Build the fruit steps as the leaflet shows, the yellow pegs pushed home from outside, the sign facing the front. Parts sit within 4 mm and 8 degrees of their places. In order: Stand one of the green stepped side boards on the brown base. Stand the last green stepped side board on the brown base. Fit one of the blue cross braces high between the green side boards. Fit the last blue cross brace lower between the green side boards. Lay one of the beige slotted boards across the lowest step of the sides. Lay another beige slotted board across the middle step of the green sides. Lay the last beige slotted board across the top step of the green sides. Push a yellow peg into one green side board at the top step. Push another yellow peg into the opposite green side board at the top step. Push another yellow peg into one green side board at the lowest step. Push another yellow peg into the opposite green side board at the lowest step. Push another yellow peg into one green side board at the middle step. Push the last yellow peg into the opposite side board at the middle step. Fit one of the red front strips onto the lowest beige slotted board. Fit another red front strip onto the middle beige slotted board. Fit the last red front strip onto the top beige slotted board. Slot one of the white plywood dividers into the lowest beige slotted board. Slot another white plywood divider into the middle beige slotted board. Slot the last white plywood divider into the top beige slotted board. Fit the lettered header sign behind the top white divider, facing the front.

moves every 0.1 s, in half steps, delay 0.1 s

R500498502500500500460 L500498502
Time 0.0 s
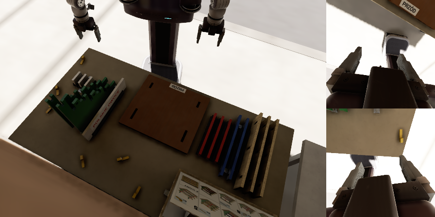C562 R401709467500600501402500519094e427601508 L558690444500600500402500519094e548594500

R497490506498508500460
R493476509496520501467
R486460512494532503500
R480446518492546503500
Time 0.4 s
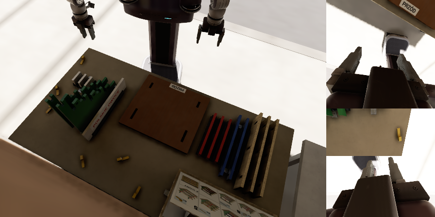C562 R400706468500600499404500529040e428600510 L558690444500600500402500519094e548594500

R478446517492546503500
R484460514494534503500
R491478507496520501500
hold
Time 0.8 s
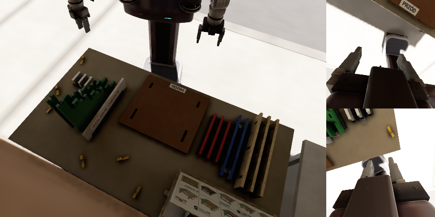C562 R396696471496600493417501556040e431596518 L558690444500600500402500519094e548594500

hold
R500498502
hold
B503501501
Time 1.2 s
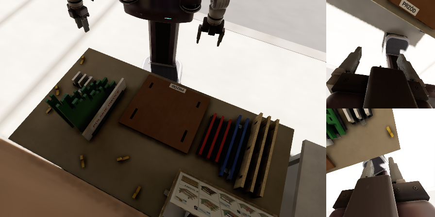C562 R396696471496600493418501557040e431595518 L558690444500600500402500519094e548594500

B510502502
B520504505
B529507508
B538510510
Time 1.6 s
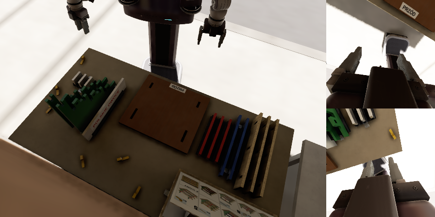C562 R396695465496600493417501556040e432595513 L560689440500600499402500518094e548594496

B546512511
B553513513
B558514514
B561515515
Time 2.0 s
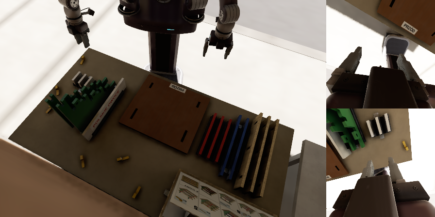C562 R401696438496600493415501553040e434595491 L565690419500600500401500514094e552594477

B563515516
B564516516
B563516516
B560515515
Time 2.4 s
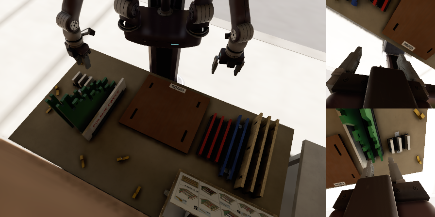C562 R409696404497600493413501548040e439595459 L573690393500600500400500509094e557594451

B556513514
B551512513
B545511511
B537509509
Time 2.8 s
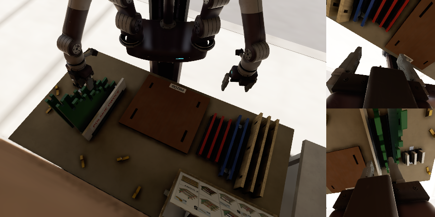C562 R416696375497600493411501545040e445595430 L581690371500600500400500505094e563594428

L501498504 B528507507
B518505505
B509502502
hold
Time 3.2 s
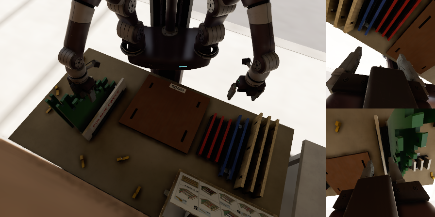C562 R421696362497600493410500543040e448595416 L586690361500600500400500503094e566594416

hold
hold
hold
R489504511510500499500 L504504501500516500500
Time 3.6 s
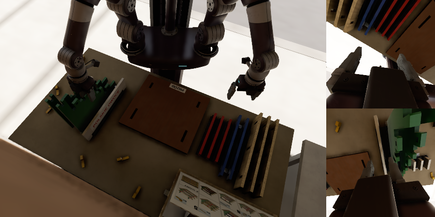C562 R420696363497600493410501543040e448595415 L585690362500600500400500503094e566594415

R473510525518500500500 L507508507500536502500
R458526531508500501500 L508512513498556502500
R451542534494500501500 L512516518498572502500
R462540527490500501500 L514516518498580502500
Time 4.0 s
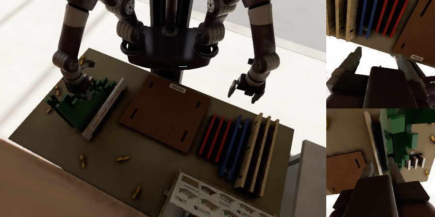C562 R412702368498600498410499543040e443598413 L587693364498600499410499543094e568594415

R478530513490500503500 L516516518498582502500
R491516505 L516518516498582502500
R499504504 L514520516498582502500
L514518516498580502500
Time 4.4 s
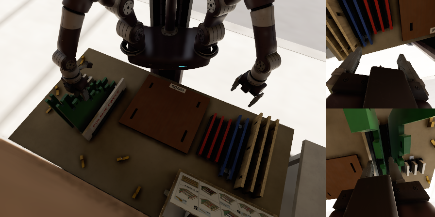C562 R409706370497600493410500543040e440599413 L590697367496600499446499584094e569595414

L514516516498576502500
L510512513498560500500
L507508511498538500500
L503502506500520500500
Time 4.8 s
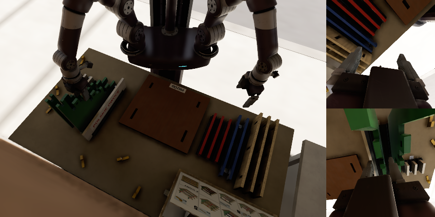C562 R409706370497600493410500543040e440599413 L593700369495600500494500600094e571596413

L502500502500506500500
hold
L500498502
hold
hold
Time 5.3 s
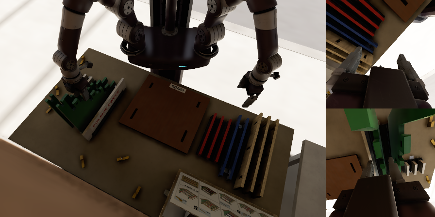C562 R409706370497600493410500543040e440599413 L593700370495600500499500600094e572596413

hold
L499498504
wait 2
L502498502
hold
R502506502
R500520502
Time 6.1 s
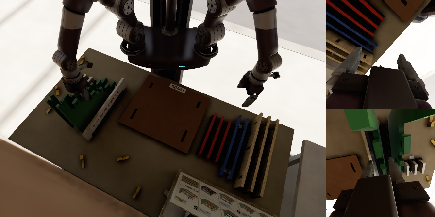C562 R409706370497600493410500543040e440599413 L593700370495600500499500600094e572596414

R500534502
R498542502498500500500
R498542502
R500534502
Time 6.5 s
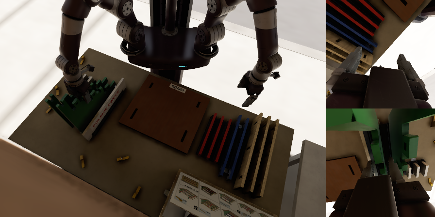C562 R409713370497600493410500543040e438602409 L593700370495600500499500600094e572596414

R502522502500500500495
R500508502
hold
hold
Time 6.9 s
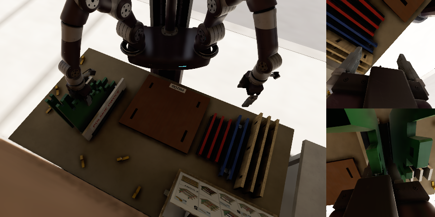C562 R409719370497600493410500543035e435604407 L593700370495600500499500600094e572596414

R502498502500500500465
hold
hold
R500498502
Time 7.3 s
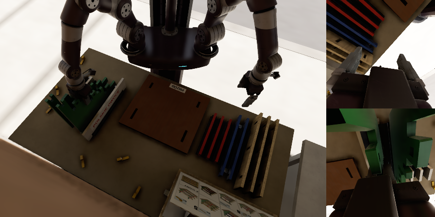C562 R409719370497600493410500543016e435604407 L593700370495600500499500600094e572596414

R500486502
R500464502
R502434500
R508404497
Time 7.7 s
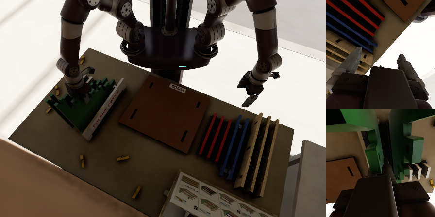C562 R408714370497600493410500543016e437603408 L593700370495600500499500600094e572596414

R526398489
R549418478498500500500
R573450465498498498500
R597480454498498498500
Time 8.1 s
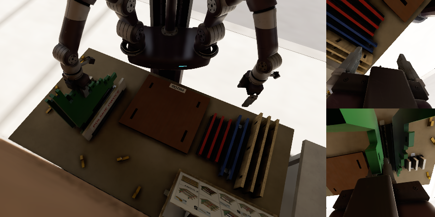C562 R416695367497600493410500543016e446595416 L593700370495600500499500600094e572596414

R609498447496498498500
R613504448497498496500
R617508454
R618510460
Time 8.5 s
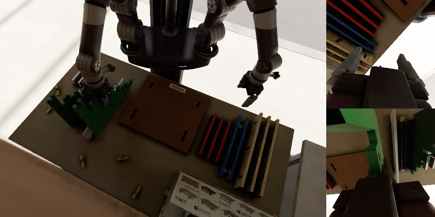C562 R440696355498600492409502542016e454595414 L593700370495600500499500600094e572596414

R621510467499500496500
R622510475
R623510483
R624514491
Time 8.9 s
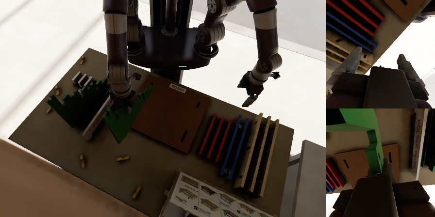C562 R466699348499600492409503542016e463597408 L593700370495600500499500600094e572596414

R624514495500498500500
R623514501
R622516505500500498500
R624516510
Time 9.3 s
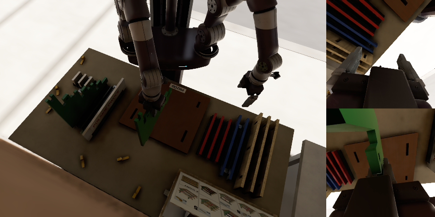C562 R493703348498600492409501542016e474600404 L593700370495600500499500600094e572596414

R624516512502500500500
R622516511
R618516511500500500500 L498498502
R610516510500500500500
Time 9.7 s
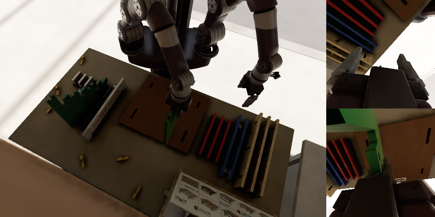C562 R520707350496600493409500542016e489606400 L593700370495600500499500600094e572596414

R586518509
R550522506
R520520504
hold
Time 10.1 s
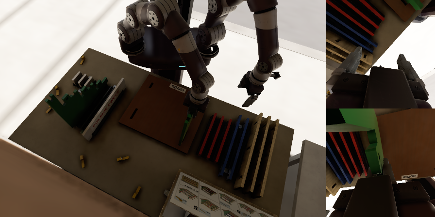C562 R536712351496600493409499542016e500613398 L593700370495600500499500600094e571596414

R500498502
hold
hold
hold
R498498498500502500500
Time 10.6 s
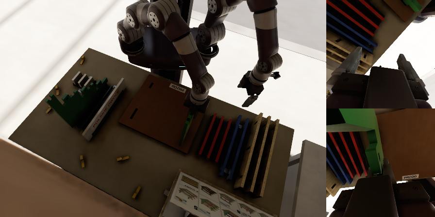C562 R536713351496600493409500542016e500614397 L593700370495600500499500600094e571596414

R498502498
R498506500
R498506502
R498506502
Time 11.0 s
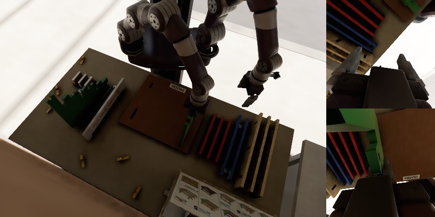C562 R536714351496600493410499543016e501615397 L593700370495600500499500600094e571596414

R498506502
R498506504
R498506502
R498506502
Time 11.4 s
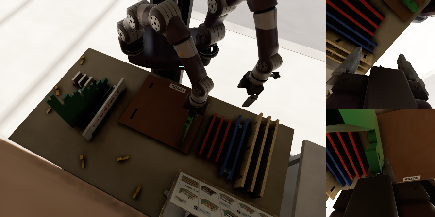C562 R536717351496600493410499543016e501616396 L593700370495600500499500600094e571596414

R498506502
R499506504
R499506504
R498506502
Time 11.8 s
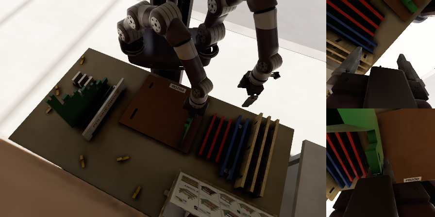C562 R536719351496600493410499543016e502617395 L593700370495600500499500600094e571596414

R498504502
hold
hold
R498496502
hold
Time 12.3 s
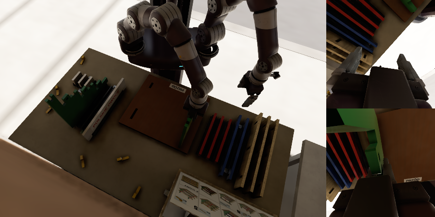C562 R536719351496600493410499543016e502618395 L593700370495600500499500600094e572596414

hold
hold
R498500502500500500520
hold
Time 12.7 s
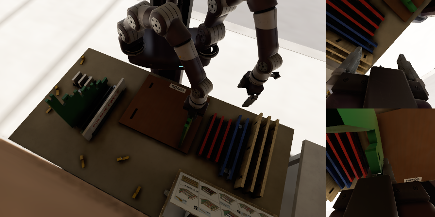C562 R536719351496600493410499543036e502618395 L593700370495600500499500600094e571596414

R500498502
hold
hold
R498482504
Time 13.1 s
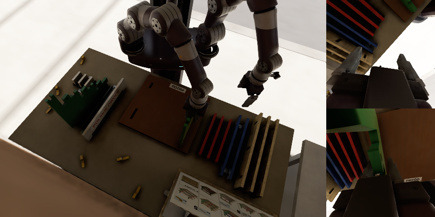C562 R536719351496600493410499543036e502618395 L593700370495600500499500600094e571596414

R498462504
R495440505
R491424511
R472440529502500500500
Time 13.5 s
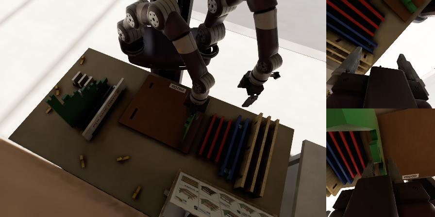C562 R536710351496600493410499543036e500614398 L593700370495600500499500600094e571596414

R450472548504500501504
R429498566506500501500
R416512578506500501500
R411520585506500501500
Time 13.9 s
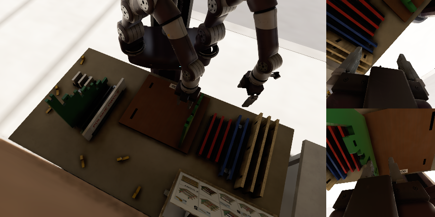C562 R524705362496600496410499543040e492604405 L593700370495600500499500600094e572596414

R409522585506500501500
R405520581506500501500
R400516576506500501500
R391512565
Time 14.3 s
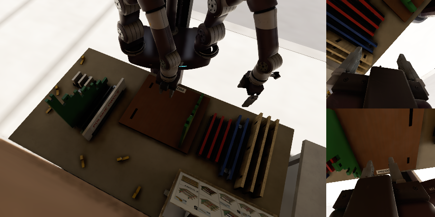C562 R503709380497600499410497543040e481598415 L593700370495600500499500600094e572596414

R385510552504500502500
R382504540
R380498527
R375494514499500504500
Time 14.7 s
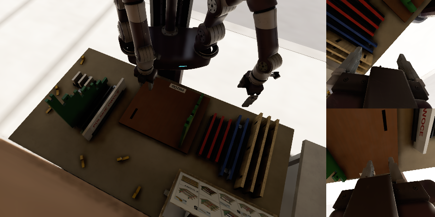C562 R478710390497600501409497542040e470594423 L593700370495600500499500600094e572596414

R374492504498500504500
R375488496498500504500
R375484486498500504500
R376482478498500504500
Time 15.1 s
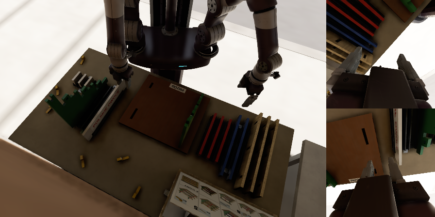C562 R452708390498600499409499542040e461593428 L593700370495600500499500600094e572596414

R378480475495500505500
R378480475
R378480475498502504500
R379478471496502503500
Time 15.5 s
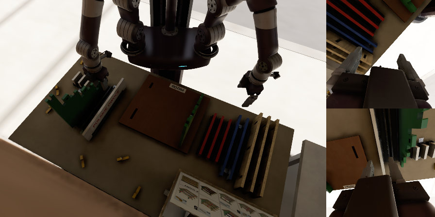C562 R425704383498600497409500542040e453593424 L593700370495600500499500600094e572596414

R379480471496500503500
R392490476496500503500
R414502481
R445518487
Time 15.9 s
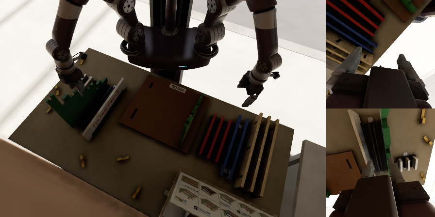C562 R401701377498600493410501543040e441597419 L593700370495600500499500600094e572596414

R474530495
R494524501
R500508502498500502500
hold
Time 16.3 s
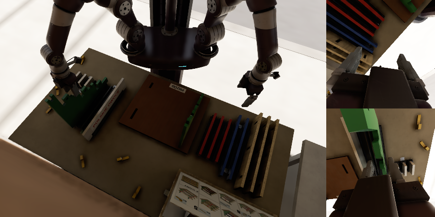C562 R396706376497600493410500543040e434600415 L593700370495600500499500600094e572596414

hold
R500512500
R500528500
R500540502
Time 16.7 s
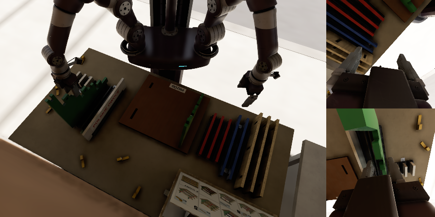C562 R396708376497600493410500543040e434601414 L593700370495600500499500600094e572596414

R500544502
R500538502
R500528502500500500495
R500514502
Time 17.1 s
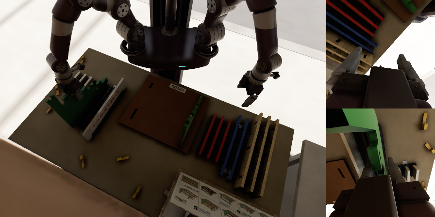C562 R396718376497600493410501543040e430605411 L593700370495600500499500600094e572596414

hold
hold
R502498502500500502465
hold
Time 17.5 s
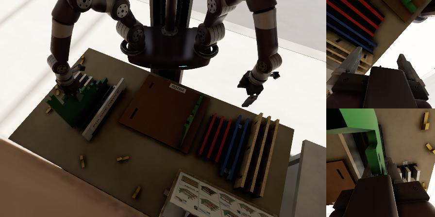C562 R396719376497600493410500543020e429606410 L593700370495600500499500600094e572596414

hold
hold
R500496502
R500478502
R500454500
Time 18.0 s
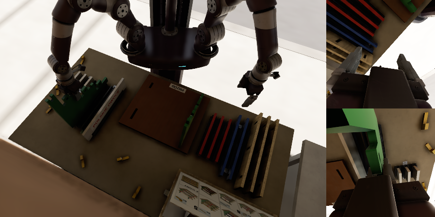C562 R396718376497600493410500543016e429606410 L593700370495600500499500600094e572596414

R502422500
R504396501
R511384495
R520388486498500504500
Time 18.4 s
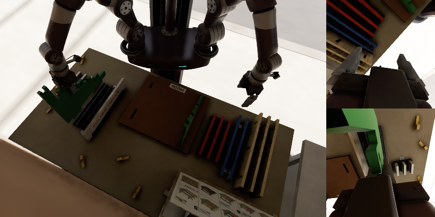C562 R396700376497600493410500543016e436599416 L593700370495600500499500600094e572596414

R540410473495500505500
R562438459495500507500
R579470448495498511500
R592496441493498511500
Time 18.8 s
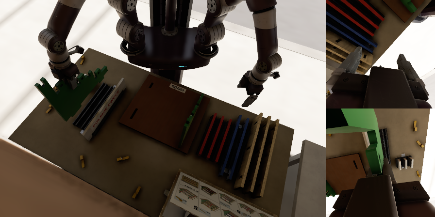C562 R407684368491599491410496543016e447593422 L593700370495600500499500600094e571596414

R601516450493498509500
R605528465495498505500
R606536487
R606540509
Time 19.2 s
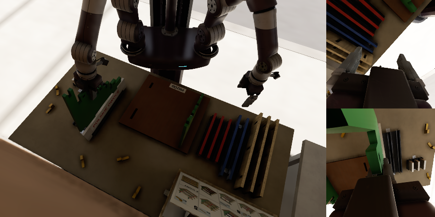C562 R429688359484598487410491543016e455593421 L593700370495600500499500600094e571596414

R602544535503500494500
R598546555505500491500
R590546566505500489500
R584546571505500489500
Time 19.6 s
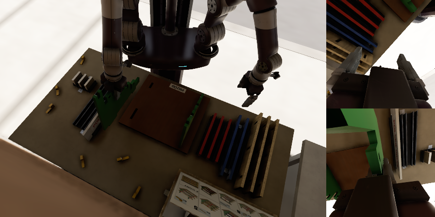C562 R451699367488599489410494543016e461593423 L593700370495600500499500600094e571596414

R578544570505500489500
R571542563505500489500e515502496
R547538544505500491500
R521532523
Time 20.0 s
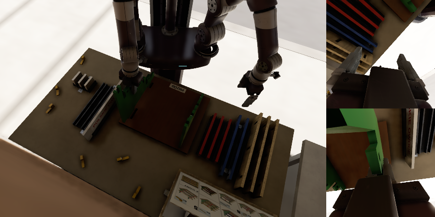C562 R467709381495600492410499543016e464593425 L593700370495600500499500600094e572596414

R507520509
hold
hold
R499496504
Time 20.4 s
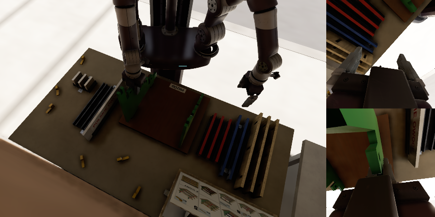C562 R468712383496600493410500543016e466595421 L593700370495600500499500600094e572596413

hold
R500502502
R498506500
R498508500
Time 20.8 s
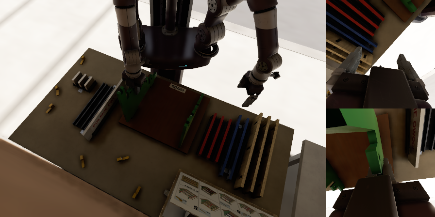C562 R468713383496600493410500543016e466595421 L593700370495600500499500600094e572596413

R500508502
R500508502
R500506502
R500506502
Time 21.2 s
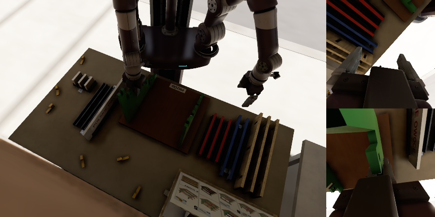C562 R468716383496600493410500543016e466596418 L593700370495600500499500600094e572596413

R500508502
R500508502
R500506502
R500506502
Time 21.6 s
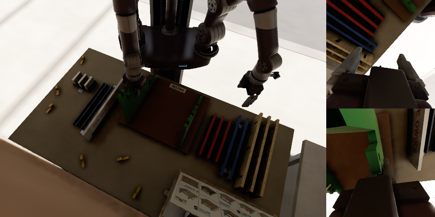C562 R468718383496600493410500543016e466597416 L593700370495600500499500600094e572596413

R500506502
hold
R500498502
hold
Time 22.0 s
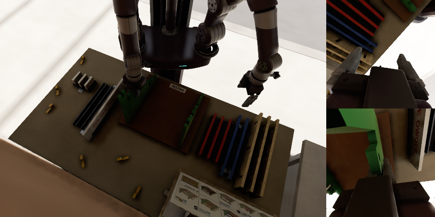C562 R468719383496600493410500543016e466598415 L593700370495600500499500600094e572596413

hold
hold
hold
hold
R498498502500500500520 L500500500500498500460
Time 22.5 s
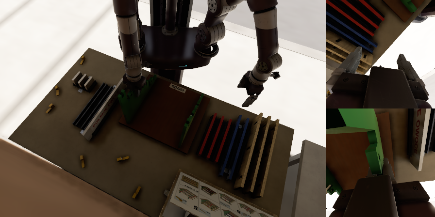C562 R468719383496600493410500543016e466598415 L593700370495600500499500600094e572596413

L501514494500488500460
L504534484500472498460
L510560471500452498474
R500498500 L513582459500434498500
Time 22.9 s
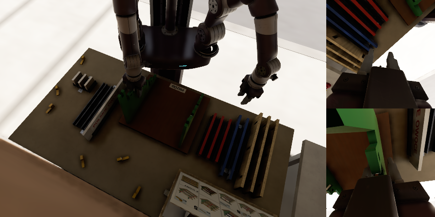C562 R468719383496600493410500543036e466598415 L594706367496600500483500599028e573598410

R500480500 L516598452501422496500
R500460502500498500500 L516606452503416494500
R500446502500486500500 L514600453501420496500
R496444503500468500540 L511586459499428496500
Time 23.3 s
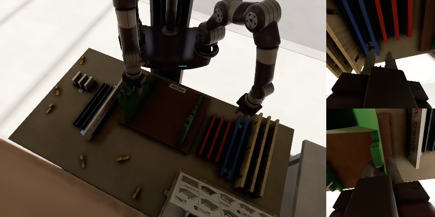C562 R468713383496600493409500541036e466595420 L597728356498600501431498572028e581611393

R489460505500444498540 L510562471499448496500
R487478504500424498540 L506538483498468498500
R485486504500416500525 L501518492498484498500
R485488504498414500500
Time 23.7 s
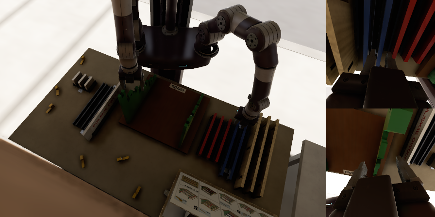C562 R467705383502600492400501495092e464592429 L599741350499600500410499544028e585624383

R483488504498412498500
R481486506498412498500
R475486507498412498500e492496501
R465484508499416496500e488496497
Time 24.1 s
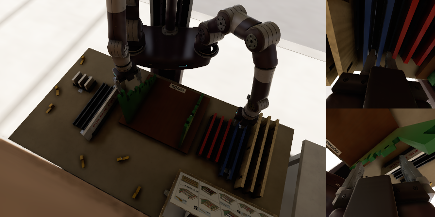C562 R463702384509599494425503434094e462591431 L599741350500600500410500544028e585624382

R444484509497434492500e482500496
R422490512494454485500e471502486
R405504514490474481500e450504467 Le500498502
R399522516489490478500
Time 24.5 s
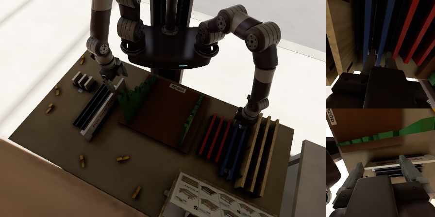C562 R449700385522598496461505408094e458591429 L599741350500600500410500544028e585624382

R407542517489502478500
R422554514486510482500
R444546511487510488500
R467530508493506493500
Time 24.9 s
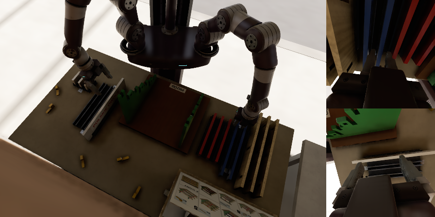C562 R431709388538592486460502408094e440597421 L599741350500600500410500544028e585624382

R485516504
hold
hold
hold
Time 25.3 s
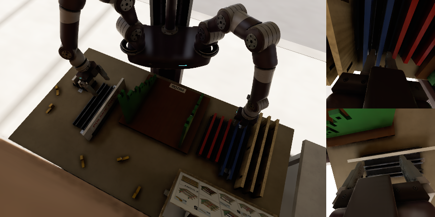C562 R428712388539590483458501409094e433600420 L599741350500600500410500544028e585624382

L500516500
L500532500
L500538502
L500534502500498500495
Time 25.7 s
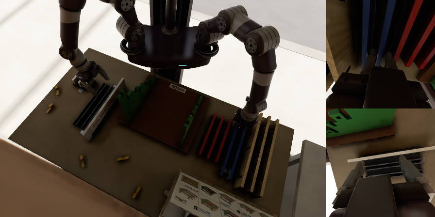C562 R428712388539591483458501409094e433600420 L599746350500600500410500544028e585627381

L502518500
L500504502498500500477
L500498502
hold
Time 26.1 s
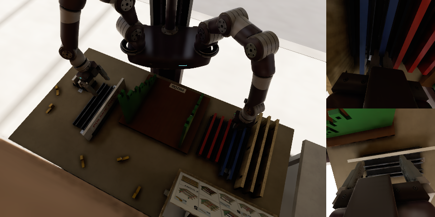C562 R428712388539591483458501409094e433600420 L599749350500600500410500543011e586631379

hold
L500494502
L500474502
L500448502
L498416500
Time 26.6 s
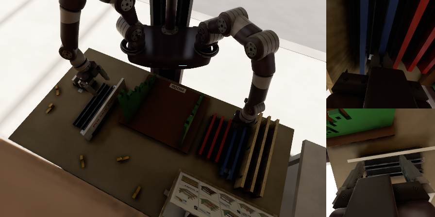C562 R428712388539591484458501409094e433600420 L599747350500600500410500543011e586629380

L496392501500502502500
L486382502498508504500
L471380502494516503500
L453382502487526504500
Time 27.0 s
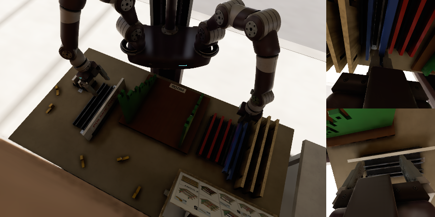C562 R428712388539591484458501409094e433600420 L598726350500600498411501546011e581614389

L439388502485532508500
L431392503483538510500
L427394505480542512500
L421400506480544512500
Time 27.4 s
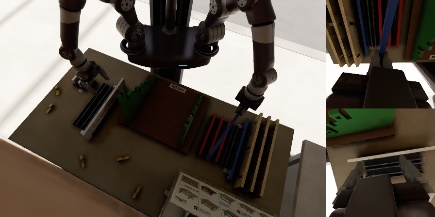C562 R428712388539591484458501409094e433600420 L585701351494599487425504566011e571598406

L417404506483546508500
L406416506487552504500
L399430505490558503500
L394456507494560497500
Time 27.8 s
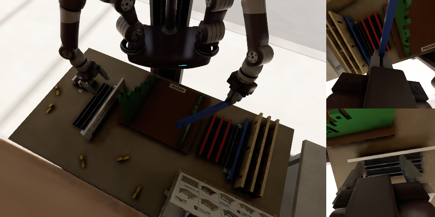C562 R428712388539591483458501409094e433600420 L564679352482596480458511590011e560590424

L396482509499560490500
L400508510506560487500
L406528508508558483500
L408542507511558479500
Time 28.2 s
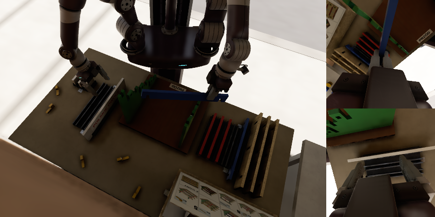C562 R427712388539591483458501409094e433600420 L544676354484598487498512599011e557590423

L412550507511554479500
L429568507508542483500
L451582506505530491500
L475572503502516496500
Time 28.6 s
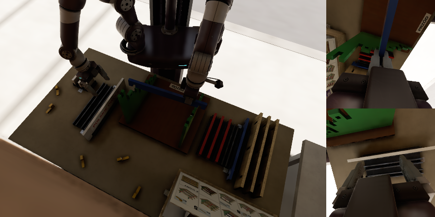C562 R427712388539591483458501409094e433600420 L526688356498600499537502593011e548595411

L494552501
L502526502
hold
hold
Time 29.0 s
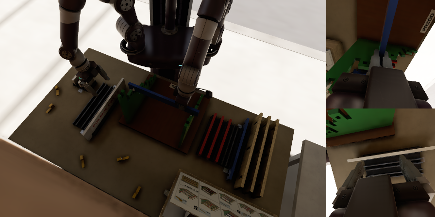C562 R427712388539591483458501409094e433600420 L523700356500600500543500590011e544599404

L502498502
R502498502
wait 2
L504500501
hold
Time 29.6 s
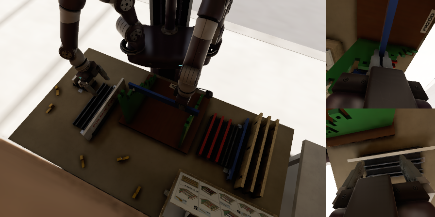C562 R427712388539591483458501409094e433600420 L523700356500600500543500590011e544599404

L502498502
hold
hold
L502498502500502502500
L502500502
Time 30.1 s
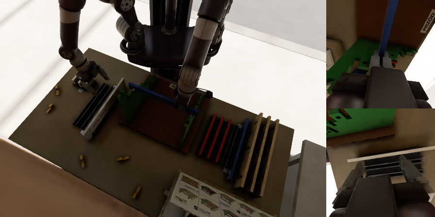C562 R427712388539591483458501409094e433600420 L523700356500600500543500590011e544599404

L501504504
L501508504
L502510502
L502510502
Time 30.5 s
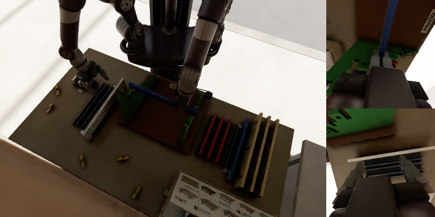C562 R427712388539591483458501409094e433600420 L523702356500600500544500590011e544599404

L500508502
L502508502
L502508502
L502508502
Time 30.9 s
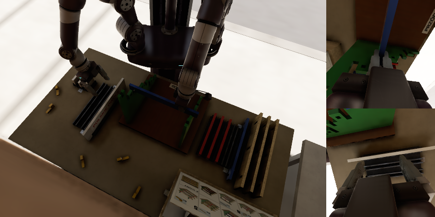C562 R427712388539591483458501409094e433600420 L523704356500600500544500590011e543600403

L502508502
L502508502
L502510502
L502510502
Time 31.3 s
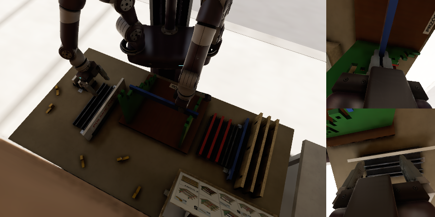C562 R427712388539591483458501409094e433600420 L523706356500600500544500590011e543601402

L502508502
L502508502
L502508502
L502508502
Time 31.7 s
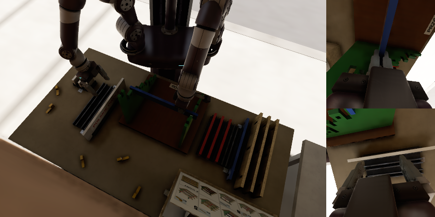C562 R427712388539591483458501409094e433600420 L523709356500600500544500590011e542602400

L502508502
L502508502
L502508502
L502508502
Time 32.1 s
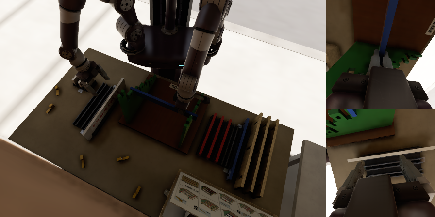C562 R427712388539591483458501409094e433600420 L523711356500600500544500590011e542603399

L502506502
hold
hold
L502498500
hold
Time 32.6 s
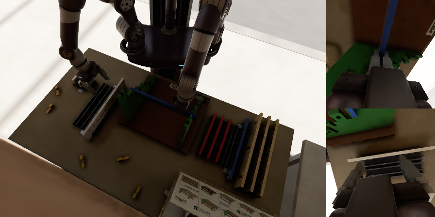C562 R427712388539591483458501409094e433600420 L523712356500600500544500590011e541604399

hold
hold
L502500502500500500517
hold
hold
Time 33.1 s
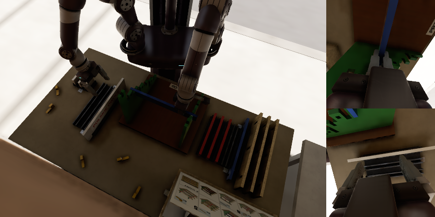C562 R427712388539591483458501409094e433600420 L523712356500600500544500590028e541604398

hold
L502496502
L502480502
L502460502
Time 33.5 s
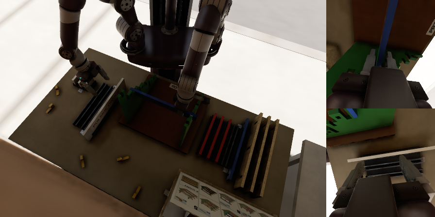C562 R427712388539591483458501409094e433600420 L523711356500600500544500590028e541604399

L510438503500496500500
L522422501500488502500
L547442498502472502500
L571478497504456502500
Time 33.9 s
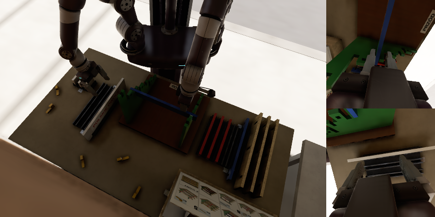C562 R427712388539590483458501409094e433600420 L526697356499600499537501593028e545598405

L594512494503440504500
L610536492503430504500
L614550490504432502500
L614558490502436498500
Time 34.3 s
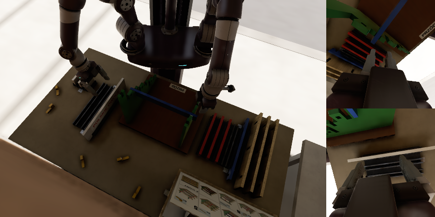C562 R427712388539590483458501409094e433600420 L550703353495600501486498599028e556599402

L612562490501440496500
L610564490500444498500
L608566489501448496500
L608568491501450494500
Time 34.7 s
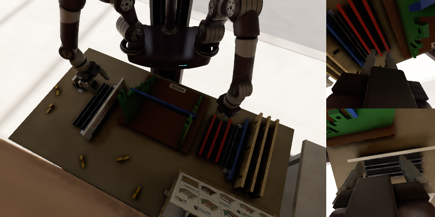C562 R427712388539590483458501409094e433600420 L571715350495600501450497586028e565604395

L608570489501450494500
L606572489499452496500
L602570491499454494500
L596564492501458494500
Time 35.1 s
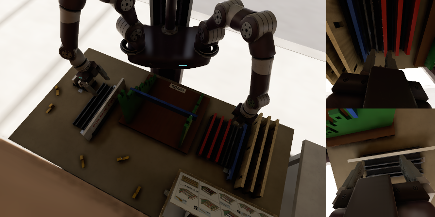C562 R428712388539591483458501409094e433600420 L597732347498600500419498559028e582620384

L575550495501468496500
L551534496499478496500
L526518499499488496500
hold
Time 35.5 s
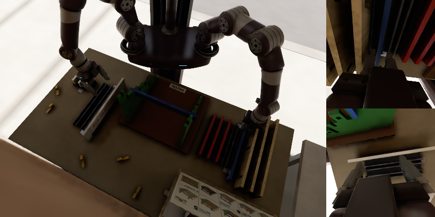C562 R428712388539591483458501409094e433600420 L609740345499600500410499544028e589627382

hold
hold
hold
hold
hold
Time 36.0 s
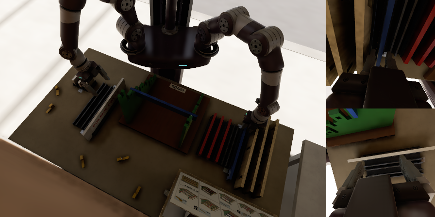C562 R428712388539591483458501409094e433600420 L609741345500600500410500544028e590628382

hold
L498498502
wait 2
L500516502
L500532502
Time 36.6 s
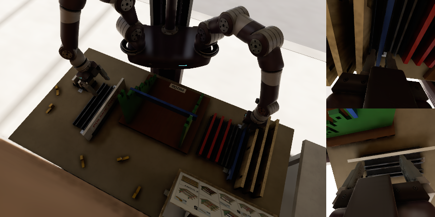C562 R428712388539591483458501409094e433600420 L609741345500600500410500544028e589628382

L502536502
L502532502500500500495
L500518502
L500504502498500500477
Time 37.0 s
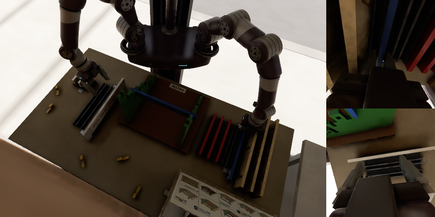C562 R428712388539591483458501409094e433600420 L609749345500600500410500544023e591634379

hold
hold
hold
L500494502
L500474502
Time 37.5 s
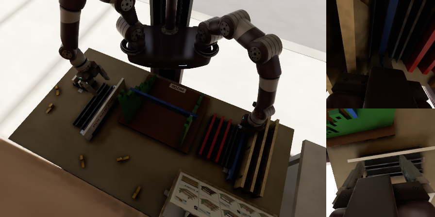C562 R428712388539591483458501409094e433600420 L609749345500600500410500544011e591634379

L500448500
L498414502
L498386504500502500500
L495374509500510500500
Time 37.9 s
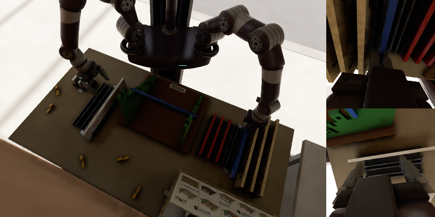C562 R428712388539591484458501409094e433600420 L609735346500600499410501544011e589626383

L490374517500522500500
L483378526498536500500
L475386537496548499500
L470400545496558499500
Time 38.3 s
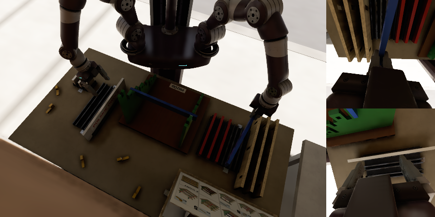C562 R428712388539591484458501409094e433600420 L606708350501600497422503562011e582608395

L464416546496562499500
L452434546496562499500
L436450546498562500500
L414470546500562500500
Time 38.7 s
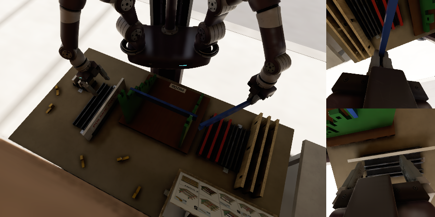C562 R428712388539591484458501409094e433600420 L594691361501600493465506593011e569594415

L396490543500560500500e455478553
Re500498498 L384512540502554500500e463480534
L381528535504548501500
L381538529504542501500
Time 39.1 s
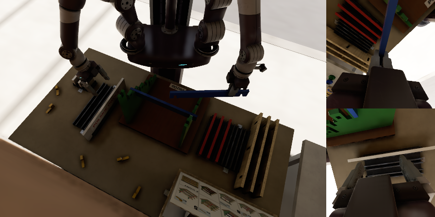C562 R427712388539591483458501409094e433600419 L573692369501600494502506600011e562590423

L382544527504538502500
L382546527506536503500
L386548528506536503500
L402558524504530502500
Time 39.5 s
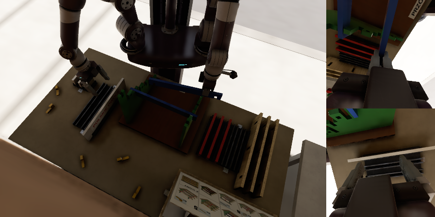C562 R428712388539591483458501409094e433600420 L547702375501600498530502595011e556591421

L425566519503522504500
L458562511503514504500
L487550504
L500528502
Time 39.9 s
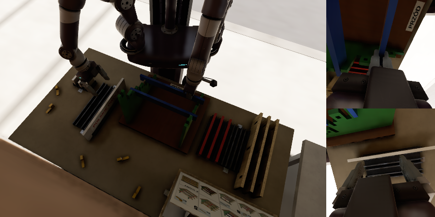C562 R427712388539591483458501409094e433600420 L534716378500600500544500590011e546598409

hold
hold
L500498502
hold
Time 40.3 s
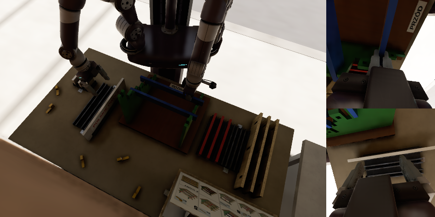C562 R427712388539591483458501409094e433600420 L534717378500600500544500590011e546599408

L500502502
L502508502
L502510500
L502508500
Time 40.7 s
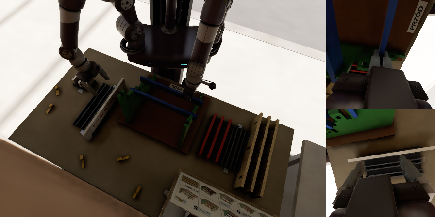C562 R427712388539591483458501409094e433600420 L534719378500600500544500590011e546600407

L502508502
L500508502
L500508502
L502508502
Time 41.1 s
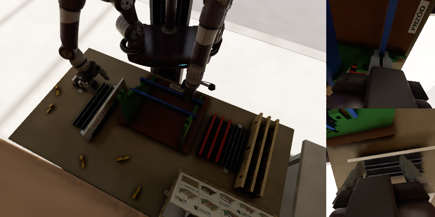C562 R427712388539591483458501409094e433600420 L534721378500600500544500590011e545601405

L502510502
L502510502
L502508500
L502508500
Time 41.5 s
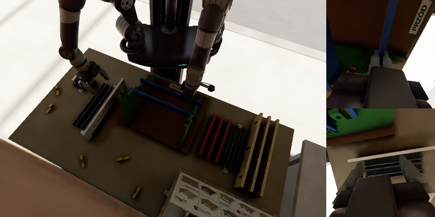C562 R427712388539591483458501409094e433600420 L534723378500600500544500590011e544602404

L500508502
L500508502
L502508502
L502510502
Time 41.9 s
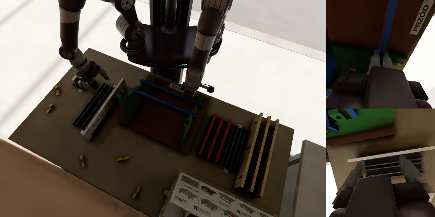C562 R427712388539591483458501409094e433600420 L534726378500600500544500590011e544604402

L502508502
L502508502
L500508502
L500508502
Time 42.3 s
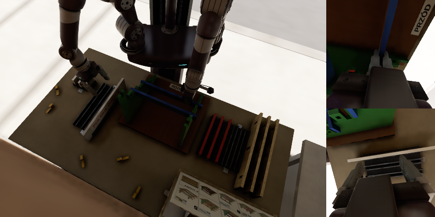C562 R427712388539591483458501409094e433600420 L534728378500600500544500590011e543605400

L502508502
L502506500
L502504500
hold
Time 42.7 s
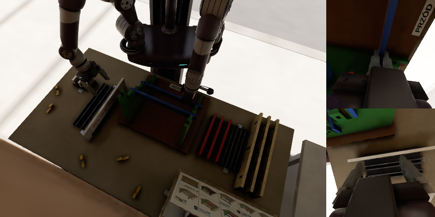C562 R427712388539591483458501409094e433600420 L534729378500600500544500590011e542607399

hold
hold
L502498500
hold
hold
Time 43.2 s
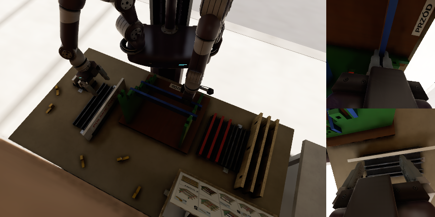C562 R427712388539591483458501409094e433600419 L534729378500600500544500590011e543607399

hold
L502500500500500500517
hold
hold
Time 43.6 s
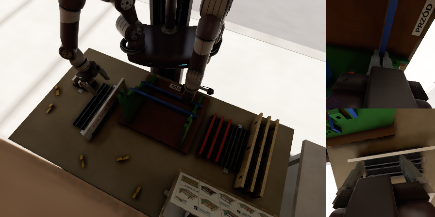C562 R427712388539591483458501409094e433600420 L534729378500600500544500590020e543607399

hold
L500496502
L500480502
L502458502
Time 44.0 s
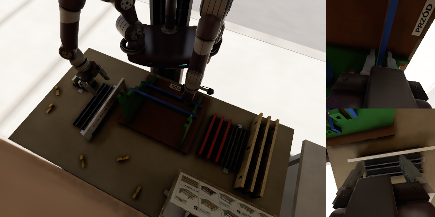C562 R427712388539591483458501409094e433600420 L534728378500600500544500590028e543606400

L504428501498496500500
L507406493498490502500
L518410472498474504500
L531426449497454506500
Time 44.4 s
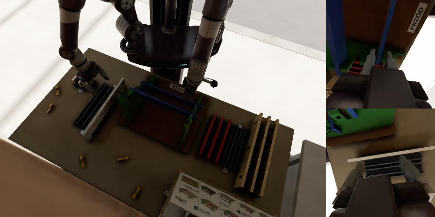C562 R427712388539590483458501409094e433600419 L535712376499600498538502592028e547597410

L543452429497434508500
L551476414495418507500
L554492406493412507500
L554500404491412509500
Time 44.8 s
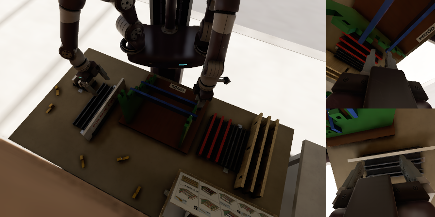C562 R427712388539590483458501409094e433600420 L544703360495600493486506599028e553595411

L556508404491412509500
L559516403491412509500
L561524403489412509500
L560532405489410509500
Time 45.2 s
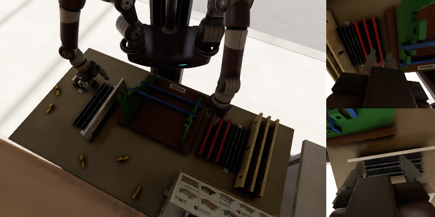C562 R427712388539591483458501409094e433600420 L556705338495599484427507568028e558600399

L558538407491410509500
L558542409491414509500
L553540418489422507500
L545536431491432505500
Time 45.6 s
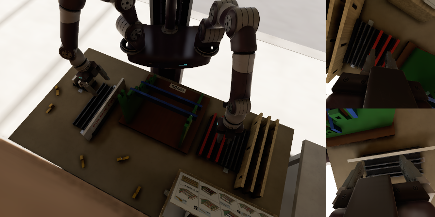C562 R427712388539591483458501409094e433600420 L568714318501597477400503509028e563611384

L532526452493450505500
L522516469494468503500
L512508485
L504502497498496500500
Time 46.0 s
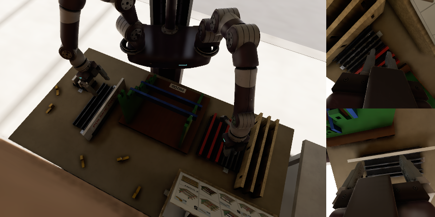C562 R428712388539591483458501409094e433600420 L574719308506597475403499476028e565620376

hold
hold
L502500502
B498503497
B495509493
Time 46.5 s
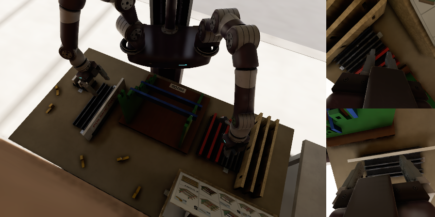C562 R427712388539591483458501409094e433600420 L574719307506597474403500475028e565621376

B491516488
B488522483
B485528479
B482534475
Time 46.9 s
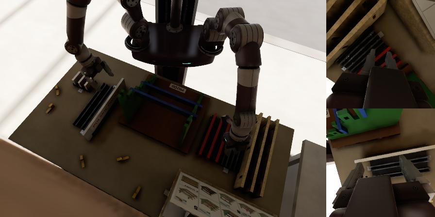C562 R433712396538590482454501411094e439600426 L576719309505596474402500480028e569621377

B479539470
B477544466
B475549463
B473553460
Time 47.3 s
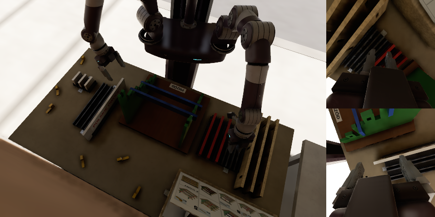C562 R446712412537590478446501416094e454600441 L580719312503596474401500489028e579621380

B471556458
B470558456
B469560454
B469562453
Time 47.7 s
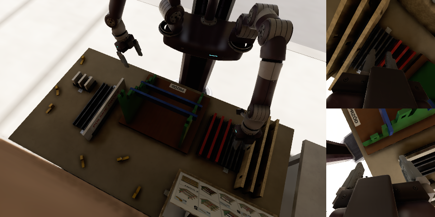C562 R467712433533590473435501424094e478600459 L586719316499596474400500502028e594621383

B468562453
B468562453
B469562453
B470560454
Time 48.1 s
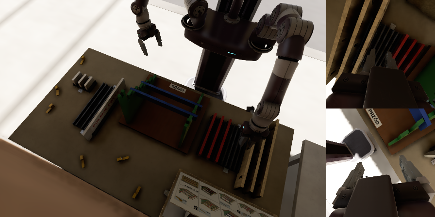C562 R493712452529590469425501434094e507600477 L594719319495596474401500517028e612621384

B470557456
B472555459
B474552461
B475547464
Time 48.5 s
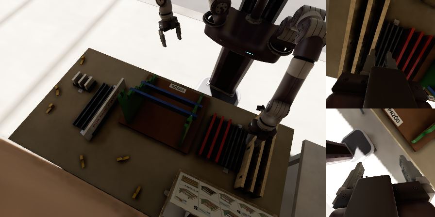C562 R522712467524591465416501446094e544600491 L602719320491596475405499532028e631621382

B477542467
B480538471
B483533476
B486526480
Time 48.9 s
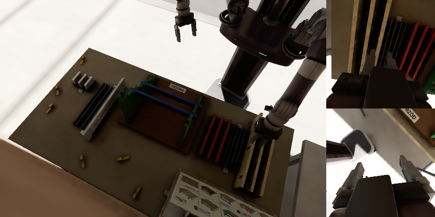C562 R539712474521591463412501453094e561600495 L607719321489596476408499539028e640621380

B489520484
B492514489
B496508494
hold
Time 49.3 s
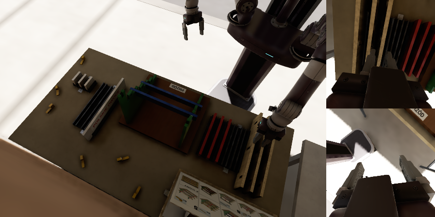C562 R549712477519591462410501457094e573600497 L609719321488596477410499544028e646621379

hold
hold
hold
hold
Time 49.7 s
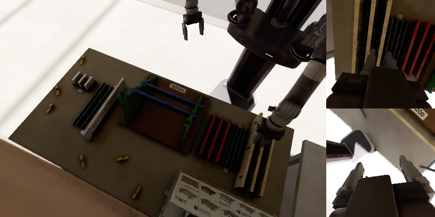C562 R548712477519591462410501457094e573600497 L608719321488597477410500544028e646621379

hold
hold
hold
Re510508499 L499512504e500514502
L501524506
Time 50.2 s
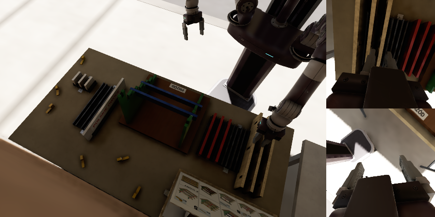C562 R548712477519591462410501457094e573600497 L609719321488596477410500544028e646621379

L501526506
L499522506
L499514504
L502504502
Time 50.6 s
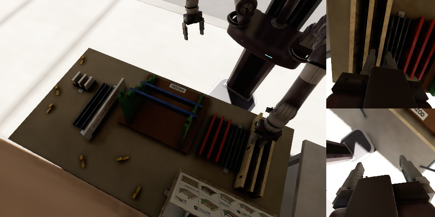C562 R548712477519591462410501457094e575601497 L608725322488596477410499543028e645624378

hold
hold
R487498492508500515460 L499518496
R470498482520502531460 L497538492
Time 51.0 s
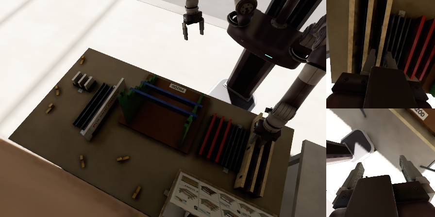C562 R548712477519591462410501457094e574601497 L608725322488596477410500543028e645625378

R452498468530506550460 L497542490
R437492458534512567478 L497536490500500500495
R429478441525520576500 L501522496
R427468424508524580500e509496441 L502506500500500500477
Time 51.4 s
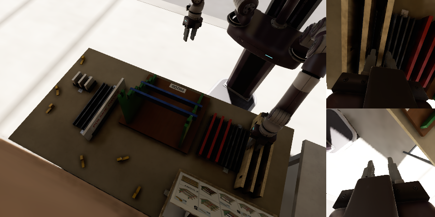C562 R538712470484597482411478459036e584597489 L607734320489597477410500543023e642632375

R434462413481526574500e506514450
R446454400454522565500
R465454391432514544500
R484458389419504522500
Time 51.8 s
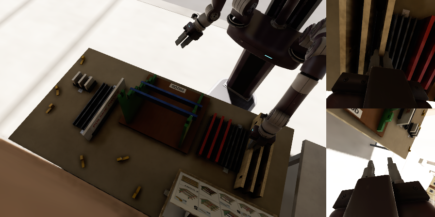C562 R523705451433572481431430481036e585600478 L607735319489597477410500544012e642633374

R497466397413494501500
R506472406415486485500 L500494502
R515478413421482470500 L500476502
R524480420427480457500 L500452500498500502500
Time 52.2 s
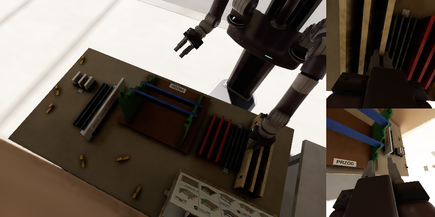C562 R522697428431546444433431527036e581606475 L607735320489597477410500543012e642633375

R531484431441480442500 L497424496493498505500
R534488440452478429500 L493406491489496511500
R535492448463476423500 L488416486482494516500
R534494454472476420500 L484438480477492519500
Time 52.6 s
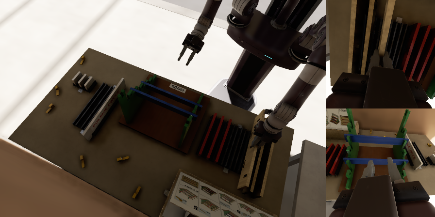C562 R528694411458537417409482538036e575608474 L606721318485595472409498542012e646623379

R534494458480476419500 L483454478477492521500
R535494464484474419500 L480460479477492523500
R536494468486472418500 L476458483476492527500
R536494472488472418500e467524490 L471456486476496529500e501478504
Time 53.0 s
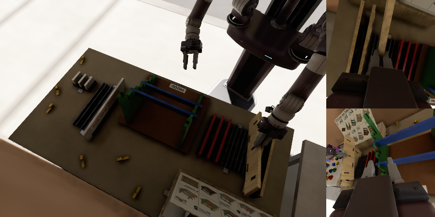C562 R536692401497536407412544520036e566610472 L602710313472584454408490537012e649617384

R534492474492472422500e481530492 L463454493480500534500e495472493
R534492474491472426500 L453452504483506538500
R527494479492476436500 L431444522488518551500
R518494486494484453500 L410438539492528562500
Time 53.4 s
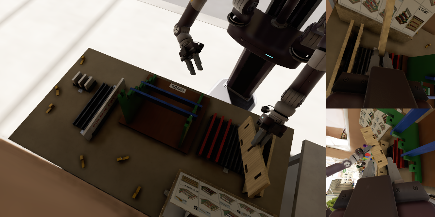C562 R544691394535520408451587501036e557621467 L594700311452566442413472540012e649612385

R511494493495492473500 L404438560502540567500
R506496499 L407442579510548564500
L416456592517556557500
R502498502500500500500 L425468597522560549500
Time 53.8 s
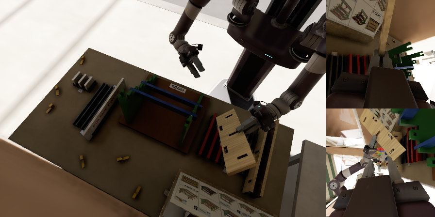C562 R546690392545509411473596496036e553627464 L573687324414533461449437558012e648615382

L442482593527560538500
L457490585527556528500
L470498575524550521500
L480504566522546515500
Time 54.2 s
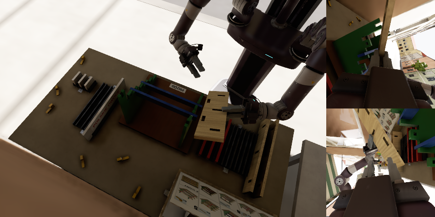C562 R546690392545509411473596496036e553627464 L558682346401507513501415553012e642628374

L487508559523544509500
L489512553521540507500
L492514547520538504500
L496514546520540503500
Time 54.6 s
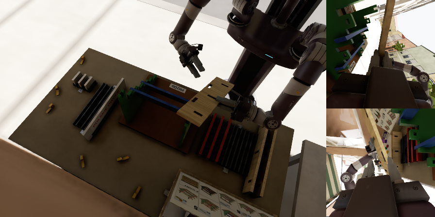C562 R546690392545509411473596496036e553627464 L555684357409497542520409536012e638638371

L499514542520540503500
L499514538520536503500
L502514534518532500500
L502510531514526500500
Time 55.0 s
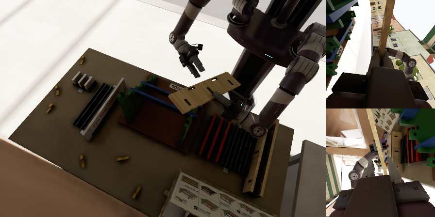C562 R546690392545509411473596496036e553627464 L554688366427489567528405515012e632653369

L504506519508516501500
hold
hold
hold
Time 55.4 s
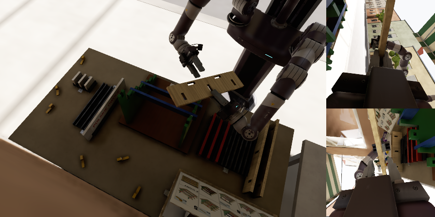C562 R546690392545509411473596496036e553627464 L555690370436485575529404505012e630662370

L502496502502500500500
hold
R505500493
R515502476
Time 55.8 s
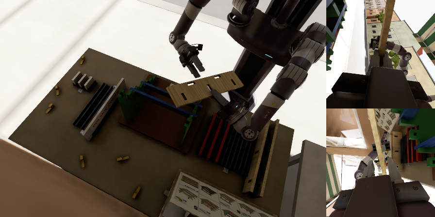C562 R546690392545509411473596496036e553627464 L554690371436484575529404504012e630662370

R521502462
R523502459
R518502468
R510500485
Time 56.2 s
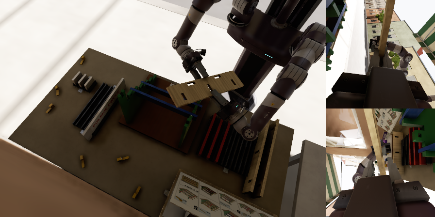C562 R550691383545509411473596496036e555628459 L554690370436484575529404504012e630662370

hold
hold
R502498502500500500495
hold
hold
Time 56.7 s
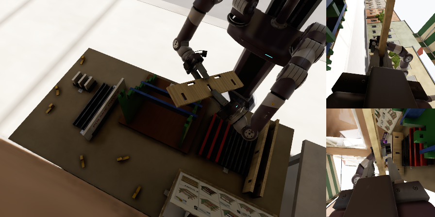C562 R551691382545509411473596496031e556629458 L554690370436484575529404504012e630662370

hold
R502498502500500500469
hold
hold
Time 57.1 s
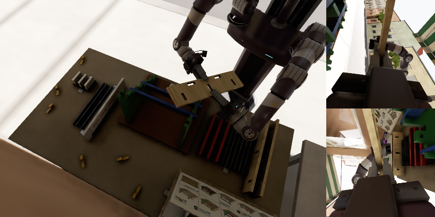C562 R551691382545509411473596496011e556629458 L554690370436484575528404504012e630662370

hold
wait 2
L504496502500500502516
hold
L502498502502500500500
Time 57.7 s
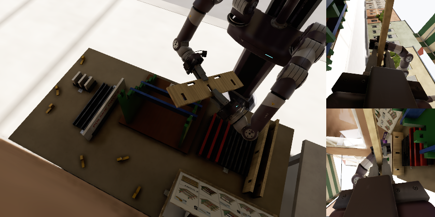C562 R551692382545509411473596496012e556629458 L554690370436485575529404505028e630662370

hold
R499498504498502500500 L507500495
R497504510498506498500 L521502480500498500500
R492512517497512496500 L525506461494486503500
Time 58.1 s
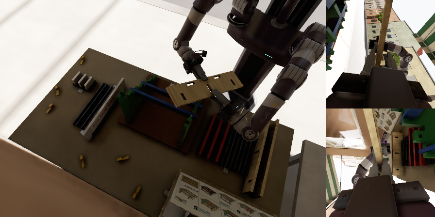C562 R550692383544509411473596497012e556629458 L555690369436484575529404504028e630663370

R489520525497518496500 L517510444485462506500
R484526530497522494500 L509512433477438507500
R479532540497528490500 L505514426469424504500
R476538545498530488500 L508516422464418497500
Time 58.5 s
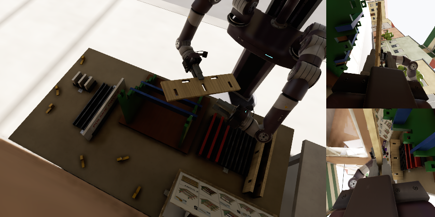C562 R547698388530506405477597499012e554631460 L558693355414489550528408527028e636655366

R474542547495532489500 L518520418463418489500
R472544547495534489500 L531524415462420479500
R472546547497534490500 L545530415464422469500
R474544549497532490500 L559536417469426458500
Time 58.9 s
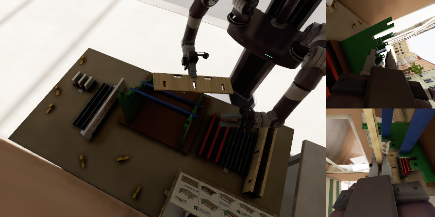C562 R540708399504502400486599501012e551638465 L563698337400505492491420559028e641639370

R474542549496532487500 L572540422475432444500
R473544551496534487500 L587546430484440432500
R473546551495534489500 L600552442496452423500
R474544547497532492500 L610554457511466417500
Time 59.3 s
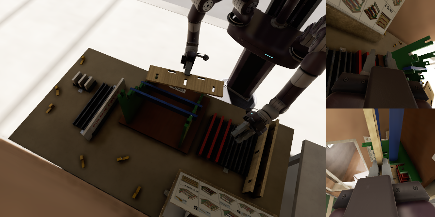C562 R534718410478501403495600502012e548647468 L581709320426540445433448553028e643627377

R473546537497530492500 L616556474527480417500
R477544523497524492500 L608548491537494428500
R486530502 L581530498535500448500
R491516489498502500500 L556518501529504465500
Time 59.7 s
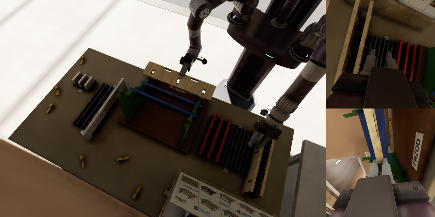C562 R528729416459502409502600501012e546660468 L606721316470584454409488539028e647619379

R494512487 L548514504526506473500
R497512490 L546514504525508477500
L542512503523508479500
R500498500 L534508504518506482500
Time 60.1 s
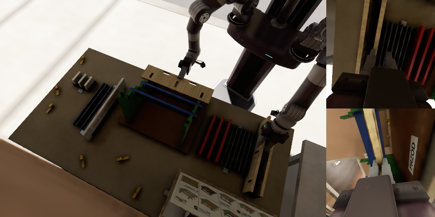C562 R526732414458501409502600501012e546662467 L614724317483594471409497542028e649620376

L518504504
L506500501
hold
L500496500500500500500
L500498502
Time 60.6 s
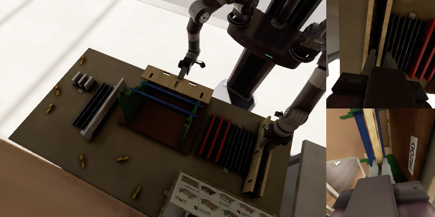C562 R526732414458501409502600501012e546662467 L618725317488596476410500544028e649622374

hold
hold
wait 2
R500496500
R499496496498502500500
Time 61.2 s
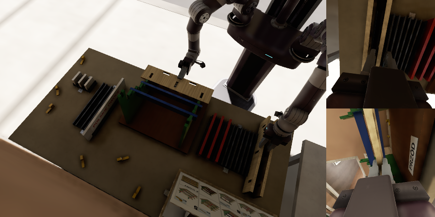C562 R526732414458501409502600501012e546662467 L618725317488597477410500544028e649622374

R499498492
R499498492 L502498500
R497498492500500502500
R497498492
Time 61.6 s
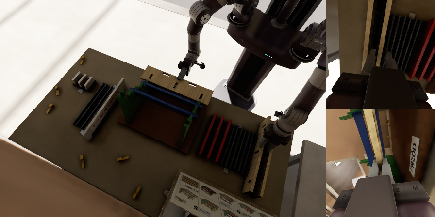C562 R525732412458501409502600500012e547663465 L618725317488597477410500544028e649622374

R499500494
R502504498
R502506500
R502508502
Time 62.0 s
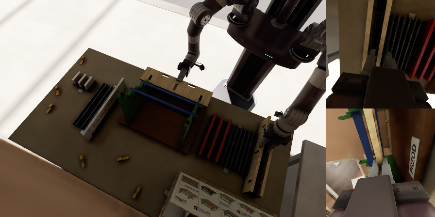C562 R525733411457501409502600501012e547663464 L618725317488597477410500544028e649622374

R502508502
R502508502
R502508500
R502508500
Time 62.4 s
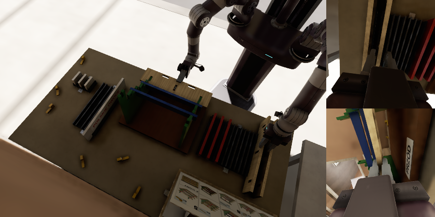C562 R525736411458501409502600501012e547666464 L618725317488597477410500544028e649622374

R502508502
R502508502
R502508502
R502508500
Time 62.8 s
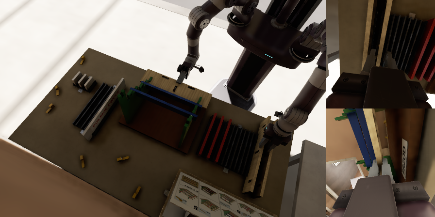C562 R525738411458501409502600501012e547668464 L618725317488597477410500544028e649622374

R502508500
R502508502
R502508502
R502506502
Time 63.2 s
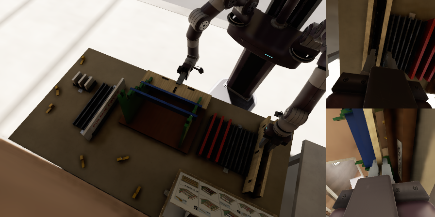C562 R525741411458501409502600501012e547671464 L618725317488597477410500544028e649622374

R502504500
R500502500
hold
R502500502
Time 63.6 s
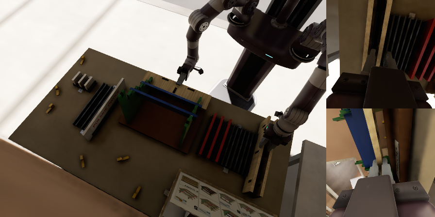C562 R525742411458500409502600500012e547673464 L618725317488596477410500544028e649622374

hold
R502500502500502500516 L500502500
L499520496
L497536494
L497542492
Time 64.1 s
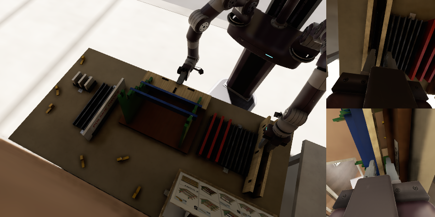C562 R525742411457501410502600500028e547673464 L617727317488597477410500544028e648624373

R503498504 L497536492500500500495
R511496522 L499518496
R520490537500498500500 L502504500500500500477
R522474537502492502500
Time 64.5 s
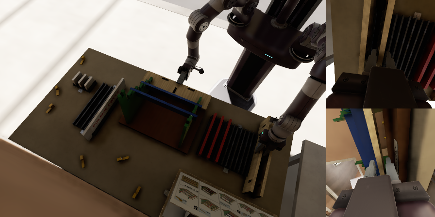C562 R526742413457501410502600500028e547673465 L616735315488597477410500544023e647630370

R521456527501486504508
R514430502503480504500
R509406477503472506500
R508394465503466508500
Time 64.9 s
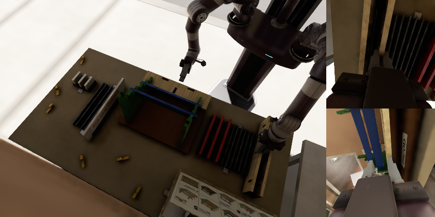C562 R530730417468502405499600502036e545657472 L616735315489597477410500544012e647630370

R509390461505462511500 L502492502
R517388458504458513500 L502472502
R526390455502456514500 L500446500498500502500
R534392454502452516500 L496416503494502503500
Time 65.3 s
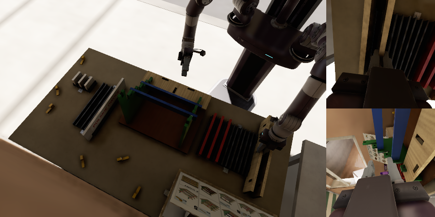C562 R533706408496504400490599504036e549634472 L616732315489597477410500544012e648626372

R542398453502450518500 L489400507487504506500
R546408453499450520500 L481414508479508509500
R543422459498454518500 L474438511474512513500
R532444470498466514500 L474456513472512515500
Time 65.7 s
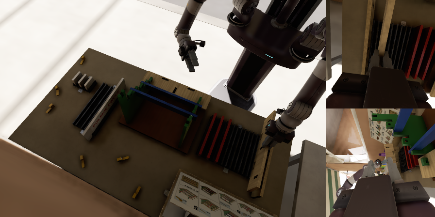C562 R541688399527506404478598500036e555624470 L614715316483593468412500547012e650615379

R523464481499478510500 L474464513472512515500
R513482494 L472468517472512515500
R504492501 L472470517472512517500
L469468520473512519500
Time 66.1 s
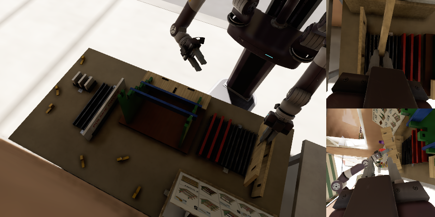C562 R546680394543508410471596495036e557620467 L608707318468581450417501555012e652609386

L465466524477514521500
L460464527482518528500
L456462533486520534500
L446458542494526544500
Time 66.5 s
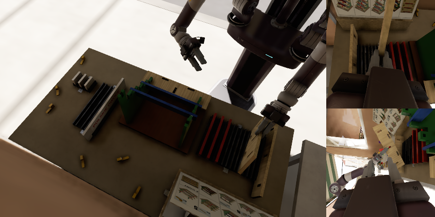C562 R546680394543508410471596494036e557620467 L600700323449563441423498564012e652607390

L437452553505532553500
L427450563517540559500
L424452573527548560500
L428456576536554553500
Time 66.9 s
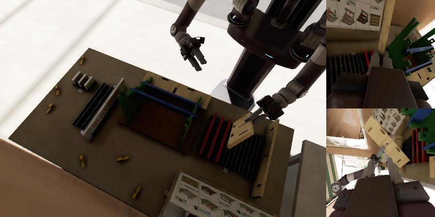C562 R546679394543508410471596494036e557620467 L586690335417538458446470579012e653609387

L434462574543558544500
L441468571548562534500
L447476568549562524500
L454482559546558516500
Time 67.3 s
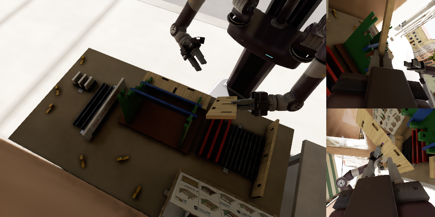C562 R546680394543508410471596494036e557620467 L569681353402510514503430571012e646622377

L461488550541552507500
L468494544538548501500
R502498502 L473498539534546498500
L475500535533544496500
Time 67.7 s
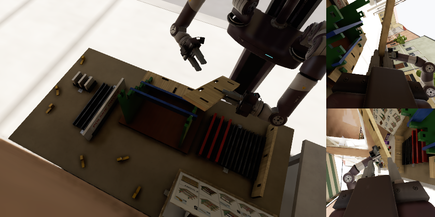C562 R546680394543508410471596494036e557620467 L561679363413498550527413542012e640632373

L478500531529540494500
L481498526525534495500
L486498518519524496500
L495498511510512499500
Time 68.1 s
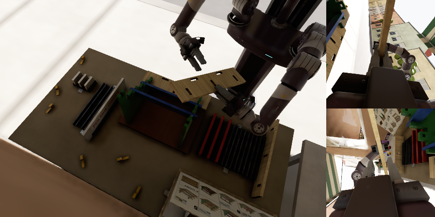C562 R546680394543508410471596494036e557620467 L555680370434488574531406512012e631649371

hold
hold
hold
L502498500502500500500
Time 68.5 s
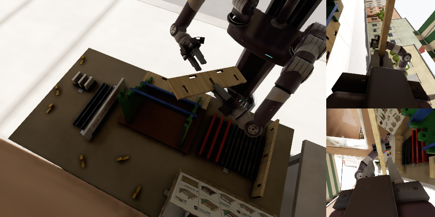C562 R546680394543508410471596494036e557620467 L554680371438485577530405507012e630653371

hold
R507500489
R518500470
R523502461
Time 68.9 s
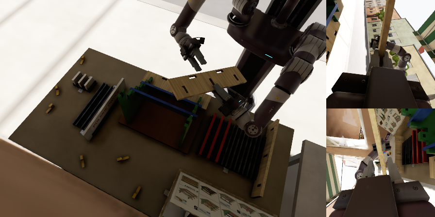C562 R546680393543507410472596494036e557620467 L554680371438485577530405506012e630654371

R521502460
R515502474
R509500491
hold
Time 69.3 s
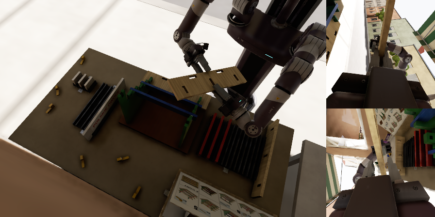C562 R550681385543508410471596494036e559621462 L554680371438485577530405506012e630654371

R502498502500500500495
hold
hold
R502498502500500500469
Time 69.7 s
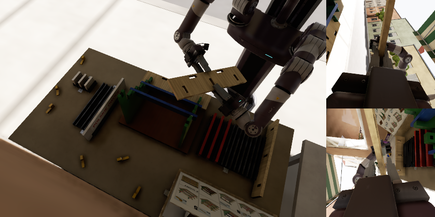C562 R550681385543508410471596494031e559621461 L554680371438485577530405506012e630654371

hold
hold
hold
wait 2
L502496502500500500516
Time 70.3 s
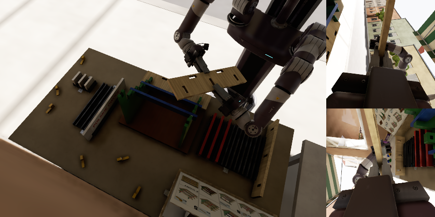C562 R550681385543508410472596494012e559621462 L554680371438485577530405506012e630654371

hold
hold
L504500502
L506500497
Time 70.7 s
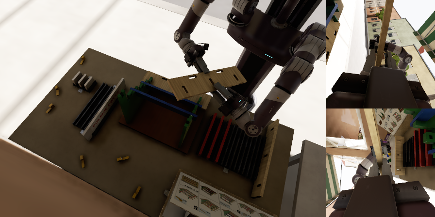C562 R550681385543508410471596495012e560621462 L554680371438485577530405506028e630654371

R496502503498506498500 L518502482500498500500
R487508504497512496500 L527508465496492499500
R481514508497516494500 L525520445489470495500
R476520511497520492500 L519532432479446489500
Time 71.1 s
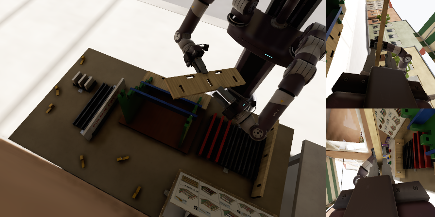C562 R548683385538506408473596496012e559622462 L558682365433487573529405510028e632654369

R470524514497526490500 L515538427470428484500
R466528516497530490500 L515540425462420481500
R462532517497532490500 L528540425458420479500
R460534517495532489500 L540540420457422474500
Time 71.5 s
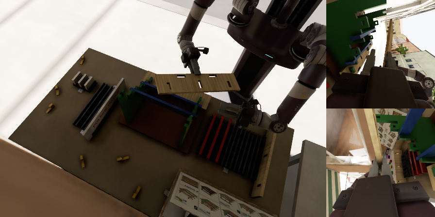C562 R541689388517503402480598499012e557625463 L561690348404509527504409542028e641637369

R460534517496532487500 L555544418456424466500
R462534517498532488500 L571546420457426456500
R461534519497532490500 L588548422465432445500
R461534519495532489500 L602550428474440434500
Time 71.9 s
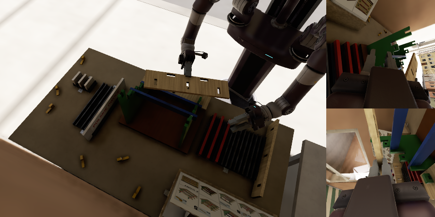C562 R531698391492501400489599502012e555631462 L575701330412534465452433557028e646623377

R461534519496534487500 L613554436487452426500
R464534518498532488500 L615554450501466426500
R468530510497524492500 L599544466514482439500
R475528505497518494500 L581534478522494454500
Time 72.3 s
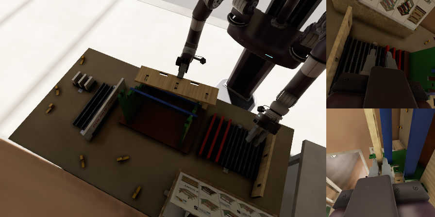C562 R522706395467501405498600502012e554637460 L599713318454567442412474540028e647617382

R476526501497516496500 L579532480525500459500
R481526492498512498500 L585534482533506460500
R486526480 L591536485541512461500
R494516483498500500500 L578528488536512470500
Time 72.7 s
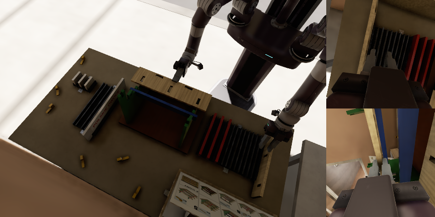C562 R517713394457502410502600501012e553644457 L617722314478590461408495539028e651618378

L554518491523508481500
L527506495511504489500
hold
hold
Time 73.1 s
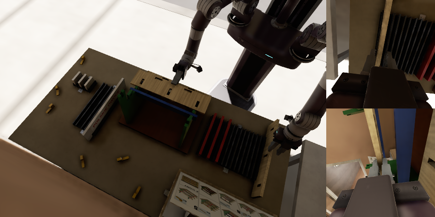C562 R516715393458501409502600501012e553646455 L627725313489597477410500544028e655622372

hold
hold
hold
R500496500
R498498498
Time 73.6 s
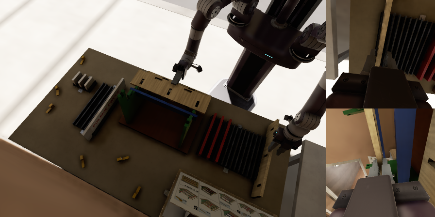C562 R516715392458501409502600501012e553646455 L627725313489597477410500544028e654622372

R497498494
R497498492
R497498494500502500500
R497498496
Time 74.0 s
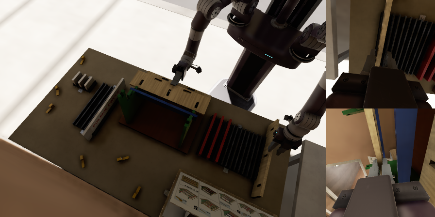C562 R515715391458501409502600501012e553647454 L627725313489597477410500544028e654622372

R499500496
R502504498
R502508502
R502508502
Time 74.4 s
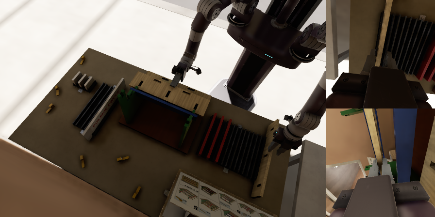C562 R515716390457502410502600501012e553648453 L627725313489597477410500544028e654622372

R500508502
R502508502
R502508502
R500508502
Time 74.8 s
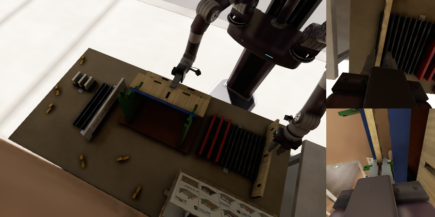C562 R515719390457502410502600501012e553650453 L627725313489597477410500544028e654622372

R500508502
R502508502
R502506502
R502508502
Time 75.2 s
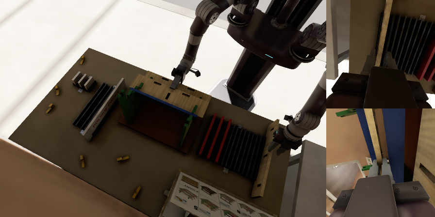C562 R515721390457502410502600501012e552653453 L627725313489597477410500544028e654622372

R502508502
R500508502
R500508502
R502508502
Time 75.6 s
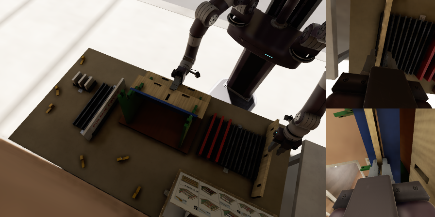C562 R515724390457502410502600501012e552655453 L627725313489597477410500544028e654622372

R502504502
R502502502
hold
hold
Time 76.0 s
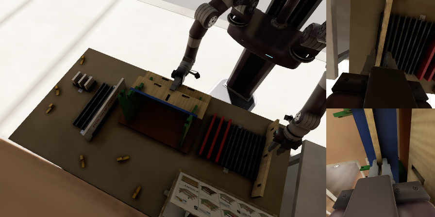C562 R515725390457501410502600500012e552657453 L627725313489597477410500544028e654622372

R500502502500500500516 L499518496
L495538491
L495544491
R503496504 L497536494500500500495
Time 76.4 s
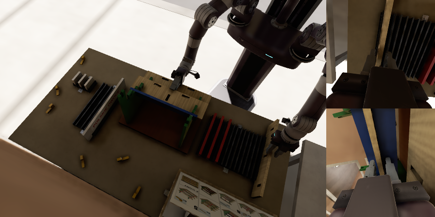C562 R515725390457501410502600500028e551657453 L626731311489597477410500544028e653626370

R514492518500498500500 L498520498
R523486529500494502508 L500504500498500500477
R535466523501478508500
R549448508502462514500
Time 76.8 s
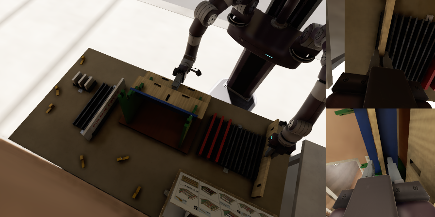C562 R520721394464500407499600501036e550653456 L626735310489597477410501544012e652630367

R559436497504450519500 L500496502500500502500
R561430494505444523500
R563428496505442523500 L502496500
R563428496505442521500 L502494500
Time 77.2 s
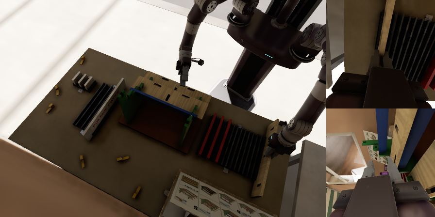C562 R531709393497501400486599501036e550644462 L626735310489597477410500544012e653630367

R563432498505442521500 L502476500
R559434499503444521500 L500452500498498500500
R546448502502456516500 L497428496494492503500
R530466504503472510500 L491412489487486508500
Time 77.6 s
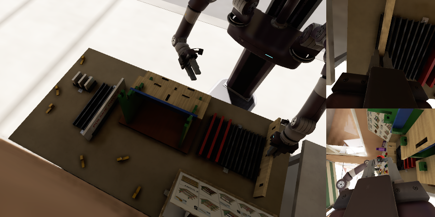C562 R544695392536506407472596495036e552632464 L626729310489596476409500542012e653627369

R516480504501484506500 L484426482480478516500
R506492503500494502500 L481448477475472519500
L475460477475474521500
L466462480477480525500
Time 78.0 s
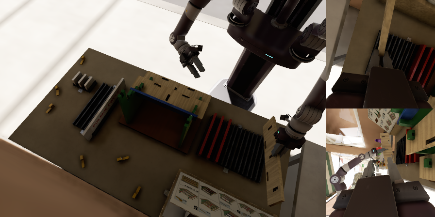C562 R547692393545509411469595493036e553629464 L622714305483589458403494525012e654618375

L455462486476490531500
L445458491475496537500
L428454499476506545500
L408450513477518554500
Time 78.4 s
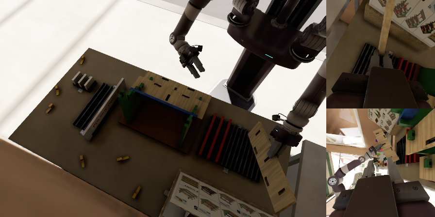C562 R547692393545509411469595493036e553629464 L608705301461569439408469524012e653615379

L395448533482530560500
L389444550490540561500
L391450569501548559500
L399454580505554555500
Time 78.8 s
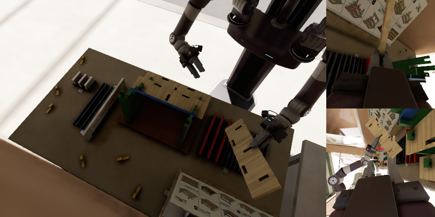C562 R546692393545509411469595493036e553629464 L587695309425541448435439546012e652617377

L412462590512558548500
R502498500 L423468595517560540500
L440476589518556533500
L453482583517550526500
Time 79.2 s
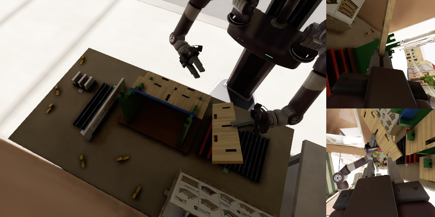C562 R546692393545509411469595493036e553629464 L568687330402515491482418555012e648625373

L464484576516546520500
L473488569516544514500
L480492564517542512500
L482494560517540510500
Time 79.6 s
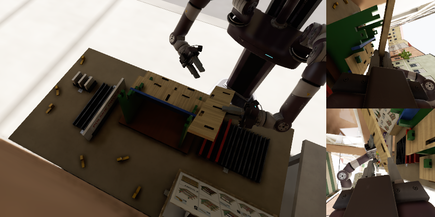C562 R546692393545509411469595493036e553629464 L560685346404502528511411544012e643634370

L487494559517540506500
L491494557515540506500
L493496556515538506500
L493498554516538504500
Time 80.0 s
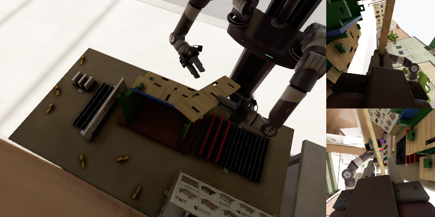C562 R546692393545509411469595493036e553629464 L557684359418493557526407526012e637643368

L493510552516536504500
L494524546516530504500
L498532528510518503500
L500532512
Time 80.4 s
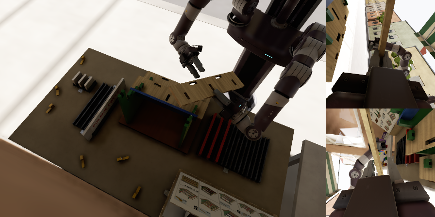C562 R546692393545509411469595493036e553629464 L555688369436485575532406508012e631658369

L504520502502500500500
hold
hold
L502496502
hold
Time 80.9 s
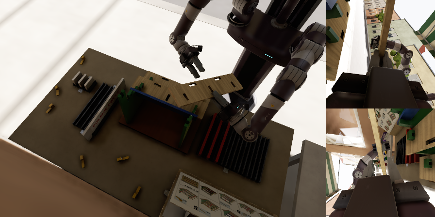C562 R546692393545509411469595493036e553629464 L556692370436484576532406507012e630664369

hold
hold
hold
L504494502
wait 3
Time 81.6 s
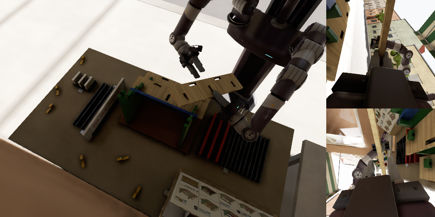C562 R546692393545509411469595493036e553629464 L556692370436484575532406507012e630663369

R512500481
R521500464
R523500459 L502498500502500502500
R521500462
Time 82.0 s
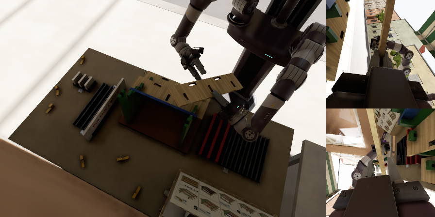C562 R548692389545509411469595493036e554629461 L556692370436484575532406507012e630663369

R515500480
hold
R502498502
R500498502500500500495
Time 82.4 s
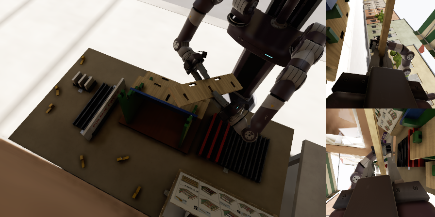C562 R551693383545509411469595493036e556629458 L556692370437483575533406507012e630664369

hold
hold
hold
R504498502500500500469
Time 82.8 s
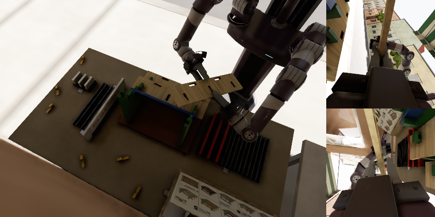C562 R551693383545509411469595494031e556630458 L555692370437483575533406507012e630664369

hold
hold
hold
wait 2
L502496502500500500516
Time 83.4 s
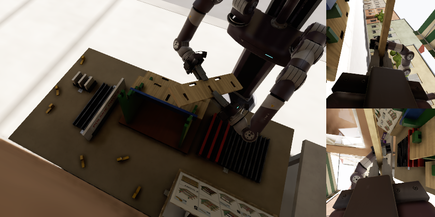C562 R551693383545509411469595494012e556629458 L556692370437483576533406507012e630664369

hold
hold
hold
R496494499498502500500 L511500493
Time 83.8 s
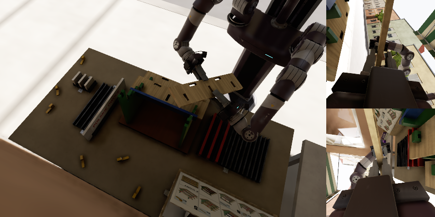C562 R551693383545509411469595494012e556629458 L555692370437483576533406507028e630664369

R488494498496508498500 L523504477498498500500
R478496495497514494500 L525496461489488505500
R471496492497520492500 L518480450478472513500
R463494491497524492500 L507464442465456522540
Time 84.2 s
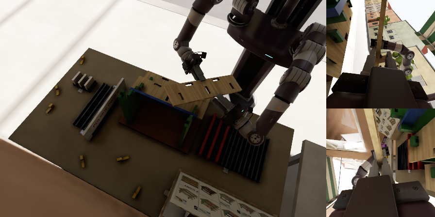C562 R547693382538507408471596495012e556630458 L559691363432486572535407515028e633664367

R455494492497528490500 L498450437452444528540
R449494492496532487500 L496444437446436531540
R447496491496534487500 L496444435446432531526
R447496491496534487500 L498444435446432531500
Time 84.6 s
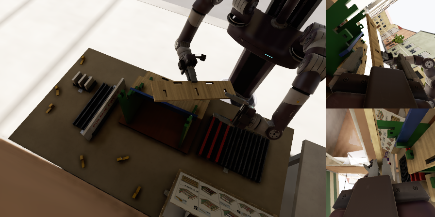C562 R536692380516503401479598499012e556630458 L559681349409488540536430561094e639645367

R445496491496532487500 L502442436444432529500
R445496491496532487500 L504440434444432527500
R444494493496534487500 L509440433444430525500
R446496493498534488500 L517440428445426519500
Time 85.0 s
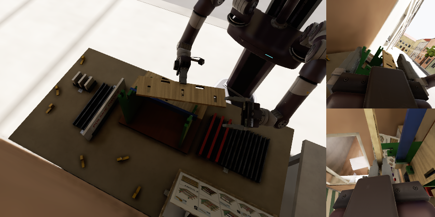C562 R524692377490500401489599501012e556631457 L559668334403474497506470595094e642633372

R446496493495534489500 L526440423448424510500
R447498489495532489500 L536448422459422493500
R447506485495530489500 L550462422473422474500
R456512480497522492500 L565484430487424456500
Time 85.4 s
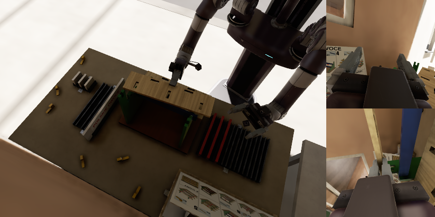C562 R511693374465501406499600501012e558632453 L566657316417466455451505587094e641627377

R473522476499510496500 L578502443503430442500
R486518482498504500500 L587522465518442434500
R497506492 L594544490531456427500
L596560520543472429500
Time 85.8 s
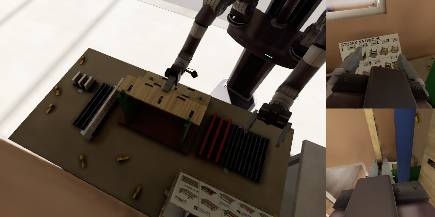C562 R505697370457501410502600501012e558638449 L584661305440503420425532557094e647611388

L595572548553486434500
L584576573558500443500
L567574589560514455500
L548558583550518470500
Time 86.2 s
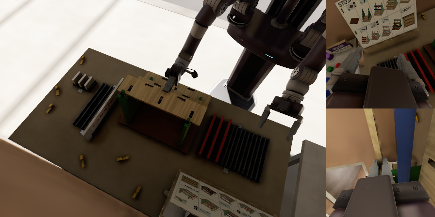C562 R505697370457501410502600501012e558638449 L603677318459558429440541568094e656599399

L531538558534514484500
L521528541523510493500
L517524538519510496500
L517520538517510496500
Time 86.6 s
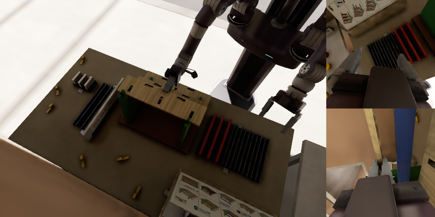C562 R505697370457501410502600501012e558638449 L609686330461577450452529583094e661598403

L517518538519510494500
L520526553525514495500
L526540580535522494500
L526538584537522497500
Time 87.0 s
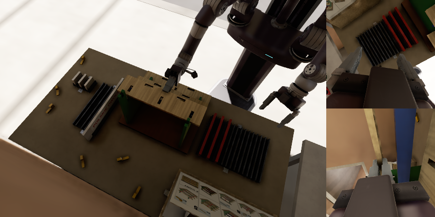C562 R505697370457502410502600501012e558638449 L613692342460586469462516591094e664598405

L518528563526516499500
L512516536516510500500
L506506515
hold
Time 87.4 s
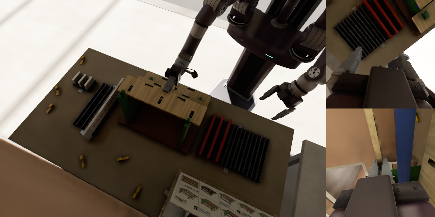C562 R505697370457501410502600501012e558638449 L617698353458590488473500596094e666599405

L502498502
hold
R502496500
R499498496
R497498494
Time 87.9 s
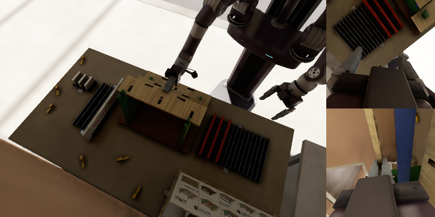C562 R505697370457501410502600501012e558638449 L617698353459590489473500596094e666599405

R497498494
R499498494
R499498496
R498498498
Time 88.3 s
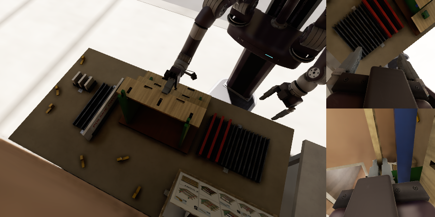C562 R504698368457501410502600501012e557639448 L617698353459590489473500596094e666599404

R500502500
R502506500
R502508502
R502508502
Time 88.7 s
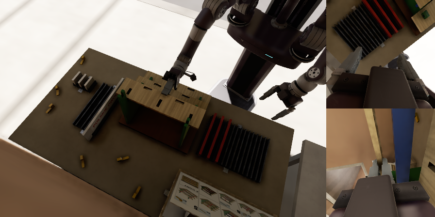C562 R504699367457501410501600501012e557641447 L617698353459590488473500596094e666599404

R502510502
R502508502
R502506502
R502506502
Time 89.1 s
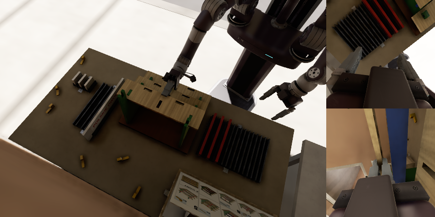C562 R504702367457502410502600501012e557643447 L617698353459590489473500596094e666599404

R502506502
R502508502
R502508502
R500508502
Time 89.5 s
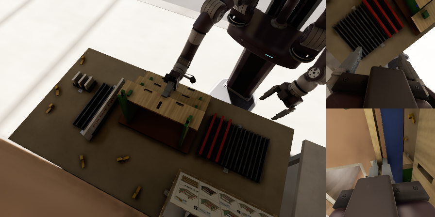C562 R504705367457501410502600501012e556645446 L617698353459590488473500596094e666599405

R500508502
R502506502
R502506502
R502504502
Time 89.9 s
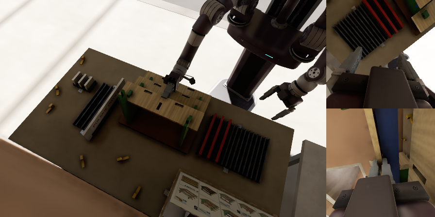C562 R504707367457501410502600501012e556647446 L617698353459590488473500596094e666599404

hold
R502500502
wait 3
R502500502500500500516 L502498488497510496460
L500498470493524491460
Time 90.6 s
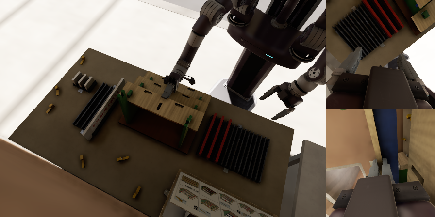C562 R504707367457501410502600500012e555648446 L617698353459590488473500596094e666599404

L501496448488540486460
R502498502 L501496428482554482467
R506496517502500498500 L501496413476564479500
R506494535506504497500 L500496403475570477500
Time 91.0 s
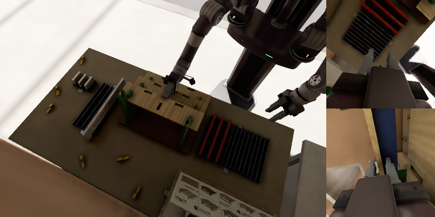C562 R504708368457501410502600500028e555647447 L616697339467594492509512599028e661605393

R487492539520510486500 L501494409476566479500
R465492536536518474500 L502494424480556481500
R452494544545532459500 L499496445484540486500
R448498560547542447500 L498496466489526493500
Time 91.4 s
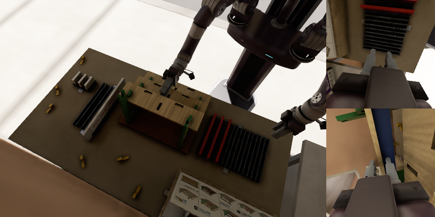C562 R501707375452519415513598515028e557637450 L616696322476597491551521583028e658611383

R459500571540550441500 L500496484494512497500
R474502575532554438500
R496504560521548444500 L500498502498500500500
R508506547514542455500
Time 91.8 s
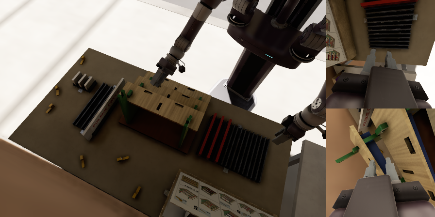C562 R492708389445564446560575529028e561622454 L616696317479597489562522576028e656614381

R509506543511538461500e504498501 Le500512502
R518506549509544457500e498498504 Le500510502
R536508551507554444500
R550506549506560440500
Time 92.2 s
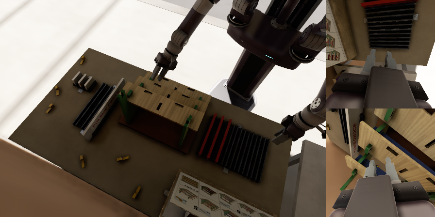C562 R495710399457585469587548511028e562619455 L616696317479597488562523575028e657615381

R559508542506560440500
R553508531505550448500
R540504519503534464500
R523502511503520480500
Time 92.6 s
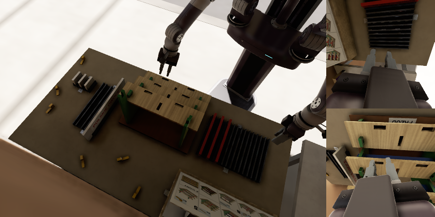C562 R506711408488598485596508471028e560620456 L616696317479597488562523575028e657615381

R509500505
hold
R502498502500500498500
hold
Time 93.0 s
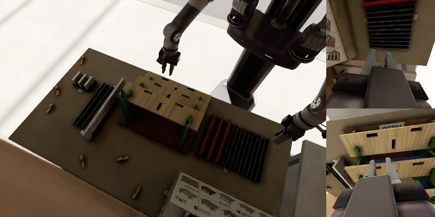C562 R509711410495599488593500463028e559620456 L616696317479597488562523575028e657615381

hold
B502499500
B506496499
R500500500 B511492498
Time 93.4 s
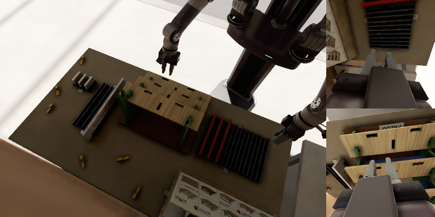C562 R509711410496599488593499463028e559621455 L616696317479597488562523575028e656615381

B517488498
B523485497
B528481496
L500498502 B532478495
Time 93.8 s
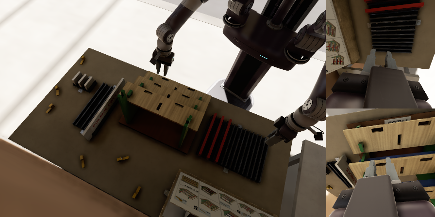C562 R500711408496599488593499462028e550621454 L606696315479597488562523575028e647615379

B537475495
B541472494
B545469494
B549466493
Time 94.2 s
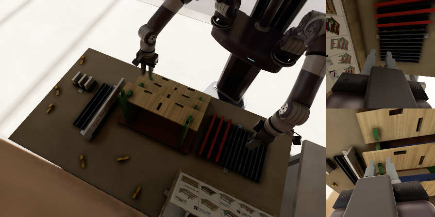C562 R480711406495599488592499461028e531621451 L585696311478597489563523574028e626615374

B552464492
B554463492
B555462492
B557461492
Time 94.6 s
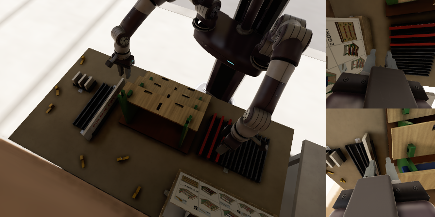C562 R451712404495599488591499459028e503621447 L554696306478597489565523573028e597615369

B558460492
B558460492
B558460492
B557461492
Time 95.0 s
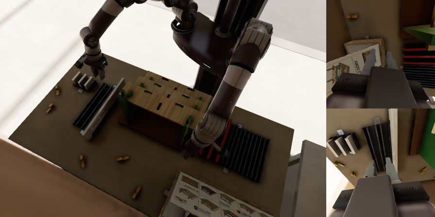C562 R419712402495599488590499456028e472621444 L519696302478597490567523571028e564615363

B555462492
B553463492
B551465493
B549467493
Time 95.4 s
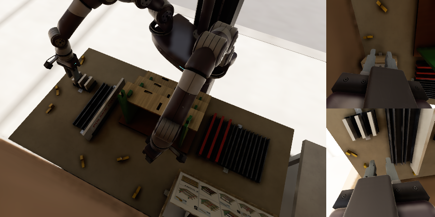C562 R387712401495599488589499454028e442621442 L485696298478597490569523569028e532614358

B545469493
B541472494
B537475495
B532478496
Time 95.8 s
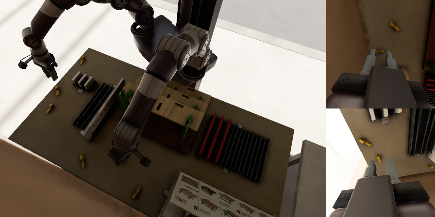C562 R362712400495599488588499452028e417621440 L457696296478597491570522568028e506614355

B527482496
B522485497
B517489498
B511492498
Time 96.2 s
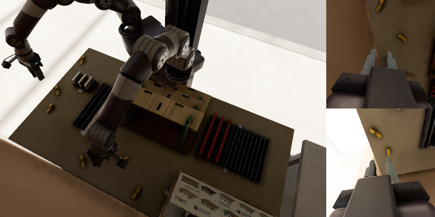C562 R346712400495599488587499451028e402621439 L441696295478597491571523567028e490614353

B505496499
hold
hold
hold
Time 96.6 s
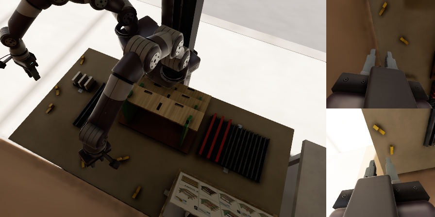C562 R343712401494599488587499451028e399620439 L437696295478597491571523567028e486614353

hold
hold
hold
hold
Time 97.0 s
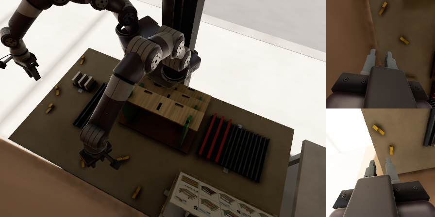C562 R343712400494599488587499451028e399621439 L437696294478597491571523567028e486615353

R504500501 L501500504
R507518493 L491514509498504500500
R510540483 L476530517496510498500
R514568470 L458552527495518495500
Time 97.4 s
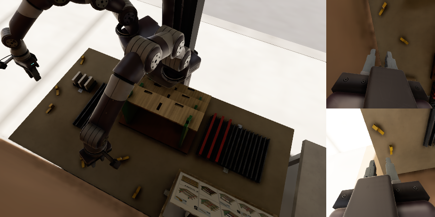C562 R344713400494599488587499451028e398622438 L436697295477597491572523566028e485615353

R521590458 L445570535491522493500
R524596455 L436582540489524493500
R524592457 L434582544489526495500
R520572468 L436584546491528493500
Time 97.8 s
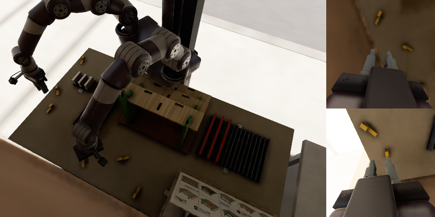C562 R347732391495599489587499451028e396633431 L424712302481598488582522552028e476622353

R515546480 L436584544491526493500
R507520491 L436580542489526495500
L441574539490524497500
L456554531492518497500
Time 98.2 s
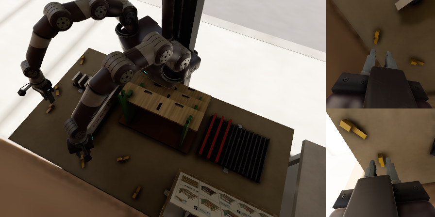C562 R350743386494599489587499451028e395641426 L410731312484598485592520532028e463635356

R502498500 L473534519494510497500
L489516509498504500500
L498504504500502502500
hold
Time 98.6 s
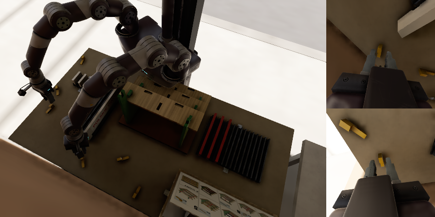C562 R350743386494599488587499451028e396641426 L403740316485597482595519523028e457643358

hold
R500512500 L500510498
R500528500 L497526496
R498540498 L495538493
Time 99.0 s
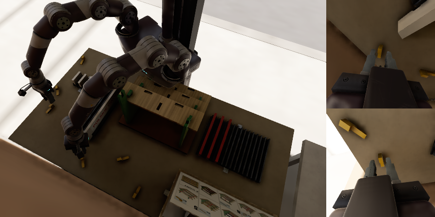C562 R350745386494599488587499451028e395642426 L403742316485597482595519523028e457644357

R499544496 L493542491
R499536496 L495536493
R500526500500502502495 L498526498500500500495
R500512500 L500512500
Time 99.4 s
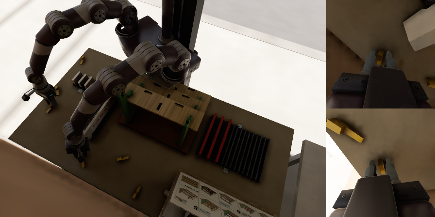C562 R350754385495599489587499451028e394650425 L401751314485597483595519523028e455653356

R502502500500500500500
L502498500
R502498502500500500477 L502498500500500500477
hold
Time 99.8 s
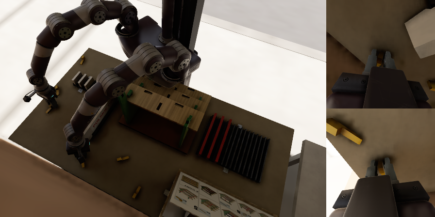C562 R350756385494599489587499451023e393651424 L401752314485597483595519523023e455655355

hold
hold
R502494500 L502494502
R502478500 L502476502
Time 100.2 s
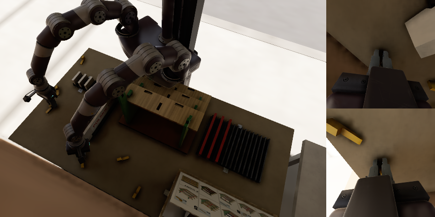C562 R350756385494599489587499450011e393651424 L401752314485597483596519523011e455655355

R504456501498498500500 L506452499500498502500
R523434497500488500500 L521432491500490502500
R543420491500476500500 L543424481502478500500
R568422484502460500500 L573432467506460501500
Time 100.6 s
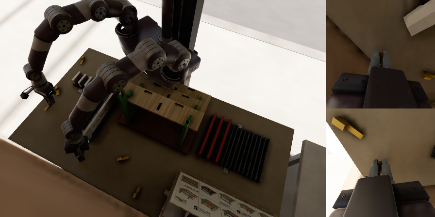C562 R354743384495599487591500459011e397639425 L405739312485597482593520531011e459643356

R589428479502448500500 L594444457508446503500
R600432478502442498500 L605450453508440503500
R603434479502442498500 L609450453508438501500
R605436483500442498500 L612452458510438501500
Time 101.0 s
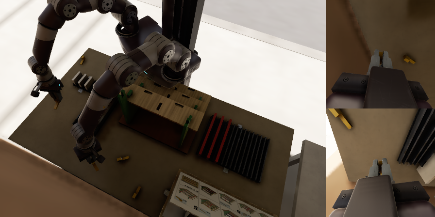C562 R371729380498599487600501494011e407626425 L424729303489598482574520564011e468633353

R606438487501444496500 L614452462508436503500
R610444494502446496500 L615452468508434503500
R611448498502446498500 L616454474508434501500
R613450502500448498500 L620456479508432501500
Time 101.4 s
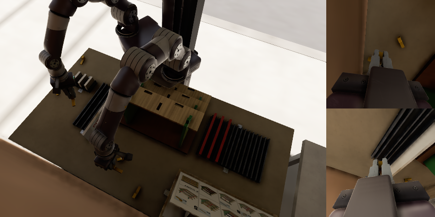C562 R395716377504599489594500535011e420613427 L448719294494599484535517592011e482623350

R614452506500450498500 L621458485508430503500
R614456510502450498500 L622460493508428503500
R615458513502450498500 L621460499508426503500
R615458513502452498500 L622462507508424501500
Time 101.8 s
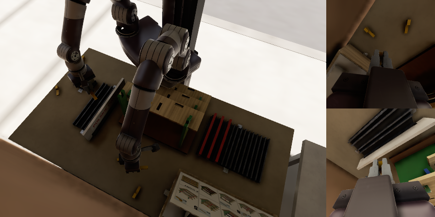C562 R420706379508599491574500568011e435604432 L475710291498599489482511598011e495615350

R611460512500454498500 L621462515508422501500
R599474511501460496500 L620464523506418503500
R584490507502468496500 L619468531508416503500
R558508501500482498500 L616472539508412503500
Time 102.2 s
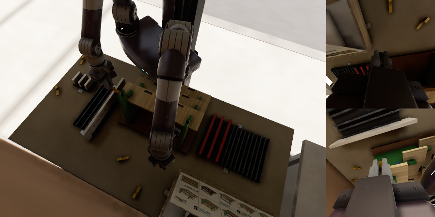C562 R442699381510599495548500588011e446598437 L501702295500600493429505570011e508608354

R533520496500494498500 L613474547508408503500
R514516498500498498500 L606476556510406503500
L597480563510406503500
L586486569510406503500
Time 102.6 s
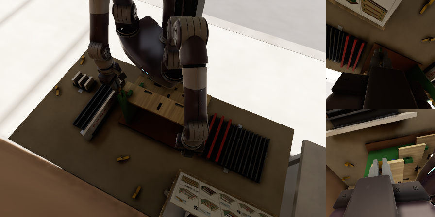C562 R449702380511599496543499590011e449599435 L525697305499600499400499508011e519603361

L575490574510406503500
L563494576510406503500
L553500577512406503500
R500500502 L541504574512414503500
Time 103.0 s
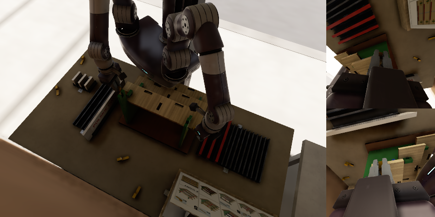C562 R449702380511599496543499590011e449599435 L541696320494600503420497440011e525599370

Re500502500 L530508564510426503500e513486522
L512516546506452501500e511490509
L497522526504478501500e504498499
Re500502498 L495516511502492500500e503500494
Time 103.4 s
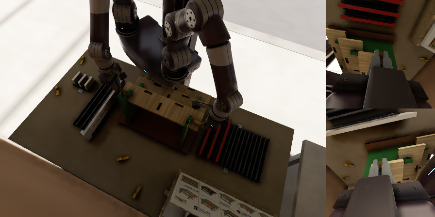C562 R449702380511599496543499590011e449599435 L546699332489599505455500411011e528597375

hold
hold
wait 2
L498498502
R498500504 L496498503
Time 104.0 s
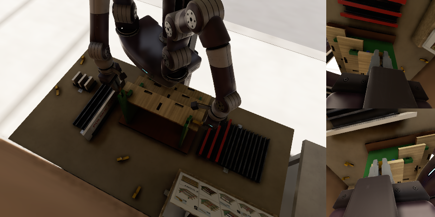C562 R449702380511599496543499590011e449600435 L545700333489599505456500410011e529597375

hold
hold
hold
R500500502500500502500 L500500502
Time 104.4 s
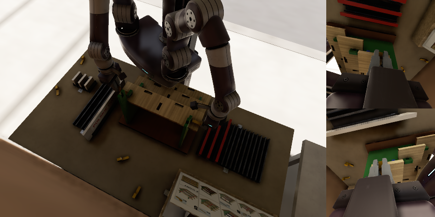C562 R449702380511599496543499590011e449600435 L545700333489599505456500410011e528597375

R500502502501498504500 L498502502
R502504502503498508500 L496504503
R502506500505498511500 L495504505
R502510502507498511500 L495504505
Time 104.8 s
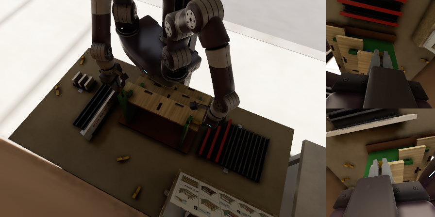C562 R449703380507600497542500591011e449600435 L544701333489599505456500410011e528597375

R506512503 L493504505
R510510499 L491502505
R510508497 L489502507
R510508499 L487502506
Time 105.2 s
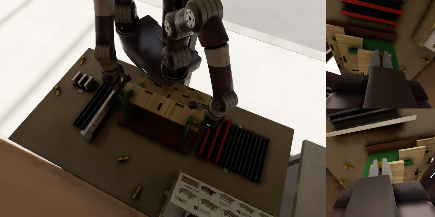C562 R450703380503600499542499591011e451600433 L543701334489599505456500410011e528597375

R498500502500500500500 L502500500
hold
R496500501
hold
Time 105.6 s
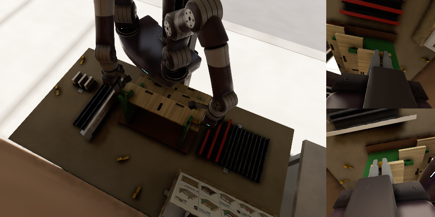C562 R450703380503600499542499591011e451600433 L543701334489599505456500410011e528597375

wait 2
R500500502 L498502502
R504500501 L496504503
R508502499 L491504505
R510502497 L489504507
R510502497 L487504506
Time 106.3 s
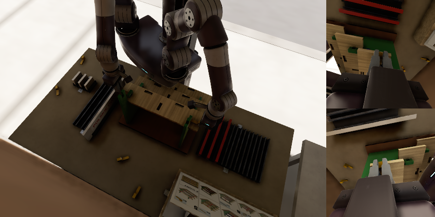C562 R451703380503600499542499591011e452600433 L543701334489599505456500410011e528597376

R498500502 L502500500
hold
hold
L502500500498500498500
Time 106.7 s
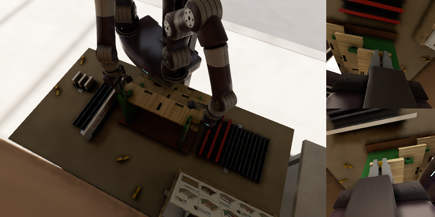C562 R452703379503600499542499591011e452600433 L542701334488599506456500410011e528597376

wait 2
L500502502
L496504503
L491504505
L489504507501500496500
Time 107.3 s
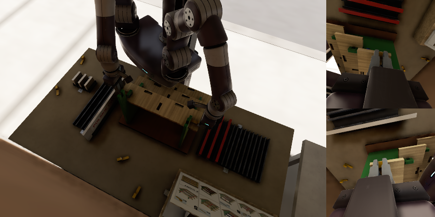C562 R451703379503600499542499591011e451600433 L542701334489599505456500410011e527597376

L489504509
L500500500500500500500
L502502500
R500500500 L502502500
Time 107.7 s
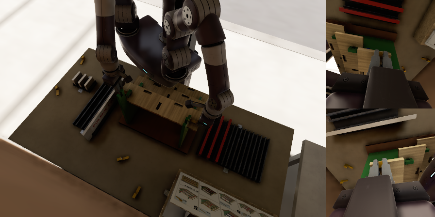C562 R451703380503600499542499591011e451600433 L541701335490599505456500410011e527596376

hold
hold
hold
Re501508506 L512504498e502512500
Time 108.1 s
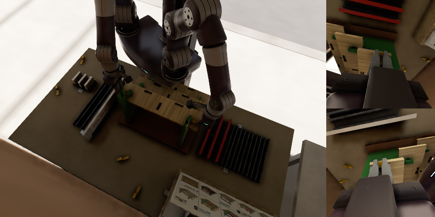C562 R451703379503600499542499591011e451600433 L542701335489599505456500410011e527597376

L523504491
L519504492
hold
hold
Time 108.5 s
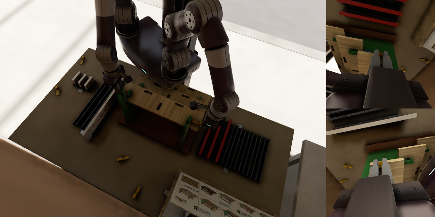C562 R451703379504600499542499591011e451601434 L545701333489599505456500410011e528598375

hold
L500504502
L498506504499500496500
L493508505499498494500
L491508507
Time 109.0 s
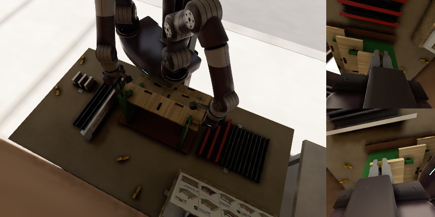C562 R451703379503600499542499591011e451601434 L544701333490599505456500410011e528598376

L489508507
L487508508
L487508508
L487510508
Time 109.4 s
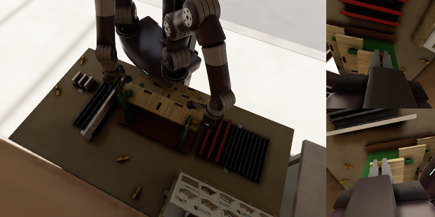C562 R451703379503600499542499591011e451601434 L543701334492600504457500410011e527598377

L485508508
R500500500 L500498500500500500500
hold
hold
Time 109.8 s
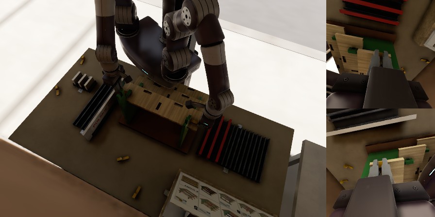C562 R451703379503600500542499591011e451601434 L542701334492600504457500410011e526597378

hold
hold
hold
hold
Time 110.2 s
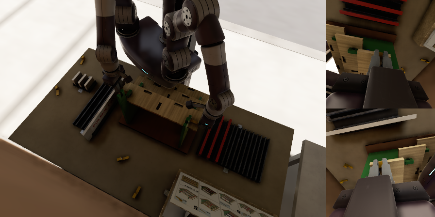C562 R451703379503600500542499591011e451601434 L542701334492600504457500410011e526597378

L496498503
L489498505
L487498506500500502500
L485498508501500504500e501494496
L485498506
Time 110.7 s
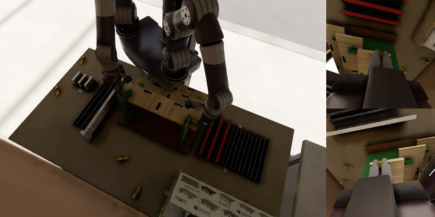C562 R451703380503600500542499591011e451601434 L541701335492600504457500410011e525597378

L485498508
R498500502500500500500 L500498502500498502500
hold
hold
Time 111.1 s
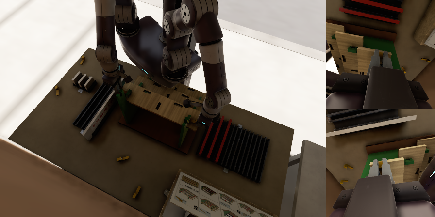C562 R450703380502600500542499591011e451601433 L540701335492600504457500410011e525596378

L500498500
hold
L500498500500500500500
R498500502500500500510 L498498500500500502500
R498500502500500500509
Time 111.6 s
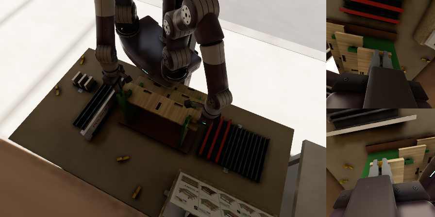C562 R451703380503600500542499591011e451601433 L541701335491600504457500410011e526596378

hold
hold
R500498502497502496500
R502498502492504485500
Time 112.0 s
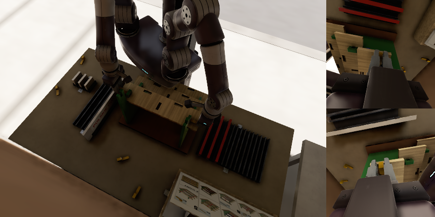C562 R450703380503600499542499591020e451601433 L541701335491600504457500410011e526596378

R502498502492502481500
R500500502495502489500
hold
L500498500
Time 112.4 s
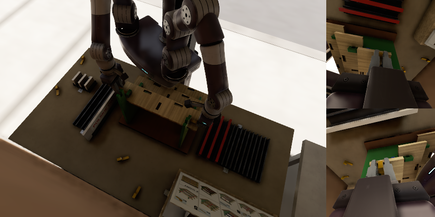C562 R451703380513599495544499590020e449600435 L541701335491600504457500410011e526596378

R498498500500500500480
hold
hold
hold
hold
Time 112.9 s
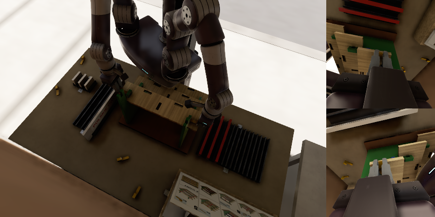C562 R451703380513599495544499590011e449600435 L541701335491599504457500410011e526596378

hold
R506498497 L489498505
R513500494 L481498510
R517500492 L474500513
R521500491 L472500515
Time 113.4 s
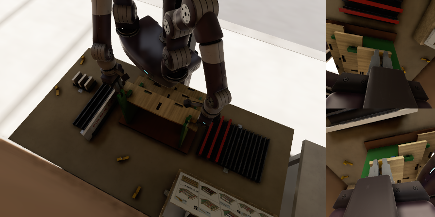C562 R452703379511599495544499590011e450600434 L540701335492600503457499410011e525596379

R524500489e504504497 L472500515503500504500e496490499
R524500489 L474500513e496492498
R521500491 L481500510e498498500
R519500492 Le500500500
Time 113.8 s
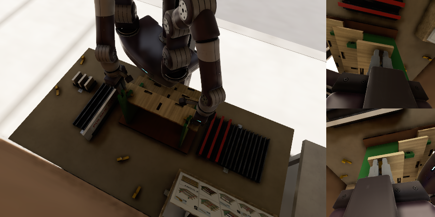C562 R456703377511599496544499590011e451601433 L536701337493600504456500410011e523595380

R513500494
hold
hold
hold
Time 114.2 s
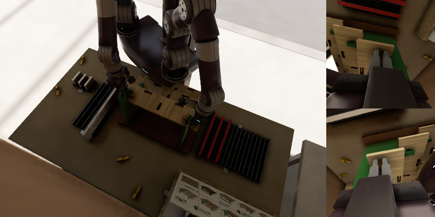C562 R458703376511599496544499590011e452601433 L536701337492600504456500410011e523594380

R506500497 L489500507
R508500497 L487500506
L487500506
hold
hold
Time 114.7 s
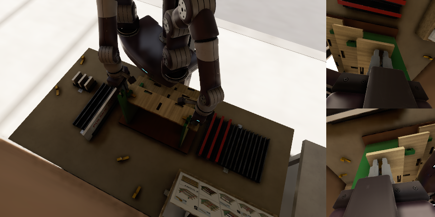C562 R458703376511599495544499590011e452601433 L535701338492600504457500410011e523594380

R502500500 L494500503
R498500502 L498500502
R494500503 L502498500
R491500505 L504498499
hold
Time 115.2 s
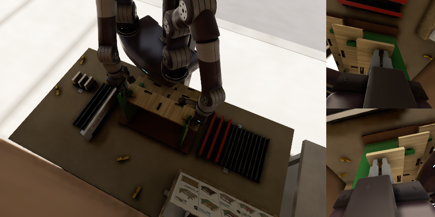C562 R458703376513599495544499590011e452601433 L535701338490599505457500410011e524595379

hold
R498498502500500500500 L498498502500500500500
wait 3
R500500502500500500513 L500498502500500500513
hold
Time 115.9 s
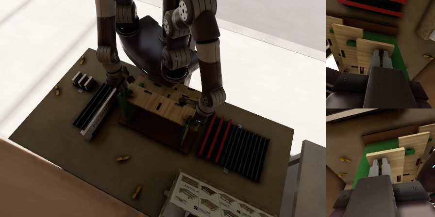C562 R458703376513599495543499590011e452601433 L535701338490599505457500410011e524595379

hold
hold
hold
hold
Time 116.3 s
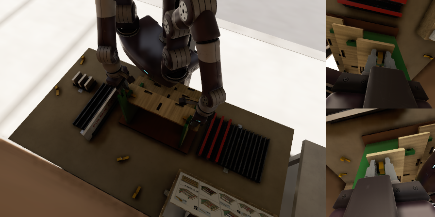C562 R458703376513599495543499590024e452601433 L535701338490599505457500410024e524595379

R498496502
R494482503 L500482500
R487468508500502502500 L500460498498500498500
R467478518502506502500e498492514 L498450486498504498500e493480511
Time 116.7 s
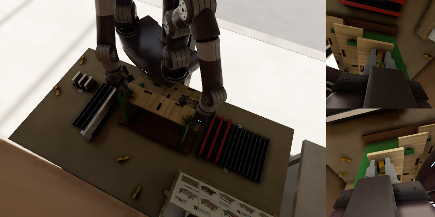C562 R457701376513599495544499590024e452601434 L535699337490599505457500410024e523594380

R446498527504512502504 L492454469498512500504
R423520537504520502500 L483482439496524499500
R403538546504526502500 L477510412496536498500
R395544551505528505500 L464528403494546497500
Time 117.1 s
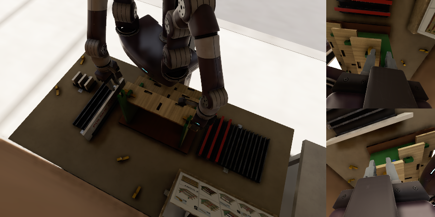C562 R440703385511599495556498583028e445600438 L532693324493600504441499419028e523594374

R393544553505528505500 L448538403494554499500
R391544553505528505500 L428542416494560499500
R389546552505528505500 L414546431492564499500
R389546550505528505500 L404548448494568501500
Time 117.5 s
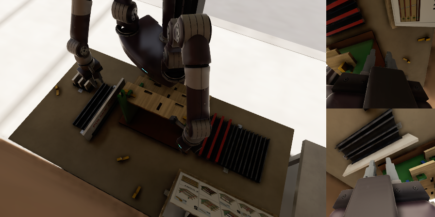C562 R419712394509600497571496570028e437602437 L520701307495600504415498447028e520600360

R389546547503526506500 L398548461494572501500
R388546542503526506500 L395550473494574501500
R388546542505526505500 L393550486496576499500
R386546540503524506500 L392550496496576499500
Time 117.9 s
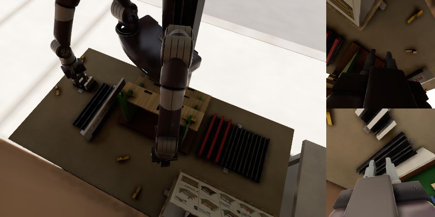C562 R395723403506600499584496554028e423609436 L497712299498600503400498499028e509608349

R386544538503524506500 L390550506496576501500
R387544536503524506500 L391550515496578501500
R387546534501524506500 L390550522496580501500
R387544532501524506500 L392550529498580500500
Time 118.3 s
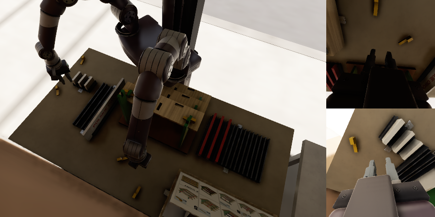C562 R370733411504600500592497538028e406620437 L473723300500600502417499555028e495617345

R393542531501522506500 L395550533498578500500
R416534524501518506500 L405550530498572502500
R444522515501512504500 L420550528498564500500
R471510508 L447546520498542500500
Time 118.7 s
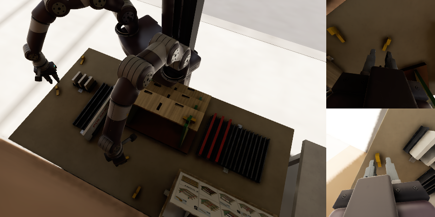C562 R349742416501600501597498523028e393634440 L451735306502600500460501592028e480626345

R492502503500502502500 L477542509500520502500
L496526503
L502508502
hold
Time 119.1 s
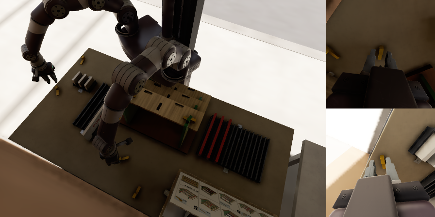C562 R347743416501600501598499522028e391637440 L446742308502600500473501596028e474633345

hold
hold
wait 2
R502498498 L504498501
hold
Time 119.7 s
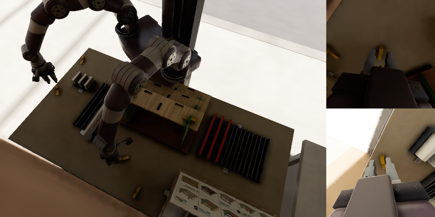C562 R347743416501600501598499522028e391637440 L446742308502600500473501596028e474633345

hold
R502498502
hold
R504502501 L502504502
R506516497 L499516504
R507532495 L499530504
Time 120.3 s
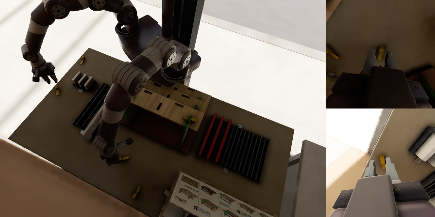C562 R347743416500600501598499522028e391637440 L446743308502600500473501596028e474634344

R506544497 L500540502
R504546499 L500542502
R502540500500500502500 L502534502
R502526502500500502495 L502522502498500502495
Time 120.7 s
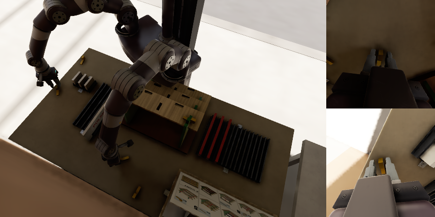C562 R348752415501600501598499522028e390643438 L446751308502600500473501596028e472640343

R502510502
L502500502500500500500
hold
R502498500500500500477 L502498500500500500477
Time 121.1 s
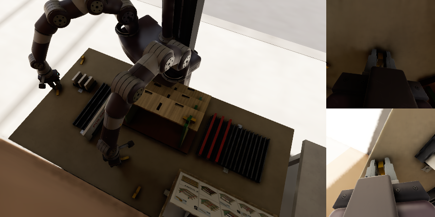C562 R348756415500600501598500522023e389646438 L446754309501600499473501596023e472642342

hold
hold
hold
R502490502 L502490502
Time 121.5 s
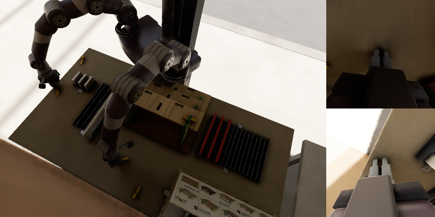C562 R348756415500600501598500522011e389646438 L446754309501600499473501596011e472642342

R502470500 L502470502
R512448498500496500500 L509448505500486500500
R534434488500488500500 L525432511500460500500
R559432477500480500500 L540426517500436500500
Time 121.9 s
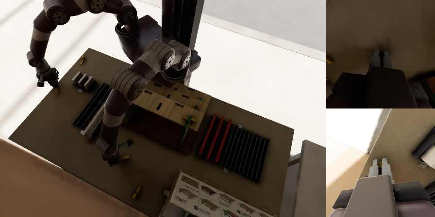C562 R349750415500600501597500523011e391641438 L446748309501600499469501595011e473637344

R588440473502472500500 L550424520500418500500
R608452477502468498500 L554426523500410500500
R620466491500470498500 L556424523500408500500
R620476505500474498500 L555422525500406500500
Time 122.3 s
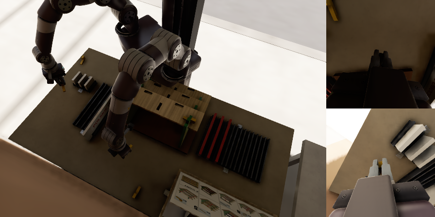C562 R366737410498600502591501542011e403625436 L457732313501600499422501562011e482621349

R611484512502476498500 L555422525500406500500
R591492512500480498500 L555424525500406500500
R557506509501488496500 L556426523502406500500
R528514505 L554426523502408500500
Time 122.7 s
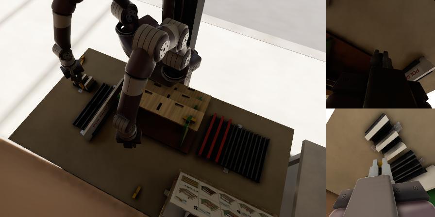C562 R390733411498600502582501557011e416615436 L469715318500600499400500496011e492607359

L550428522500412500500
L544438520500424498500
R502498502 L534456516500446498500
L521472511500468500500
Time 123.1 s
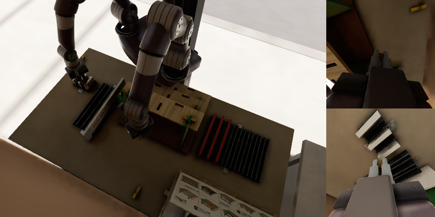C562 R393735412500600502581499559011e417616435 L480700323500600499423499436011e502597370

L510486503500486500500
hold
hold
hold
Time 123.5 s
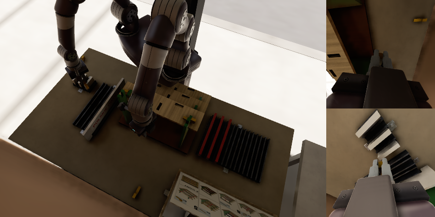C562 R393735412500600502581499559011e417616435 L482697324501600499434500425011e504596372

L501498504500500500500
hold
R501500504
hold
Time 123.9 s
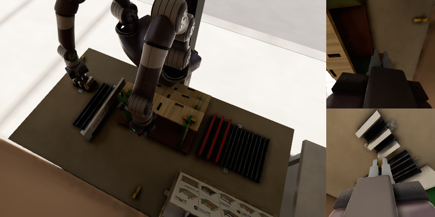C562 R393735412500600502581499559011e417616435 L482697324501600499434500425011e504596372

hold
hold
B495498504
B484495513
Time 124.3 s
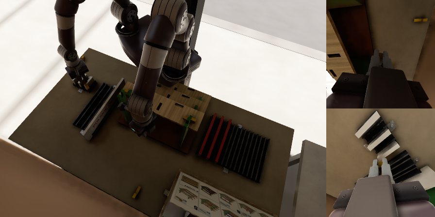C562 R393735412500600502581499559011e417616435 L482697324501600499434500425011e504596372

B470491524
L507494509 B459487532
R505494509498498502500 B450483539
B445481543
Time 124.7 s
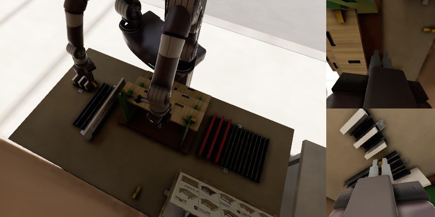C562 R405735417499600502576499565011e425616441 L500697336501600499440500420011e515595384

B444481545
B446482544
B451483540
B459486533
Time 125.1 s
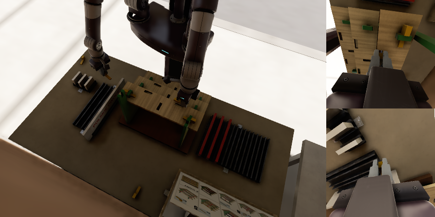C562 R422735428499600502565500576011e438616454 L528697361501600499451500413011e536596409

B470490524
B482494514
hold
hold
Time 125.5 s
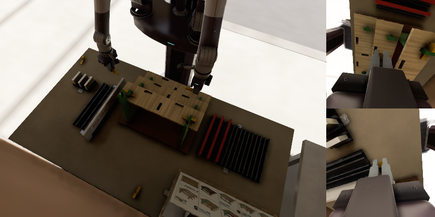C562 R429735435498600501560500580011e445616462 L539696374501600499457499410011e546596426

hold
hold
hold
R520496503500498500500 L518508516
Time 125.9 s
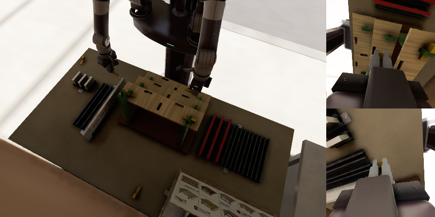C562 R428735433499600502561499580011e445616462 L538697373501600500457500410011e546596425

R541498495500494500500 L535524527
R568500488500490500500 L556540537
R591498485500486500500 L574552550
R605498485498484500500 L584562553
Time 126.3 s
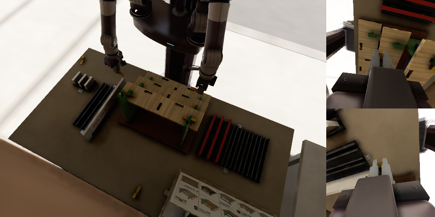C562 R440735432498600502556499583011e450615461 L548704379500600499457500410011e548596426

R609498484498484498500 L583568547
R605500485500486498500 L573574527
R595502486500486498500 L560578506
R568510488 L537576476
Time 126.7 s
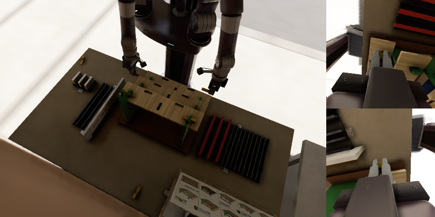C562 R463735428497600501546500589011e465614458 L565720386500600500457500410011e557601421

R539516493501496496500 L516570456
R517512496 L498556466
L490540485
L492520497
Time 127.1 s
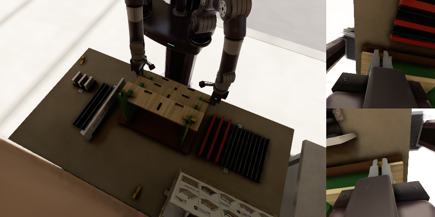C562 R471738426498600502543499590011e471617456 L568735379501600500457501410011e561613407

hold
hold
hold
hold
hold
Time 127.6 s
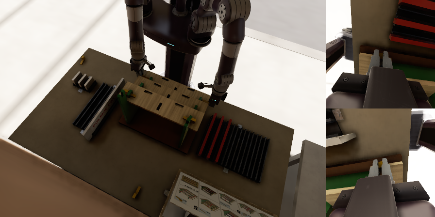C562 R471738427498600502543499590011e471617455 L567736379501600499457500410011e561615405

R498498502 L498498502
L496498501
hold
L500496502
hold
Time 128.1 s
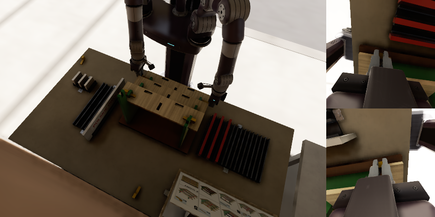C562 R470738426498600502543499590011e470617455 L567736379501600499457500410011e561615405

L500498502
R500500500 L498500502
R502502500 L496502501
R502504500 L496504501
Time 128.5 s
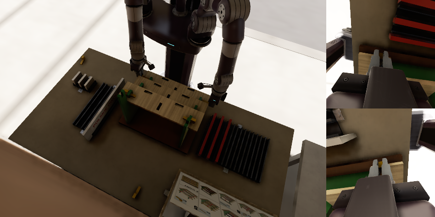C562 R470738426498600502543499590011e470617455 L567736379501600499457500410011e561615405

R502504498 L496504501
R504502499 L496502503
R508502499 L493500505
R510502497 L489500507
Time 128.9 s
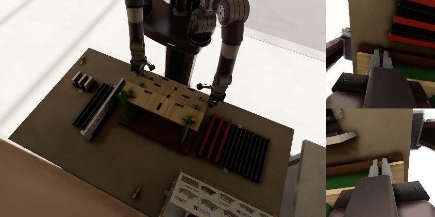C562 R471738426499600502543499590011e471618455 L566737379501600499457500410011e560616404

R508502497 L489500509
R508502497 L489500509
R510502497 L489500507
R510502497 L491500507
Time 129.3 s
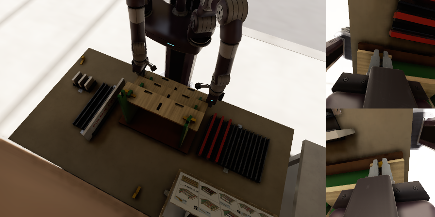C562 R473738425498600502543499590011e472618454 L564737380501600499457500410011e559616405

R512500498 L491498509
R513500496 L489498509
R513500496 L489498509
R510500497
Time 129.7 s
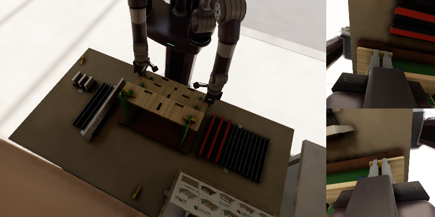C562 R475738424498600502543499590011e473618454 L562737380501600499457500410011e558615405

L495498505
L497498506
hold
hold
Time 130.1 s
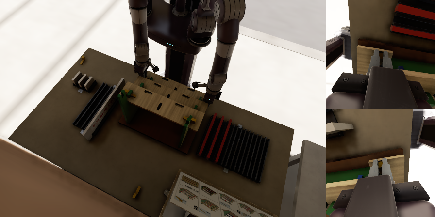C562 R475738424498600502543499590011e474618454 L561737381501600499457500410011e557615405

R510500497e505508507 L493498509e495506511
R517500494 L486498512e490504513
R521500493 L482498514e489500507
R523500491 L480498512502502502500e490498499
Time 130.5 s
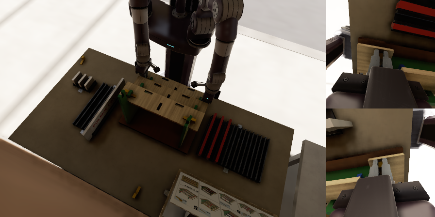C562 R477738423497600502543499590011e475619455 L560737382502600499457499410011e556616407

R521500493 L482498512
R517500494 L484498512
R512500498
L495498507
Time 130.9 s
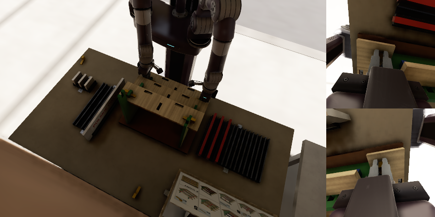C562 R480738421497600502543499590011e477620454 L557737383501600499457499410011e554615407

hold
hold
R502500502 L499498506
R498500504 L504498502
R496500503
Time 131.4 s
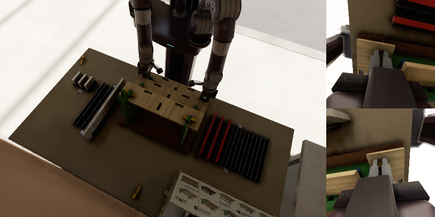C562 R480738421497600502543499590011e477620454 L557737383501600499457499410011e555615407

hold
hold
R500498502 L500498502500500500500
hold
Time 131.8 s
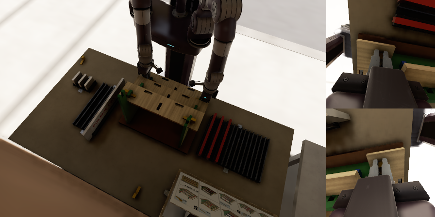C562 R480738421498600502543499590011e476620454 L557738383500600500457500410011e555615407

hold
hold
R500498502500500500513 L500498502500500500513
hold
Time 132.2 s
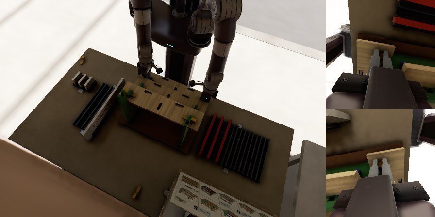C562 R480738421498600502543499590024e476620454 L557738383500600500457500410020e555615407

hold
hold
R498492504 L500488502
R496472503 L500468502
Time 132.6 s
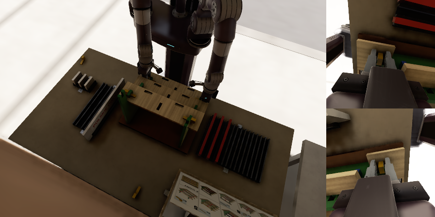C562 R480738421498600502543499590024e476620454 L557737383500600500457500410024e555615407

R489456511498502500500 L499442504498500498500
R474456527500508500500 L498410504498502498500
R452466542500516500500 L488390502498510500500
R428484561500524500500 L468388502498522500500
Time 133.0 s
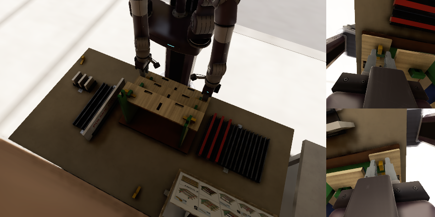C562 R476730425498600501547500588024e474613459 L557722383501600498455499411024e554606416

R410500573500528500504 L441400501496540499504
R403504579500530500500 L413424499492562499500
R403502581500530502500 L392448492490576499500
R405502583502530502500 L384468479490578499500e467490504
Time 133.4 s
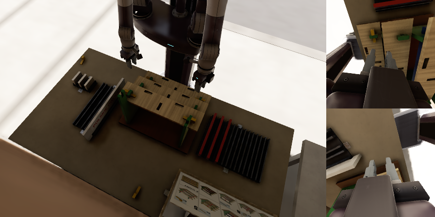C562 R456729440500600501565500576028e464609468 L542703383501600492426495433028e548596433

R405504583502532502500 L384480463490574499500
R405506583502532502500 L386488447490566499500
R408506587502530502500e447504550 L389492436490556499500
R412506590502530502500 L396492428490548499500
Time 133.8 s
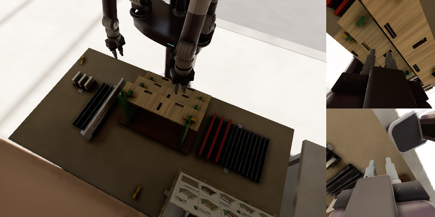C562 R433730460500600500582499557028e448607479 L514698372497599485401495485028e537597428

R414506592502530502500 L401494425492544501500
R414506594502530502500 L403496419492540501500
R415508596502530502500 L406498416490538499500
R419510599502528502500 L408496416490536499500
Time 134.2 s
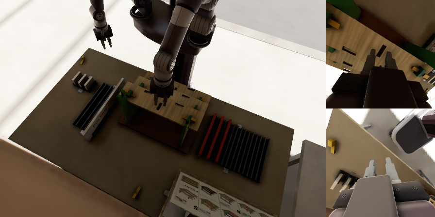C562 R416732478501600500592499539028e438608488 L495697357494598482401496513028e529603419

R423510601502528502500 L410498416490534501500
R426512604502530502500 L412504416490534501500
R428512604502530502500 L423520426492530499500
R428512604504528501500 L444544447494522501500
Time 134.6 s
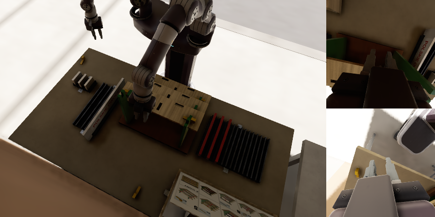C562 R399734499501600499598499518028e427612501 L475698338490597478407499538028e518615406

R428512606504528501500 L466558467494514501500
R430512606502528502500 L486556484496506501500
R433514602502528502500 L499540496
R438514595502526500500 L502520500
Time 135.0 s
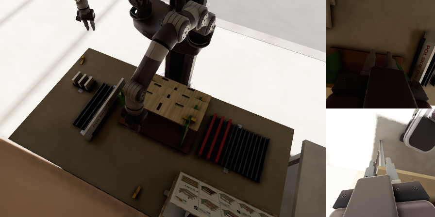C562 R383738521501600498600499496028e419618515 L468709332489597477411500546028e512628398

R450516576502522500500
R470524547502514502500
R485524520
hold
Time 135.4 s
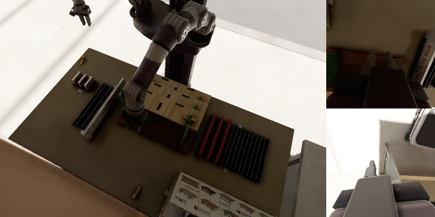C562 R374742535501600498598499483028e412626525 L468711332488596476411500546028e512629398

R502500502
hold
hold
hold
hold
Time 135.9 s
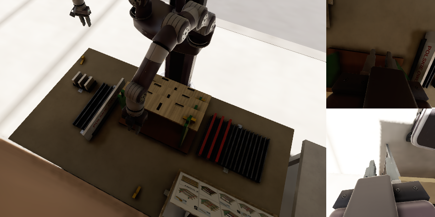C562 R373743535501600499598499483028e412628525 L468711332488596476411500546028e512629398

L506498501
R504498499
hold
hold
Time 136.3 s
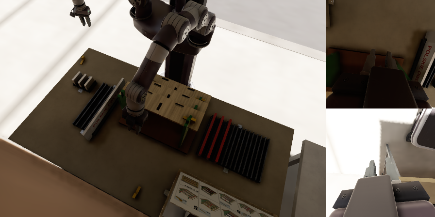C562 R374743535501600499599499483028e412628525 L469711332488596476411500546028e512629398

hold
B502501500
B508506500
B518512499
B528519499
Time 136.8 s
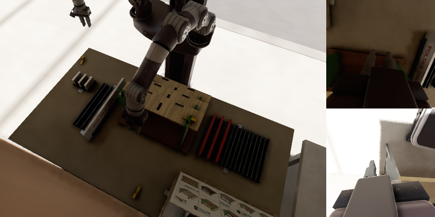C562 R374744534501600499598499483028e412628523 L469710331488596476411500546028e512629396

L503506490 B537526499
B543531499
B548533498
B551535498
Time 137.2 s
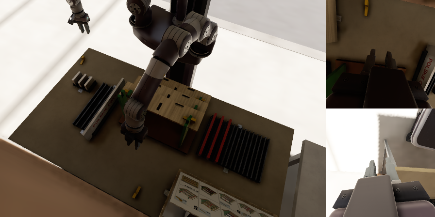C562 R375743515500600499598499482028e413628505 L469711312488596476411500546028e512629377

B551535499
B548533499
B544530499
B538526499
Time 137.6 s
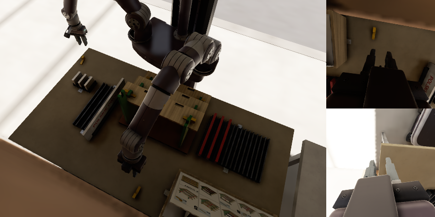C562 R375743485501600499598499482028e413628472 L468711281488596477411500546028e512629344

B529521499
B519514499
B509507500
hold
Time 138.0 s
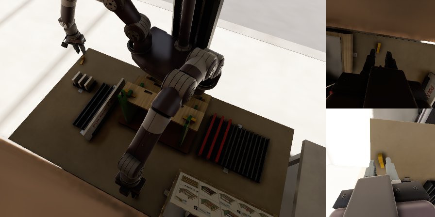C562 R376743471500600500598500482028e414628461 L469711267488597477412500547028e513628333

hold
hold
hold
hold
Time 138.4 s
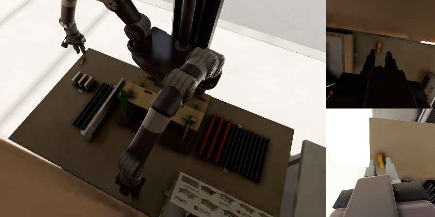C562 R376743472501600499598499482028e414628461 L469710268488596476411500547028e513629333

hold
hold
L502516502
L502538502
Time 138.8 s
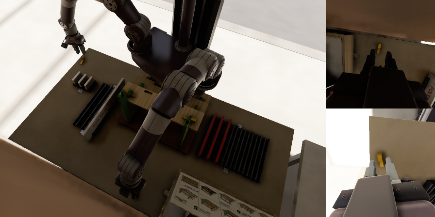C562 R376743471501600499598499482028e414628461 L469711268488596477411500546028e512629333

L502566500
L502586500
L504594502
L504588502
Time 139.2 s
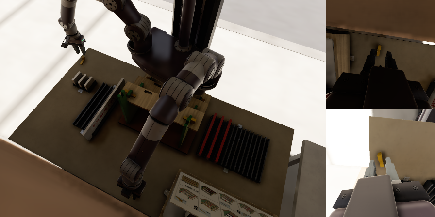C562 R376743471501600499598499482028e414628461 L468727268488597477411500547028e510640329

L504566502
L502542502
L502518500
hold
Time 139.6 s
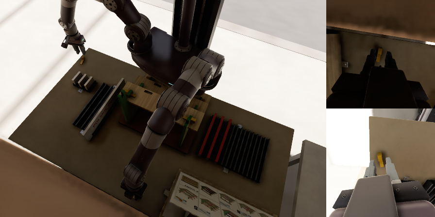C562 R376743471501600499598499482028e414628461 L468740268488597477411500546028e509646328

L502498500
hold
R502500500 L502500500
R501512504 L500512498
R501524510 L499526496
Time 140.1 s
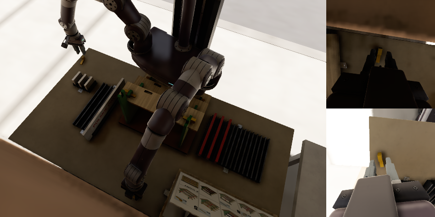C562 R376744472501600499598499482028e413628461 L468741268488596477411500546028e509647328

R501536508 L497538494
R501544504 L497542492
R502540502 L499538492
R502528502500500500495 L501528494500500502495
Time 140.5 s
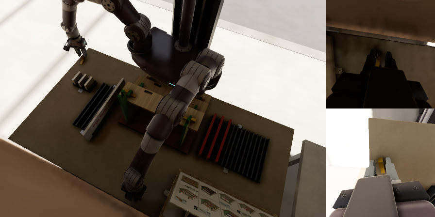C562 R375752473501600499598499482028e410634463 L467749266488597477411500546028e508655326

R502512502 L500514498
L502502500500500500500
R502498500
R502498500500500502477 L502498500500500500477
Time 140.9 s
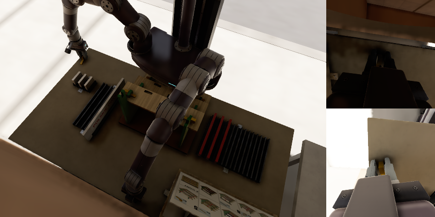C562 R375756473501600499598499482023e409638464 L467753266488597477411500546023e507659325

hold
hold
hold
R502494498 L502494500
R504474499 L502476500
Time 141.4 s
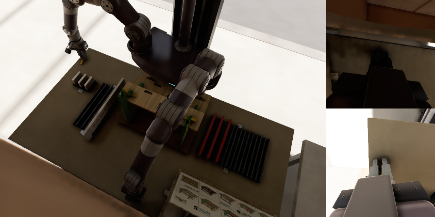C562 R375756473500600499598500482011e409638464 L467753265488597477411500547011e507659325

R504452497 L506450503500498500500
R507436479500494500500 L519420512500490500500
R510432453500486500500 L535402523500480500500
R516442421500476500500 L560406538500464498500
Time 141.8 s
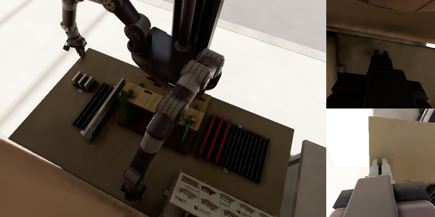C562 R376747471500600499599500484011e412630461 L468743266488596476410500543011e509649327

R519456394500468498500 L580418550500448498500
R521462382500464498500 L589424558500442498500
R523464380498464500500 L591426560500440498500
R525464380498464500500 L595428560502438498500
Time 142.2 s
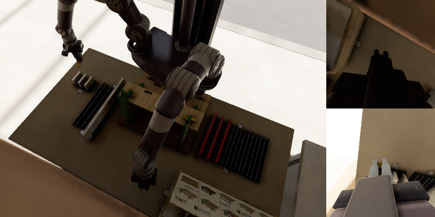C562 R379736450500600501600500506011e418620447 L484724276497596472401500510011e516625337

R527464380498464500500 L597428561502436496500
R531464379498462500500 L600430557500436498500
R537464382498460500500 L600432555500434498500
R543466382498458500500 L602434555502432498500
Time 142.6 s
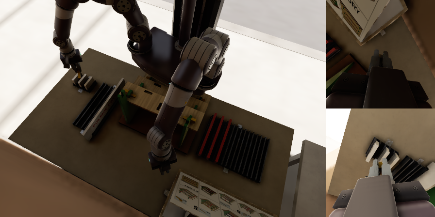C562 R385728424500600501594500533011e425613432 L505708289510596474407500463011e527609350

R549470385498458498500 L602434555502432500500
R554470388498456498500 L600438553500436500500
R560472391498454498500 L591444546500442498500
R568474394498452500500 L568458535502454498500
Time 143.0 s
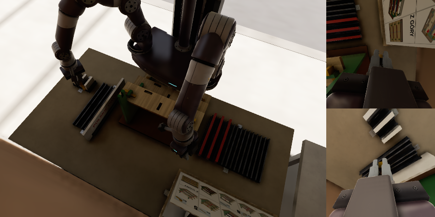C562 R396722399499600501579500561011e433609420 L527694301520596481436499423011e538599362

R570476396498452500500e525496477 L544474522502470498500e514482514
R564482407498456498500e535500462 L521488511500486498500
R554492424498464498500e525504465 L507496505
R534510454498476498500e512512471 L502498502
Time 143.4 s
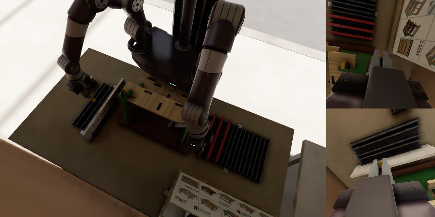C562 R410717377499600501553499585011e443608411 L537688306525596487456500410011e542595367

R517522480e499516480
R505516495498496500500e498510488
Re499504494
R502500502
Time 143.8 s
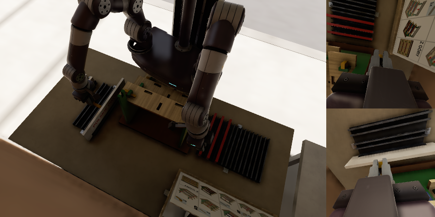C562 R415720370500600501543499590011e444610407 L537688306525596487456500410011e543595367

hold
B499500500
B493501500
B480502500
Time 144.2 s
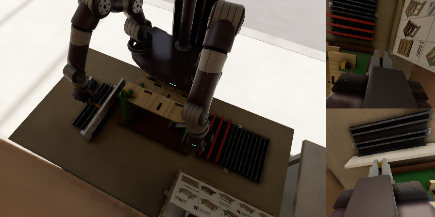C562 R415720370500600500543500590011e444610407 L537688306525596488456500410011e543595367

B466502500
B455503501
B447504501
B442505501
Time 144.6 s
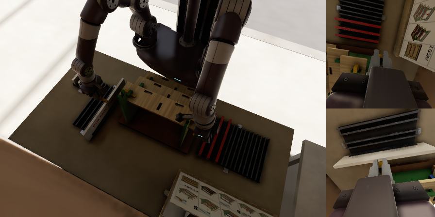C562 R424720381500600501543500590011e452609418 L546688317525596488456500410011e551595379

B442505501
B444504500
B450503500
L498498502 B459503501
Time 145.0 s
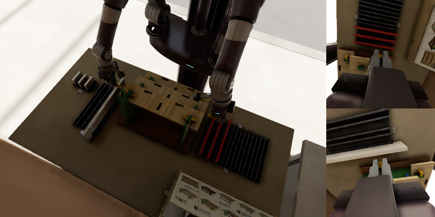C562 R440720401499600500543500590011e468610437 L562688337525596488456500410011e567595398

B471503501
B485501500
hold
hold
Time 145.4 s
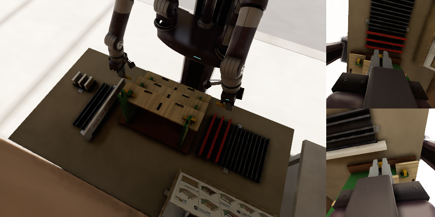C562 R449719412499600500542500591011e476610448 L571688349525596487456499410011e576595409

hold
hold
hold
hold
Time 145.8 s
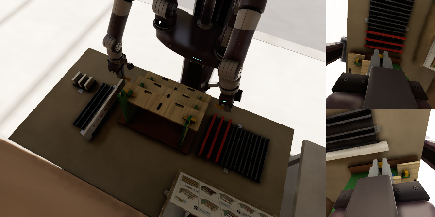C562 R448720411500600501542500591011e476610448 L570688347525596488456500410011e575595409

hold
hold
hold
hold
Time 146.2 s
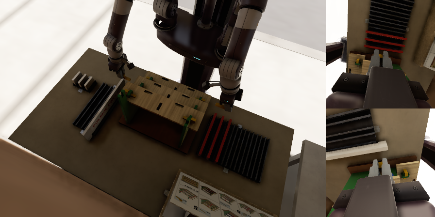C562 R448720411500600501542500591011e476610448 L570688348525596488456500410011e575595409

R515494494 L495516507
R529492481 L484538514
R542490469 L473564519
R551492462 L463586524
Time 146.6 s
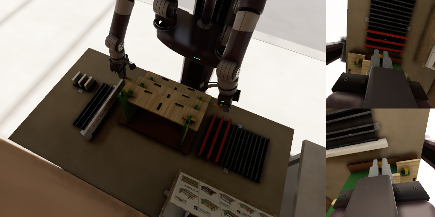C562 R451719409499600501543500590011e478610447 L568693349526596488457500410011e574596407

R542502471 L460594527
R526510485 L462588527
R513508496 L469566522
L480542516
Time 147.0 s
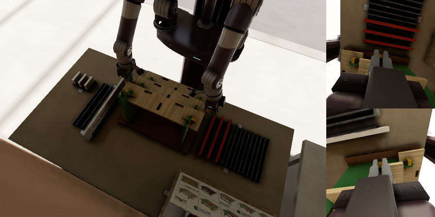C562 R460720403499600501543500591011e482610444 L560712354526596488457500410011e566604400

L491520509
hold
hold
hold
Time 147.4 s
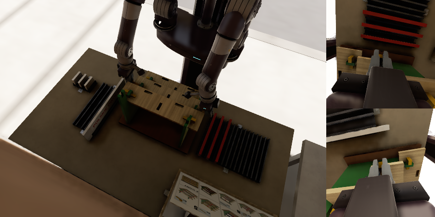C562 R460720403499600501542500591011e482610443 L557718356525596487456500410011e563607397

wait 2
L499498504
R499500504
L500498502
hold
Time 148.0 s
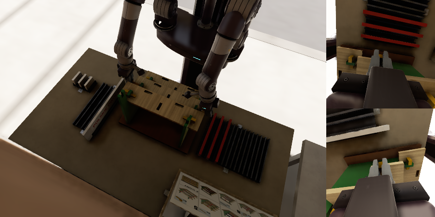C562 R460720403499600501542500591011e482610443 L557718356525596487456500410011e563607398

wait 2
R502498500 L500500502
R504502501 L500504502
R504504499 L498506502
R504504499 L498504502
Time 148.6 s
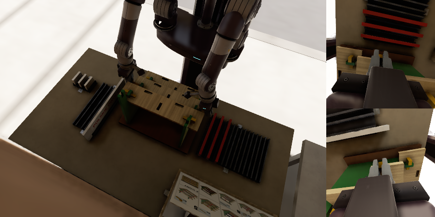C562 R460721403499600501543500591011e482610443 L557719356525596488456500410011e563607397

R506502499 L496504501
R508502499 L494504503
R510502497 L491504505
R510502497 L491504507
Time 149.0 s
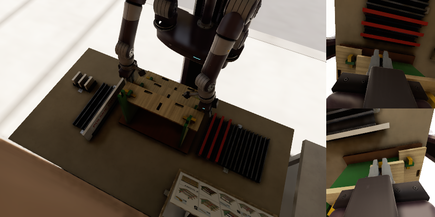C562 R461721402500600500542500591011e482611443 L556719356525596488457500410011e563608397

R510502497 L491504507
R512502498 L491504507
R513500496 L489502507
R515500496 L489502507
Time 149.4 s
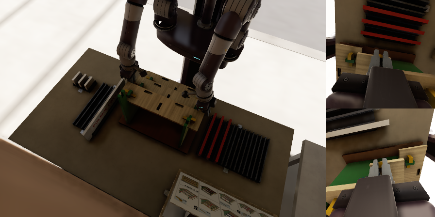C562 R463721401499600500543500590011e483611442 L554719357526596487457500410011e561608398

R515500496 L489502507
R500498502500500500500 L502498502500500500500
R496500503 L504500501
R498500504
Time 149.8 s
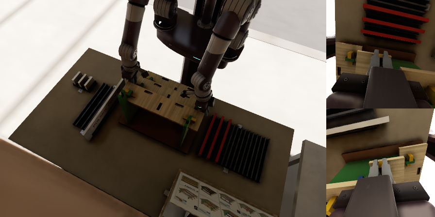C562 R464721401499600501542500591011e484611442 L553719358525596487457500410011e561608398

hold
hold
hold
R506502501500500500500 L493504505500500500500
R512502498 L485504510
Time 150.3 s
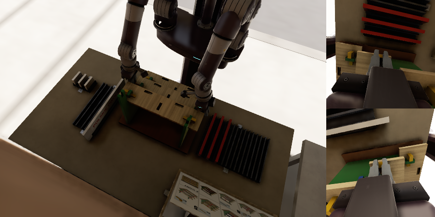C562 R464721401499600500543500590011e484611442 L553719358525596487457500410011e561608398

R519500494 L478504513
R521502493 L474504513
R525502491 L476504513
R530502490 L478504511
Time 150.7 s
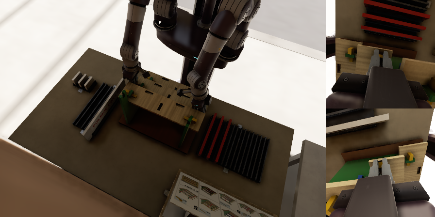C562 R466721400498600501542500591011e485611441 L549719360527595487457500410011e559608399

R530504490 L487504508
R523502491
hold
hold
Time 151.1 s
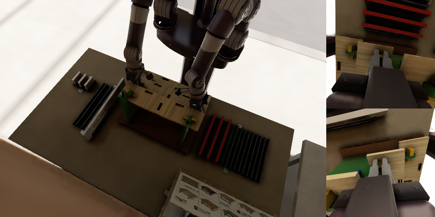C562 R470721398498600501542500591011e487611440 L548719360527595487457500410011e558608399

hold
R502500502 L500504502
R498500504 L504504499
R498500504 L506504499
R498500504
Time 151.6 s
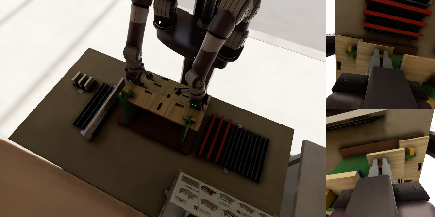C562 R470721398499600500543500591011e487611440 L547719361525596488457500410011e558608399

hold
hold
R506500499 L498502504
R513500496 L491502507
R513500496 L491502507
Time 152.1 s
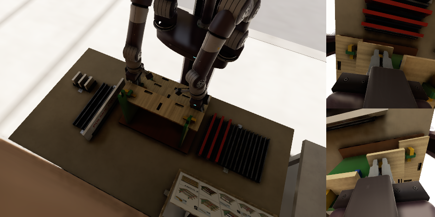C562 R470721398499600501543500590011e487611440 L547719361526596487457500410011e558608399

hold
hold
R506500499 L496504503
R502500500499500496513 L500504502501500504513
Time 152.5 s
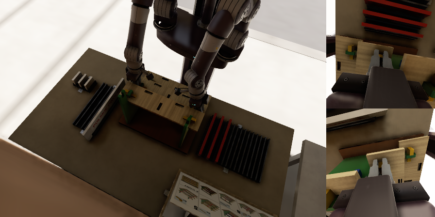C562 R470721398498600501543500590011e487611440 L547719361527595487457500410011e557608399

hold
hold
hold
R499496504 L502494502
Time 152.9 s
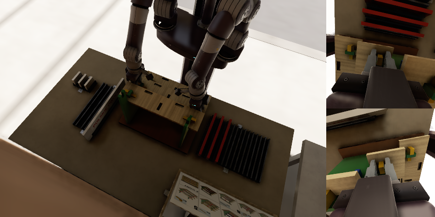C562 R470721398500600501543499590024e487611440 L547720361526596487457500410024e558609399

R499478504 L502478502
R500458502 L502458502502500500504
R489444507500492500500 L509440511507502505500
R474442517502482500504 L516436518513504508500
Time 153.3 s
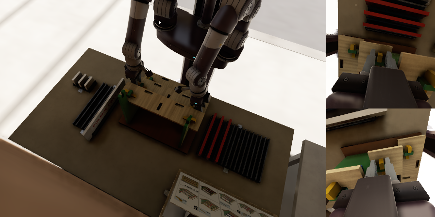C562 R468713398500600501540499591024e488607444 L548711361524597490456501410028e562604403

R450464528502468500500 L526458517517518510500
R427492537504454499500 L531488510519538510500
R408510543506442499500 L531510498517560508500
R399520548506432499500 L530522486515578508500
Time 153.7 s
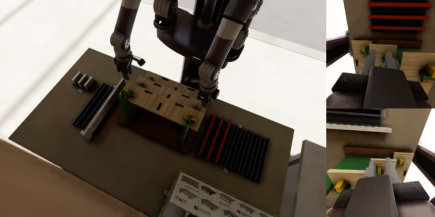C562 R456709405501600502514497599028e484605448 L553707364516599497438507422028e568600406

R396524553504426499500 L531528482511586507500
R398526554502420498500 L531528482507586509500
R411528549500416500500 L529528481505586509500
R426528543498414502500 L529532481505588507500
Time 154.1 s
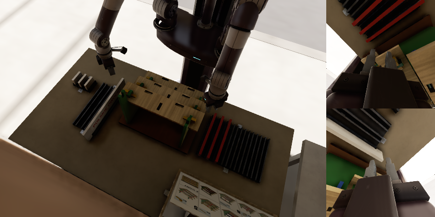C562 R434715415502600505457496590028e471610449 L560713359507600497403506476028e571601401

R441530535496414501500 L529550479505586507500
R454532528496422499500 L527570481505578507500
R469532518496448499500 L520586486503554504500
R485530510498474502500 L511592493502530502500
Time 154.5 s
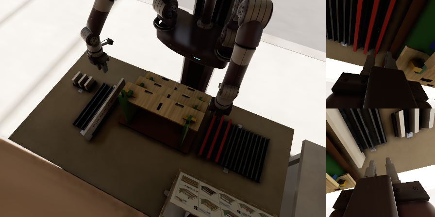C562 R421723422501600501412501548028e460616452 L565729354500600500408500538028e573611386

R495518505500490502500 L504574499
L502548502
L501522504
hold
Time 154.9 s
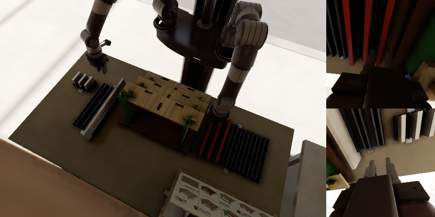C562 R420725423501600501410500544028e459617452 L566741354500600501410500543028e572619379

hold
hold
L500516502
L500532502
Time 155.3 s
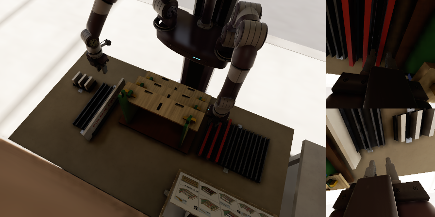C562 R420725423501600501410500544028e459617452 L566741354500600500410500543028e572619379

L502534500
L502530500498502500495
L502518502
L500504502500500502477
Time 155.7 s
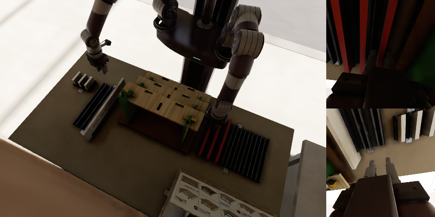C562 R420725423501600501410500544028e459617452 L566749354500600500410500544023e571625375

hold
hold
hold
L500494500
L502476500
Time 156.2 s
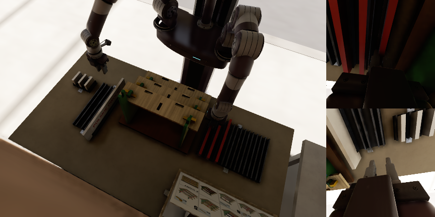C562 R420725423501600501410500544028e459617452 L566749354499600500410499544011e572626375

L502454502
L500424502
L498400504500498498500
L492390513500490498500
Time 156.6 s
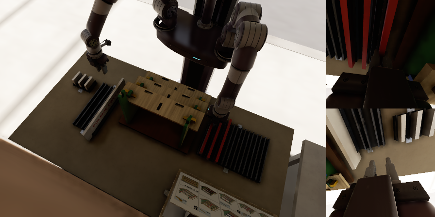C562 R420725423501600501410500544028e459617452 L566739354499600500410499544011e573618380

L485390524502478498500
L473404541504462499500
L461424556504450499500
L456446561506444499500
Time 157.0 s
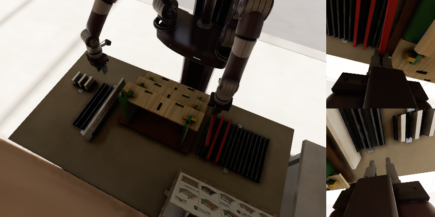C562 R420725423501600501410500544028e459617452 L562716359501600500404501527011e573602397

L454462563506442499500
L454470563506442499500
L452474564504440499500
L447482570504440499500
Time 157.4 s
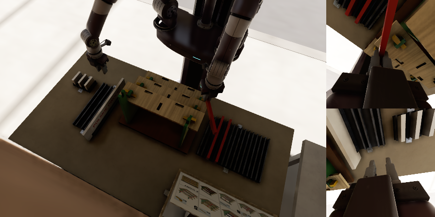C562 R420725423501600501410500544028e459618451 L552707373502600504401503484011e572596410

L442492577504442499500
L435508583502442500500e479496522
L429522586500446502500e468502514
L429536584498452502500e454512510
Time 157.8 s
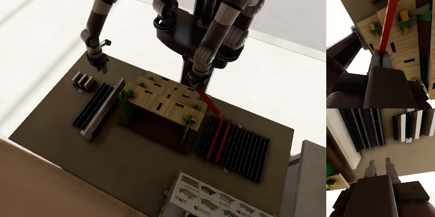C562 R420725423501600501410500544028e459617451 L539705389502600506418505443011e569595417

L431548582496460501500e442520509
L433554580496464501500e430528511
L434558576496468503500e423536517
L439562569496472503500e421540520
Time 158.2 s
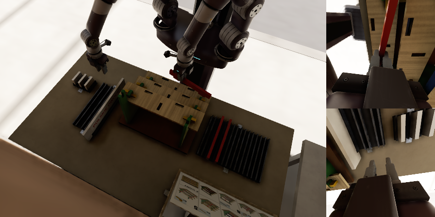C562 R420725423501600501410500544028e459617451 L524715407501600503441503420011e556599419

L450562560498476504500
L469554538500484502500
L490540517500492502500
L499522506
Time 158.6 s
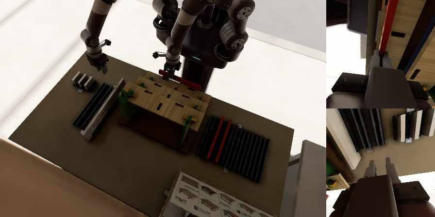C562 R420725423501600501410500544028e459617451 L513729419500600500455500411011e540608424

hold
hold
hold
L502502500
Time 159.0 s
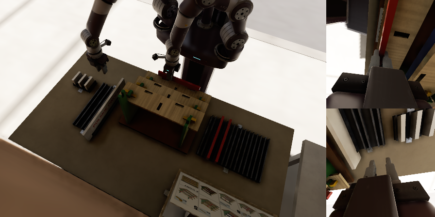C562 R420725423501600501410500544028e459617451 L512731420499600500456499410011e538610424

L502506498
R502498500 L502508498
L502508498
L502510500
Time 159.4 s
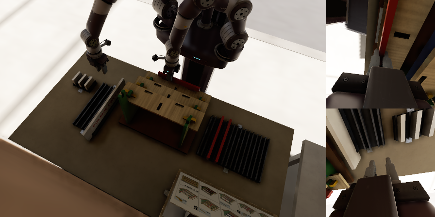C562 R420725423501600501410500544028e459617451 L512733420499600500456500410011e537611423

L504510501
L504510501
L502508500
L502506500
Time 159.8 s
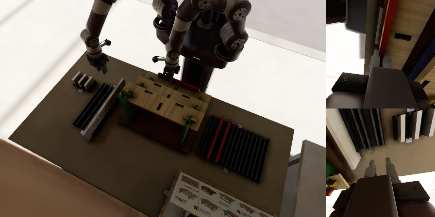C562 R420725423501600501410500544028e459617451 L512736419499600500456500410011e535613423

hold
hold
L502498500
hold
hold
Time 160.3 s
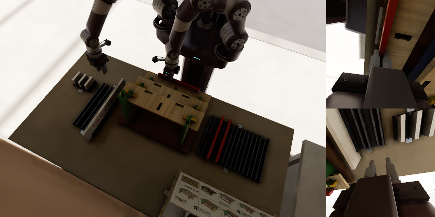C562 R420725423501600501410500544028e459618451 L512736419499600500456500410011e535613423

hold
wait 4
L502498500500500500517
hold
hold
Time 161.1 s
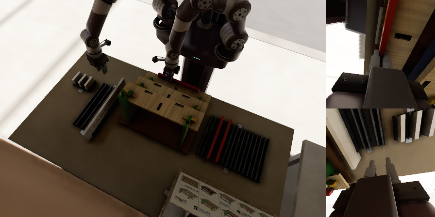C562 R420725423501600501410500544028e459617451 L512736419499600500456500410023e535613423

hold
hold
L504484501
L504466499500502500500
L516448486500508500500
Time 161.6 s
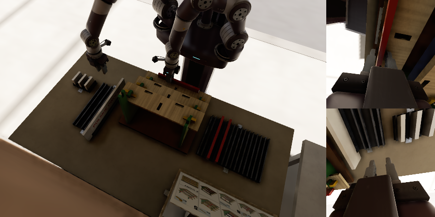C562 R420725423501600501410500544028e459617451 L512734419499600500456500410028e536612423

L532436468502514500500
L553440444502522500500
L570450428502530500500
L576454421502536498500
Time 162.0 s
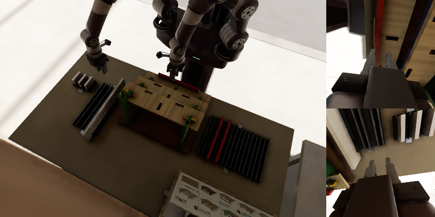C562 R420725423501600501410500544028e459617451 L519722412499600501447500415028e549603420

L579456417502538498500
L579462415502542498500
L583470416500546498500
L583480414498552498500
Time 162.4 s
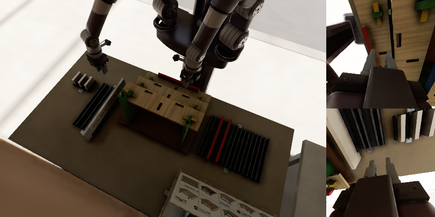C562 R420725423501600501410500544028e459618451 L535713394498600504424502434028e564597415

L584488412496558498500
L584500410496564498500
L584508410496570499500
L584516412496574499500
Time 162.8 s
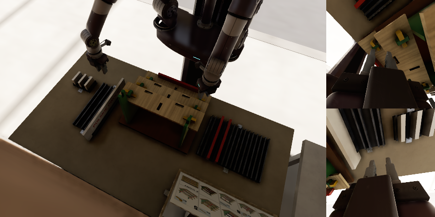C562 R420725423501600501410500544028e459618451 L553710375499600504404500473028e571597408

L583526414494574499500
L574546423494566499500
L561570435494556499500
L542590457496538499500
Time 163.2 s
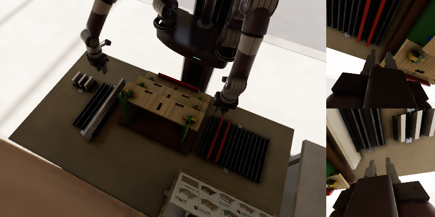C562 R420725423501600501410500544028e459617452 L569717356499600502403499526028e577603394

L523600479498518498500
L509584493496508498500
L504558501
L502530502498500500500
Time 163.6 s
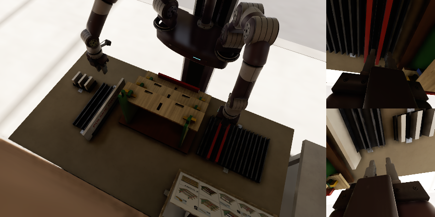C562 R420725423501600501410500544028e459617452 L575736349500600501410499544028e579616378

hold
hold
hold
L502516502
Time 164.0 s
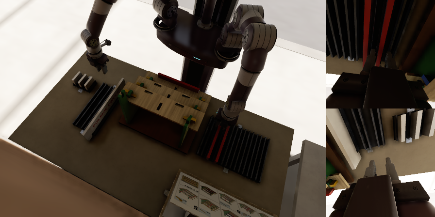C562 R420725423501600501410500544028e459617452 L575740349500600500410500544028e579619376

L502534502
L502536500
L500532500500500500495
L500518502
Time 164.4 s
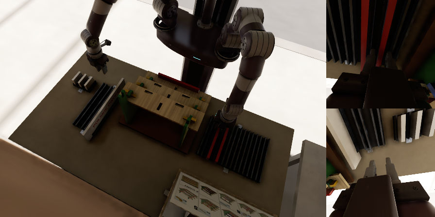C562 R420725423501600501410500544028e459617452 L575747349500600500410500544028e578624373

hold
L502498502
L502498502498500500477
hold
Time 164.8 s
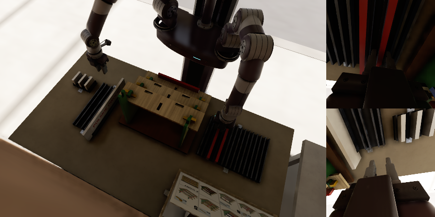C562 R420725423501600501410500544028e459617452 L575749349500600500410500544011e578626372

hold
hold
L500496500
L500478500
L502454502
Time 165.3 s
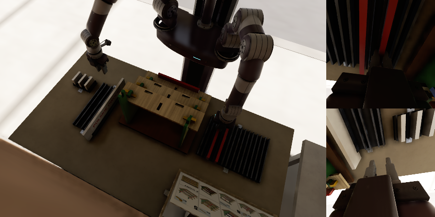C562 R420725423501600501410500544028e459617452 L575748349500600500410500544011e578626372

L502424502
L500400502
L497388506500504502500
L497384510498510502500
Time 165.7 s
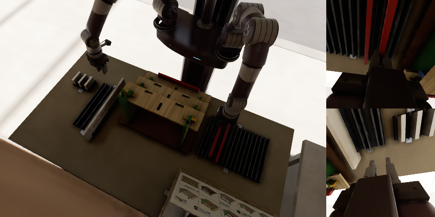C562 R420725423501600501410500544028e459617452 L575733349500600499410501544011e579614381

L492384517496518501500
L487386527494526503500
L481390536491536505500
L474398543491546505500
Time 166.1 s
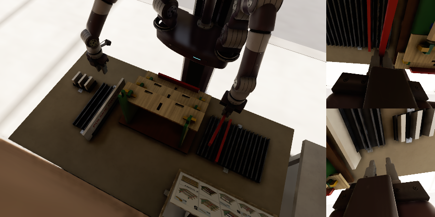C562 R420725423501600501410500544028e459617451 L573708353498600495417501555011e580598401

L460422547492552503500
L448448548494556501500
L437472549498558500500
L429494548500560498500
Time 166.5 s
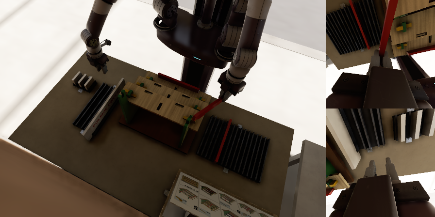C562 R420725423501600501410500544028e459618451 L565691363493599489444505582011e581591421

L426510545502560496500
L424522547504558497500
L420530544505558495500
L418534544505560495500
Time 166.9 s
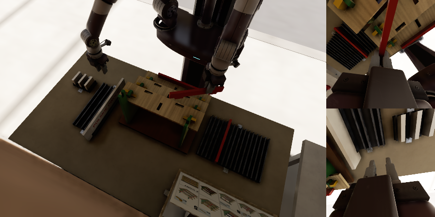C562 R420725423501600501410500544028e459618451 L549692373494600494485505599011e579591423

L418536544505560495500
L422540545505556495500
L435554536503546494500
L455564525502532498500
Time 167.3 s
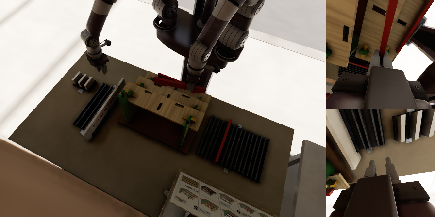C562 R420725423501600501410500544028e459618451 L531700383499600499529502596011e567594416

L478558513502518500500
L495544505
L500524502
hold
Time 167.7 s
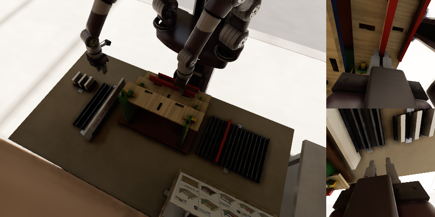C562 R420725423501600501410500544028e459617451 L525713386501600500544500590011e557600411

hold
hold
L502502500
L502506500
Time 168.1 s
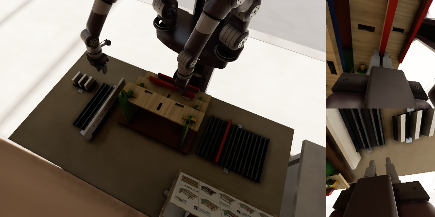C562 R420725423501600501410500544028e459617452 L525714386500600500544500590011e557600410

L502508502
L502508502
L502510500
L502510500
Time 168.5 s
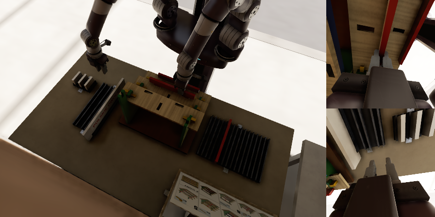C562 R420725423501600501410500544028e459617451 L525716386500600500544500590011e555601410

L502512502
L502510502
L502506500
hold
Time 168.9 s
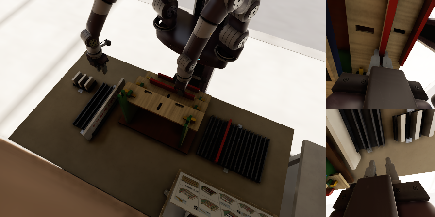C562 R420725423501600501410500544028e459617451 L525718386500600500544500590011e554603408

L502504500
hold
L502498500
hold
hold
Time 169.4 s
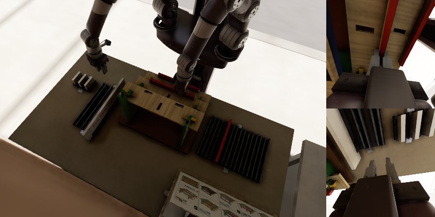C562 R420725423501600501410500544028e459618451 L525718386500600500544500590011e554603408

hold
hold
hold
L502500500500500500517
hold
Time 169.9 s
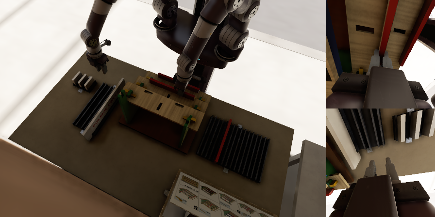C562 R420725423501600501410500544028e459617452 L525718386500600500544500590016e554603408

hold
L502498502
hold
L504482501
L504462501
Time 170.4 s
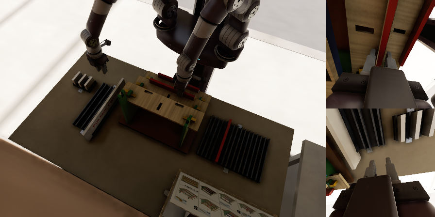C562 R420725423501600501410500544028e459617451 L525718386500600500544500590028e554603408

L515454494500494500500
L528452483502484500500
L553466466502472500500
L579490449502460498500
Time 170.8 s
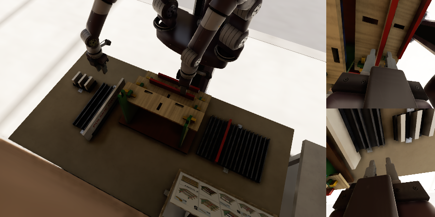C562 R420725423501600501410500544028e459617451 L529708383500600500536500593028e561598412

L592508441502450496500
L597516438502444496500
L599524438500438498500
L599532438498434498500
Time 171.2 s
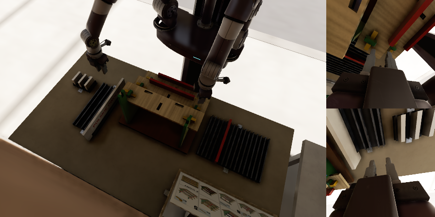C562 R420725423501600501410500544028e459618451 L549710370500600503497497600028e568598406

L594542439498430498500
L590552441498424498500
L588560443497422496500
L586562444497420496500
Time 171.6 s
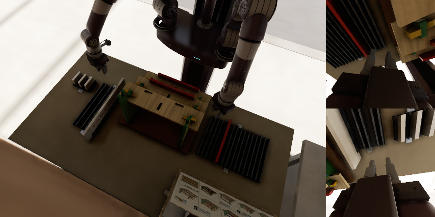C562 R420725423501600501410500544028e459617452 L568720356499600503445497584028e575604393

L577566451496428498500
L566568460494440497500
L544560473496460498500
L520548488496482498500
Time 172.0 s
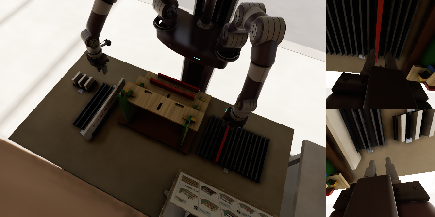C562 R420725423501600501410500544028e459617452 L584735346499600501412499547028e584615379

L504530499
hold
hold
L502500502500500500500
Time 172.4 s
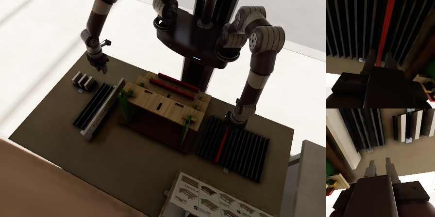C562 R420725423501600501410500544028e459617452 L585740345500600500410500543028e585620375

hold
hold
L500510502
L500528502
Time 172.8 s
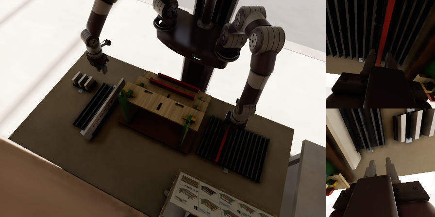C562 R420725423501600501410500544028e459617451 L585740345500600500410500543028e585621375

L500536500
L500536500500500500495
L502524500
L502508502498500500477
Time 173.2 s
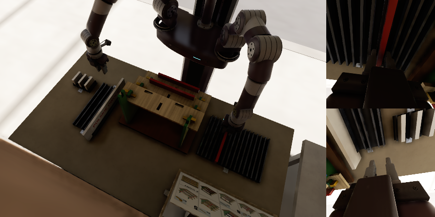C562 R420725423501600501410500544028e459617452 L585748344500600500410500543023e585626371

hold
L500496502
L500482502
L500462502
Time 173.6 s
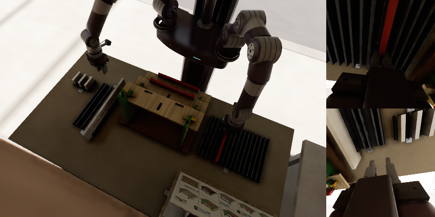C562 R420725423501600501410500544028e459617452 L585748344500600500410500543011e585627370

L502430502
L502402502500502500500
L501388506500506500500
L503382510500514498500
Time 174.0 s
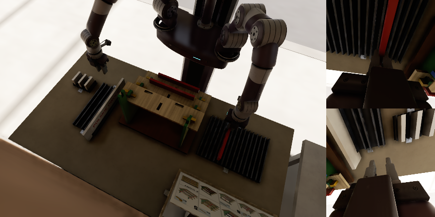C562 R420725423501600501410500544028e459617452 L585731345500600499410501545011e585616378

L508380517499524496500
L511382524495536495500
L508390531495546493500
L503402537495554491500
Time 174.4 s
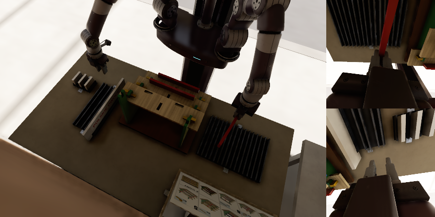C562 R420725423501600501410500544028e459617451 L586706349503600495423505563011e584600397

L480420534495558493500
L448440530499560496500
L418460524502560496500
L395476521504558499500e480490516
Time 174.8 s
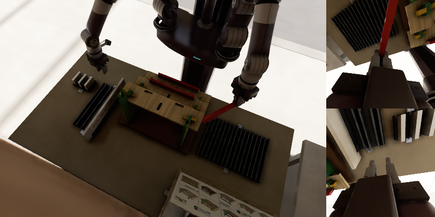C562 R420725423501600501410500544028e459618451 L579690356505599490458511590011e582592415

Re498500500 L383490517504554502500e474494495
L381502515506550503500
L381508515508546503500
L379510513508544503500
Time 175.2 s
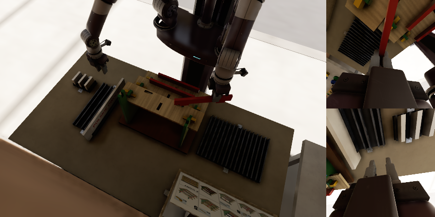C562 R420725423501600501410500544028e459617451 L554689360503600492496508600011e577591415

L380512511508544503500
L380512511507542505500
L388512512505538505500
L400512510506536503500
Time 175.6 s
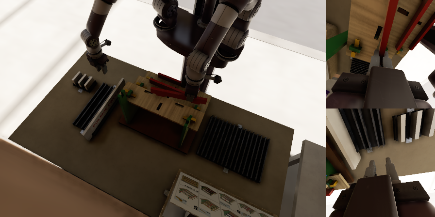C562 R420725423501600501410500544028e459617451 L527691362501600498528502596011e565595408

L429518507504526502500
L463524505502514502500
L485518504
hold
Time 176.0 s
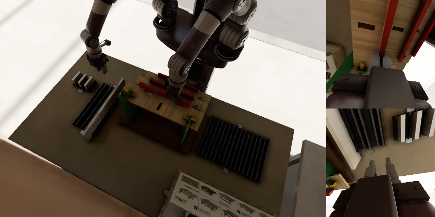C562 R420725423501600501410500544028e459617451 L514696364501600500543500590011e555599403

hold
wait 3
L504498499
hold
hold
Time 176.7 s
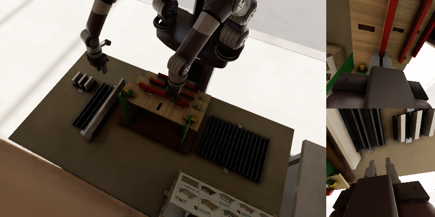C562 R420725423501600501410500544028e459617451 L514696363500600500543500590011e555600403

L502498502500500502500
L502502502
L502506502
L502508502
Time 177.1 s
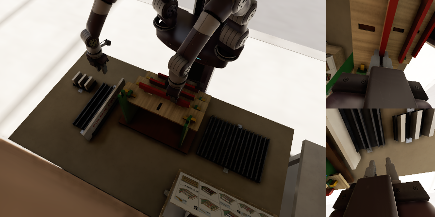C562 R420725423501600501410500544028e459617451 L514696363500600500543500590011e555600403

L502508502
L502508502
L502508500
L502508500
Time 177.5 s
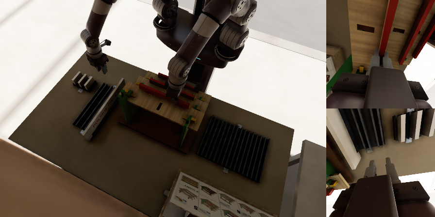C562 R420725423501600501410500544028e459617451 L514699364500600500543500590011e554601402

L502506500
L502506502
L502506502
hold
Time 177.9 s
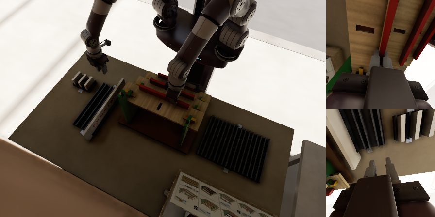C562 R420725423501600501410500544028e459617451 L514701364500600500543500590011e553602401

L502502500
hold
hold
L502498500
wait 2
L502498502500500500500
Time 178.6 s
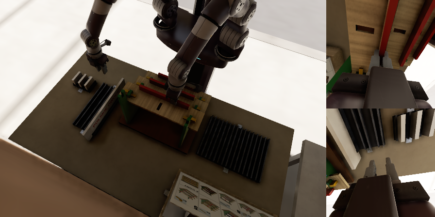C562 R420725423501600501410500544028e459617451 L514701363500600500543500590011e553602401

L502500502500500500517
hold
L502498500
hold
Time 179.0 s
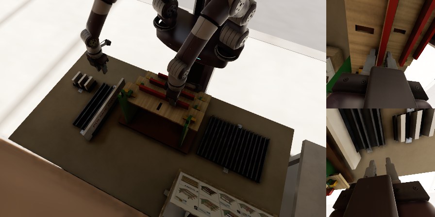C562 R420725423501600501410500544028e459617451 L514701363500600500543500590028e553602401

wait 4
R502496500 L502496500
R502488500e500490500 L502488500e498490500
R502476502e498478500 L502478500e498478498
R502466502e498468500 L504468502e498468498
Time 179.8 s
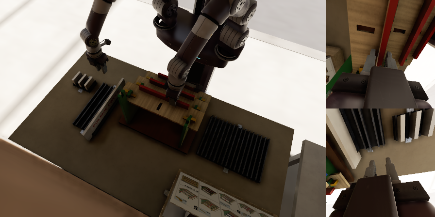C562 R420723423501600501410500544028e459616452 L514699363500600500543500590028e553601401

R502460500e500462500 L504460502e500462500
R502450500e502456500 L502450500e502458502
R502448500e502454502 L502448500e502458502
R502454500e500458500 L502454502e500460500
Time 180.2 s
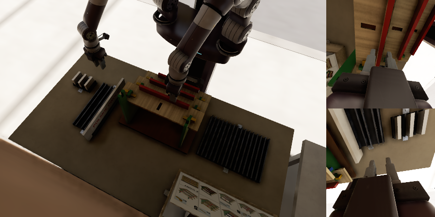C562 R420714423501600501410500544028e459608452 L514689363500600500543500590028e553592402

R502458500e500462500 L502460502e498462498
R502458502e500462500 L502460500e498462498
R502458502e500460500 L502458500e500460498
R502458500e500460500 L504458501e500460500
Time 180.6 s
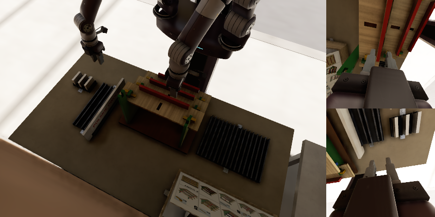C562 R420704423501600501410500544028e460598452 L514680363500600500543500590028e554583402

R502460500e498462498 L504460502e498462498
R504458501e498462498 L502460502e498462498
R502456500e500460500 L502458500e498460500
R502458502e500460500 L502458500e500460498
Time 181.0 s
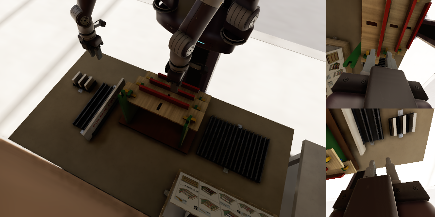C562 R420695423501600501410500544028e460589452 L514671363500600500543500590028e554574402

R502460502e498462500 L502458500e498460498
R502460500e498462498 L504460502e498460498
R502456500e500460498 L504458502e500460500
R504458502e500460500 L502458500e500462500
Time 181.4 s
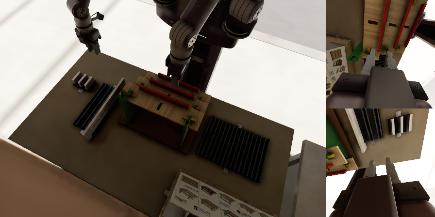C562 R420686423501600501410500544028e460580452 L514662364500600500543500590028e554565402

R504460502e500462500 L502460500e498464498
R502462500e498464498 L502464502e498464498
R502464500e496466498 L502466502e496464498
R502472500e495470495 L502474500e495466495
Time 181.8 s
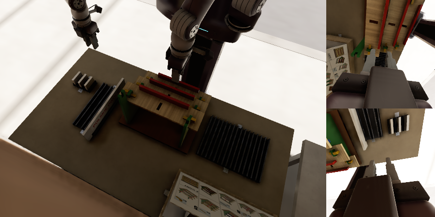C562 R420678423501600501410500544028e460572452 L514654364500600500543500590028e554556402

R502484500 L504484501e497480496
hold
hold
hold
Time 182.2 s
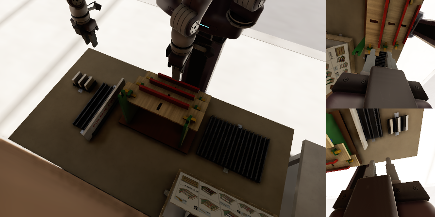C562 R420675423501600501410500544028e459567451 L514651363500600500543500590028e553552401

hold
hold
B501493507
B502479520
B504465533
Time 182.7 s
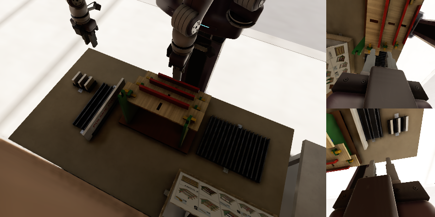C562 R420675421500600501409500543028e458567451 L515651363500600500542500591028e553552402

B505459539
R489502509 B504461537
B503470528
B502486513
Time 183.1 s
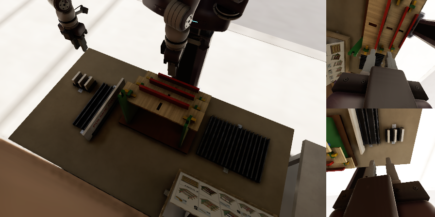C562 R408676415501600501405501532028e446568448 L508651368501600500532500595028e545552409

hold
hold
hold
hold
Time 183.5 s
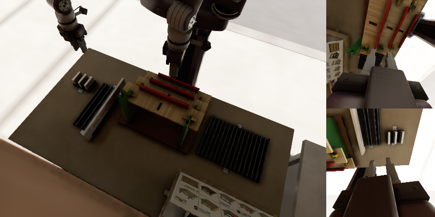C562 R410675413500600501405500531028e444567447 L512651367499600500530500595028e544552411

hold
hold
hold
hold
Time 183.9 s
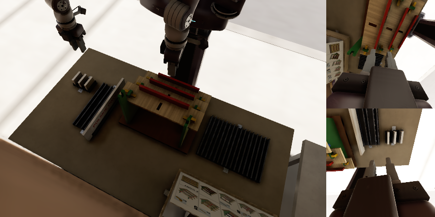C562 R408676414501600501405500531028e443567447 L509651368500600500530500595028e544552411

hold
R499520504500502500500 L525504495
R491548507 L546510488
R485578506500504500500 L573516479
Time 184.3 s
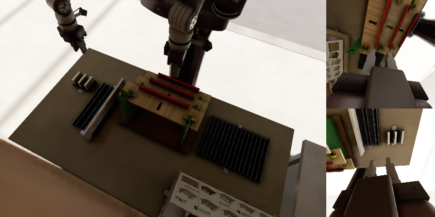C562 R408679414501600501405500532028e443569447 L513652367500600500530500595028e544552411

R481600508500506502500 L599524470
R481612510500508502500 L611528466
R480616512498508502500 L617526466
R478618511498508502500 L619526467
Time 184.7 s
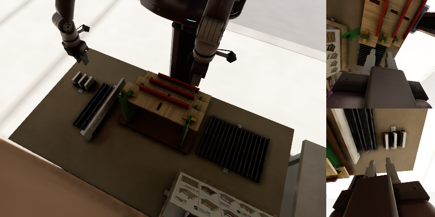C562 R404702416501600502407501536028e434584442 L534657359499600500530500595028e553552406

R478618511500508502500 L617528468
R478614511500506502500 L617528468
R481606510498506502500 L617528464
R487580508498506502500 L617528464
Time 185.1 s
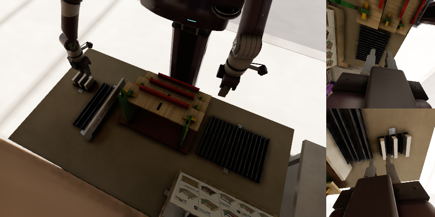C562 R399728418502600502409501541028e427607440 L560664352499600500530500595028e564555399

R491552505 L617528466
R496524503 L615528468
L607526469
L582518476
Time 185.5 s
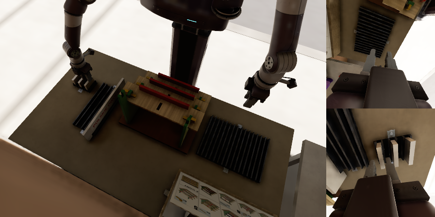C562 R397738419501600501410501543028e425620441 L584670344499600500530500595028e577562392

L552510486
L525504495
R500500502
hold
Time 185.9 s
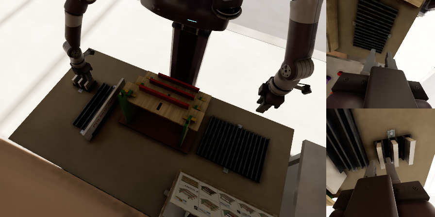C562 R397738419501600501410500543028e425620441 L594672340500600500530500595028e584566388

hold
hold
hold
hold
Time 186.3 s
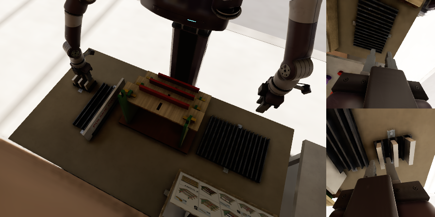C562 R397738419501600501410500543028e425620441 L594672340500600500530500595028e583566388

L498498502
hold
hold
hold
R500516502
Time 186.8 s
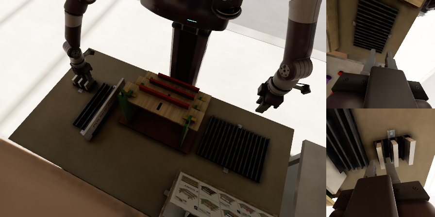C562 R397738419501600501410500543028e425620441 L594672340500600500530500595028e583566388

R500534502
R498538500
R498532500500500502495
R500518502
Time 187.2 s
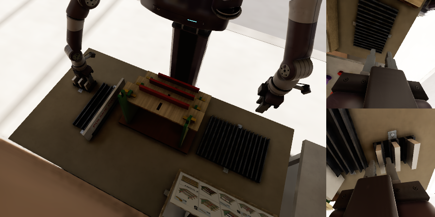C562 R397744419501600501410501543028e425627441 L594672340500600500530500595028e583566388

hold
hold
R502498502498500500477
hold
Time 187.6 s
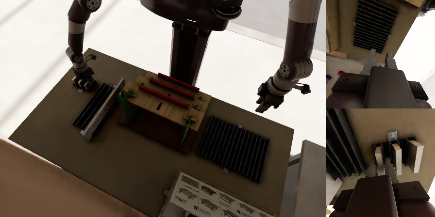C562 R397747419500600501410500543011e425629441 L594672340500600500530500595028e583566388

hold
hold
R500494500
R500476502
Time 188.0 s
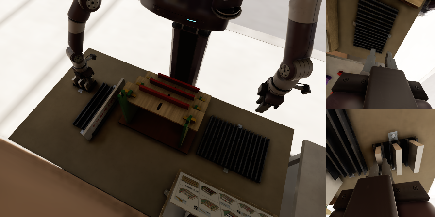C562 R397747419500600500410500543011e425629441 L594672340500600500530500595028e583566388

R504456502
R516436504502500500500
R531426508504500501500
R563438514508502501500
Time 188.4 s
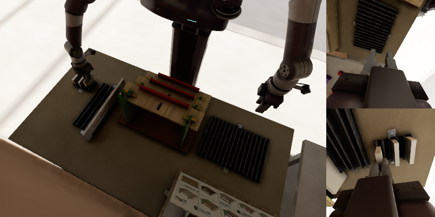C562 R399736419499600501410499543011e425619441 L594672340500600500530500595028e583566388

R593458518510502501500
R608468520512500502500
R614470522512500502500
R618472525512502502500
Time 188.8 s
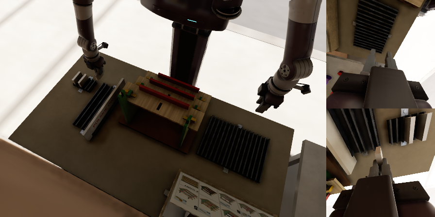C562 R422725423497600509410493544011e438602436 L594672340500600500530500595028e583566388

R618472525512502502500
R618474523512502500500
R620474521512502500500
R621476517510500501500
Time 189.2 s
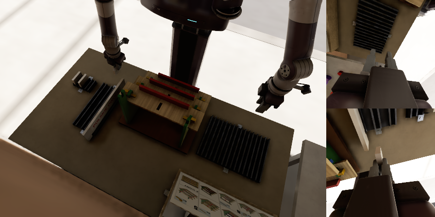C562 R445720427495598517411488544011e452596433 L594672340500600500530500595028e583566388

R619480513508500499500
R620484505
R622488495
R619494485
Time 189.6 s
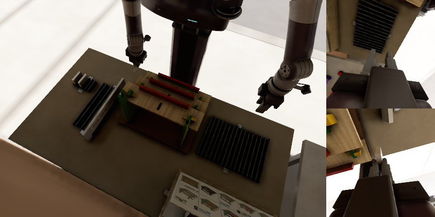C562 R471716429493597521411484543011e473591430 L594672340500600500530500595028e583566388

R616500472497500496500
R612510458491500495500
R606518445487500492500
R601522434483498492500
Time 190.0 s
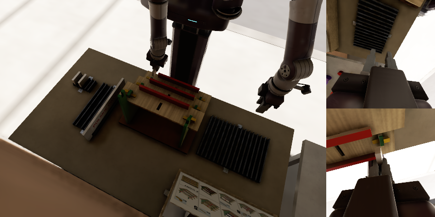C562 R499717419494599516411488544011e497593427 L594672340500600500530500595028e583566388

R596526427479498491500
R587530434481498494500
R571534446485498494500 L499498504
R544536467489500495500
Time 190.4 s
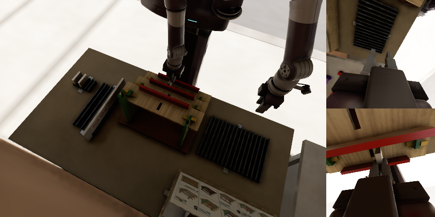C562 R516723407497600505410496543011e507599426 L594672340500600500530500595028e583566388

R518534486
R504522499
hold
hold
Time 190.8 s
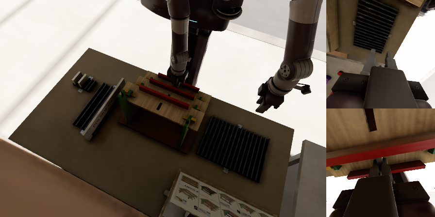C562 R520730403499600501410499544011e510606425 L594672340500600500530500595028e583566388

R500498502
hold
R499500504
R499504506
R499506506
R499508504
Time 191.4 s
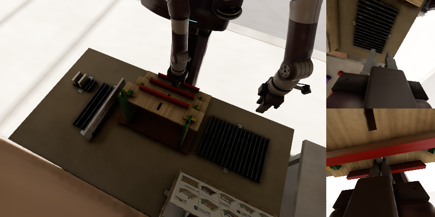C562 R520730404499600501410499544011e510606425 L594672340500600500530500595028e583566388

R500508502
R498508502
R500508502
R500508502
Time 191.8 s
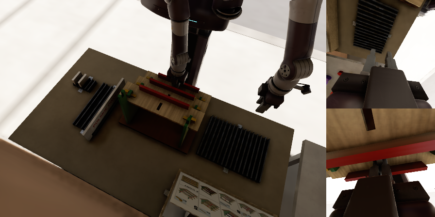C562 R520732404499600501410499544011e510608424 L594672340500600500530500595028e583566388

R500508502
R500506502
R500498502
hold
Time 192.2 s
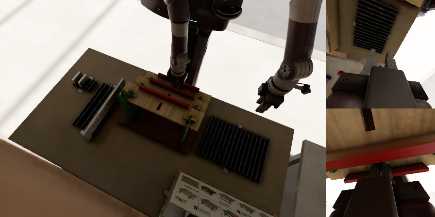C562 R520733404499600501410499544011e510610424 L594672340500600500530500595028e583566388

hold
hold
hold
hold
R500498502500500500517
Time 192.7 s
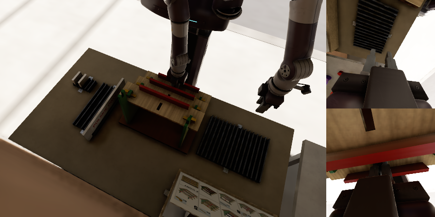C562 R520733404499600501410499544011e511609424 L594672340500600500530500595028e583566388

hold
hold
hold
R498490502
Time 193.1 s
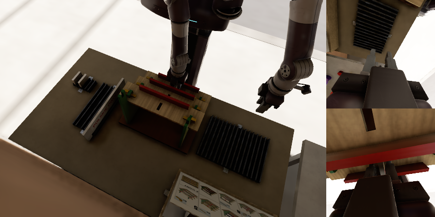C562 R520733404499600501410499544028e511609424 L594672340500600500530500595028e583566388

R498470502
R496444503
R488418502
R468410502
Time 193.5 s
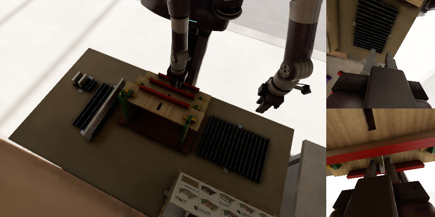C562 R520727404499600501410499544028e510603425 L594673340500600500530500595028e583566388

R437426504
R407452504500498500500
R387476504
R377492503500500502500
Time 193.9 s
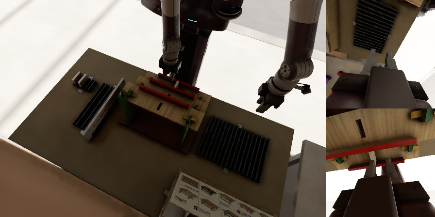C562 R507711404500600500410500543028e499588428 L594672340500600500530500595028e583566388

R374496504
R374500508498500504500
R374504510
R375510513
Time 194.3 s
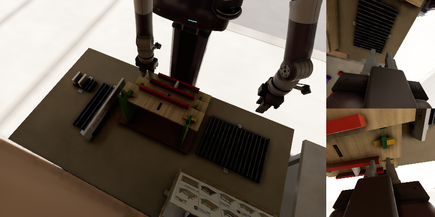C562 R480710404500600499410500543028e480586427 L594673340500600500530500595028e583566388

R375516516
R377520519
R378526523
R380530527
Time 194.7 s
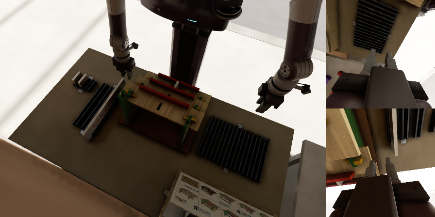C562 R454713406500600499410501543028e461590429 L594672340500600500530500595028e583566388

R379532529
R381536531
R383540532502500502500
R385542534
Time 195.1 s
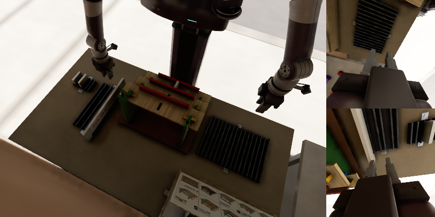C562 R428721411501600499410501543028e443598434 L594672340500600500530500595028e583566388

R389544536
R391546537
R395544535
R407538531502500502500
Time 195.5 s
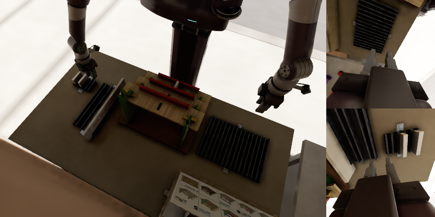C562 R403731418501600500410501543028e429612441 L594672340500600500530500595028e583566388

R432528524
R458518515
R481508508
hold
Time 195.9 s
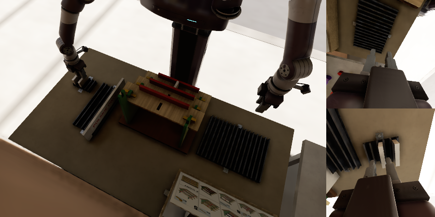C562 R388738423501600500410501543028e422624446 L594672340500600500530500595028e583566388

hold
hold
R502516500
R502534500
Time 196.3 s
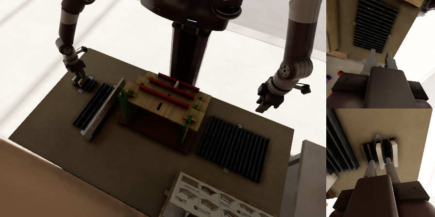C562 R387738423500600500410500543028e422624446 L594672340500600500530500595028e583566388

R502538502
R500532502500500500495
R500518502
hold
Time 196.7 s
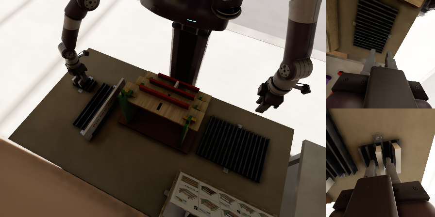C562 R387746423501600501410500543028e422634447 L594672340500600500530500595028e583566388

hold
hold
hold
R500500500500500500477
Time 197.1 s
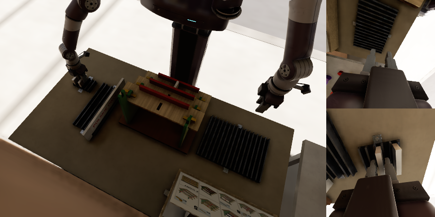C562 R387747423500600501410500543023e422633447 L594672340500600500530500595028e583566388

hold
hold
hold
R502496502
R502476502
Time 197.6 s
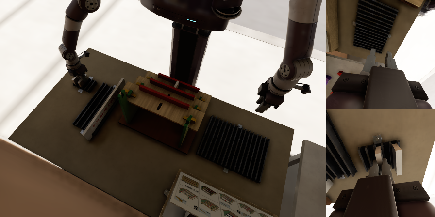C562 R387747423500600501410500543011e422634447 L594672340500600500530500595028e583566388

R504452502
R520434501
R541426497500502500500
R571432493
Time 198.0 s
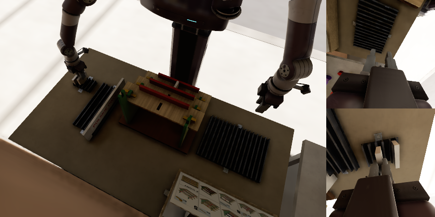C562 R389738423500600500410500543011e422623446 L594672340500600500530500595028e583566388

R600442488500502498500
R615448486501502496500
R617450486502502496500
R615450484502502496500
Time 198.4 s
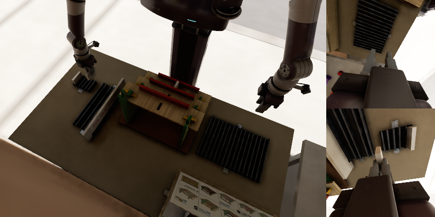C562 R408724420499600500410499545011e432604441 L594672340500600500530500595028e583566388

R615452482501502496500
R617454483500502498500e577448483
R617454481500502498500
R618456479
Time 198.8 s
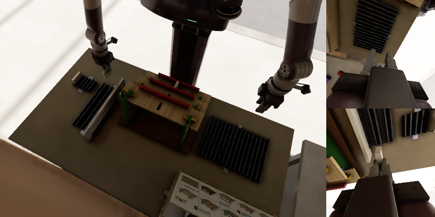C562 R433714416500600501411499546011e448590436 L594672340500600500530500595028e583566388

R616460474
R616464472
R615466468
R616470462
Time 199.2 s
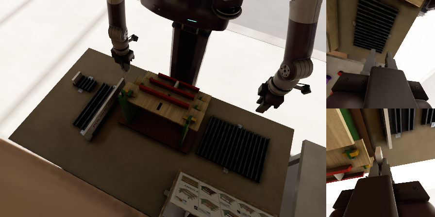C562 R459705411499600502411499546011e466581433 L594672340500600500530500595028e583566388

R616474458
R613480452500498498500
R612490446
R605502435498498498500
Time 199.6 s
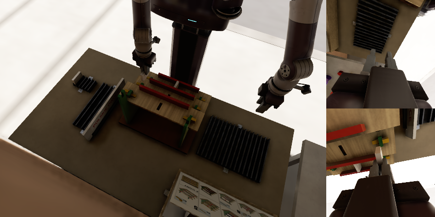C562 R484699402499600502411498546011e484578430 L594672340500600500530500595028e583566388

R596514427496496498500
R580530427
R560544437498498498500
R533548462
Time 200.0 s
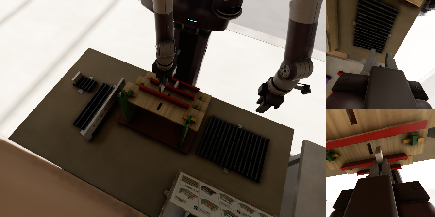C562 R506704385499600502410498544011e498591421 L594673340500600500530500595028e583566388

R512542485
R502524498
hold
R500498502498500500500
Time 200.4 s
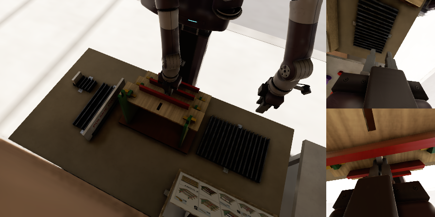C562 R509712381499600501410499543011e500596419 L594673340500600500530500595028e583566388

R500498502
hold
hold
R499500504
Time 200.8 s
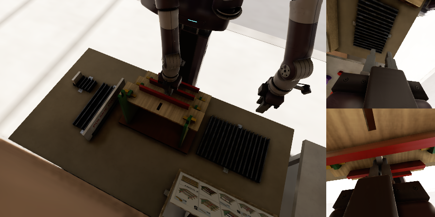C562 R510712381499600501410499543011e500596419 L594673340500600500530500595028e583566388

R499502504
R499506504
R499508504
R500508502
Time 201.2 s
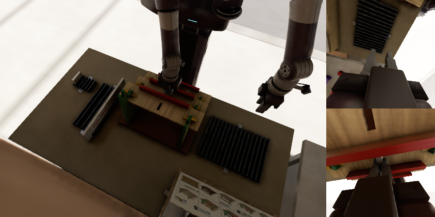C562 R510713381499600501410499544011e500597419 L594672340500600500530500595028e583566388

R498508502
R500510502
R500510502
R500508502
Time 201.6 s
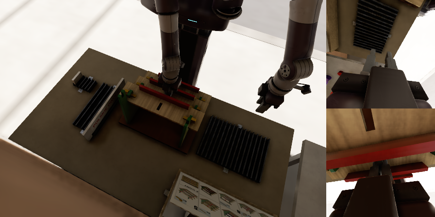C562 R510715381499600501410499543011e500599419 L594672340500600500530500595028e583566388

R500506502
R500506502
R500498502
hold
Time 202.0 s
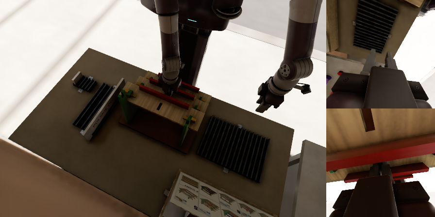C562 R510716381499600501410499543011e500600418 L594672340500600500530500595028e583566388

hold
hold
hold
hold
R500498502500500500517
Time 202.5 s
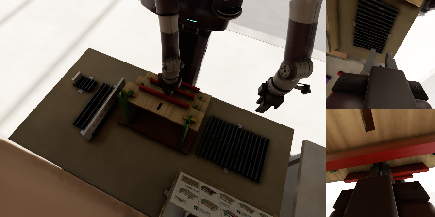C562 R510716381499600501410499543011e500600418 L594672340500600500530500595028e583566388

hold
hold
hold
R498498504
R498482504
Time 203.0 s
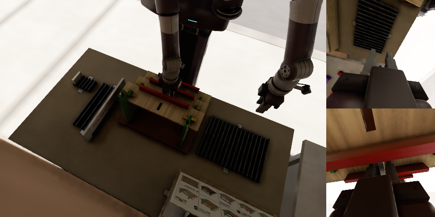C562 R510716381499600501410499543028e500600418 L594672340500600500530500595028e583566388

R495460505
R478456515
R454466528
R424484543
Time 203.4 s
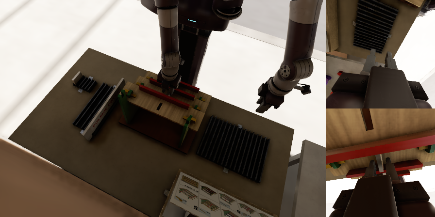C562 R506709383499600500410499543028e496591421 L594673340500600500530500595028e583566388

R402500556
R391506563
R389508565
R391508565
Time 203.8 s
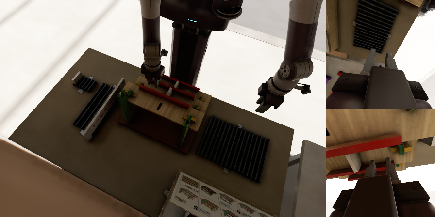C562 R488708393500600500410500543028e486587424 L594672340500600500530500595028e583566388

R391508565
R389508565
R389510565
R389512563
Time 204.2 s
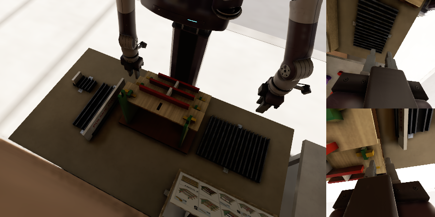C562 R464710406501600500410500543028e468586428 L594672340500600500530500595028e583566388

R389514563
R389516565
R389516565
R389518565
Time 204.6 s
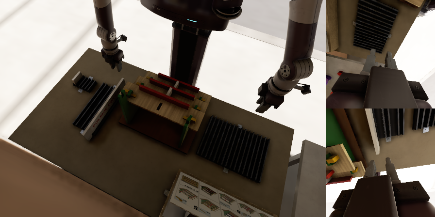C562 R440713420501600500410501543028e449588436 L594672340500600500530500595028e583566388

R389520565
R389520563
R391522563
R391524563
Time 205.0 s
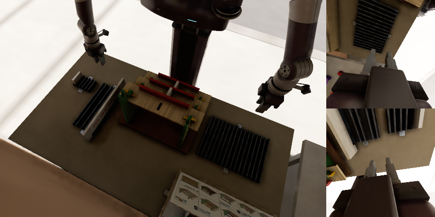C562 R416718433501600500410501543028e433594448 L594672340500600500530500595028e583566388

R391524563
R391524563
R391524563
R396524559
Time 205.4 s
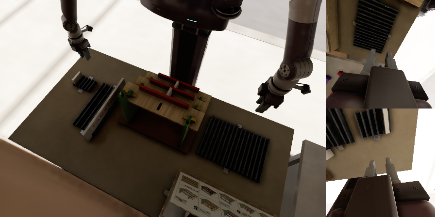C562 R389724447501600500410501543028e417606462 L594672340500600500530500595028e583566388

R404526554
R432528540
R465528522
R487518508
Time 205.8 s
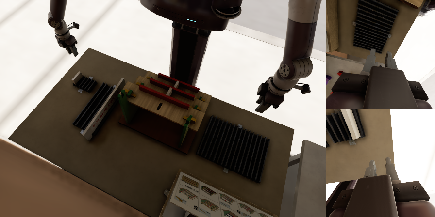C562 R372729457502600500410502543028e412616468 L593672341500600500530500595028e583566388

hold
R500500500
R502500500
hold
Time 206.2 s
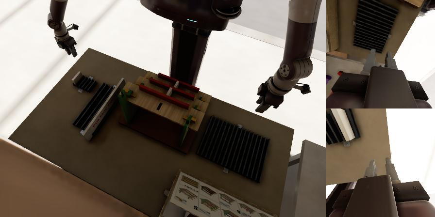C562 R370732458501600500410501543028e412619469 L594672340500600500530500595028e583566388

B505504500
B516513500
B528522499
B537529499
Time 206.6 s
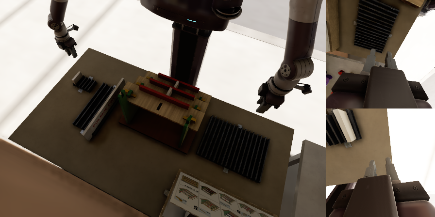C562 R371732455501600499410501543028e413619465 L594671339500600499530501595028e584567384

B540531499
B538530499
B531525499
B520516499
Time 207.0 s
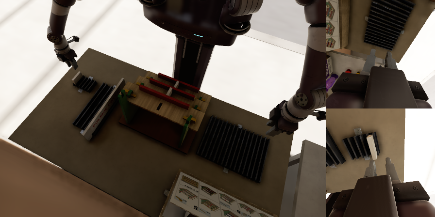C562 R376732432500600501410500544028e417619444 L599673314500600500531500595028e589567363

hold
hold
hold
hold
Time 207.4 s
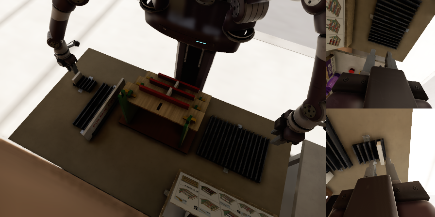C562 R377732428500600500410500544028e419619439 L600672309500600500531500595028e590566358

hold
hold
hold
hold
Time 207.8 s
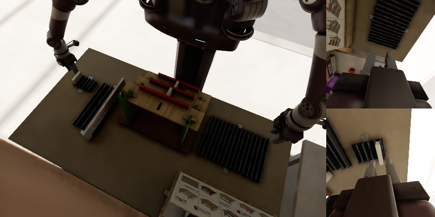C562 R377732427500600500410500544028e419620439 L600673309500600500531500595028e590567357

hold
hold
R502512498
R502524496
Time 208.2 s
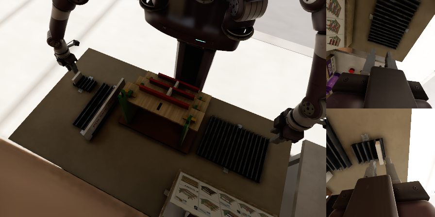C562 R377732428500600500410500544028e419619439 L600672310500600499531500595028e590566357

R504526499
R504522501
R502514502
hold
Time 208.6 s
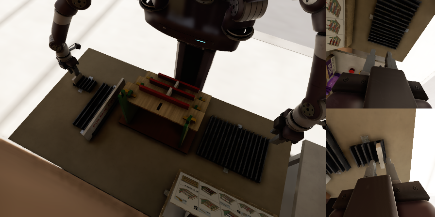C562 R378738427501600500410501544028e419626438 L600672309500600500531500595028e590566357

R502498500
hold
hold
hold
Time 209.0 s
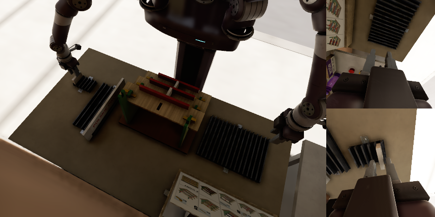C562 R378739427500600500410500544028e419626438 L600672309500600500531500595028e590566357

R502516502
R502532502
R500536502
R500532500500498500495
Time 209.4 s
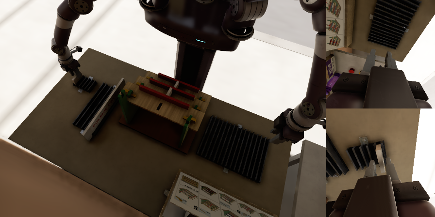C562 R378743427501600500410501544028e419630438 L600672309500600500531500595028e590566357

R502518500
R502502502500500502477
R502498502
hold
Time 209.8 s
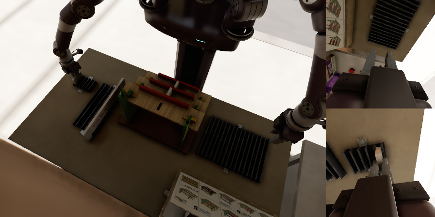C562 R378747427500600500410500543011e420635438 L600672309500600500531500595028e590566357

hold
R502494500
R502476500
R504452501
R515426494500498500500
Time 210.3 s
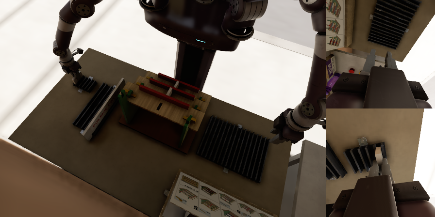C562 R378745427500600500410500543011e419632438 L600672309500600500531500595028e590566357

R532410484500494498500
R561414467500488498500
R584426454500482498500
R593432447500480498500
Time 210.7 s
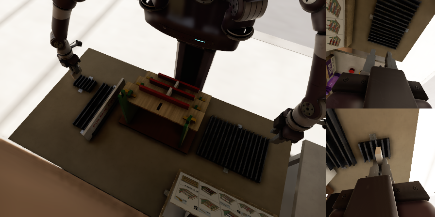C562 R385728423499600500408499539011e421611435 L600672310500600500531500595028e590566357

R596434446501480496500
R598436446501480496500
R597438448501480496500
R597440448498480498500
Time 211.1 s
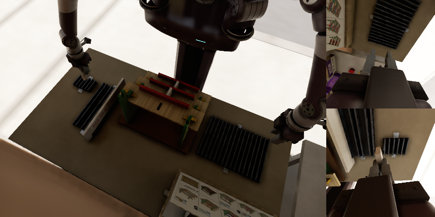C562 R405713411500600501403499525011e432593426 L600672309500600500531500595028e590566357

R598440446498480498500
R598442444501482496500
R600444444501482496500
R600446444498482498500
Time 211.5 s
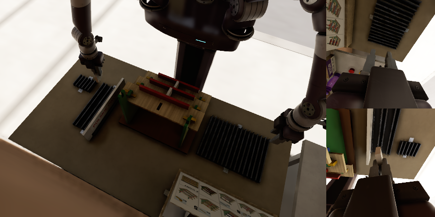C562 R426700399500600501401500510011e447579418 L600672309500600500531500595028e590566357

R600448444498482498500
R602452442500484498500
R604456441500488498500
R604460441499492496500
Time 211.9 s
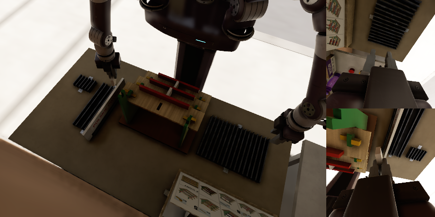C562 R451688385499600502400499496011e469567412 L600672309500600500531500595028e590566357

R604464441499496496500
R606474441498504498500
R608482439498512498500
R608496439498530498500
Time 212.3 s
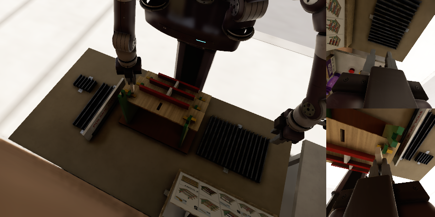C562 R475681372499600501400499497011e483565407 L600672309500600500531500595028e590566357

R604512441498546498500
R589534451498556498500
R567550462498558498500
R537552478496538498500
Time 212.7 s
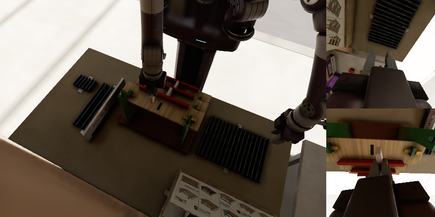C562 R494685361499600502404498527011e492570401 L600673309500600500531500595028e590566357

R513544494496516498500
R502526500
R499508504500500500500
hold
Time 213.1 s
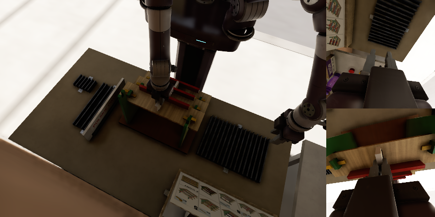C562 R499694358500600501410500544011e495578396 L600672309500600500531500595028e590566357

hold
hold
R498500504
R499502506
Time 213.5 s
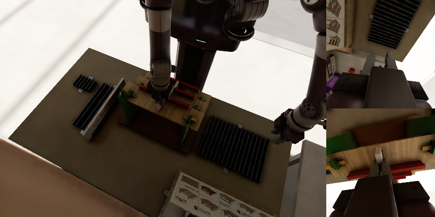C562 R499694358500600501410499543011e495578395 L600672309500600500531500595028e590566357

R499506506
R499508504
R500508502
R500508502
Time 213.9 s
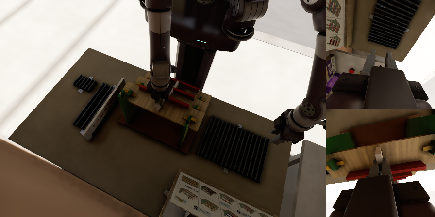C562 R499696358500600501410499543011e495579395 L600672309500600500531500595028e590566357

R500508502
R500508502
R500508502
R500506502
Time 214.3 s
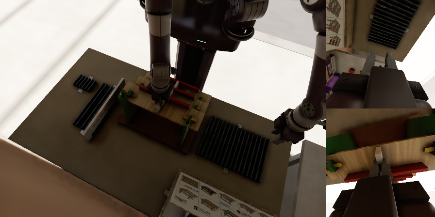C562 R499698358500600501410499543011e495581394 L600672309500600500531500595028e590566357

R500504502
hold
hold
R500498502
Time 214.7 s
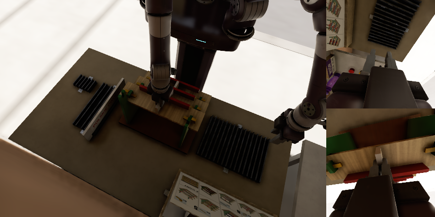C562 R499699358500600501410499543011e495581394 L600672309500600500531500595028e590566357

hold
hold
hold
R500498502500500500517
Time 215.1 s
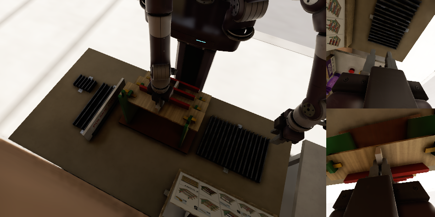C562 R499699358500600501410499543011e496581394 L600672309500600500531500595028e590566357

hold
hold
hold
R498498504
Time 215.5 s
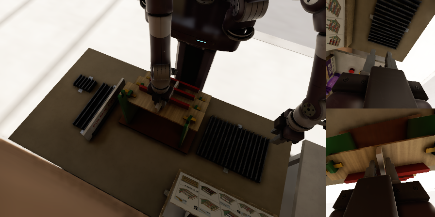C562 R499699358499600501410499543028e496581394 L600672309500600500531500595028e590566357

R498484504
R496466503
R476450511
R451438520498500502500
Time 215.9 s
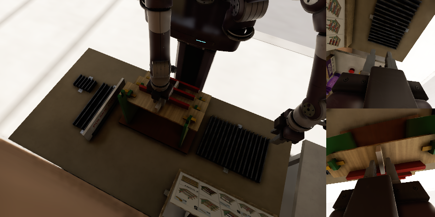C562 R498694358500600501410499543028e495578395 L600673309500600500531500595028e590566357

R428436531
R412440539500500502500
R402448540501500504500
R396458539
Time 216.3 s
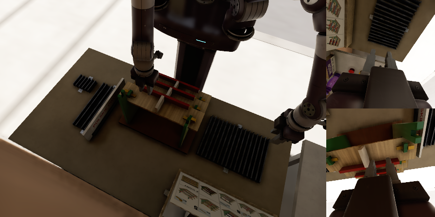C562 R482680365499600499410499543028e487567404 L600672309500600500531500595028e590566357

R392476539
R391496537
R391520535
R393540531
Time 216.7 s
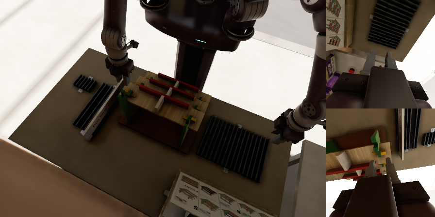C562 R458677372499600500410499543028e475562411 L600672309500600500531500595028e590566357

R400556526500500500500
R408570523
R423586521500500500500
R437596518
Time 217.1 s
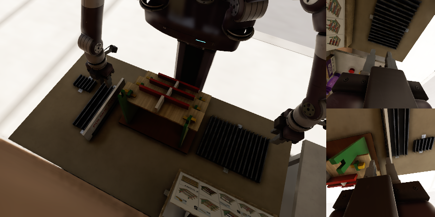C562 R437690377500600500410500543028e460572409 L600672309500600500531500595028e590566357

R456604515500500500500
R470612510
R483612506500500502500
R493604505
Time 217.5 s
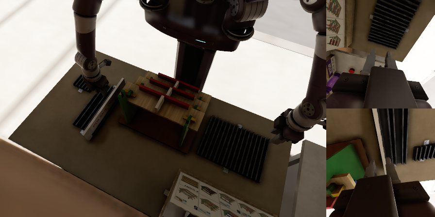C562 R428717379501600501410501543028e447597403 L600672309500600500531500595028e590566357

R499582504
R502556502
R502528502
hold
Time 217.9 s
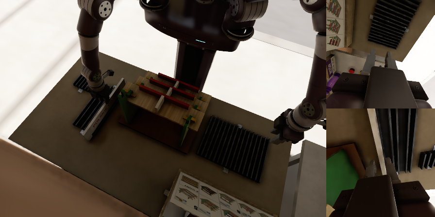C562 R429730379501600501410500543028e445608401 L600672309500600500531500595028e590566357

R500500502
R500500502
hold
hold
R500516502
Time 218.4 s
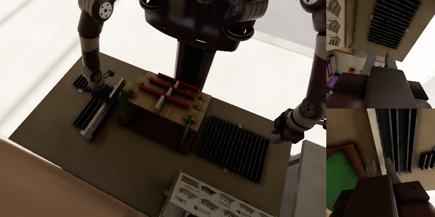C562 R428731379500600500410500543028e445609401 L600672309500600500531500595028e590566357

R500534502
R500538502
R500532502500500500495
R500518502
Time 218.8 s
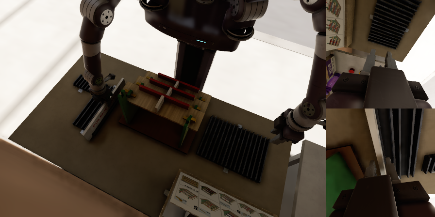C562 R428738379501600501410500543028e445615401 L600672309500600500531500595028e590566357

hold
hold
R502498502500500500477
hold
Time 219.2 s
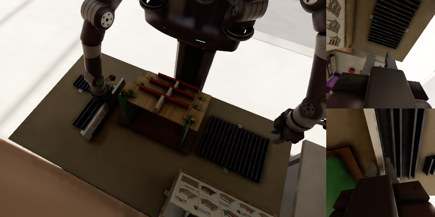C562 R428739379501600501410500543011e445617400 L600672309500600500531500595028e590566357

hold
hold
R500496502
R500478502
R500454502
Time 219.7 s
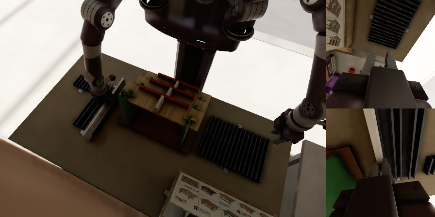C562 R429739379501600501410500543011e445617400 L600672309500600500531500595028e590566357

R500424502
R502398502
R502384500500496500500
R506382499500492500500
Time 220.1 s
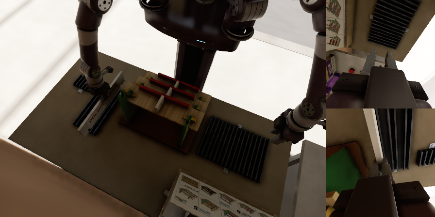C562 R428721379500600500410500543011e446602402 L600672309500600500531500595028e590566357

R511382493500486500500
R515382490502478500500
R522384485504470501500
R529386481502462500500
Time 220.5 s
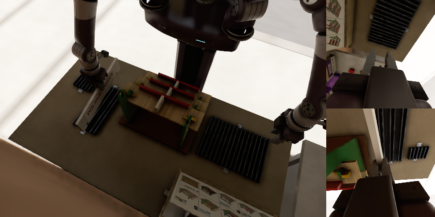C562 R431695377500600501405499530011e453580407 L600672309500600500531500595028e590566357

R535388478502456500500
R540392473502450502500
R552402468502446502500
R563414464502444500500
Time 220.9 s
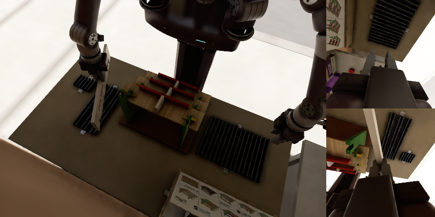C562 R440671371497600502400498494011e463564411 L600672309500600500531500595028e590566357

R574434459502442498500
R584452454500440498500
R593472451498442498500
R601490450499442496500
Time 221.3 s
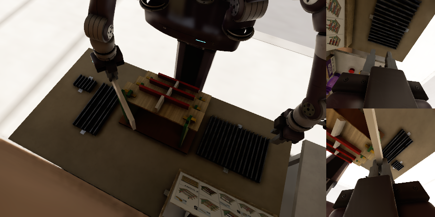C562 R457658362496600503413498451011e475557413 L600672309500600500531500595028e590566357

R605502451499442496500
R603506451499444496500
R596510456499450496500
R581510462497458496500
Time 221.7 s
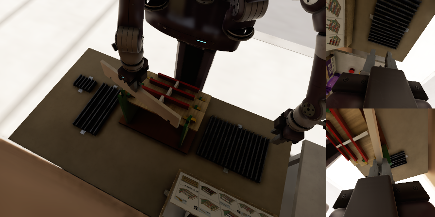C562 R480660351498600502441500419011e484559407 L600672309500600500531500595028e590566357

R553514476497472496500
R526518489498486498500
R508512497
hold
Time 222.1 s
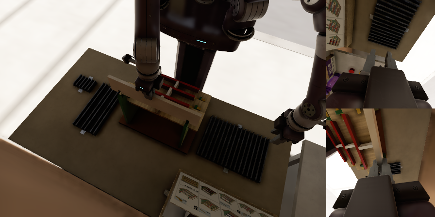C562 R490664346500600501457501410011e490563402 L600673309500600500531500595028e590566357

R499498504
hold
hold
R498498502
R498500502500498500500
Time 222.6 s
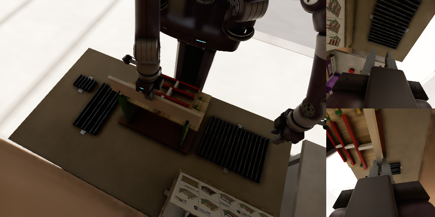C562 R490664346500600501456500410011e490564402 L600672309500600500531500595028e590566357

R498504502
R498508504
R499508504
R499508504
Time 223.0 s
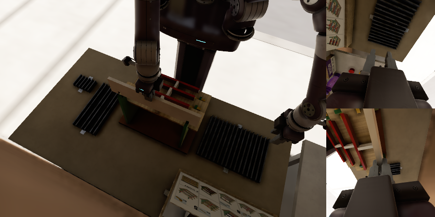C562 R489666346500600501457501410011e490565401 L600672309500600500531500595028e590566357

R499508504
R500506502
R500506502
R498508504
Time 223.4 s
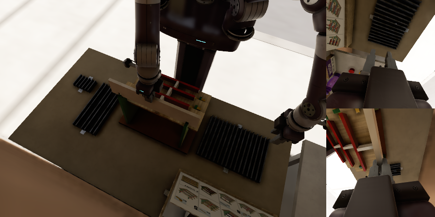C562 R490668346500600501457501410011e490566400 L600672309500600500531500595028e590566357

R498508504
R499508504
R499506504
R499506504
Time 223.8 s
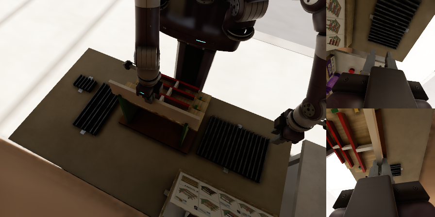C562 R489670346500600501457501410011e490567399 L600672309500600500531500595028e590566357

R500508502
R500508502498500498500
R498508502
R498508504
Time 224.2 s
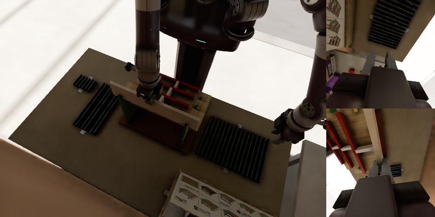C562 R490673346500600501457501410011e490568398 L600672309500600500531500595028e590566357

R499508504
R500508502
R500506502
R500506502
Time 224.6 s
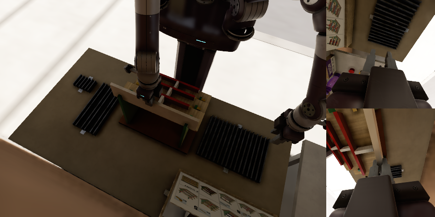C562 R490675346500600501457501410011e490570397 L600672309500600500531500595028e590566357

R498506504
R498506504
hold
hold
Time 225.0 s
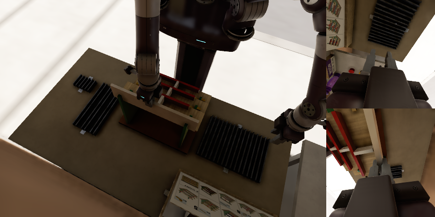C562 R489677346500600501457500410011e489570396 L600672309500600500531500595028e590566357

hold
R498498502
hold
hold
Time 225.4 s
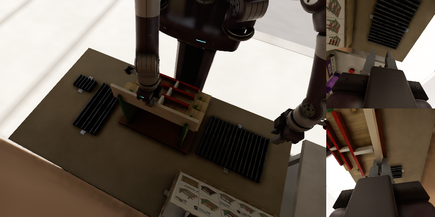C562 R489677346500600501457501410011e489571396 L600673309500600500531500595028e590566357

hold
R499496504
hold
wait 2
R500498502500500500517
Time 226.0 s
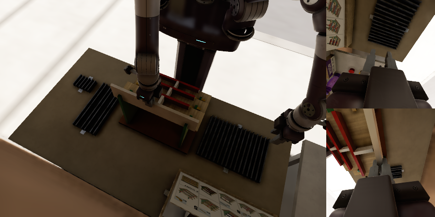C562 R489677346500600501457500410011e489570397 L600672309500600500531500595028e590566357

hold
hold
hold
R499496504
R501480506
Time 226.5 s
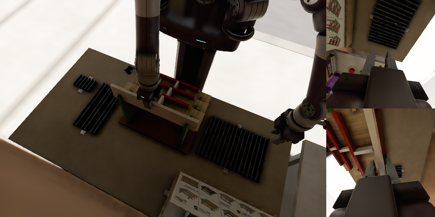C562 R489676346500600501457501410028e490570396 L600672309500600500531500595028e590566357

R504462513500500500522
R516448536
R528444562502502500500
R540458584
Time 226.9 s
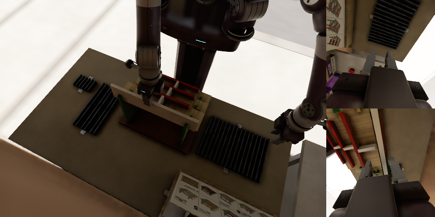C562 R491669349500600500457500410050e491565401 L600673309500600500531500595028e590566357

R541478588
R531494570500498500500
R519502545
R507504523
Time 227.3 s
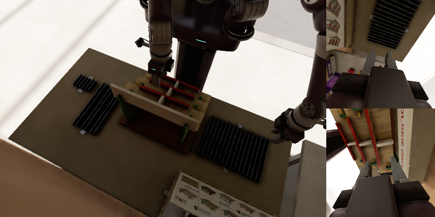C562 R499663366499600500457500410050e494555414 L600672310500600500531500595028e590566357

R501500508500500498500
hold
hold
hold
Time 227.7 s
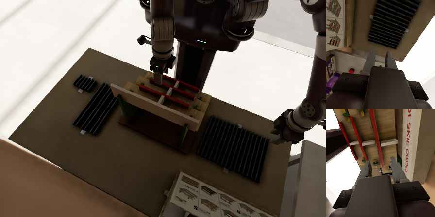C562 R500664368500600500457500410050e495555416 L600673309500600500531500595028e590566357

hold
hold
R499500504
hold
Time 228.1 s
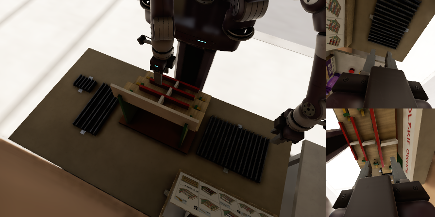C562 R500664368500600500457500410050e495555416 L600672309500600500531500595028e590566357

R498498504
hold
hold
hold
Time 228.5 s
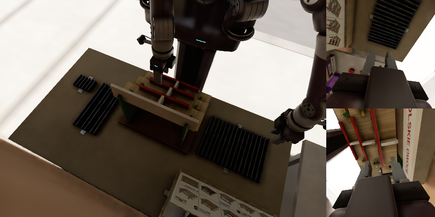C562 R500664369500600500457500410050e495555416 L600672309500600500531500595028e590566357

hold
hold
hold
hold
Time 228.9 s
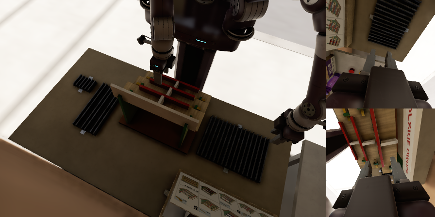C562 R500664369500600500457500410050e495555416 L600672309500600500531500595028e590566357

hold
hold
hold
hold
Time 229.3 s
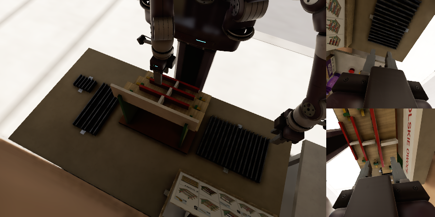C562 R500664369500600500457500410050e495555416 L600672309500600500531500595028e590566357

done
